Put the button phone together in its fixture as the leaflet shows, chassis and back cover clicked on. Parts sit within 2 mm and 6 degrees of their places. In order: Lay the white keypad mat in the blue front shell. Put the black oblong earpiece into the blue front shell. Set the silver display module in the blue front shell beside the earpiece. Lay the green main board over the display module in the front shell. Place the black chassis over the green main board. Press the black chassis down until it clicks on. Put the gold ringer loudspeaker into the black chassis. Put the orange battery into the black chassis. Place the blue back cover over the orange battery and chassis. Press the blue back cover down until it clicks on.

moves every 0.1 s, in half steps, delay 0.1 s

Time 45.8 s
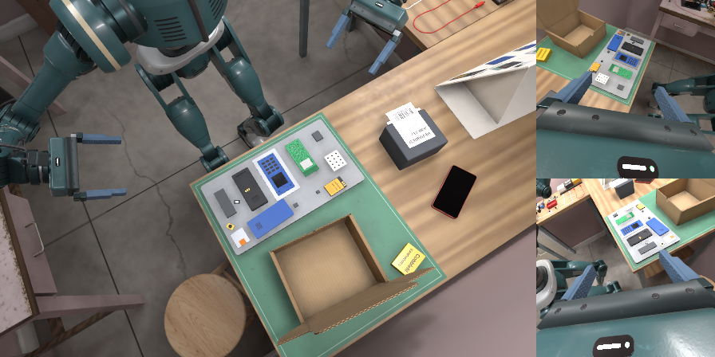C570 R408658316582554520521506402111e325671353 L534656375445557438429508570110e548668468

hold
E509499
E530496
E562491
E595487
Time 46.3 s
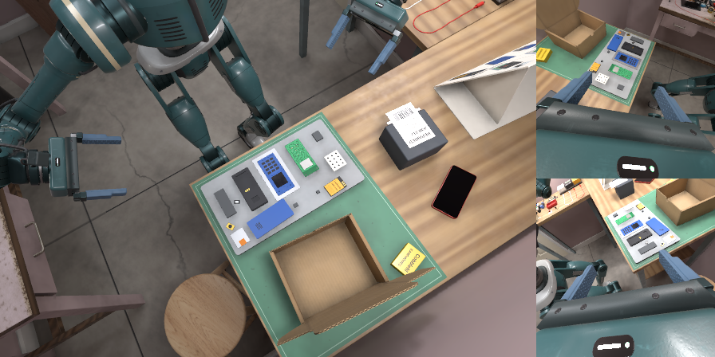C570 R408658316582554520521506402111e325671353 L534656375445557438429508570110e548668468

E624483
E641481
E647480
E640480
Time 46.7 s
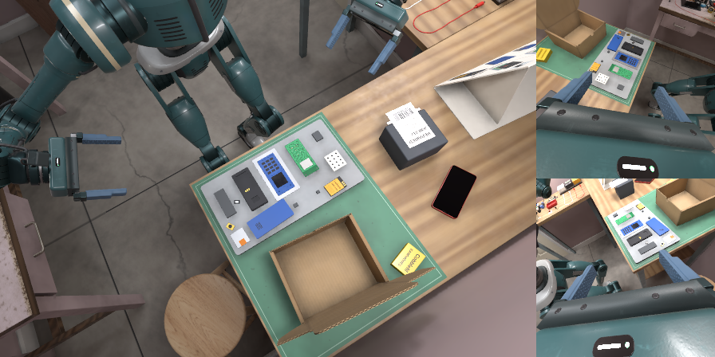C570 R408658316582554520521506402111e325671353 L534656375445557438429508570110e548668468

E622483
E593487
E557492
hold
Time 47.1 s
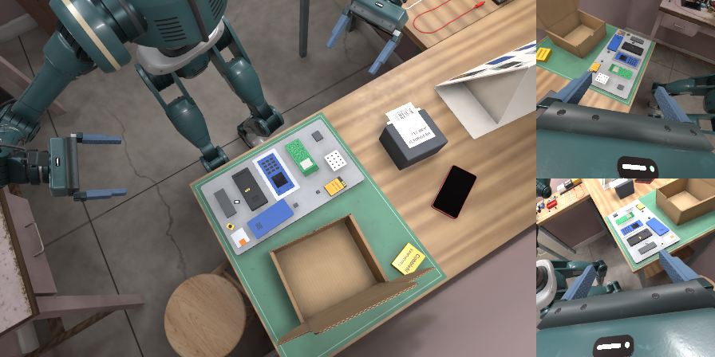C570 R408658316582554520521505402111e325671353 L534656375445557438429508570110e548668468

hold
hold
hold
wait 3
B500497499
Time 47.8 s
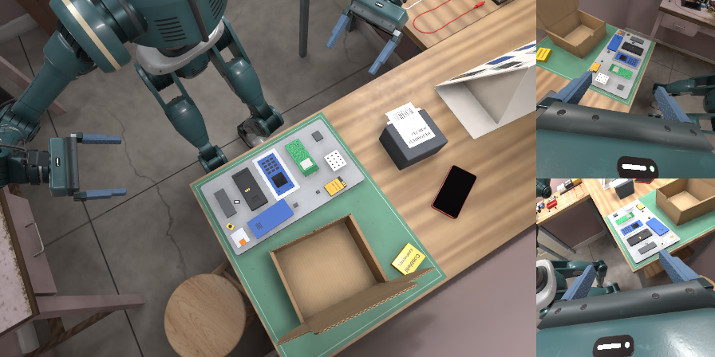C570 R408658316582554520521506402111e325671353 L534656375445557438429508570110e548668468

B499491496
B497484492
B496478489
B496473487
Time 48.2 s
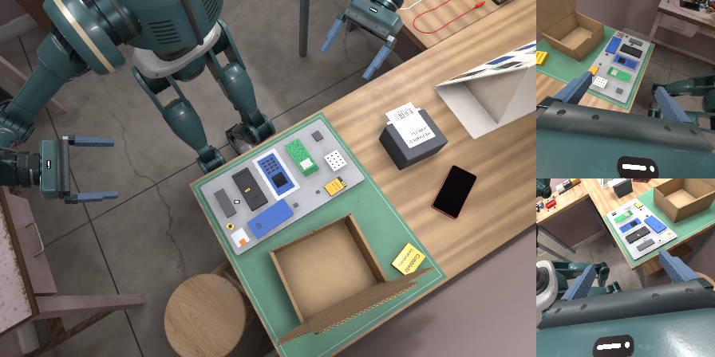C570 R402658314582554519519506402111e321671353 L529656371444557439430508571110e546668465

B495469485
B494467483
B494466483
B495466484
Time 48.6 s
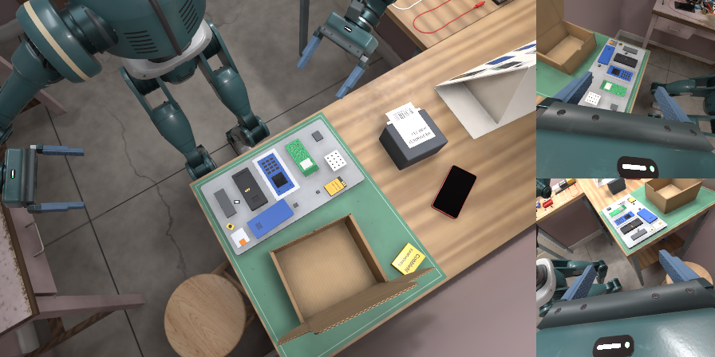C570 R385658309583554515514505401111e306671351 L514655360442557442434508575110e535668453

B495468485
B495472486
B496476488
B497481490
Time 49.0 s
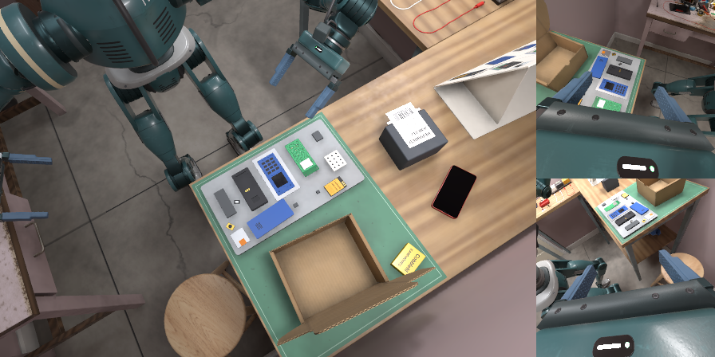C570 R367658304583554511510505401111e290671350 L498655349439557445437508577110e524668442

B498488493
B499495497
hold
hold
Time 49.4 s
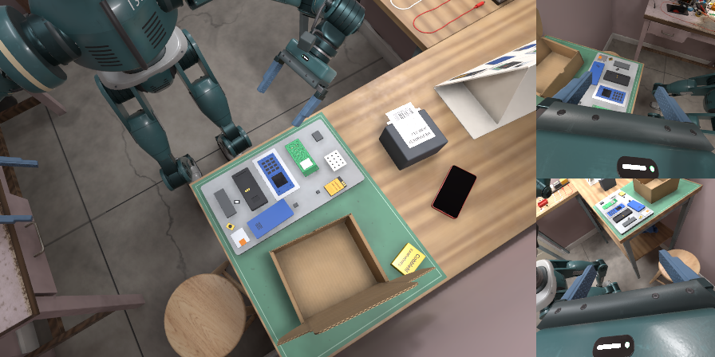C570 R361658303584554510508506401111e283671350 L493655346438557446439508579110e519668437

hold
hold
L505506497502492500470
L511514493506482501500
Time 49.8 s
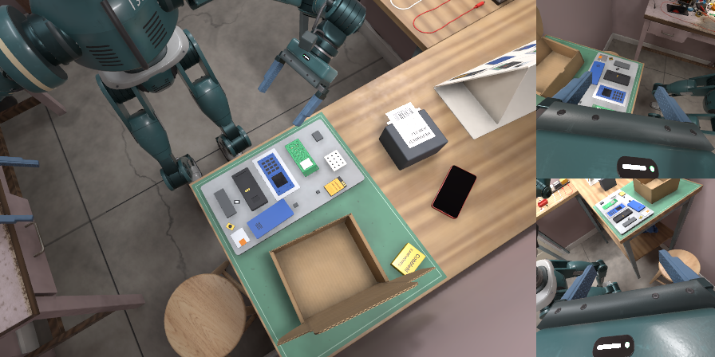C570 R361658303584554510508506401111e284671350 L493656346439557445438508578109e519668437

L515520492510472500500
L517524492510468500500
L518526491511466502500
L518526491513466501500
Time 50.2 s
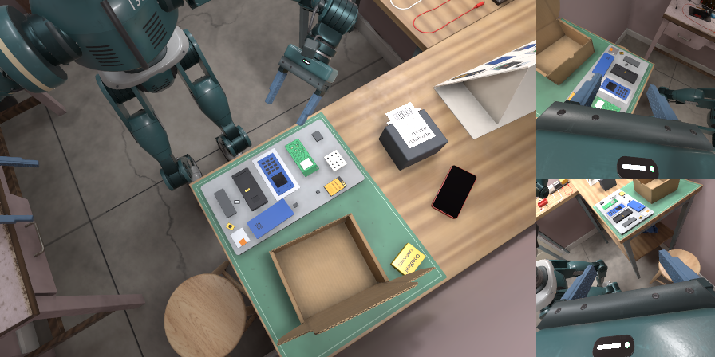C570 R361658303584554510508506401111e284671350 L497660344451561438423503564080e519667441

L518526491512466499500
L518526491512464499500
L520526491512464499500
L520524491511466502500
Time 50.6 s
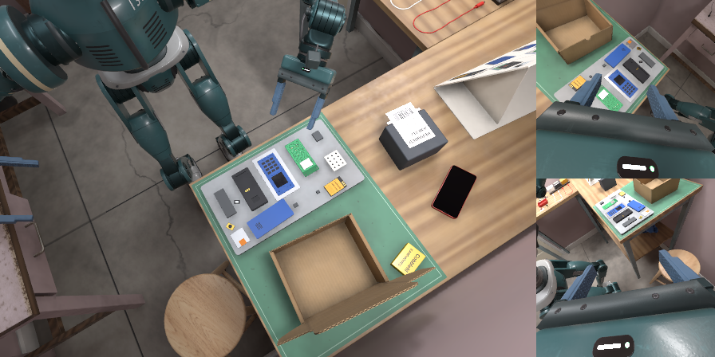C570 R361658303584554510508506401111e284671350 L501666343468567433409498542080e519665445

L521526493511466502500
L519526493512466499500
L519526493512464499500
L519526493512464499500
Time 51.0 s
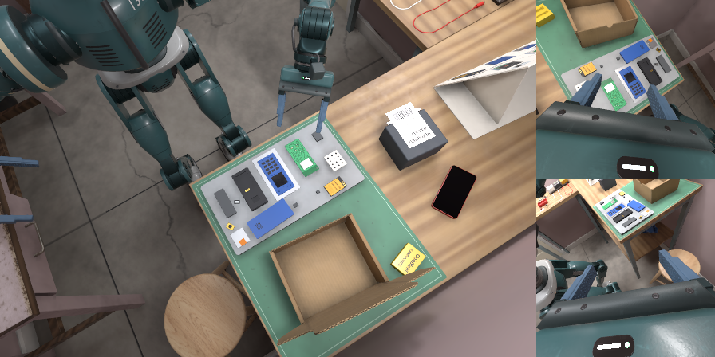C570 R361658303584554510508505401111e284671350 L505671341485573433402496517080e519664445

L519524495513466501500
L519526495513466501500
L521526495512466499500
L519526495510466500500
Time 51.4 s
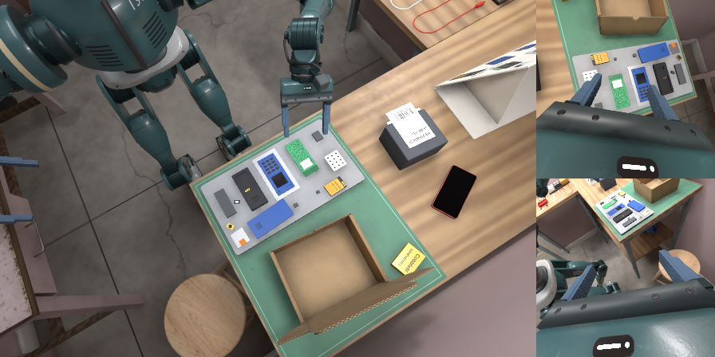C570 R361658303584554510508506401111e284671350 L509676340500578438400495494080e520665441

L519526495510464500500
L518524498513466501500
L518524498513466501500
L516522498510470500500
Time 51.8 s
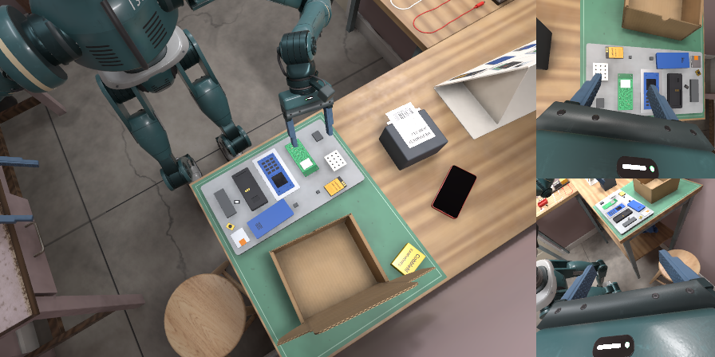C570 R361658303584554510508506401111e284671350 L513683339517584448406497465080e519667435

L512520499508476500500
L510514498506482499500
hold
L502500500502498500500
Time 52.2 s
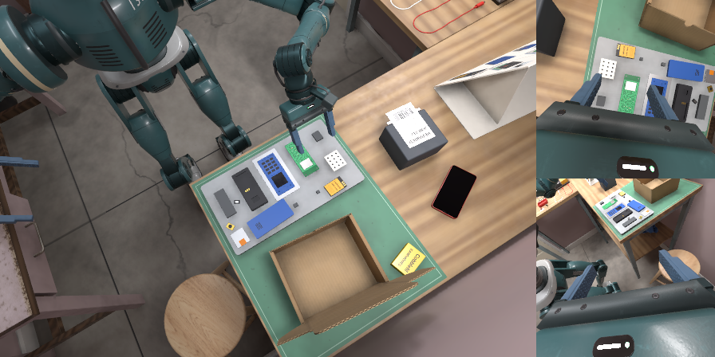C570 R361658303584554510508506401111e284671350 L516686339525586456413500450080e518669430

L500500502
hold
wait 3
E491506
E468522
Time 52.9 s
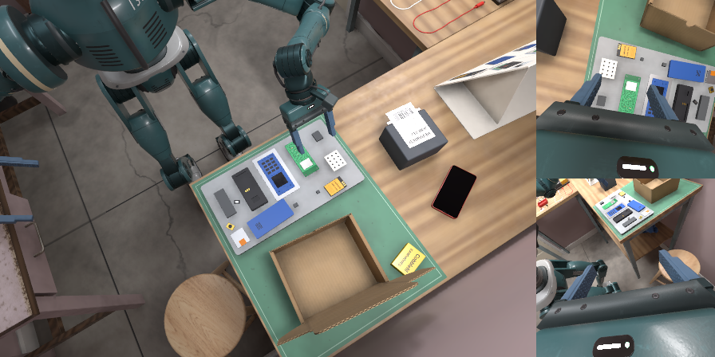C570 R361658303584554510508506401111e284671350 L516686339525587457413500450080e518669429

E437542
E415557
E411559
E431546
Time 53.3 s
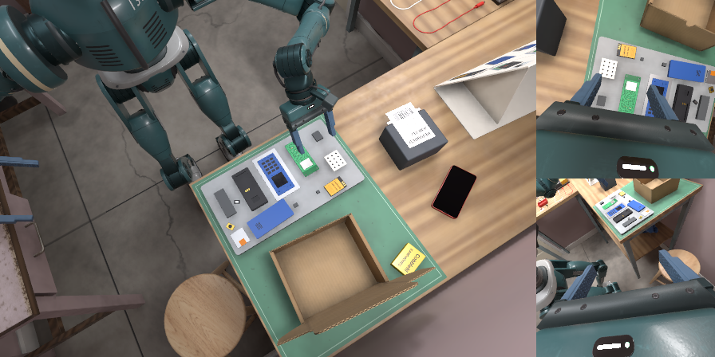C570 R361658303584554510508506401111e284671350 L516686339525587457413500450080e518669429

hold
hold
hold
hold
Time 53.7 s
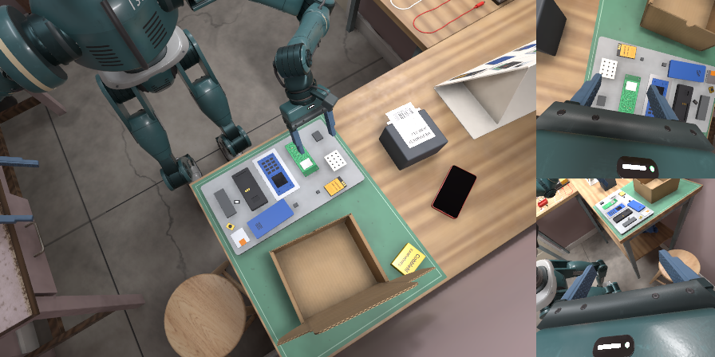C570 R361658303584554510508506401111e284671350 L516686339525587457413500450080e518669429

hold
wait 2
L506506498500500500474
L516516494
L531532493
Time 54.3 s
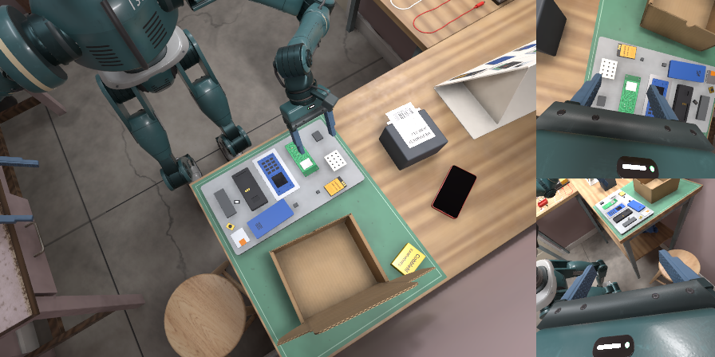C570 R361658303584554510508506401111e284671350 L516687339525587457413500450076e518669429

L542544488497500500500
L548552489
L548556489499500498500
L536550491
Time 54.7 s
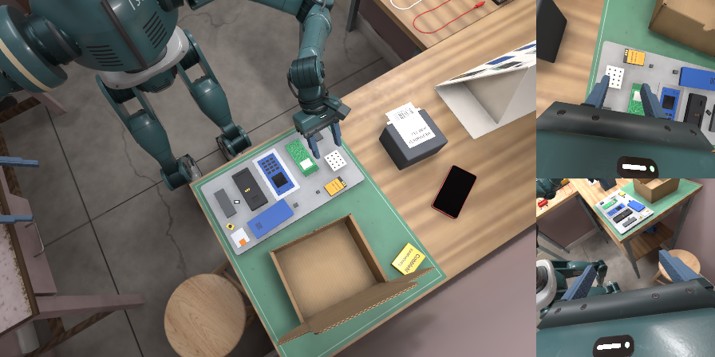C570 R361658303584554510508506401111e284671350 L525695337525586456413500450054e517671432

L525542492
L515530496
L506520498
L502510499
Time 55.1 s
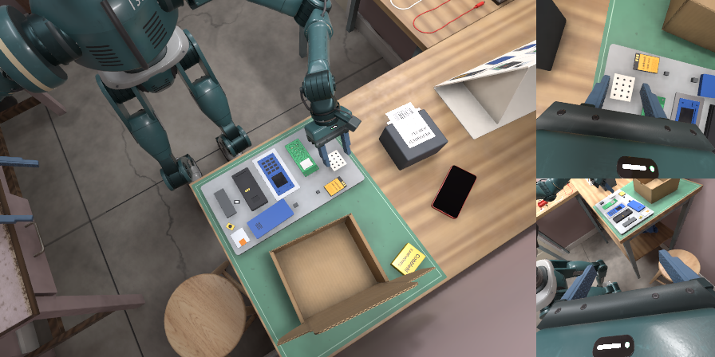C570 R361658303584554510508506401111e284671350 L531705335526586456413500450054e516673433

hold
hold
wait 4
L500508500
L500516503
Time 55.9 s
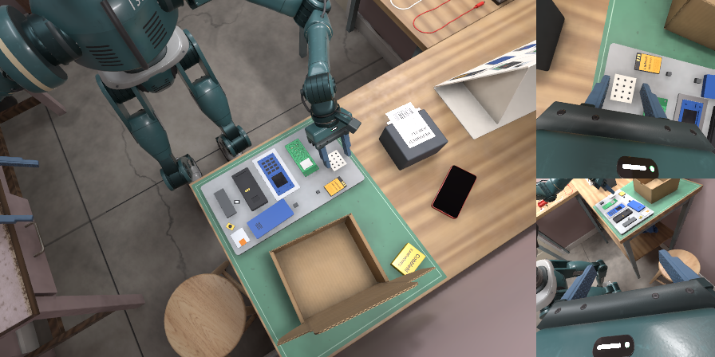C570 R361658303584554510508506401111e284671350 L531706335526586456413500450054e516674433

L498518501
L500514500
L502510499
L500506500
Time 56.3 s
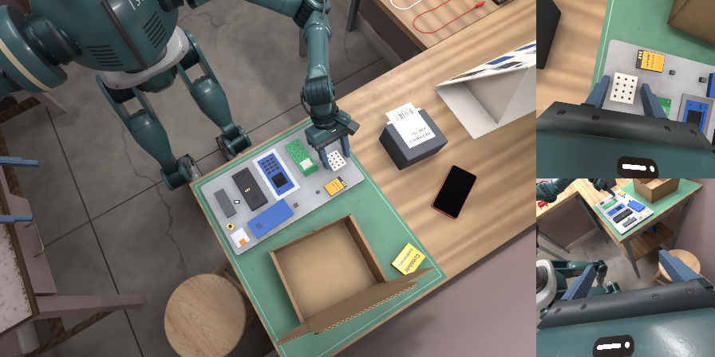C570 R361658303584554510508506401111e284671350 L531709335526586456413500450054e516675434

L500502500
hold
L500500500499500498485
L500500500
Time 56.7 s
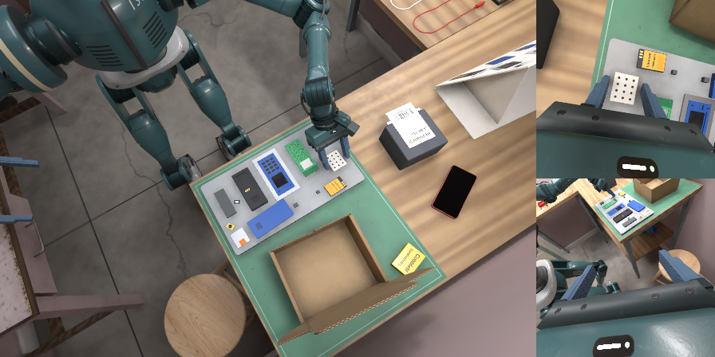C570 R361658303584554510508506401111e284671350 L531710335526586456413501450054e515675434

hold
hold
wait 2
L496490501
L487478500
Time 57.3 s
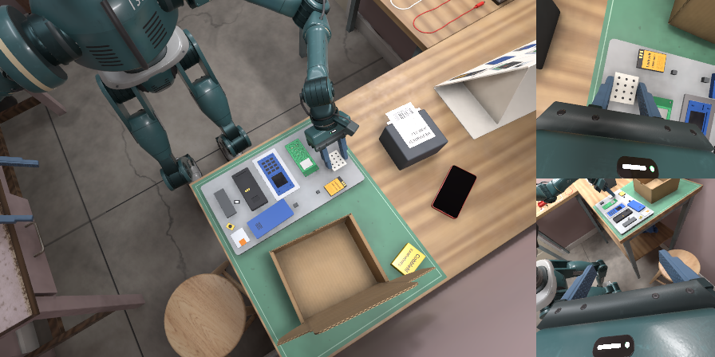C570 R361658303584554510508506401111e284671350 L531710335526586456413501450041e515675434

L463470499
L439470498
L418478498
L407488497
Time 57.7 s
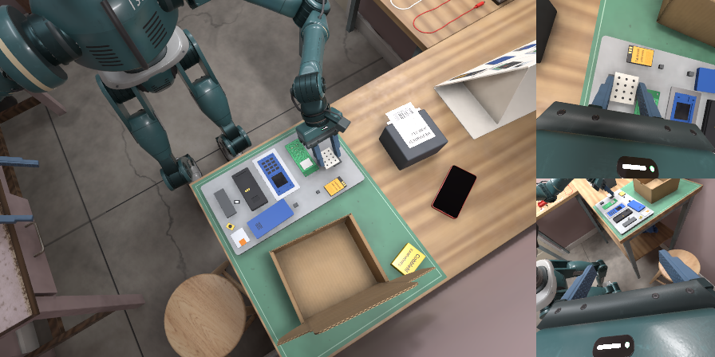C570 R361658303584554510508506401111e284671350 L525705335527586455413501450041e516674433

L402496498
L402502498
L408510498
L418516498
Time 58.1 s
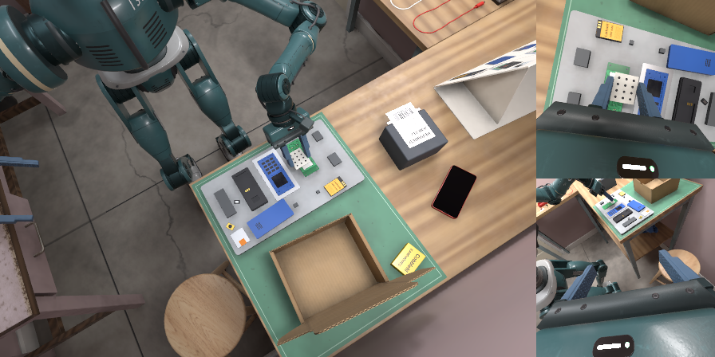C570 R361658303584554510508506401111e284671350 L503703334527585455413501450041e513679426

L433520498
L452522498
L470520499500502503500
L486516499
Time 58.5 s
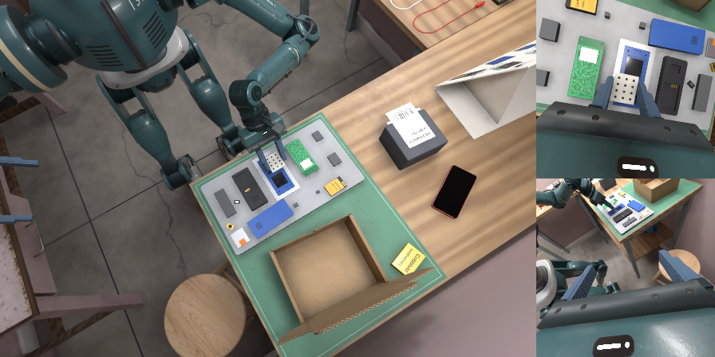C570 R361658303584554510508506401111e284671350 L489706334527585455413501450041e508684421

L496510501
L498506501500500500500
hold
hold
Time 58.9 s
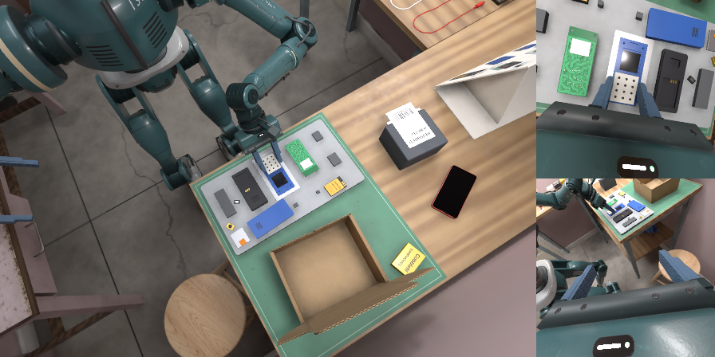C570 R361658303584554510508506401111e284671350 L486709334526586455413500451041e507685421

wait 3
L500502497
L499504496
L497504497502498499500
L499504498
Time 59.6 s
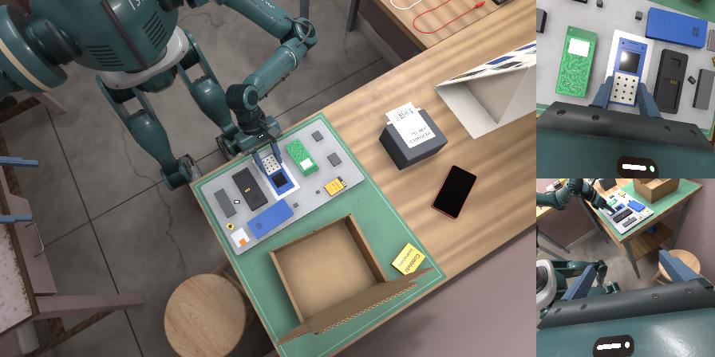C570 R361658303584554510508506401111e284671350 L486710334526586455413500451041e507685421

hold
L500502500
L500502500
hold
hold
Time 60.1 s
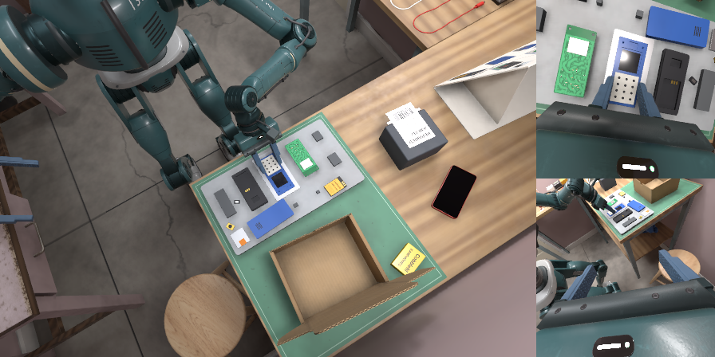C570 R361658303584554510508506401111e284671350 L486711333527586456414501450041e507686420

hold
L501500502500500500507
hold
L500500500
hold
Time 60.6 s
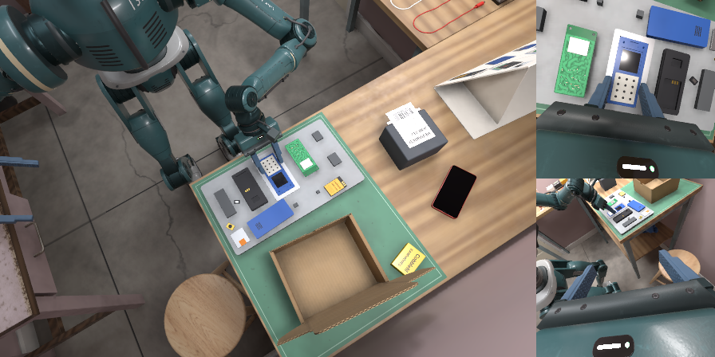C570 R361658303584554510508506401111e284671350 L486711333527586456413501450048e507686420

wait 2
L497488497500496500500
L494478492500488500469e498492473
L486474483500476500500e496486451
L478478477500468500500e488484435
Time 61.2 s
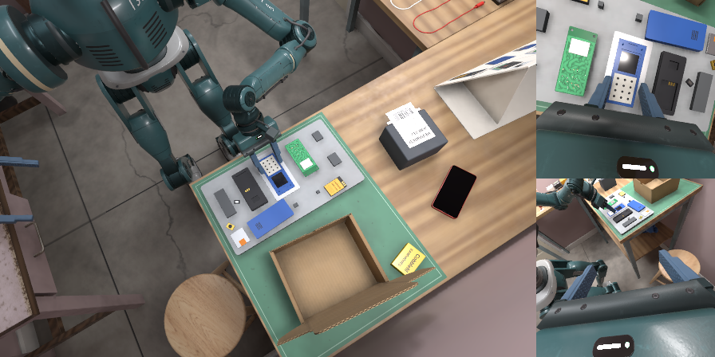C570 R361658303584554510508505401111e284671350 L485708333528586457416501446048e506685418

L474482472500464500500e481484427
L473486470500464500500e476482427
L472490469500462500500e472480428
L472494469500464500500e470478432
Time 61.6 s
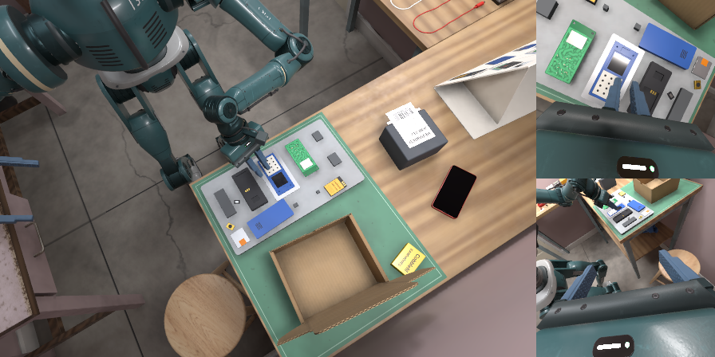C570 R361658303584554510508506401111e284671350 L480704327539586465432501427017e503681403

L470498467500464500500e467478434
L470500467500464500500e464476437
L469500466498464501500e460472439
L469502469500464503500e463464442
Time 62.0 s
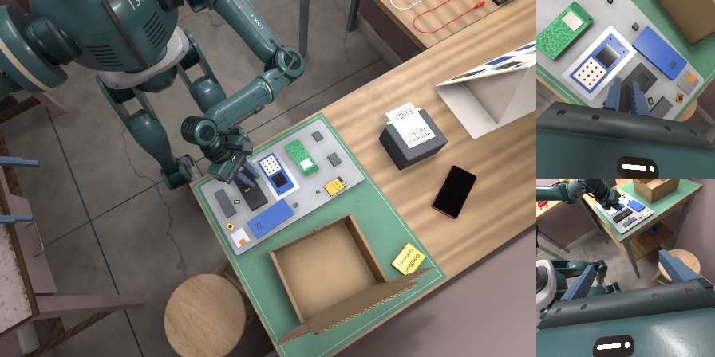C570 R361658303584554510508506401111e284671350 L474704320547585477454501411017e495676388

L470506470501464502500e463460445
L471510472500464500500e458466449
L473512473500466500500e457472457
L477514475500470500500e457478463
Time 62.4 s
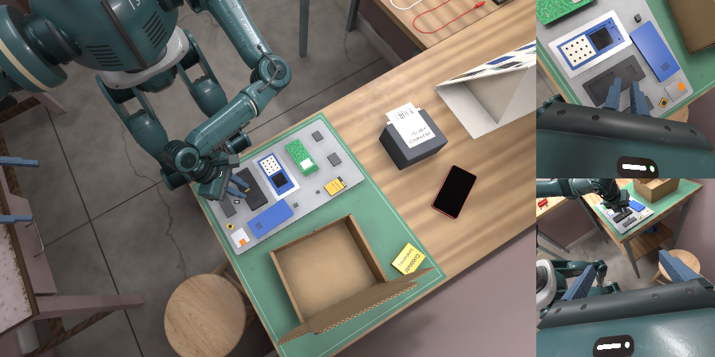C570 R361658303584554510508505401111e284671350 L468705313551585491481501402017e486669376

L484514484500480500500e471484477
L491514492498490501500e487490487
L497508497498496501500e499492496
L499504498e500494497
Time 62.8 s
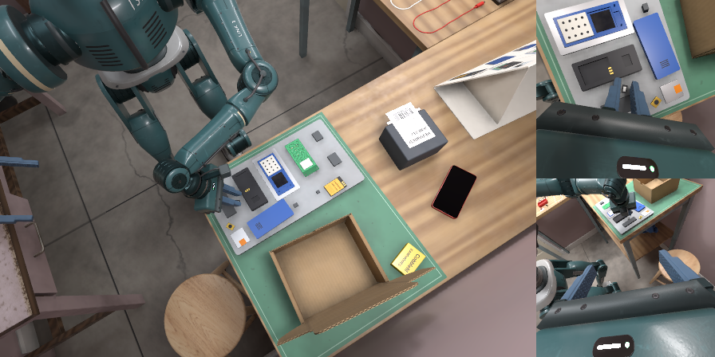C570 R361658303584554510508505401111e284671350 L464708310552585499497501400017e480665371

Le502494499
hold
hold
hold
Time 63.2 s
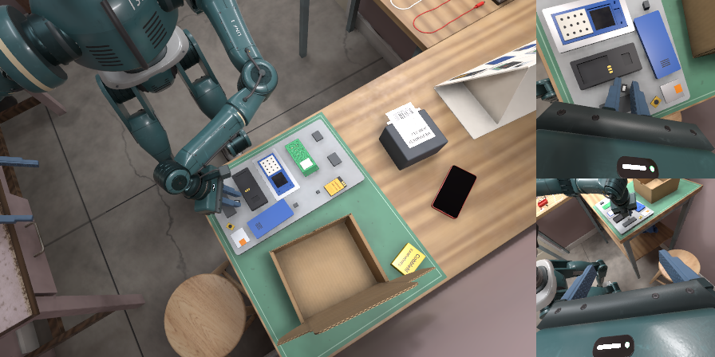C570 R361658303584554510508505401111e284671350 L464708309552585499497501400017e480664370

hold
L500508500500498500500
L503514500500496500500e499494496
L503514500500496500500e501488494
L502508499e500492497
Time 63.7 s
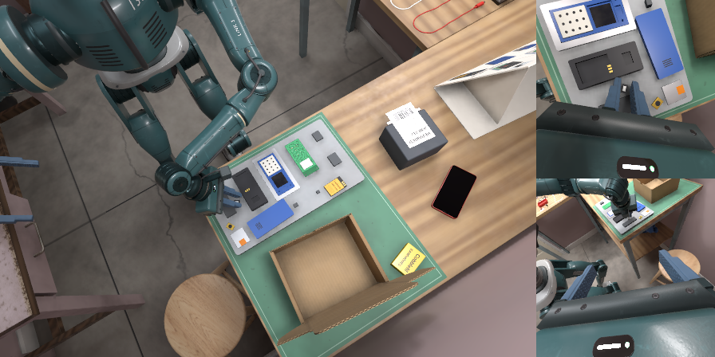C570 R361658303584554510508506401111e284671350 L464710309552585500499501400017e480664370

L498508501e500494497
L498506501e502490496
hold
hold
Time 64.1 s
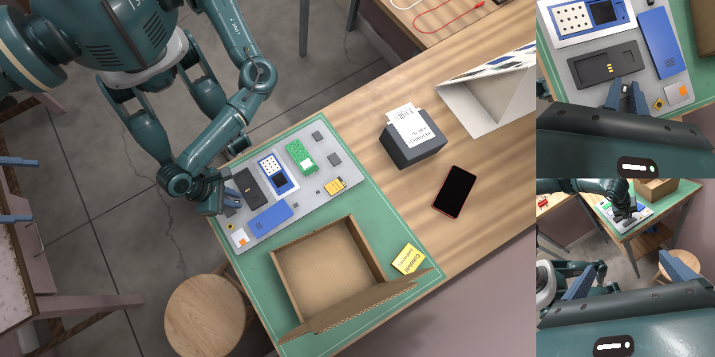C570 R361658303584554510508506401111e284671350 L464711309552585500500500400017e481661369

hold
L500500500500500500492
hold
hold
hold
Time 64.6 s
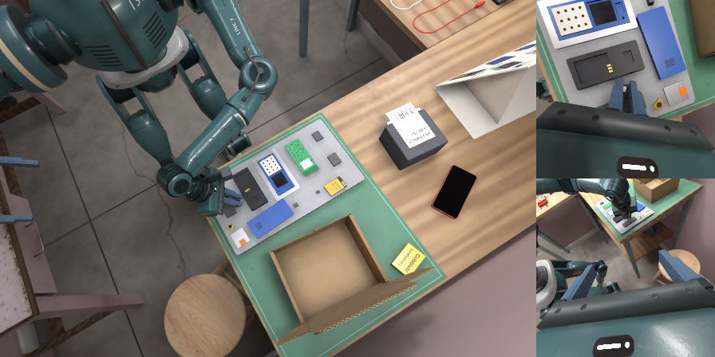C570 R361658303584554510508506401111e284671350 L464711309552585500500501400010e481661369

L500500500500500500497
hold
hold
L501492502500506500500
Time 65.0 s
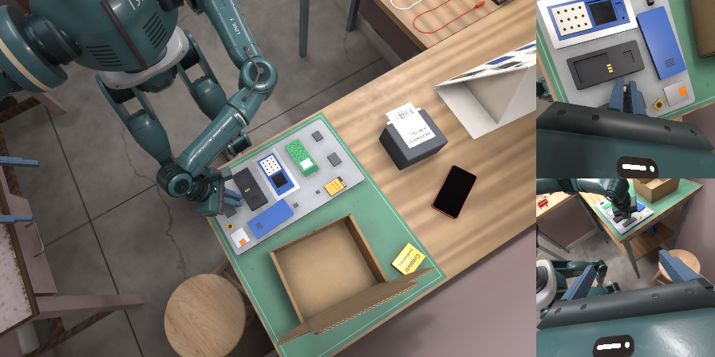C570 R361658303584554510508506401111e284671350 L464711309552585500500501400009e481661369

L504484502500514500500e517480502
L508482501500524500500e529464504
L510484500500532500500e539454509
L513486500500538500500e541462515
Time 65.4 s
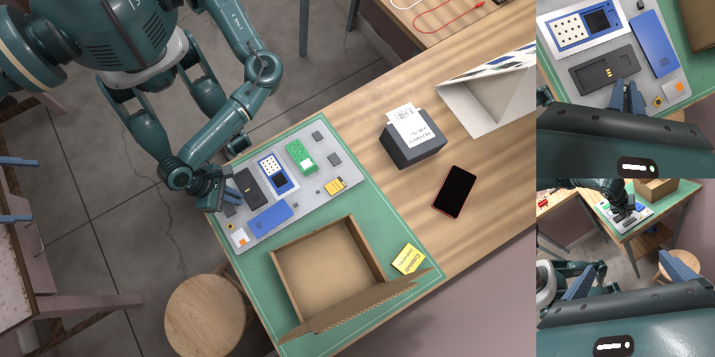C570 R361658303584554510509505401111e284671350 L465708310552585493487500401009e484657370

L514486501500538500500
L515488503500538500500
L514492501501538502500
L514492501501538502500
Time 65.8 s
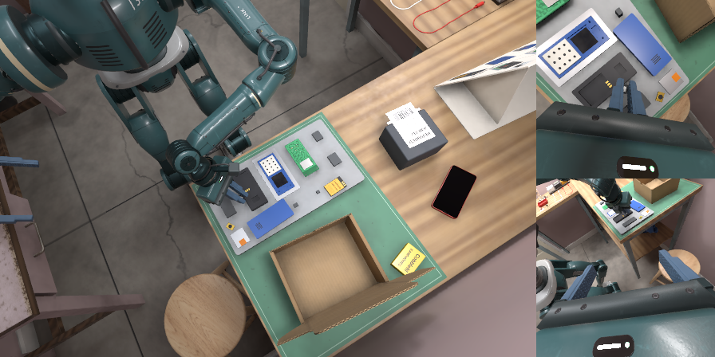C570 R361658303584554510509505401111e284671350 L468706310548585479459501409009e493651374

L514492501500536500500
L515494503500536500500
L515496503500538500500
L517496502498538501500
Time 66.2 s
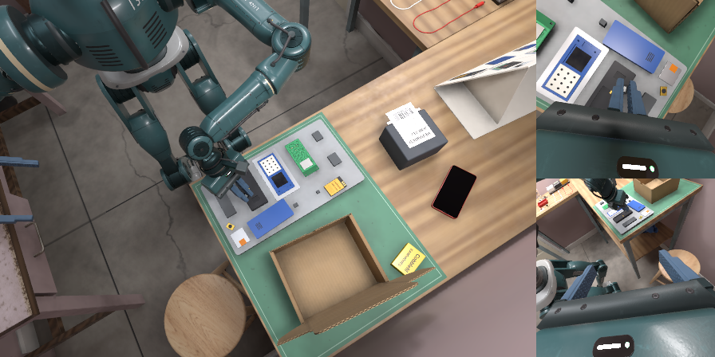C570 R361658303584554510509506401111e284671350 L472704310540586467435501424009e501649381

L515494503498538501500
L515494503500538500500
L514496501500536500500
L515498503500536500500
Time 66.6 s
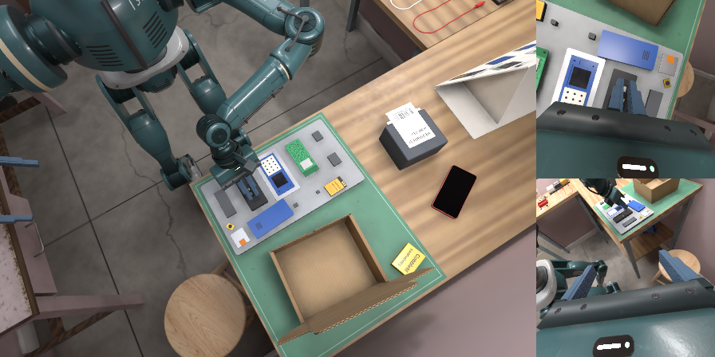C570 R361658303584554510508506401111e284671350 L475703311529586457416501445009e508647389

L515498503500538500500
L515498503500538500500
L515498503500538500500
L514498504500538500500
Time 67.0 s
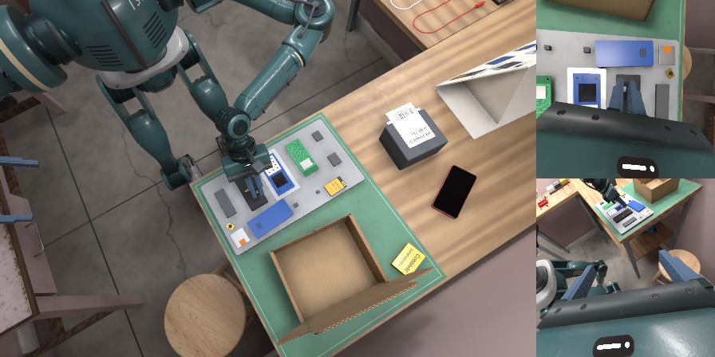C570 R361658303584554510508506401111e284671350 L478703311516586451404501470009e514646397

L514498504498538501500
L514498504500538500500
L517500504500538500500
L517500504500538500500
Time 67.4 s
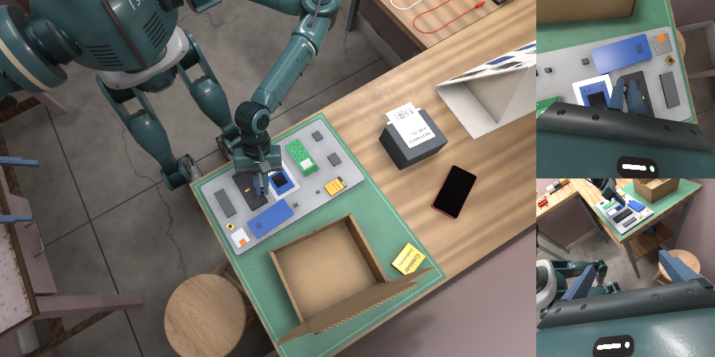C570 R361658303584554510508506401111e284671350 L481703312503586449400500495009e518645404

L517502504500538500500
L514502504500538500500
L515502506500538500500
L515502506500538500500
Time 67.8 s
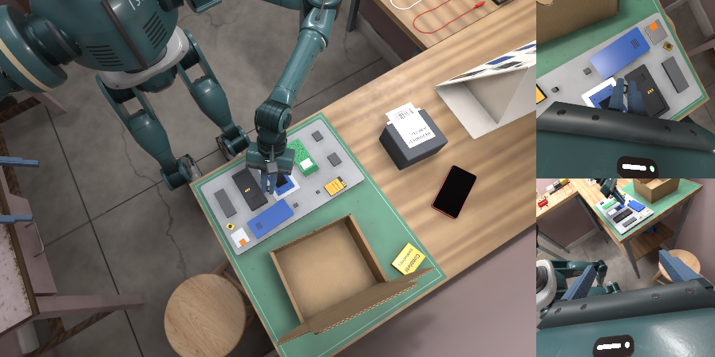C570 R361658303584554510508506401111e284671350 L485703313486586451403500526009e520645409

L515502506500538500500
L515504506500538500500
L515504506502538499500
L514504504499540498500
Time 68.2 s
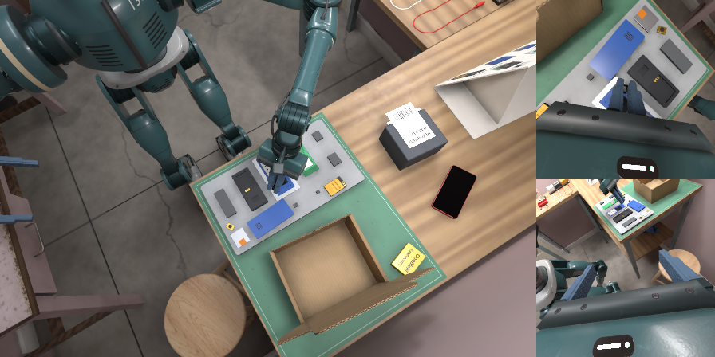C570 R361658303584554510508506401111e284671350 L488703315473586457414499552009e520647411

L512506505499540498500
L514508507500538500500
L514508507502538499500
L512510505500536500500
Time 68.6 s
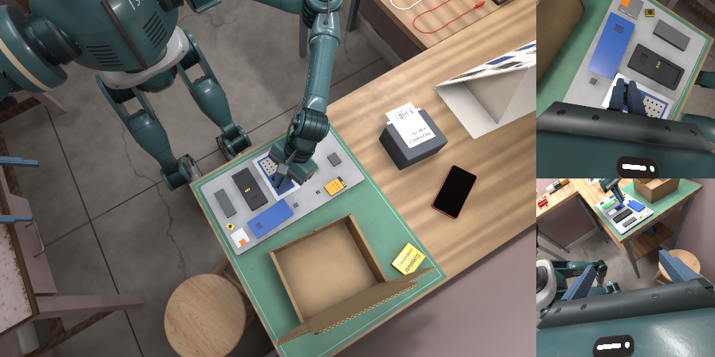C570 R361658303584554510508505401111e284671350 L491705316462586466432499574009e519649410

L511510504499534498500
L508512504499524498500
L506512501500512500500
L503510500
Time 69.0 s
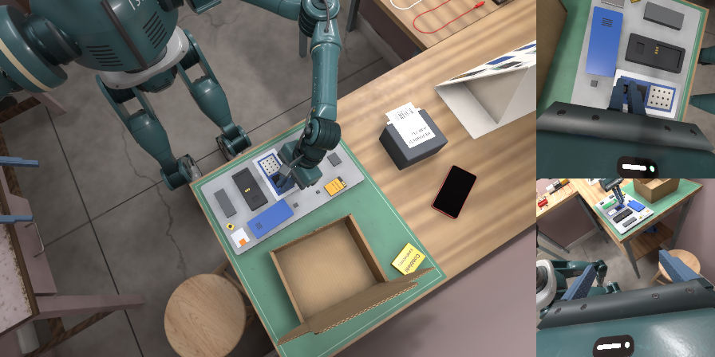C570 R361658303584554510508506401111e284671350 L493707317456586474449500586009e518651406

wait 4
L500500500
hold
hold
L501506502
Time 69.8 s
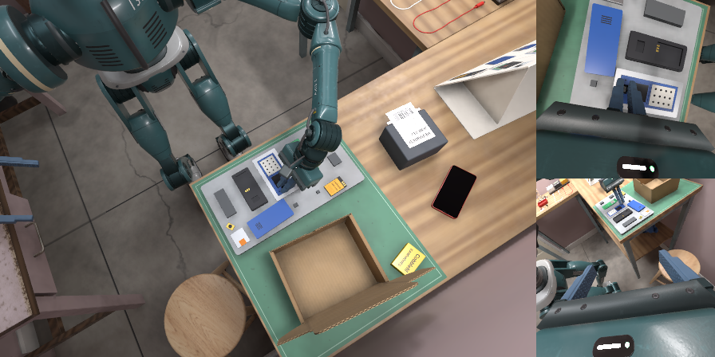C570 R361658303584554510508506401111e284671350 L493708317456586475450500587009e517652405

L501510502
L503512500
L502510499497500500500
L500506500
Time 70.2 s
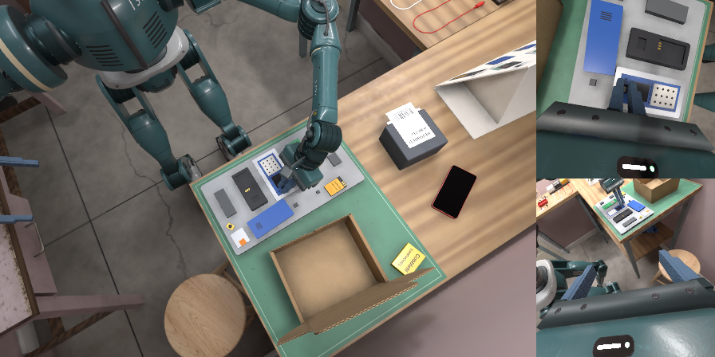C570 R361658303584554510508506401111e284671350 L494710317456586475450500587009e517652405

L500504500500500500500
hold
hold
hold
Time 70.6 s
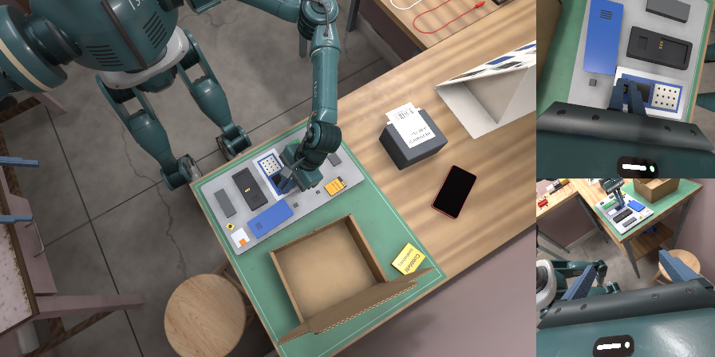C570 R361658303584554510508506401111e284671350 L494711317456586474450500587009e517653406

L500500500500500500507
hold
hold
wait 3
L496488495
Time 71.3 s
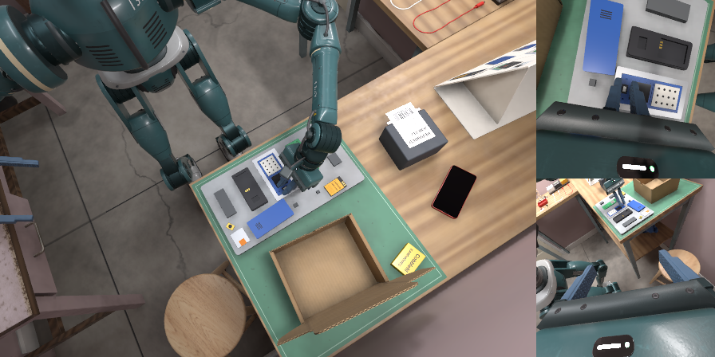C570 R361658303584554510508506401111e284671350 L494711317456586474450500587016e517653406

L486474486500498500535
L465466464498498501500
L449470444498498501500
L436480428500498503500
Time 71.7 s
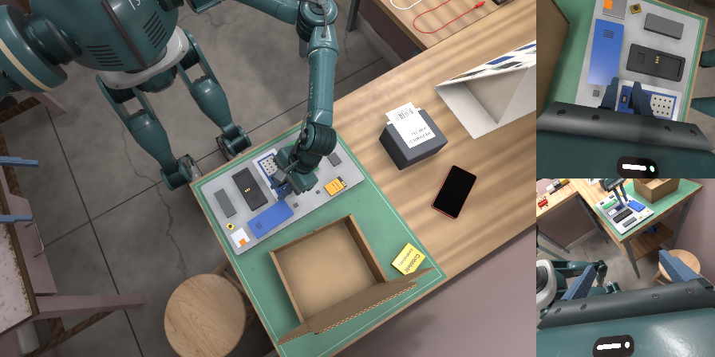C570 R361658303584554510508505401111e284671350 L489705312456586473449500586029e516651403

L430488421500496503500
L428498419
L433506425498498501500
L444512438498498501500
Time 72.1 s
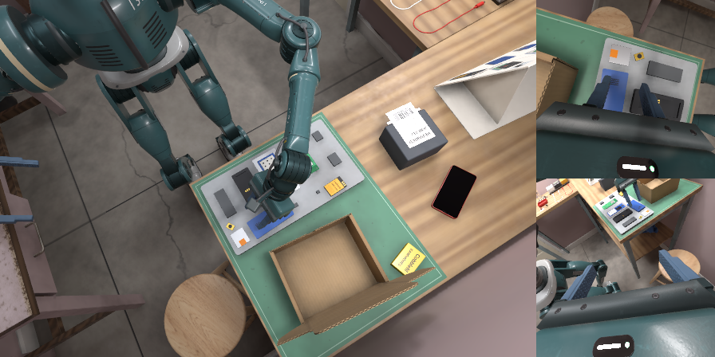C570 R361658303584554510508505401111e284671350 L474704295455585473448500585051e506651387

L456516453498496501500
L473518470
L486516483
L496508493
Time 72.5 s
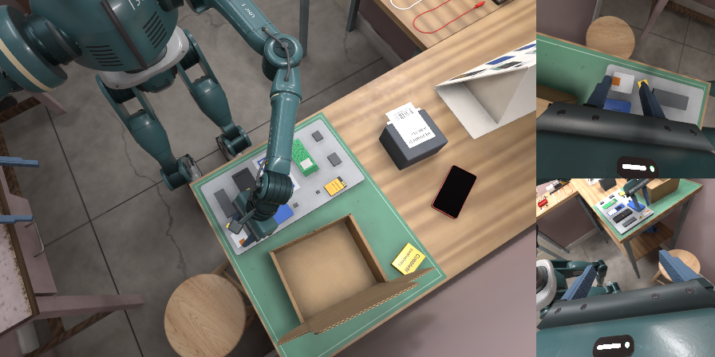C570 R361658303584554510508506401111e284671350 L466707286455584471446500584051e495653377

L499504498
hold
hold
hold
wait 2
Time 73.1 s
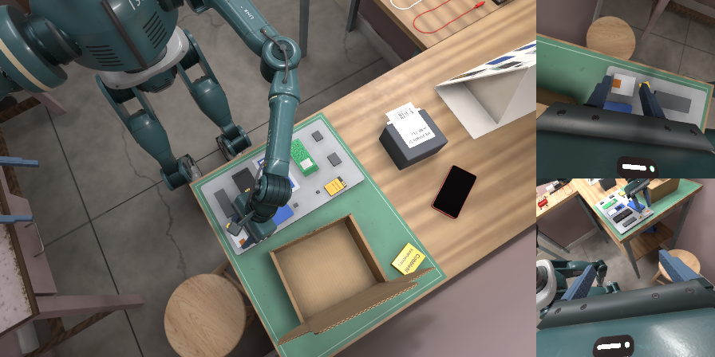C570 R361658303584554510508506401111e284671350 L465708285455584471446500584051e494653376

L504508499
L506514501
L503516500
L500514500
L500510500
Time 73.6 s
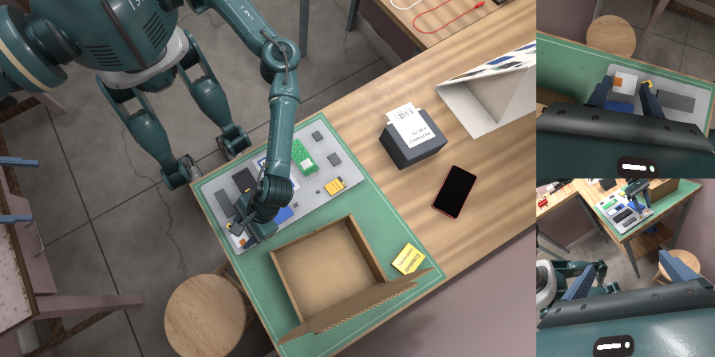C570 R361658303584554510508506401111e284671350 L466710285455584471446500584051e494654376

hold
hold
L500500500498502501488
hold
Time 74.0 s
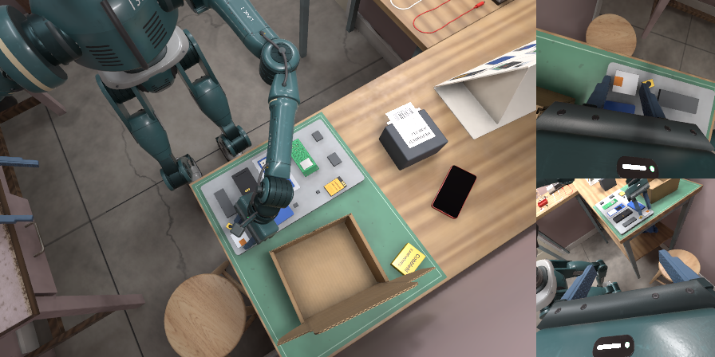C570 R361658303584554510508506401111e284671350 L466711285455584471446500584051e494655376

L500500500500500500500
L500500500
hold
hold
L501492502500494500500
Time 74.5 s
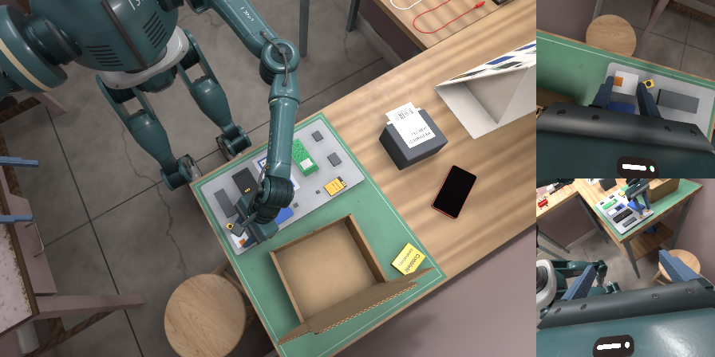C570 R361658303584554510508506401111e284671350 L466711285454584471447500585041e494655376

L503484503500486500500
L505482506500474500500e533480522
L508486509500466500500
L510488512500462500500
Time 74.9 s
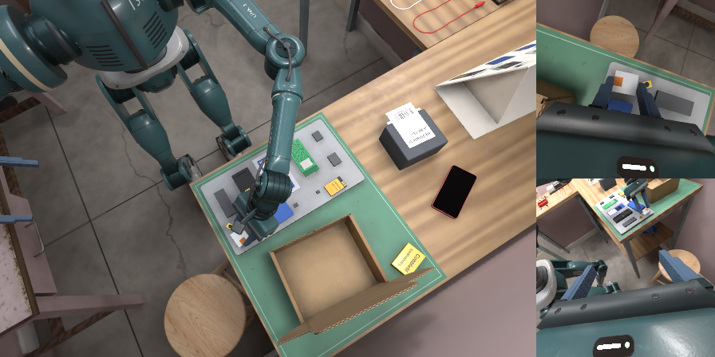C570 R361658303584554510509506401111e284671350 L466709286457584468441500580041e498653379

L510488512501462502500
L510490512501462502500
L510492512500460500500
L511494514500460500500
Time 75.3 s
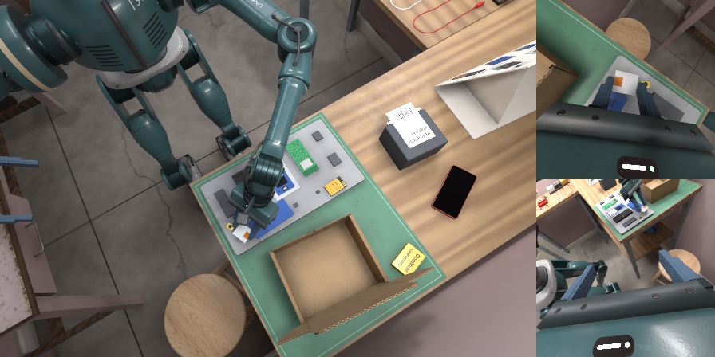C570 R361658303584554510509506401111e284671350 L469706288469584456419500558041e505649385

L511494514501462502500
L511494514501462502500
L513496515500460500500
L513494515500460500500
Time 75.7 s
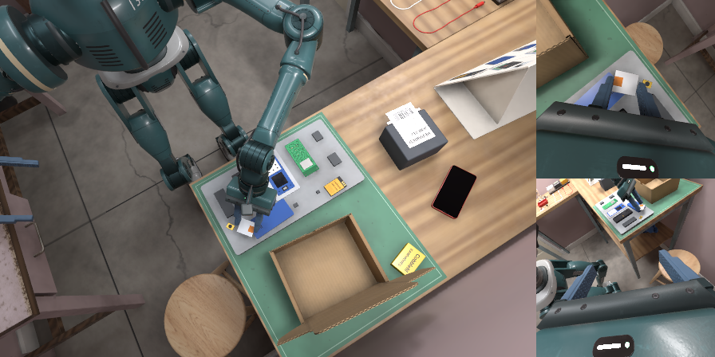C570 R361658303584554510509506401111e284671350 L471705291481584449407500536041e508644388

L513496515501460502500
L513498515501462502500
L513498515500462500500
L513496515500460500500
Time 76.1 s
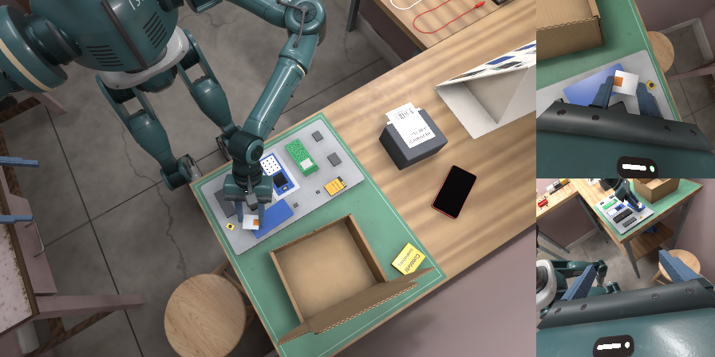C570 R361658303584554510509506401111e284671350 L474704295498584446400500504041e509641389

L513498515500460500500
L511498517501462502500
L512498518501462502500
L512498518500462500500e494490489
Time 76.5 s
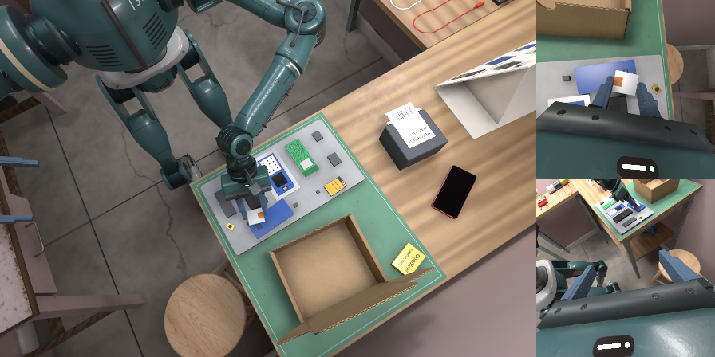C570 R361658303584554510508506401111e284671350 L476704298512584447402500479041e509641389

Re500504497 L512500518502462499500e491494489
L514498517502462499500e490500488
L512500518500460500500e490500488
L512502518500460500500
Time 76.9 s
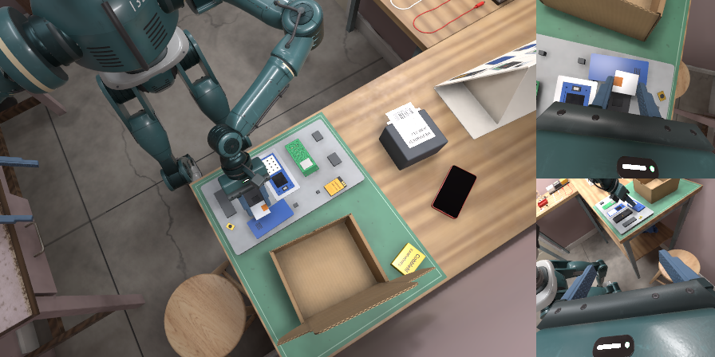C570 R361658303584554510508506401111e284672350 L479703302528584453414500449041e508640387

L512502518500462500500
L512500518500462500500
L514500520500462500500
L511500520500462500500
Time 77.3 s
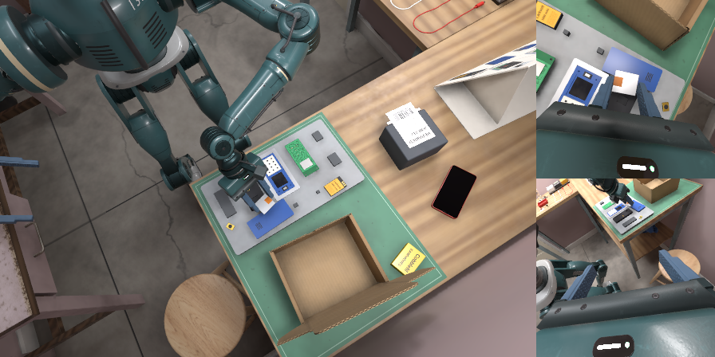C570 R361658303584554510508506401111e284672350 L482703306540584463432500426041e505641384

L511502520500462500500
L512502518502460499500
L512502518502460499500
L511502520500462500500
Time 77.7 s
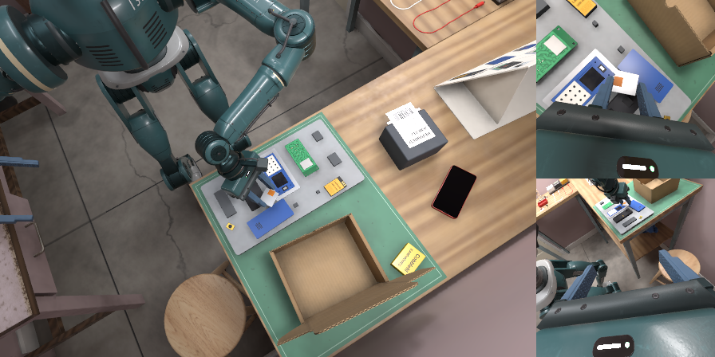C570 R361658303584554510508506401111e284672350 L485703310550583476456500410041e503642382

L511502520500462500500
L510502518500462500500
L510504518501462502500
L511504520500462500500
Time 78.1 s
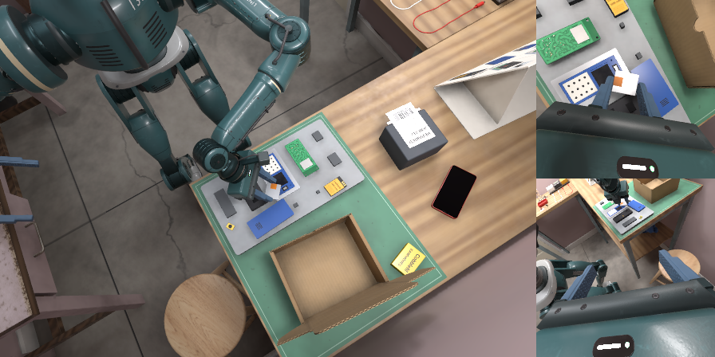C570 R361658303584554510508505401111e284672350 L487704314554583489480500402041e500644379

L510504518500462500500
L510506518500462500500
L510506518500462500500e491494492
L507508518500462500500e490486490
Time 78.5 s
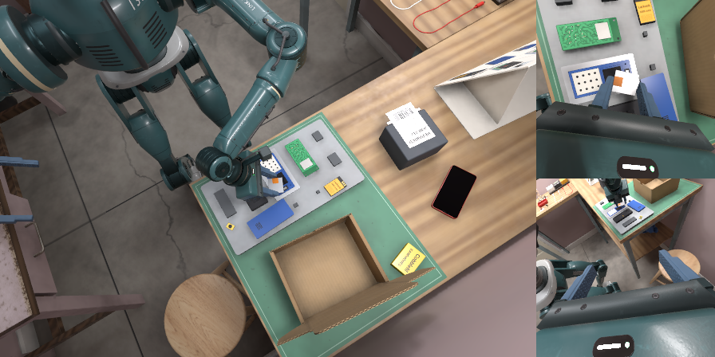C570 R361658303584554510508505401111e284672350 L489704318555584504509500400041e498646378

L508506516502462499500e490492490
L507510515503464500500e490504490
L506510513500466500500e493502495
L503510510500476500500e495496497
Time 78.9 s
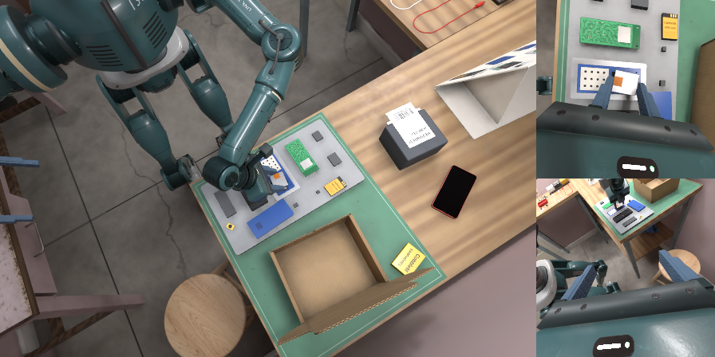C570 R361658303584554510508506401111e284672350 L491707322551583522540500408041e496645376

L504510507500488500500e496496495
L503508503
L502504499
L500502500
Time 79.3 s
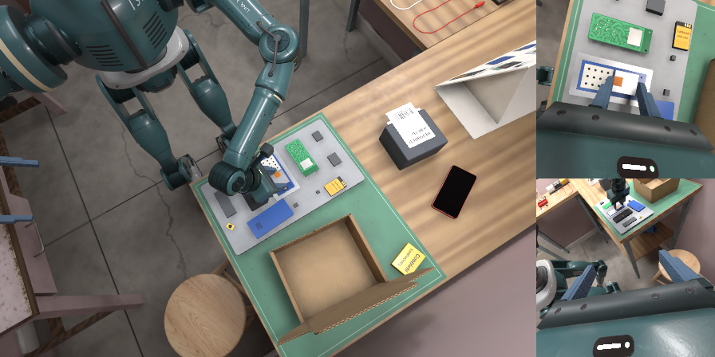C570 R361658303584554510508506401111e284672350 L491708324548583528550500414041e495645375

hold
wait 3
L498502501
L497504503
hold
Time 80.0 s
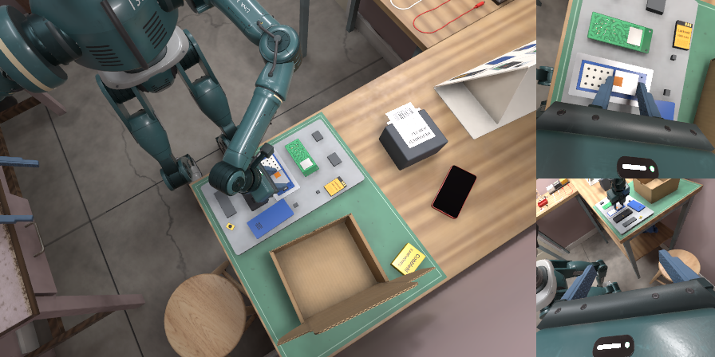C570 R361658303584554510508506401111e284672350 L491709324548583527550500413041e495645375

L500502500
L500502500
L499504498
hold
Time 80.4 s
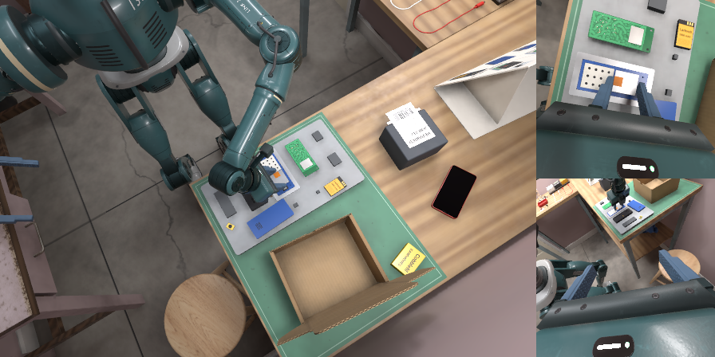C570 R361658303584554510508506401111e284672350 L491709324548583527550500413041e496645375

hold
hold
L500500500500500500507
hold
hold
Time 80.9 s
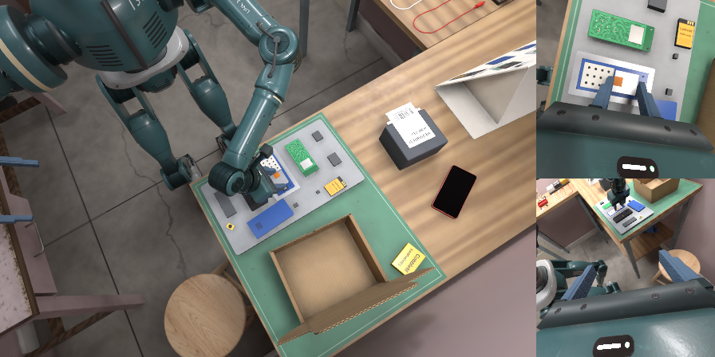C570 R361658303584554510508506401111e284672350 L491710324548583528550500413045e495645375

hold
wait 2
L503492503500506500500
L505482503500512500510
L509476505500522500500
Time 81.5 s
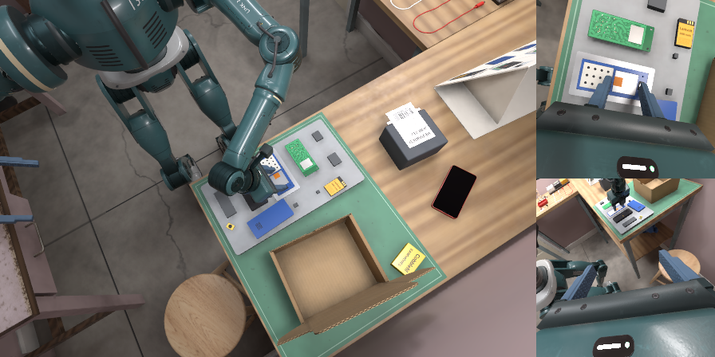C570 R361658303584554510508506401111e284672350 L491710324548583527550500413048e496645375

L511478507498532501500
L513484510498536501500
L515486511500538503500
L515488511501538502500
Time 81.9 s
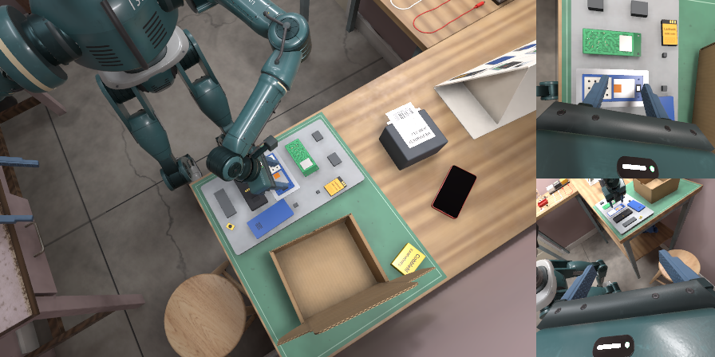C570 R361658303584554510509506401111e284672350 L493705326552584515529499404058e501641380

L516490510500536500500
L515492511500536503500
L516494513500536503500
L516494513501536502500
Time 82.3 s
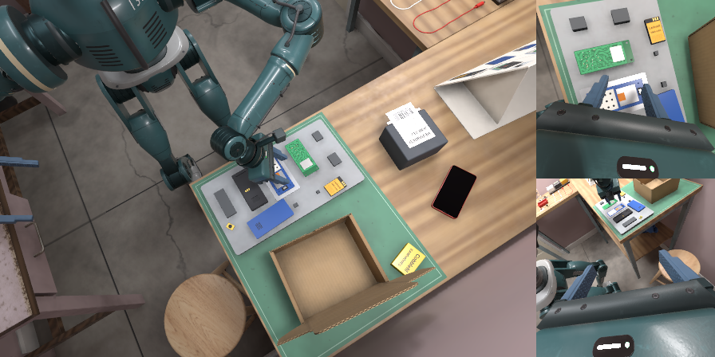C570 R361658303584554510509506401111e284672350 L496703328553585501502500400058e508637388

L516496513501536502500
L515496511501536502500
L515498511501536502500e525484547
Re498498501 L515500511500536500500
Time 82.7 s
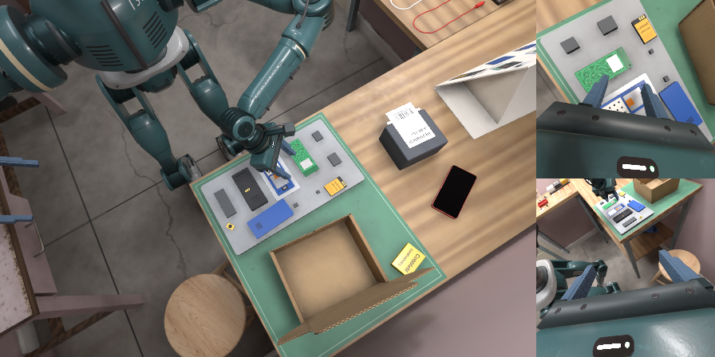C570 R361658303584554510509506401111e284672350 L499702331551585489478501402058e514635397

L516500513501536502500
L515498511500536503500
L514502514501536502500
L513502513500536500500
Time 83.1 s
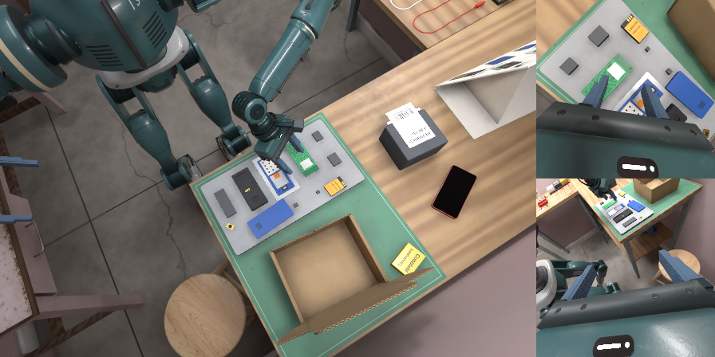C570 R361658303584554510509505401111e283671350 L503701333544586475449501414058e519633407

L513504513501536502500
L515506511501536502500
L513506510501536502500
L510508510501536502500
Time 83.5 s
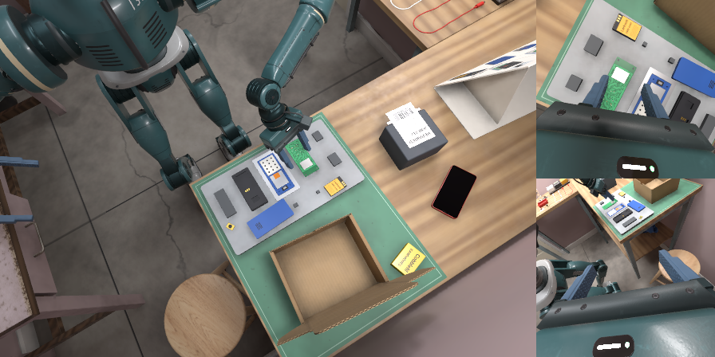C570 R361658303584554510509506401111e283671350 L506702336535587465428501431058e522633418

L508510509501532502500
L506512508500522500500
L504512505500510500500
L501508502500504500500
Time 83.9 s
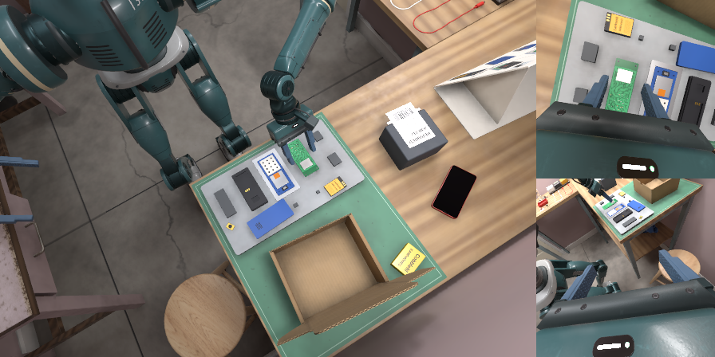C570 R361658303584554510508506401111e283671350 L508704338526587458414501448058e524634426

hold
hold
hold
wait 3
L503510500
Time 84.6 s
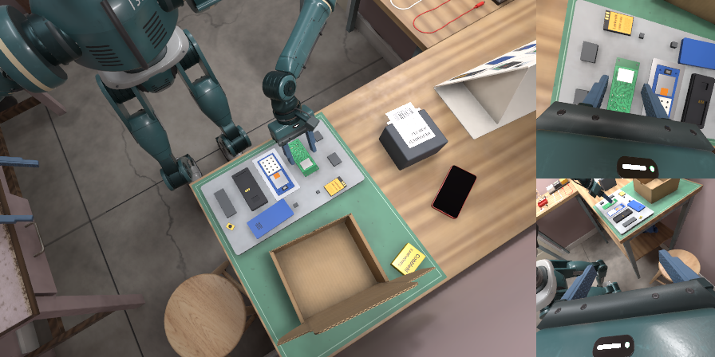C570 R361658303584554510508506401111e283671350 L508705338525587458413501450058e524635427

L504518502
L501520502
L500516500
L500510500
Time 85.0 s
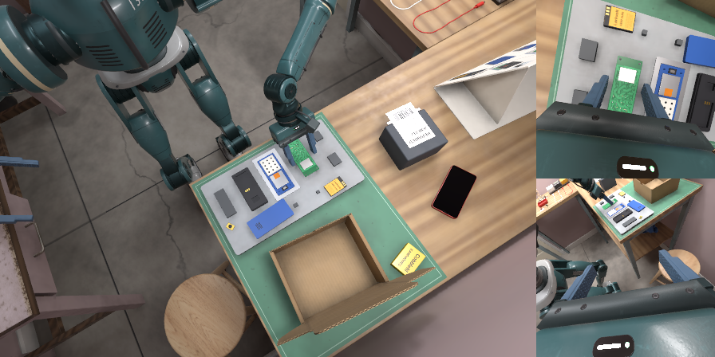C570 R361658303584554510508506401111e283671350 L509709339525587458413501450058e524636427

L500506500
hold
hold
L500500500500500500485
hold
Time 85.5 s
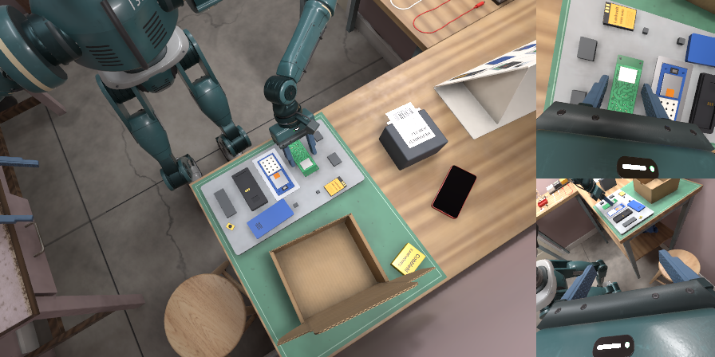C570 R361658303584554510508506401111e283671350 L509710338525587458413501450058e524637426

hold
hold
hold
hold
L499488498
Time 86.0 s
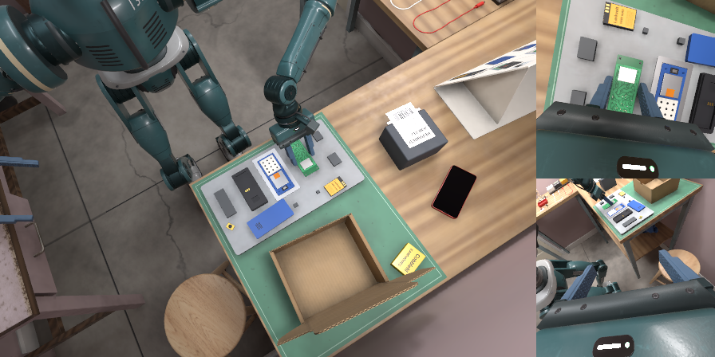C570 R361658303584554510508506401111e283671350 L509710338525587458413501450045e524637426

L492476496
L473466483e495480475
L453466471
L438480463
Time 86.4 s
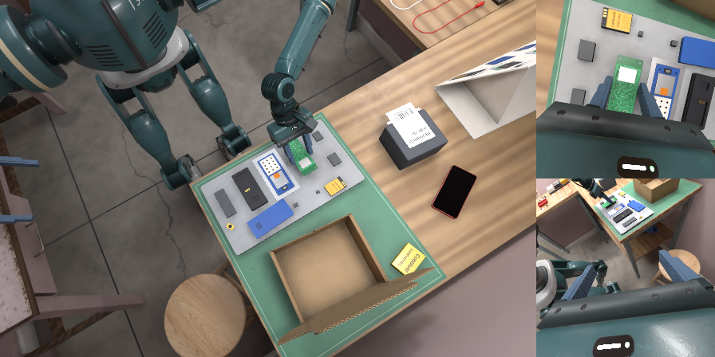C570 R361658303584554510508505401111e283671350 L506705337525587458413501450045e524635424

L435498462
L445516468
L461524475
L479526487e491508474
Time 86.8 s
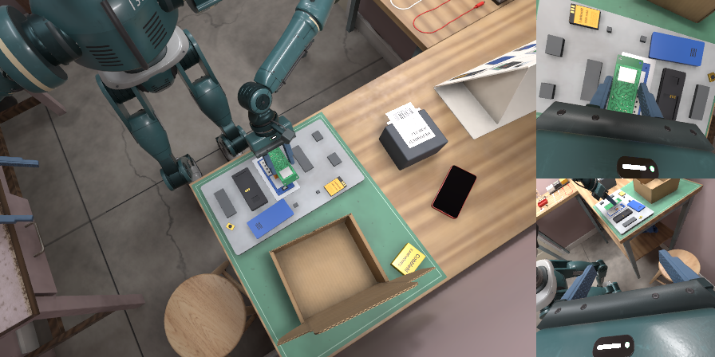C570 R361658303584554510508506401111e283671350 L493704329525587458413501450045e521635411

L491518495e496502485
Re501500502 L499510498
L500504500
hold
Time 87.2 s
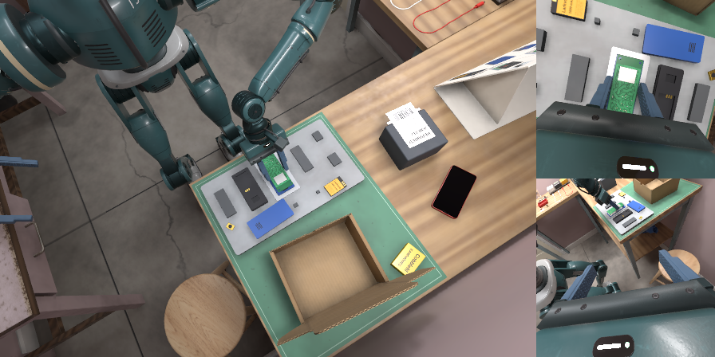C570 R361658303584554510509505401111e284671351 L490708327525587458413501450045e519636407

hold
hold
hold
hold
L499504498
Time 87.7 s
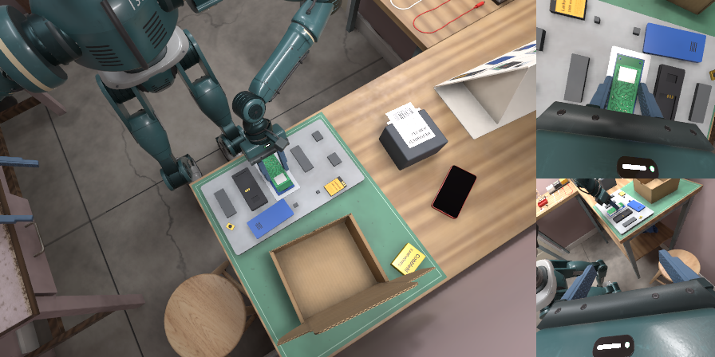C570 R361658303584554510508506401111e284672350 L490708327525587458413501450045e519637408

L499506498
L499506498
L500506500
L500506500
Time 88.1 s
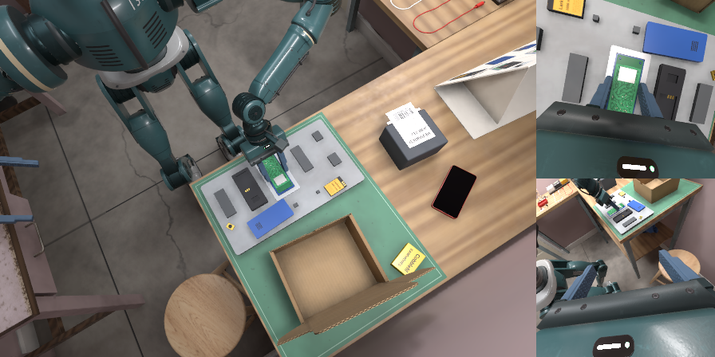C570 R361658303584554510508506401111e284672350 L490709327525587458413501450045e519637407

hold
hold
hold
L500500500500500500507
hold
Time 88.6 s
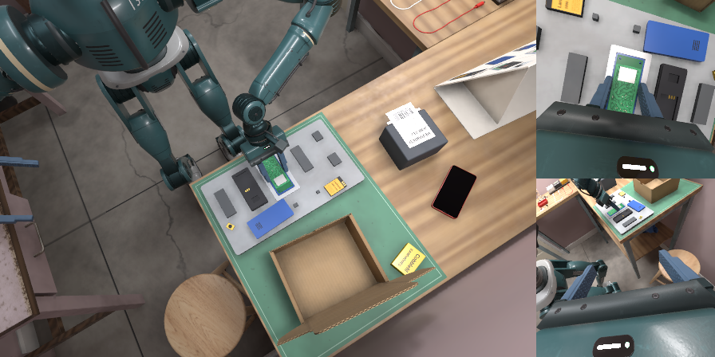C570 R361658303584554510508506401111e284672350 L490710327525587458413501450045e519638407

hold
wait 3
L497490500
L492476496500500500512e495480491
L476466486
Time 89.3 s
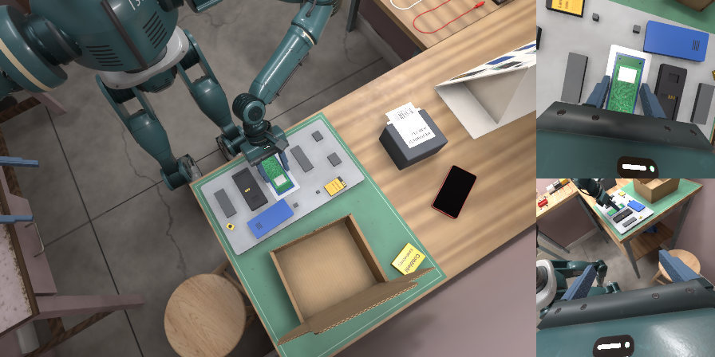C570 R361658303584554510508506401111e284672350 L490709327525587458413501450052e519637407

L457464476
L444474466
L438488463499500498500
L443504469
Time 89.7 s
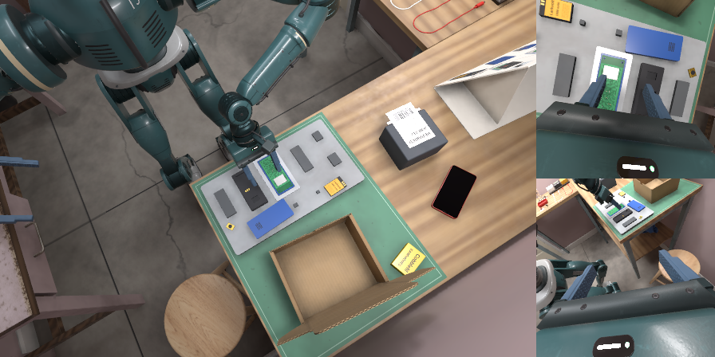C570 R361658303584554510508505401111e284671351 L484703323525587458413501450064e516634400

L458514477
L476516486
L489514493
L497510500
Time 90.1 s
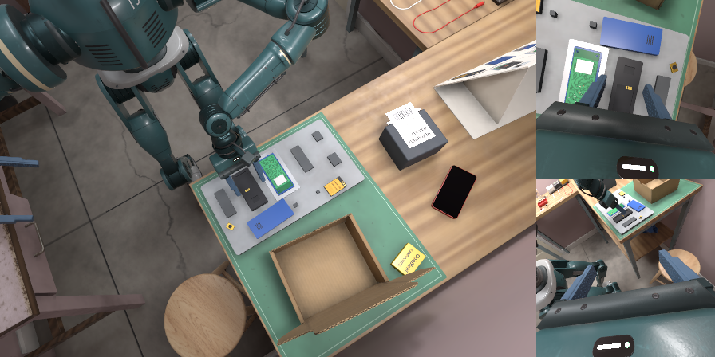C570 R361658303584554510508506401111e284671351 L473704317526587457413501450064e510636390

hold
L500502500
hold
hold
hold
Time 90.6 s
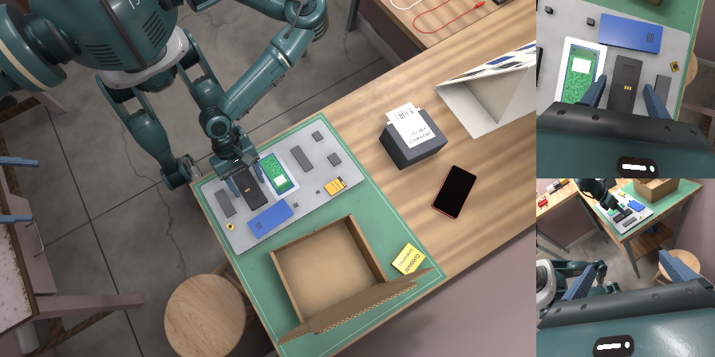C570 R361658303584554510508506401111e284671351 L472706317526587457413501450064e510637390

hold
L500508497
L500516497e497502497
L502520499
L500518500
L500512500
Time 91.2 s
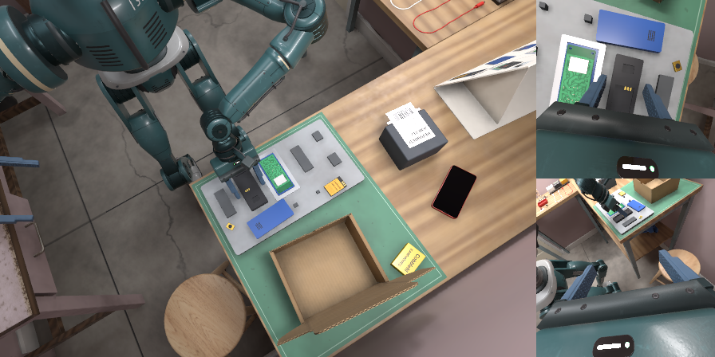C570 R361658303584554510508506401111e284672350 L472709316526587457413501450064e509637389

L500508500
hold
hold
L500500500500500500484
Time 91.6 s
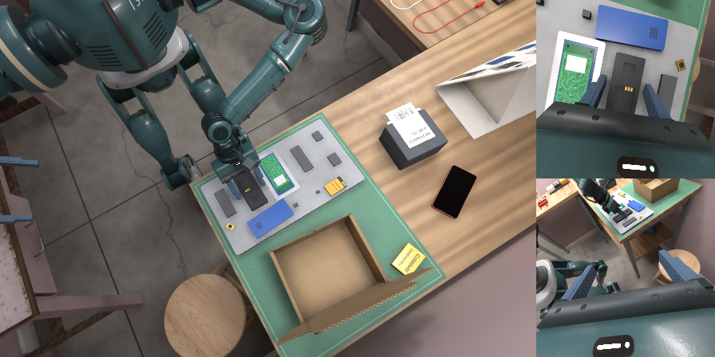C570 R361658303584554510508506401111e284672350 L472711316526587457413501450064e509639389

hold
hold
hold
hold
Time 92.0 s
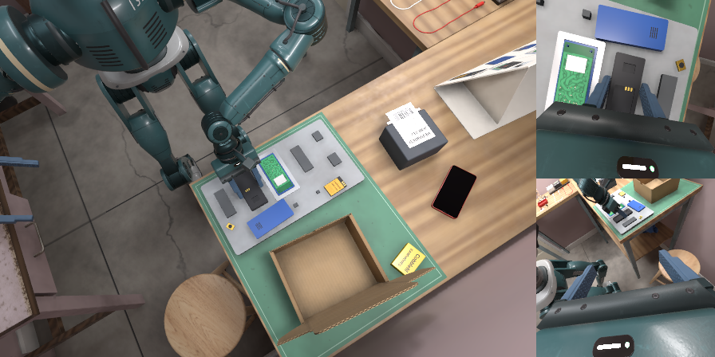C570 R361658303584554510508506401111e284672350 L472711316526587457413501450051e509639389

hold
L503488500
L508474504
L526462515
L543460527
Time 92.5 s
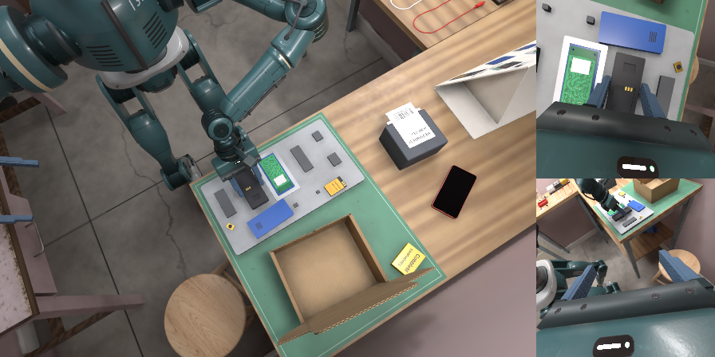C570 R361658303584554510508506401111e284672350 L474707317526587457413501450051e510637390

L558472533e533478559
Re500498500 L563490536e534486563
L557508531e529500557
L542520523e518508537
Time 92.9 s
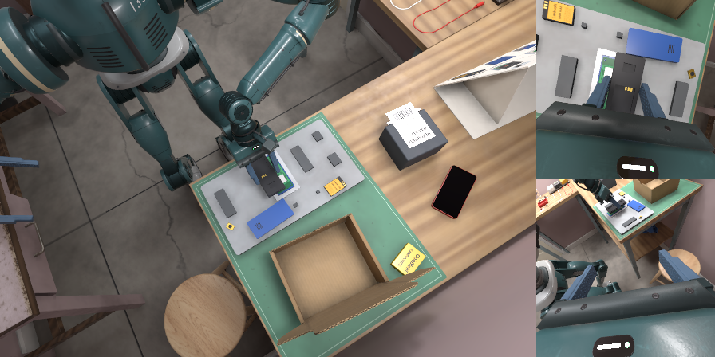C570 R361657303584554510508506401111e283672350 L486702324526587457413501450051e517633402

L521526513e509512521
Re500500503 L509518505e504508507
L501510502
hold
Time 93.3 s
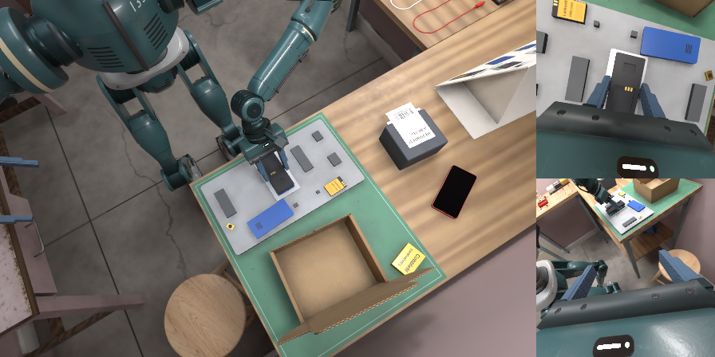C570 R361658303584554510508506401111e283672350 L490706327526587457413501450051e519635407

L500504500
hold
hold
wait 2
L500504500
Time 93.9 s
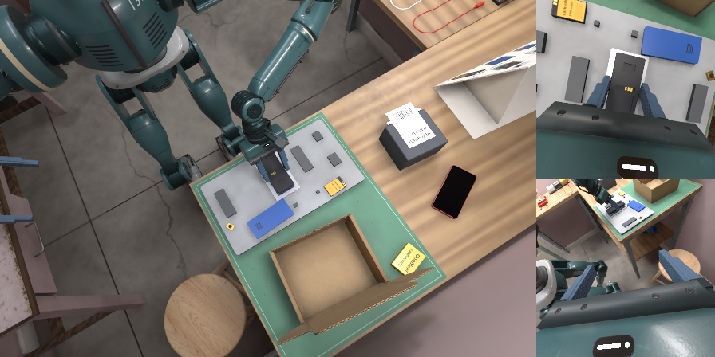C570 R361658303584554510508506401111e284672350 L490707327526587457413501450051e519636407

L501508502
L501510502
L500510500
L500506500
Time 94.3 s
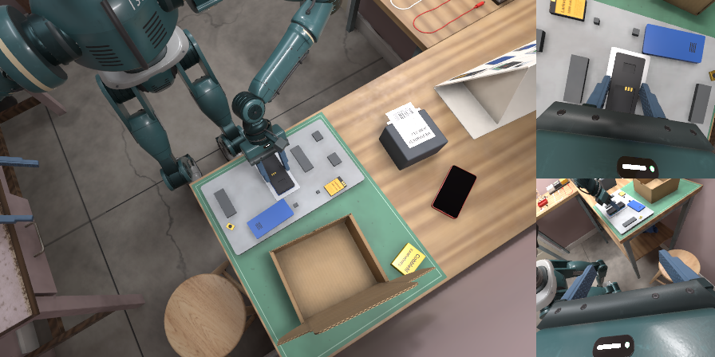C570 R361658303584554510508506401111e284672350 L490709327526587457413501450051e519636407

L500504500
hold
hold
hold
L500500500498500501510
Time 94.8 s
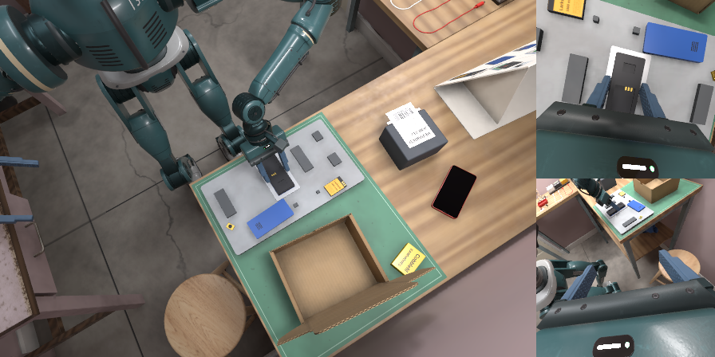C570 R361658303584554510508506401111e284671350 L490709327526587457413501450051e519637407

L500500500498500501507
hold
hold
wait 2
L500488500
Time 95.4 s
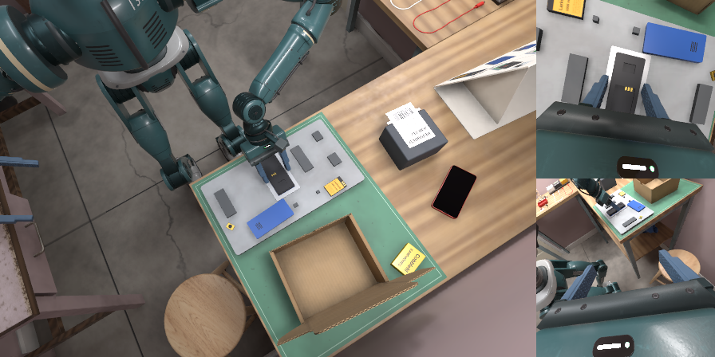C570 R361658303584554510508506401111e284672350 L490709327525586457413500450058e519637407

L500480500502500499475
L500484500
L499494498
hold
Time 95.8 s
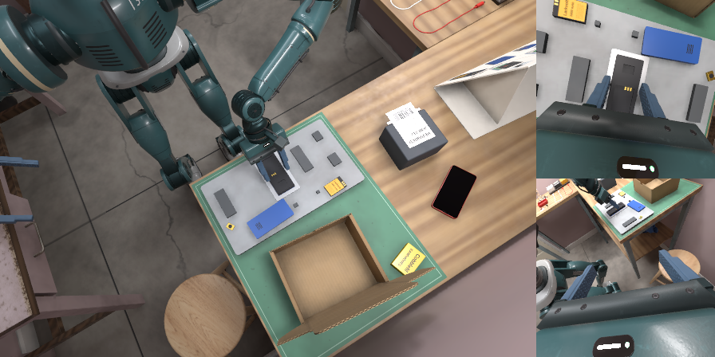C570 R361658303584554510508506401111e284672350 L490707327526587457413501450047e519636407

hold
L500506500
L500510500
L500510500
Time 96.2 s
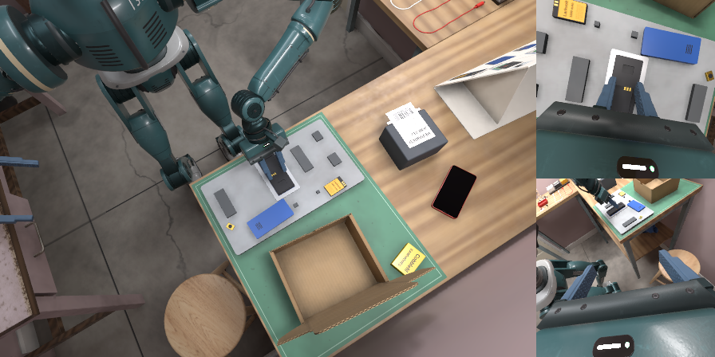C570 R361658303584554510508506401111e284672350 L490707327526587457413501450033e519636407

hold
hold
L500514500
L500524503
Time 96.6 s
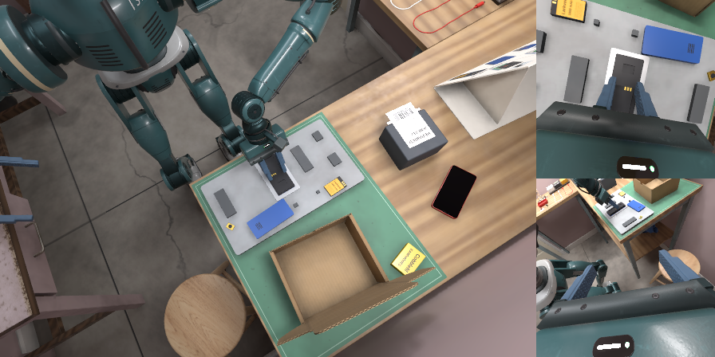C570 R361658303584554510508505401111e284671350 L490708327526586457413501450033e519636407

L501534504
L501544504
L501546504
Le499514496
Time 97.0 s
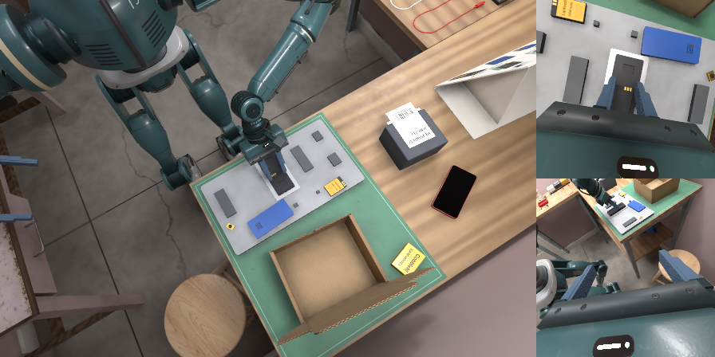C570 R361658304584554510509505400111e284671350 L490708327527585455413501450033e519637407

L501544504
hold
L501542504
L500530503
L501516502
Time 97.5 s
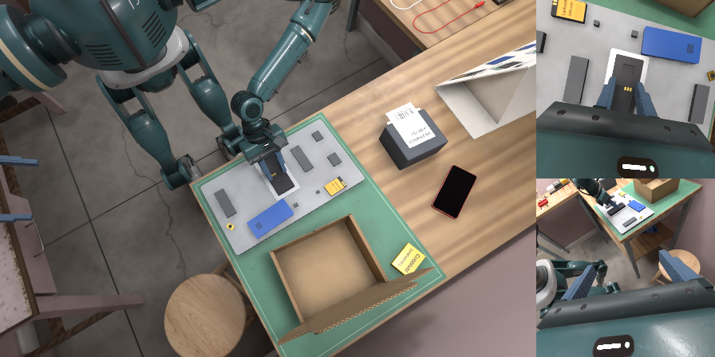C570 R361658304584554510508505401111e284672350 L490708327527585455413501450033e519637407

L500504500
L500492500
L500490500
L500492500e499490498
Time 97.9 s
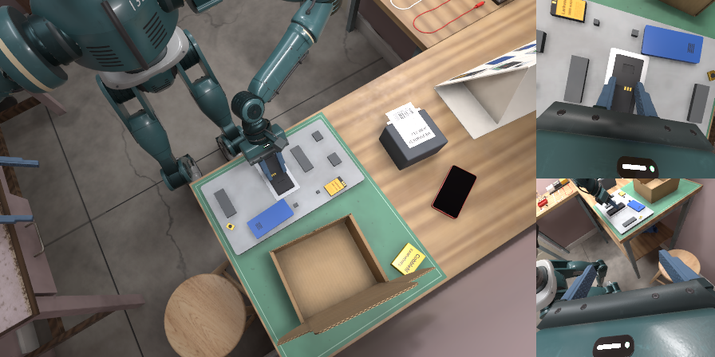C570 R361658303584554510508506401111e284672350 L490707327526587457413501450033e519637407

Le500494500
hold
L499498498
L495488494497506500500
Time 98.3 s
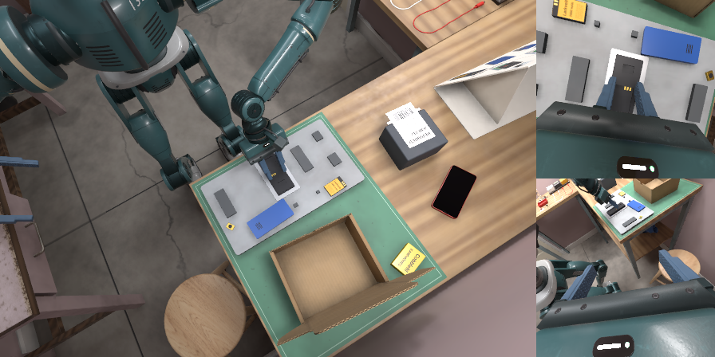C570 R361658303584554510508506401111e284672350 L490707327526587457413501450033e519636407

L490480488497512500500
L479478478499522498500
L469480466499532498500
L462486456500538500500e491484479
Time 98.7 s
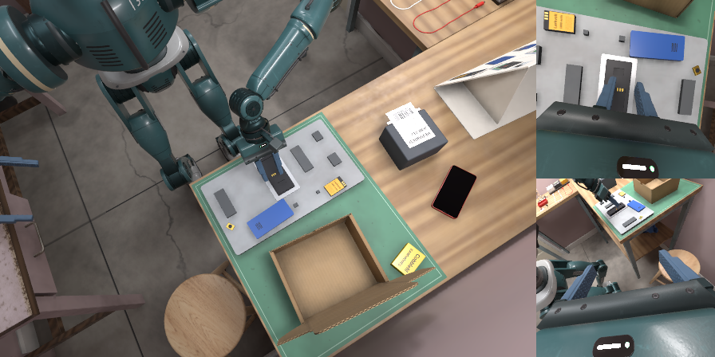C570 R361658303584554510508505401111e284672350 L487703323521586453408501461033e519634407

L459490453498538501500
L458494455497536500500
L456498453497536500500
L458502452497538500500
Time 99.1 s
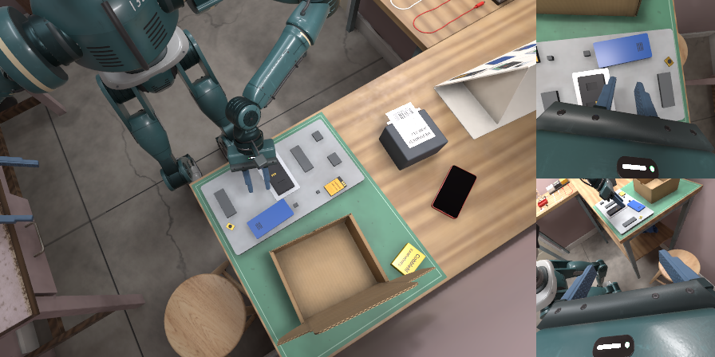C570 R361658303584554510508506401111e284672350 L478701313507585448401501488033e516632401

L456502453498538501500
L456504453498538501500
L456508453497536500500e474506459
L456512453497536500500
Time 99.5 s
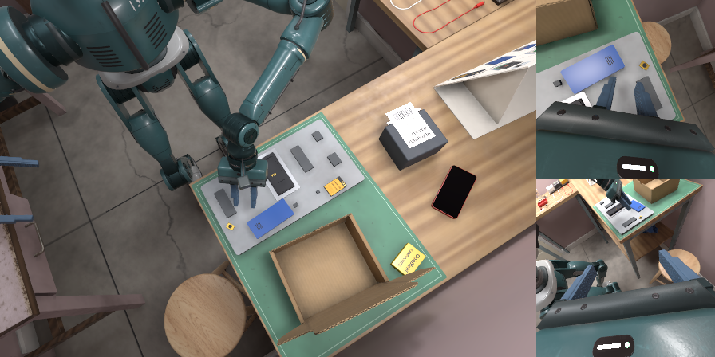C570 R361658303584554510508505401111e284672350 L469701303492585448401500516033e512634394

L459512456497538500500
L463516461498536501500
L468516464498532501500
L477516475497522500500
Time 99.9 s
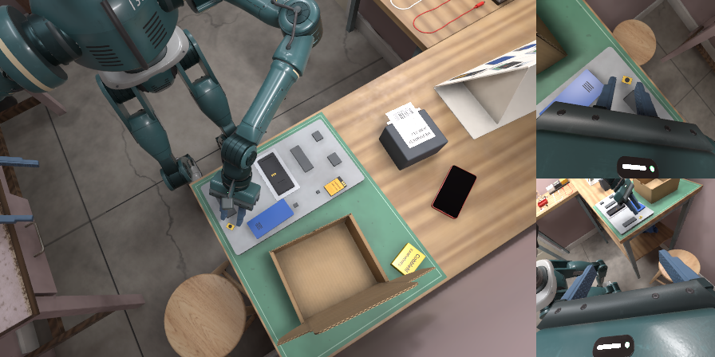C570 R361658303584554510508506401111e284672350 L460705293478584451409500541033e506638386

L487514487497512500500
L496510495
hold
hold
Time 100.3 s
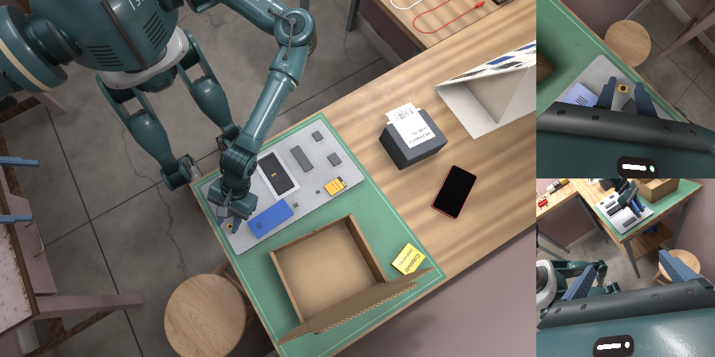C570 R361658303584554510508506401111e284672350 L458707291474584452413501549033e504641383

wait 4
L502508499
L503514497500498500500
L502518499
L500514500500498500500
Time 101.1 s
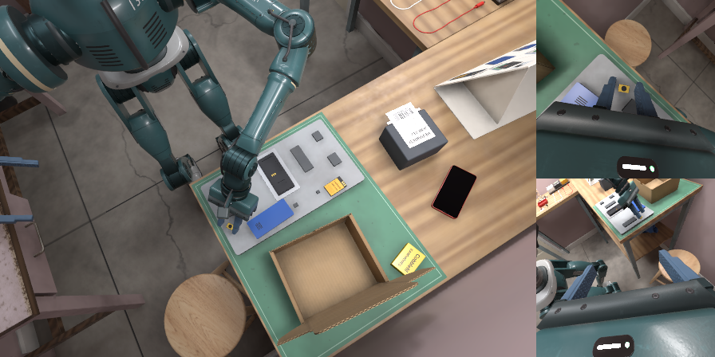C570 R361658303584554510508506401111e284672350 L458709291474584452412501548033e503642382

L500510500
hold
L500502500
L500502500500500500484
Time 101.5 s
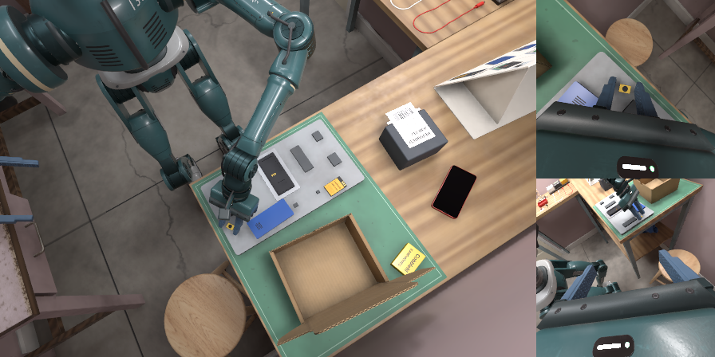C570 R361658303584554510508506401111e284672350 L458711291475584452412501547033e503643382

hold
L500500500
hold
hold
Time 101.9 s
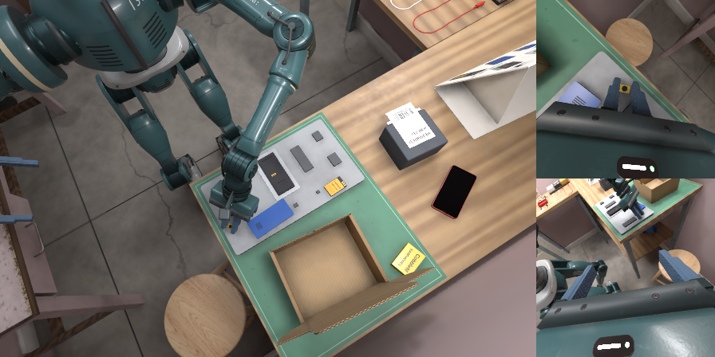C570 R361658303584554510508506401111e284672350 L458711291475584452412501547019e503644382

hold
L505488503500494500500
L512476508500488500500
L524470519500478500500
L536472528500468500500
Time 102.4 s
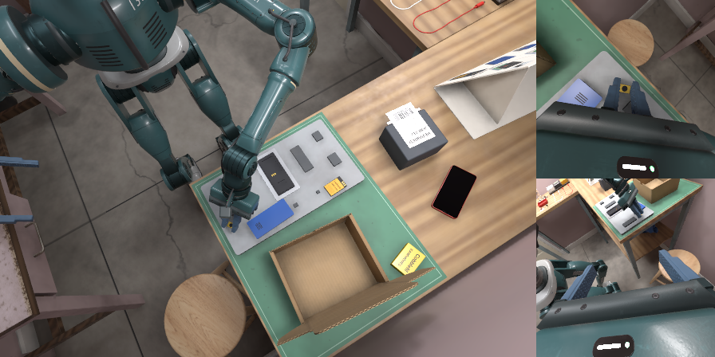C570 R361658303584554510508506401111e284672350 L459708291477584451410501543019e504641383

L544476531500464500500
L546482534501464502500e523470531
L548486536501464502500
L549490537500462500500
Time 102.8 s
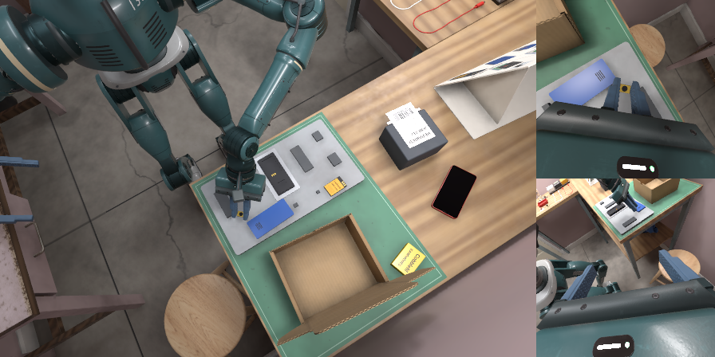C570 R361658303584554510509506401111e284672350 L468703298490584446402501520019e510635390

L550494536502462499500
L550496536502464499500
L549498537500464500500
L550500539500462500500
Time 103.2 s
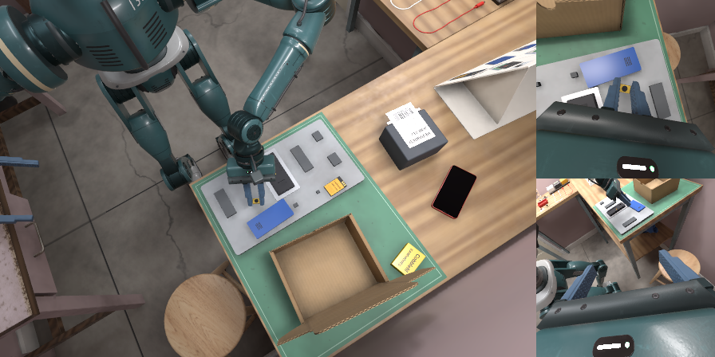C570 R361658303584554510508506401111e284672350 L479701306505584446400501492019e514633397

L549502537500462500500
L548506536500464500500e511498522
L542512533500466500500
L537516529500468500500
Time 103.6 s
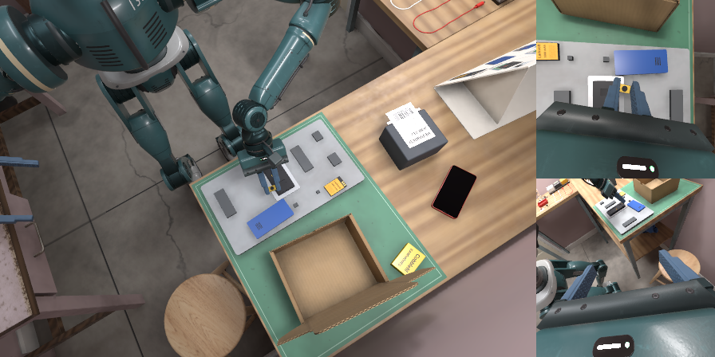C570 R361658303584554510509506401111e284672350 L489702314519583448406501465019e517633403

L525518521500478500500
L513516510502490499500
L505512503502496499500
hold
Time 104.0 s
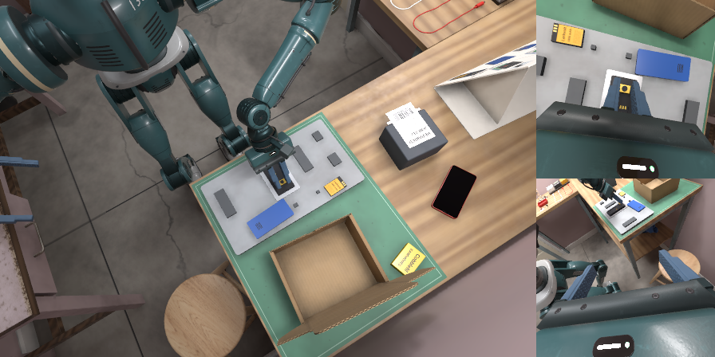C570 R361658303584554510508506401111e284672350 L495705319528583452413501450019e518635405

hold
hold
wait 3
L498504501
L498506501
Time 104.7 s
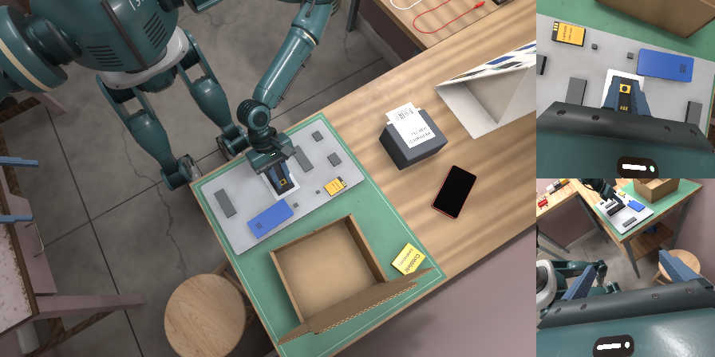C570 R361658303584554510508506401111e284672350 L495706319529583453414501450019e518635404

L498508501
L500508500
L500506500
L500504500
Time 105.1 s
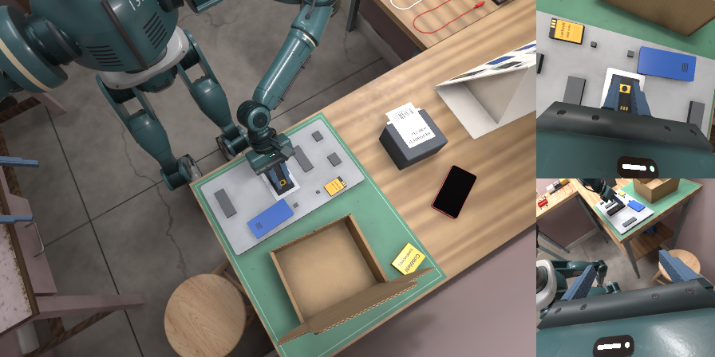C570 R361658303584554510508506401111e284672350 L495707319529583453414501450019e518636404

hold
hold
hold
L500500500500502500507
hold
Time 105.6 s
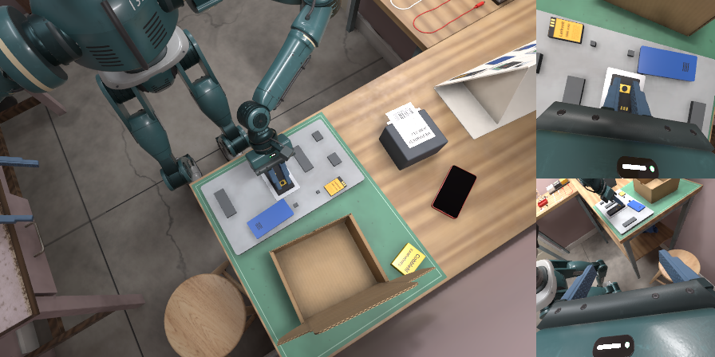C570 R361658303584554510508506401111e284672350 L495708319528583453413501450019e518636404

hold
L500500500
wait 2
L504488499
L514478499500498500539
L539470497
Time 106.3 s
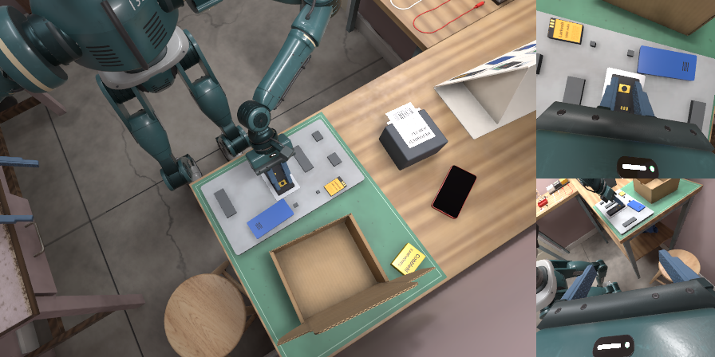C570 R361658303584554510508506401111e284672350 L495707319528583453413501450026e518636405

L563472495500498500500e510478528
L585480493500496500500
L593492493
L593502493500498500500
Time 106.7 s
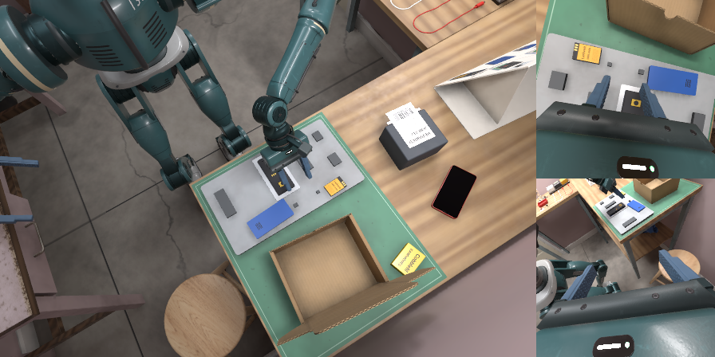C570 R361658303584554510508505401111e284672350 L505702318529583453414501449052e520632409

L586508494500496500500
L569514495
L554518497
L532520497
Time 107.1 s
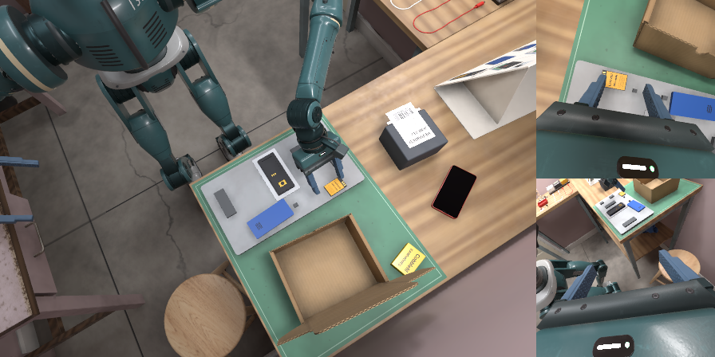C570 R361658303584554510508506401111e284672350 L526703317530584454415501447065e521634413

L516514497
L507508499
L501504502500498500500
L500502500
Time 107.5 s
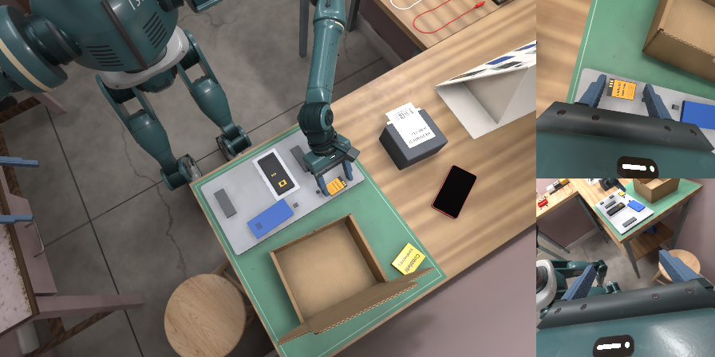C570 R361658303584554510508506401111e284672350 L530706317530584454415501447065e521636413

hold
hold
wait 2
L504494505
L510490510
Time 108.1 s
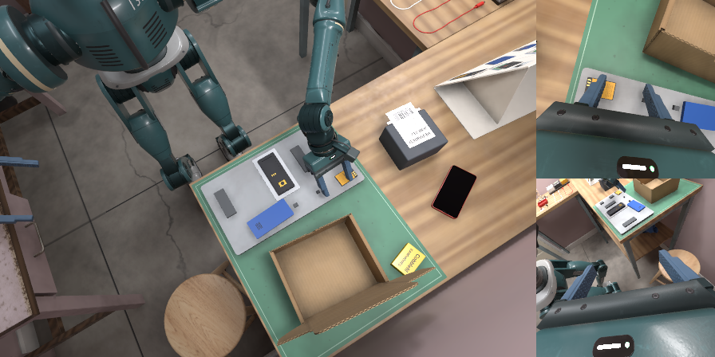C570 R361658303584554510508506401111e284672350 L530706317530584454416501446065e521636413

L522488521
L530490527e507488531
L531498529
L525506524
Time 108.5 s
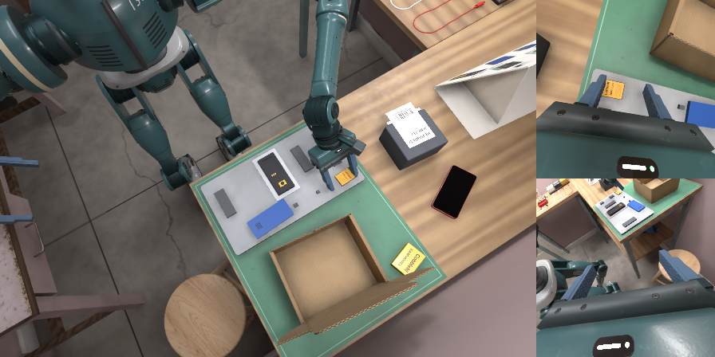C570 R361658303584554510509506401111e284672350 L535704321530584454416501446065e522635417

L514514514
L507514505
hold
L501502502
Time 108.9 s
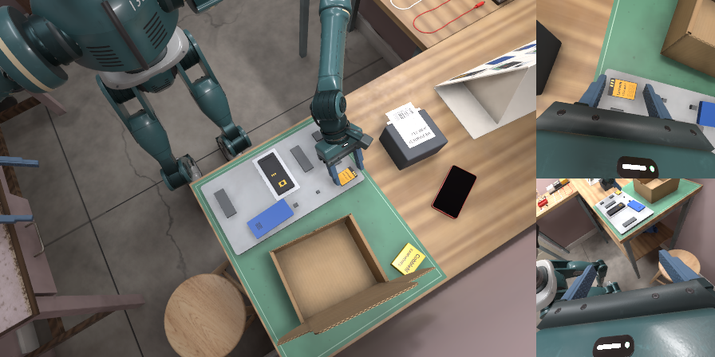C570 R361658303584554510508506401111e284672350 L538706324530584454416501446065e523636420

hold
L500502500
hold
hold
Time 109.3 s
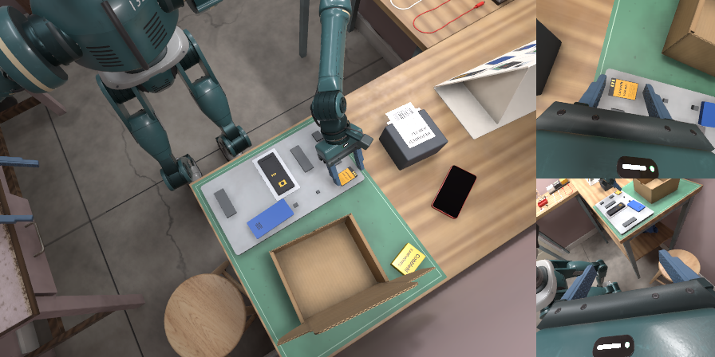C570 R361658303584554510508505401111e284672350 L538707324530584454416501446065e523636420

hold
L500506500
L500514500500502500500
L500518500
L500516500
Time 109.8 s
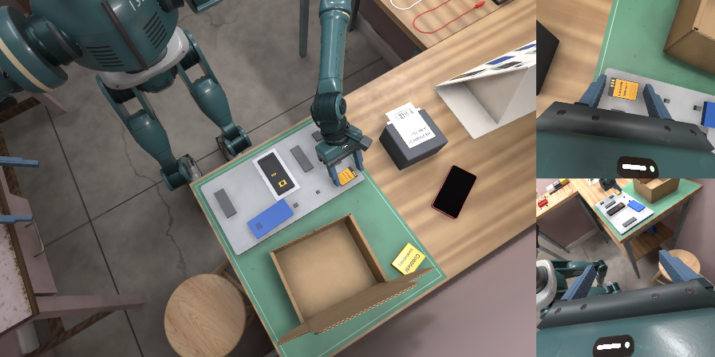C570 R361658303584554510508506401111e284672350 L538709324530584454415501447065e523636420

L498512501
hold
L500502500
hold
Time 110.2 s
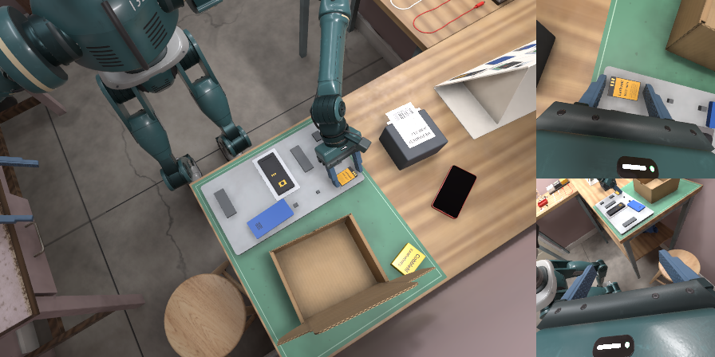C570 R361658303584554510508506401111e284672350 L538711324530584454415501447065e523638420

L500500500500500500484
L500500500
hold
hold
hold
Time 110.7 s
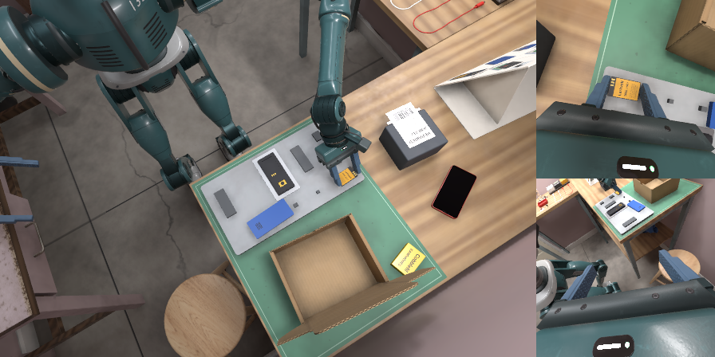C570 R361658303584554510508506401111e284672350 L538711324530584454415501447053e523638420

hold
L496490501500506500500
L488480502500514500500
L478474502500524500500
L470476504500532500500
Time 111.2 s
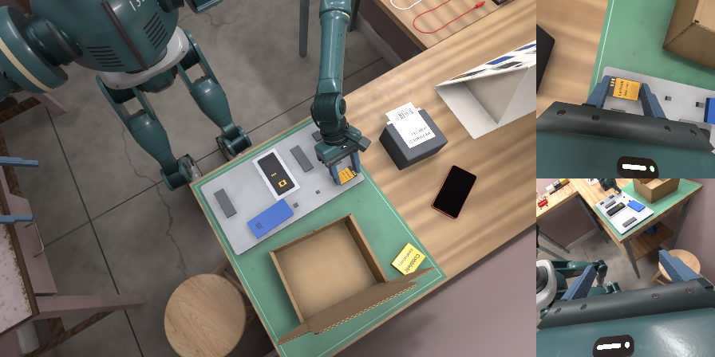C570 R361658303584554510508506401111e284672350 L537709324528584453413501451052e523637421

L463480505500536500500
L460484505500538500500
L457488504500538500500e501490514
L457488507500538500500
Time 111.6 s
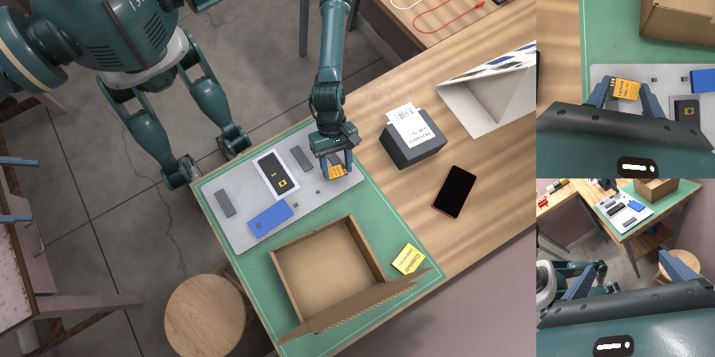C570 R361658303584554510509506401111e284672350 L529704325515584448403501475052e524636426

L457490507500538500500
L455494506500538500500
L454494507501538502500
L452494508501538502500
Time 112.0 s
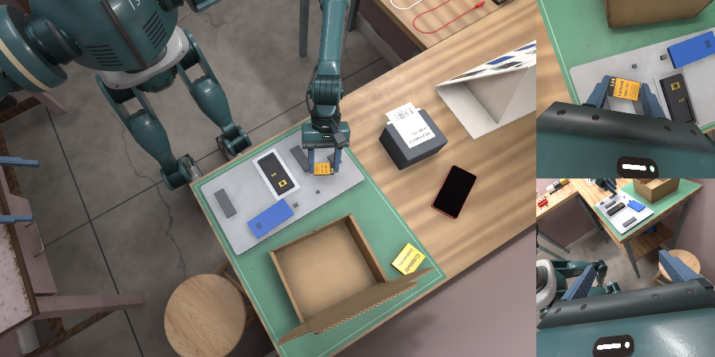C570 R361658303584554510509506401111e284671350 L520702326500584446400501503052e524635428

L452496508500538500500
L452498508500538500500
L455498508500538500500
L455498508500538500500
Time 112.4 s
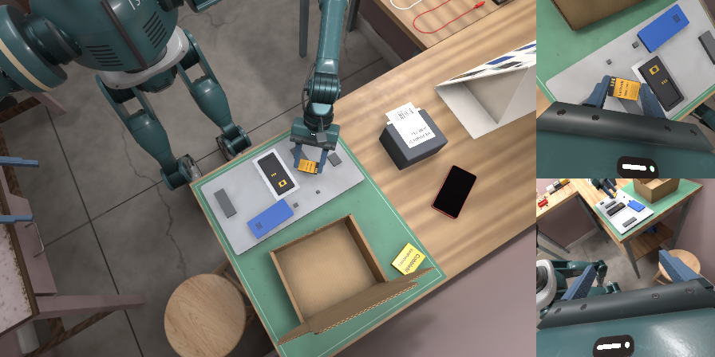C570 R361658303584554510508506401111e284671350 L510702328484584448405501531052e524636429

L455502508500536500500
L455502508500536500500
L455502508500538500500
L455504508500538500500
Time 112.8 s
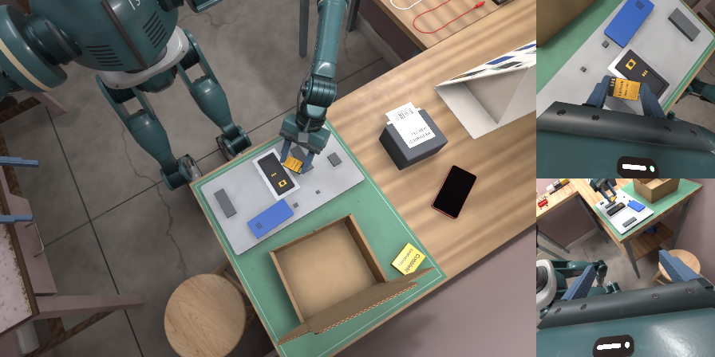C570 R361658303584554510508506401111e284671350 L500702330471584455417501556052e524638427

L458506509500538500500
L458508509500538500500e497502474
L462512508500536500500
L468512505500532500500
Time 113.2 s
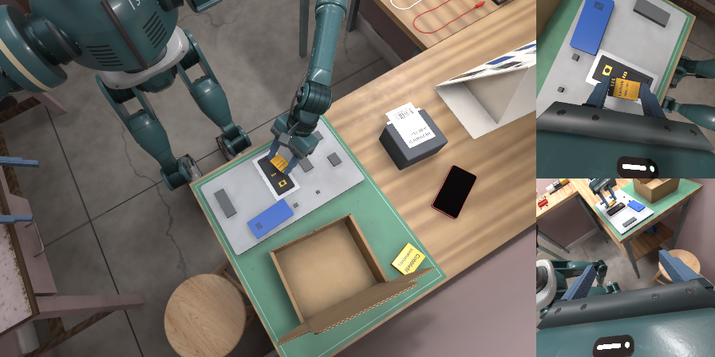C570 R361658303584554510508506401111e284671350 L490703332459584465436501577052e524639423

L478514505500520500500
L487514503500510500500
L494510502
hold
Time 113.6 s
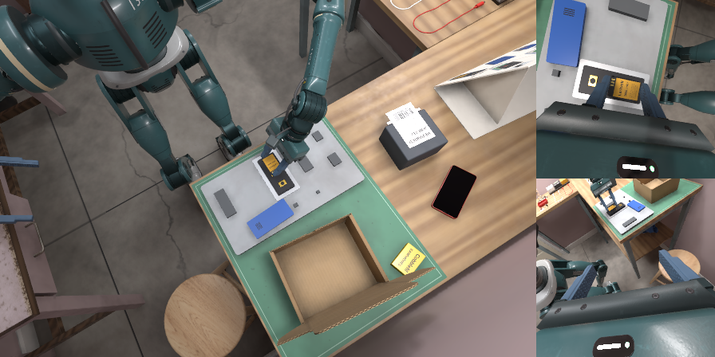C570 R361658303584554510508506401111e284672350 L485706333454584472450501586052e523641420

hold
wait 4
L500504500500502500500
L499506498
L499508498
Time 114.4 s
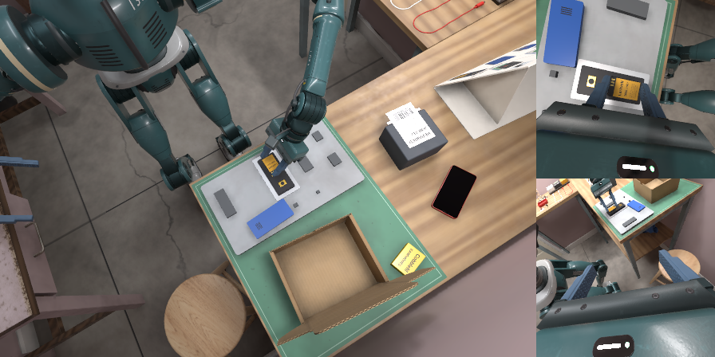C570 R361658303584554510508506401111e284672350 L485706333454584473450501587052e523641419

L500506497
L500504500
L500504500
hold
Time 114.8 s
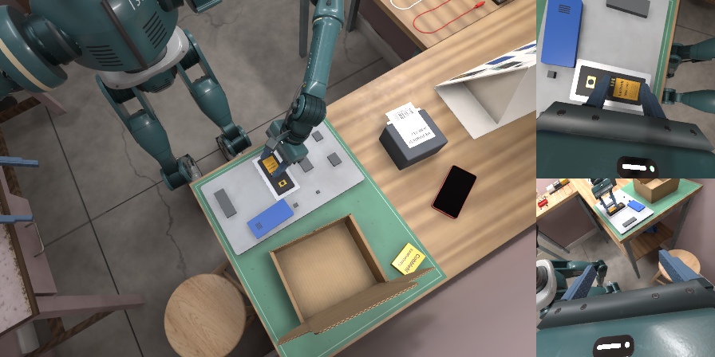C570 R361658303584554510508506401111e284672350 L485708332453584473451501587052e523642419

hold
hold
L500500500500500500507
hold
hold
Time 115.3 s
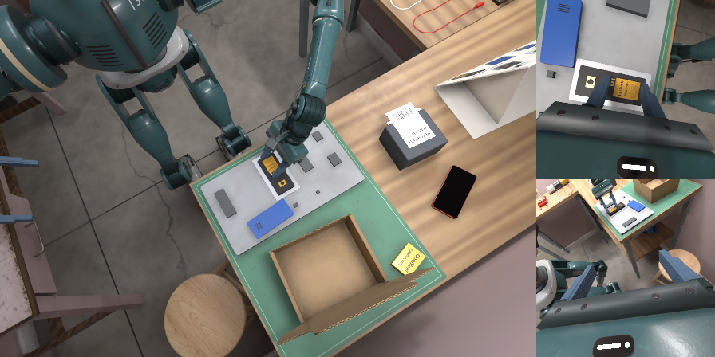C570 R361658303584554510508506401111e284672350 L485708332454584473451501587054e523642419

hold
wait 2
L499488496
L499476486500498500505
L498470460
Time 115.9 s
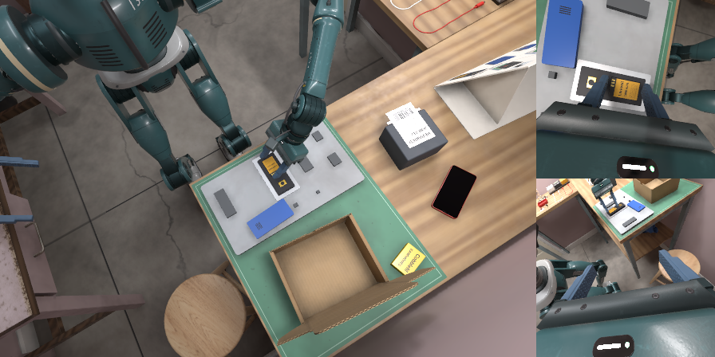C570 R361658303584554510508506401111e284672350 L485707332453584473451501587059e523642419

L499470436498496501500
L497478414498496501500
L496490404498496501500
L496502404498496501500
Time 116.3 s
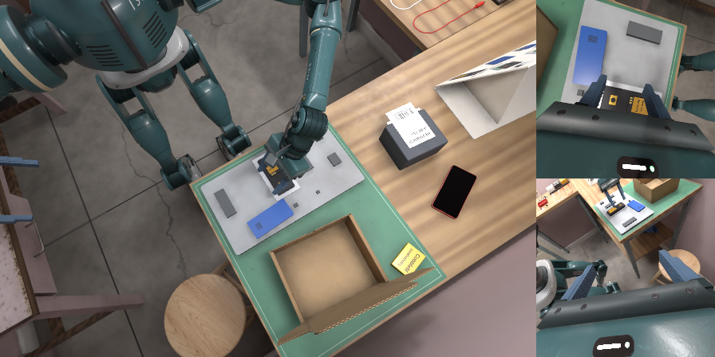C570 R361658303584554510508505401111e284672350 L484701317454584471448501586064e520641409

L498510413498496501500
L498514429498496501500
L498518444500496500500
L499518467
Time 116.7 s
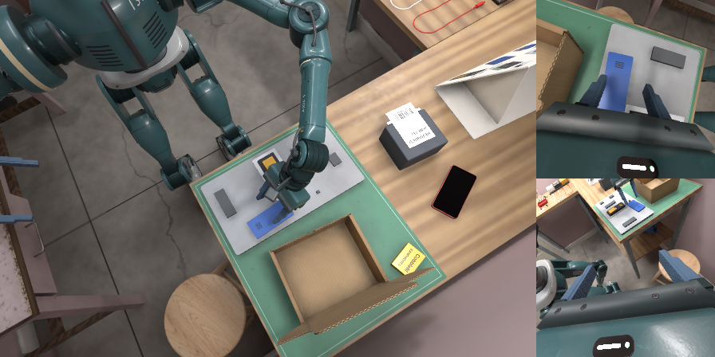C570 R361658303584554510508505401111e284671350 L484703301453583470446501584064e511644392

L499516483
hold
L502504499
hold
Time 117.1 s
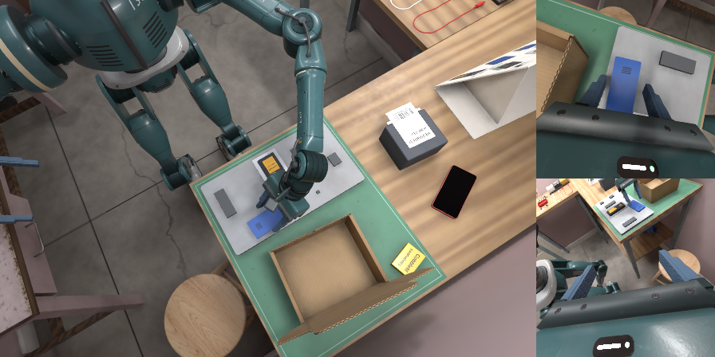C570 R361658303584554510508506401111e284672350 L484706296454583470445500584064e507646387

hold
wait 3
L502508499
L500516497500498500500
L499520498
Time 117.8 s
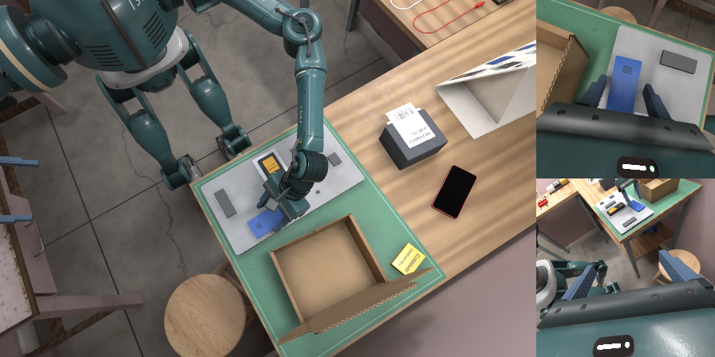C570 R361658303584554510508505401111e284672350 L484707296454583469445501584064e507647387

L498518501
L500512500
L500506500
hold
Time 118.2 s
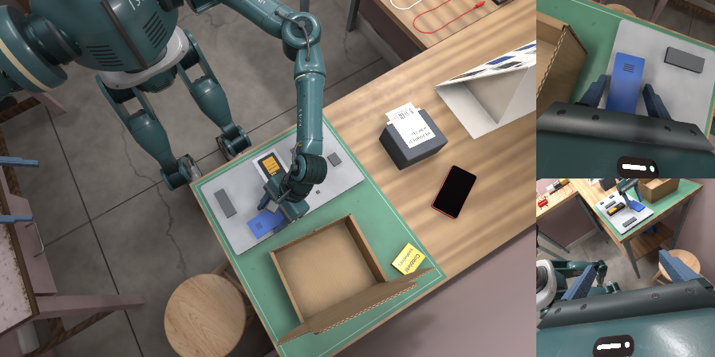C570 R361658303584554510508506401111e284672350 L484710296454583469445501583064e507649387

L500500500500500500484
hold
hold
hold
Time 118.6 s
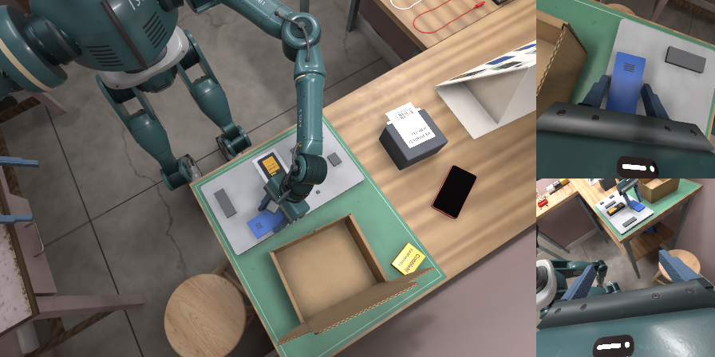C570 R361658303584554510508506401111e284672350 L484710296454583469445501583054e507649387

hold
hold
L500486503500494500500
L501474507500488500500e518474519
L503468513500476500500
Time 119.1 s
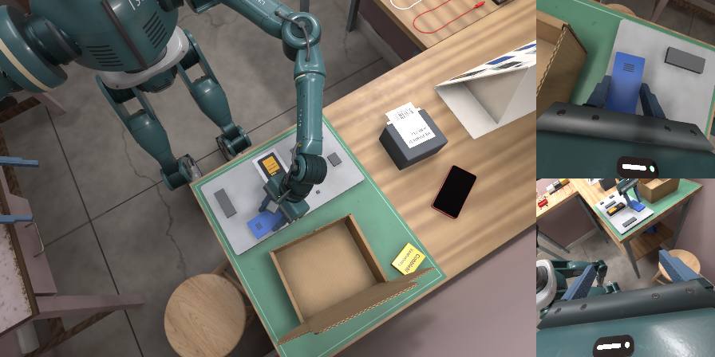C570 R361658303584554510508506401111e284672350 L484710296455583468443501582051e507648387

L502472519501468502500
L506478523501464502500
L506484526500462500500
L504486527500460500500
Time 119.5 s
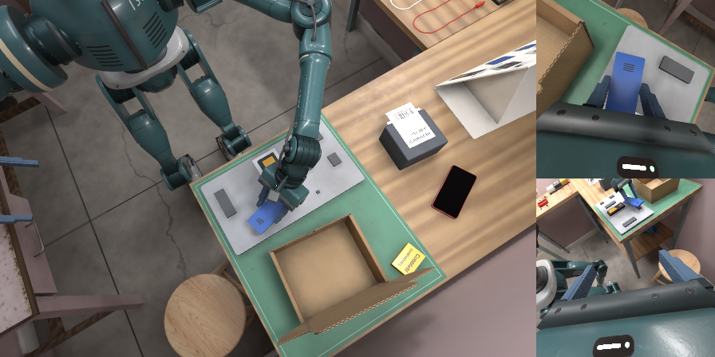C570 R361658303584554510509506401111e284672350 L485703300462583459427500568051e513641395

L504488527501462502500
L504492527501462502500
L506496529503462500500
L506496529502460499500e502452519
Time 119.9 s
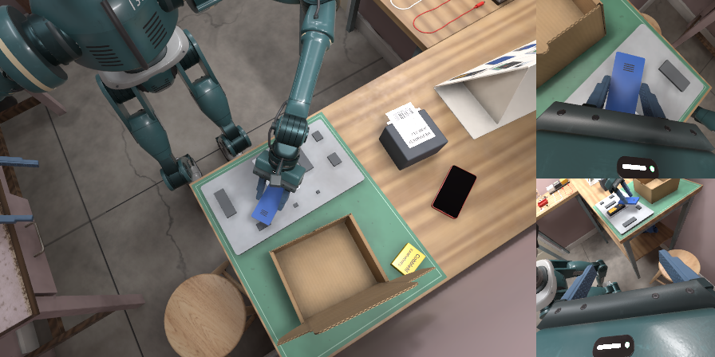C570 R361658303584554510509506401111e284672350 L486701306476583450411501545051e517633403

L506498529502460499500e499458511
L507500531501460502500e500468513
L507500531501460502500
L507502531500460500500
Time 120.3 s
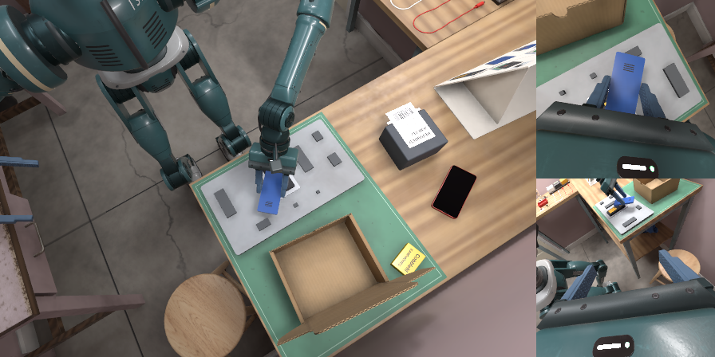C570 R361658303584554510508505401111e284671350 L487700311489583446402501521051e517624406

L506502529500460500500
L507504528501462502500
L509506529503462500500
L507508531502460499500
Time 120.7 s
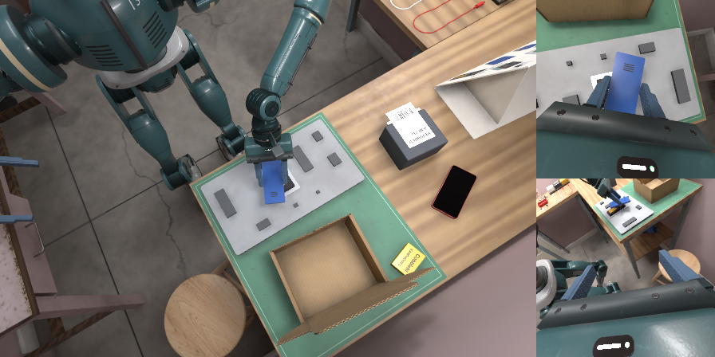C570 R361658303584554510509506401111e284671350 L488701318505583445400501492051e518624408

L506508529500460500500
L505512525500464500500e497506490
L505514522501466502500e494506484
L503514516501476502500e498504491
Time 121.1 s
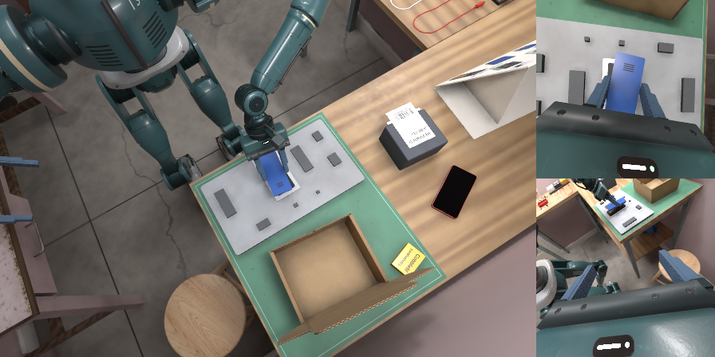C570 R361658303584554510508506401111e284672350 L490702324521584449407501464051e518626408

L500514510500488500500
hold
L500504500
hold
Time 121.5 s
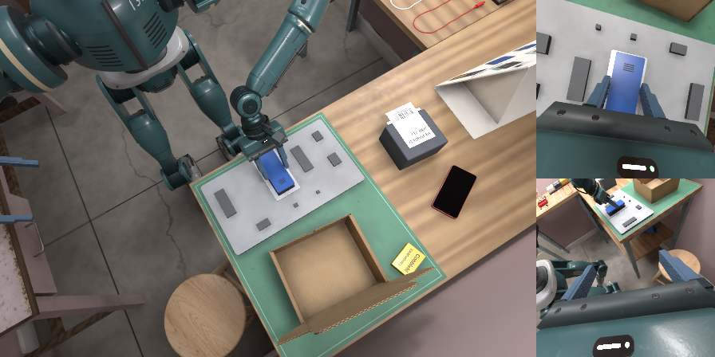C570 R361658303584554510508506401111e284672350 L490705327528584453413501450051e518627406

hold
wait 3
L500504500
L500506500
L500508500
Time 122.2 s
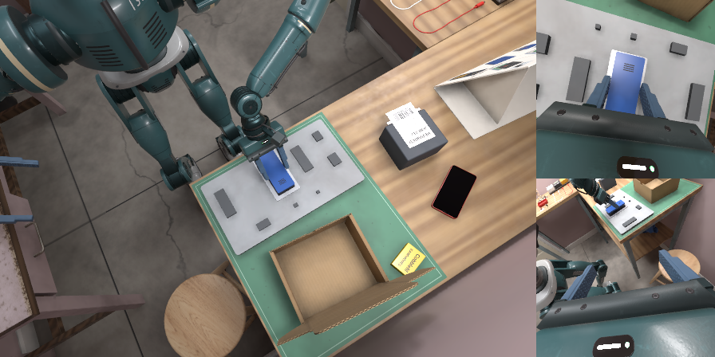C570 R361658303584554510508506401111e284672350 L490706327528584453413501451051e518627406

L500508500
L500506500
L500504500
hold
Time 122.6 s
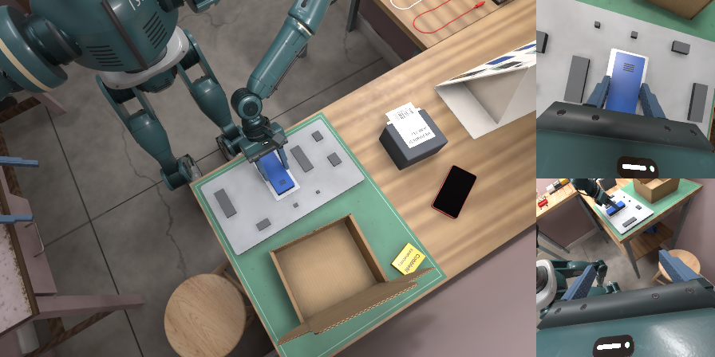C570 R361658303584554510508506401111e284672350 L490707327528584453413501451051e518628405

hold
hold
L500500500500500500510
L500500500500500500507
hold
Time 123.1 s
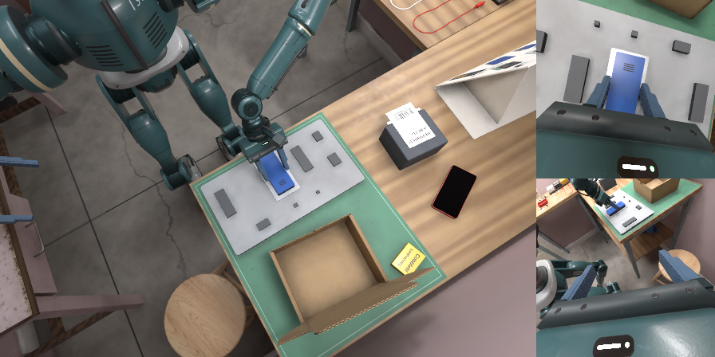C570 R361658303584554510508506401111e284672350 L490708327528584453413501451051e518628405

hold
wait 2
L500492500
L500484500500500500475
L502486499
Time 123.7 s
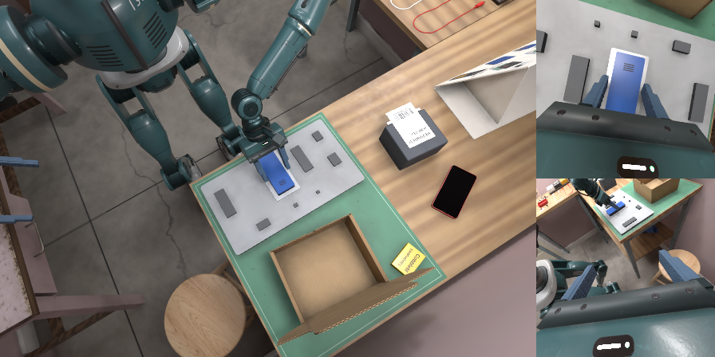C570 R361658303584554510508506401111e284672350 L490708327528584453413501451058e518628405

L500494497
hold
L502502499
L500506500
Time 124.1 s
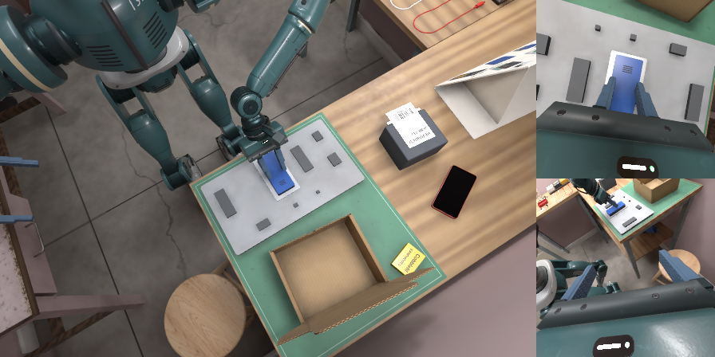C570 R361658303584554510508506401111e284672350 L490705327528584453413501451033e518627406

L500510500
L500508500
hold
hold
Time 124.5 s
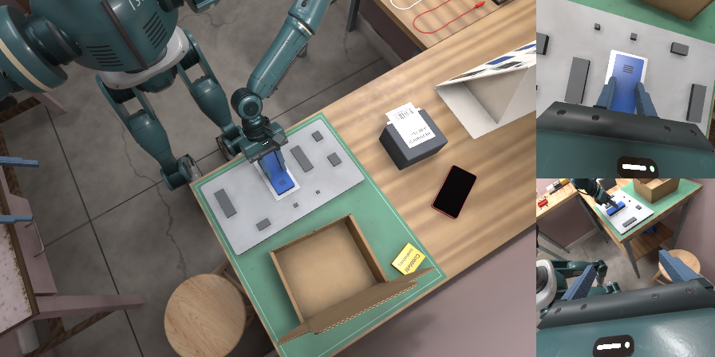C570 R361658303584554510508505401111e284672350 L490707327528584453413501451033e518628405

L500514503
L500524503
L501534504
L501542504
L501544504
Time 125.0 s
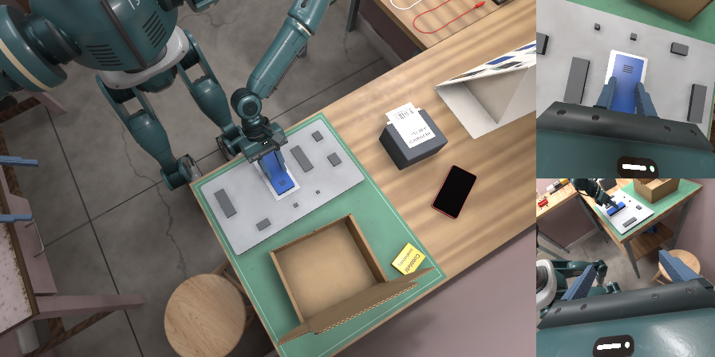C570 R361658303584554510509505401111e284672350 L490707327529582451413501451033e518629405

hold
hold
L501530504e498502494
L501514504507500505537e499494498
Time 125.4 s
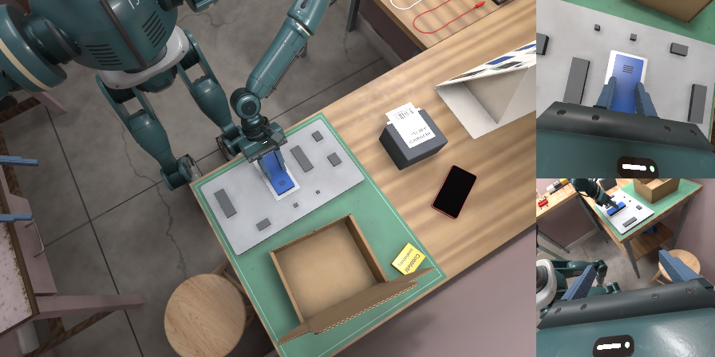C570 R361658304584554510509505401111e284672350 L490707327529582450413501451033e518630405

L500488503e501482507
L498460504e502476512
L493432511501500502500e502460522
L487422521504500502500
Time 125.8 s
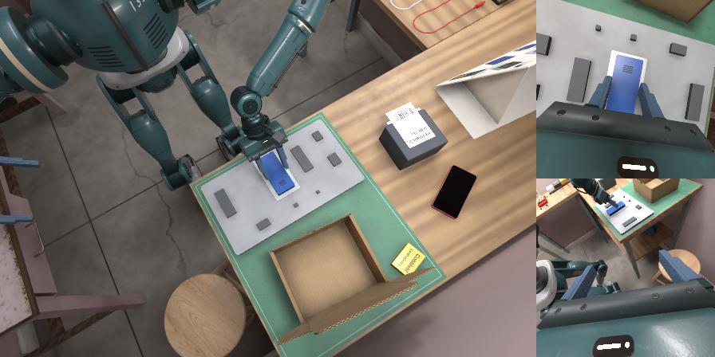C570 R361658303584554510508506401111e284672350 L490703327528584453413501451052e518626406

L483430530
L483438530504500502500
L484454528504500502500
L487466521504500502500
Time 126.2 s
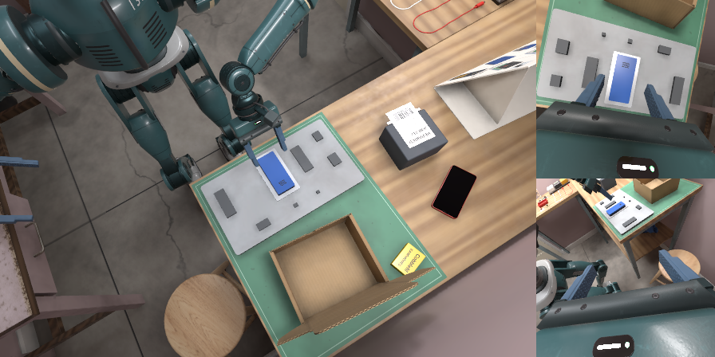C570 R361658303584554510509506401111e284671350 L487688333527585454413501450070e518618412

L490478516
L495488509
L498494504501498502500
hold
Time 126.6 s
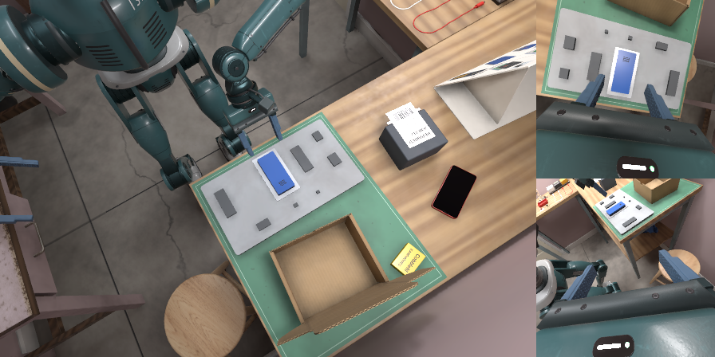C570 R361658303584554510509506401111e284671350 L485683336526586456413501451070e518615415

hold
hold
hold
hold
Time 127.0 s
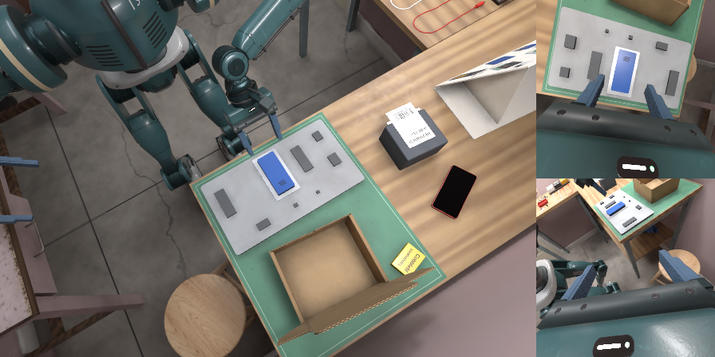C570 R361658303584554510508506401111e284671350 L485682336526586457413501450070e518615415

hold
hold
hold
hold
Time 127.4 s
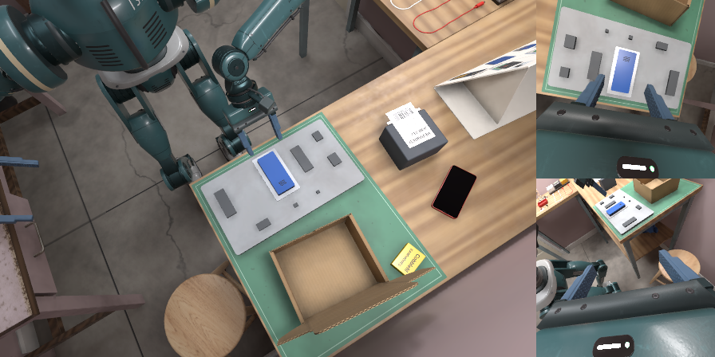C570 R361658303584554510508506401111e284671350 L485682336526586457413501450070e518615415

done
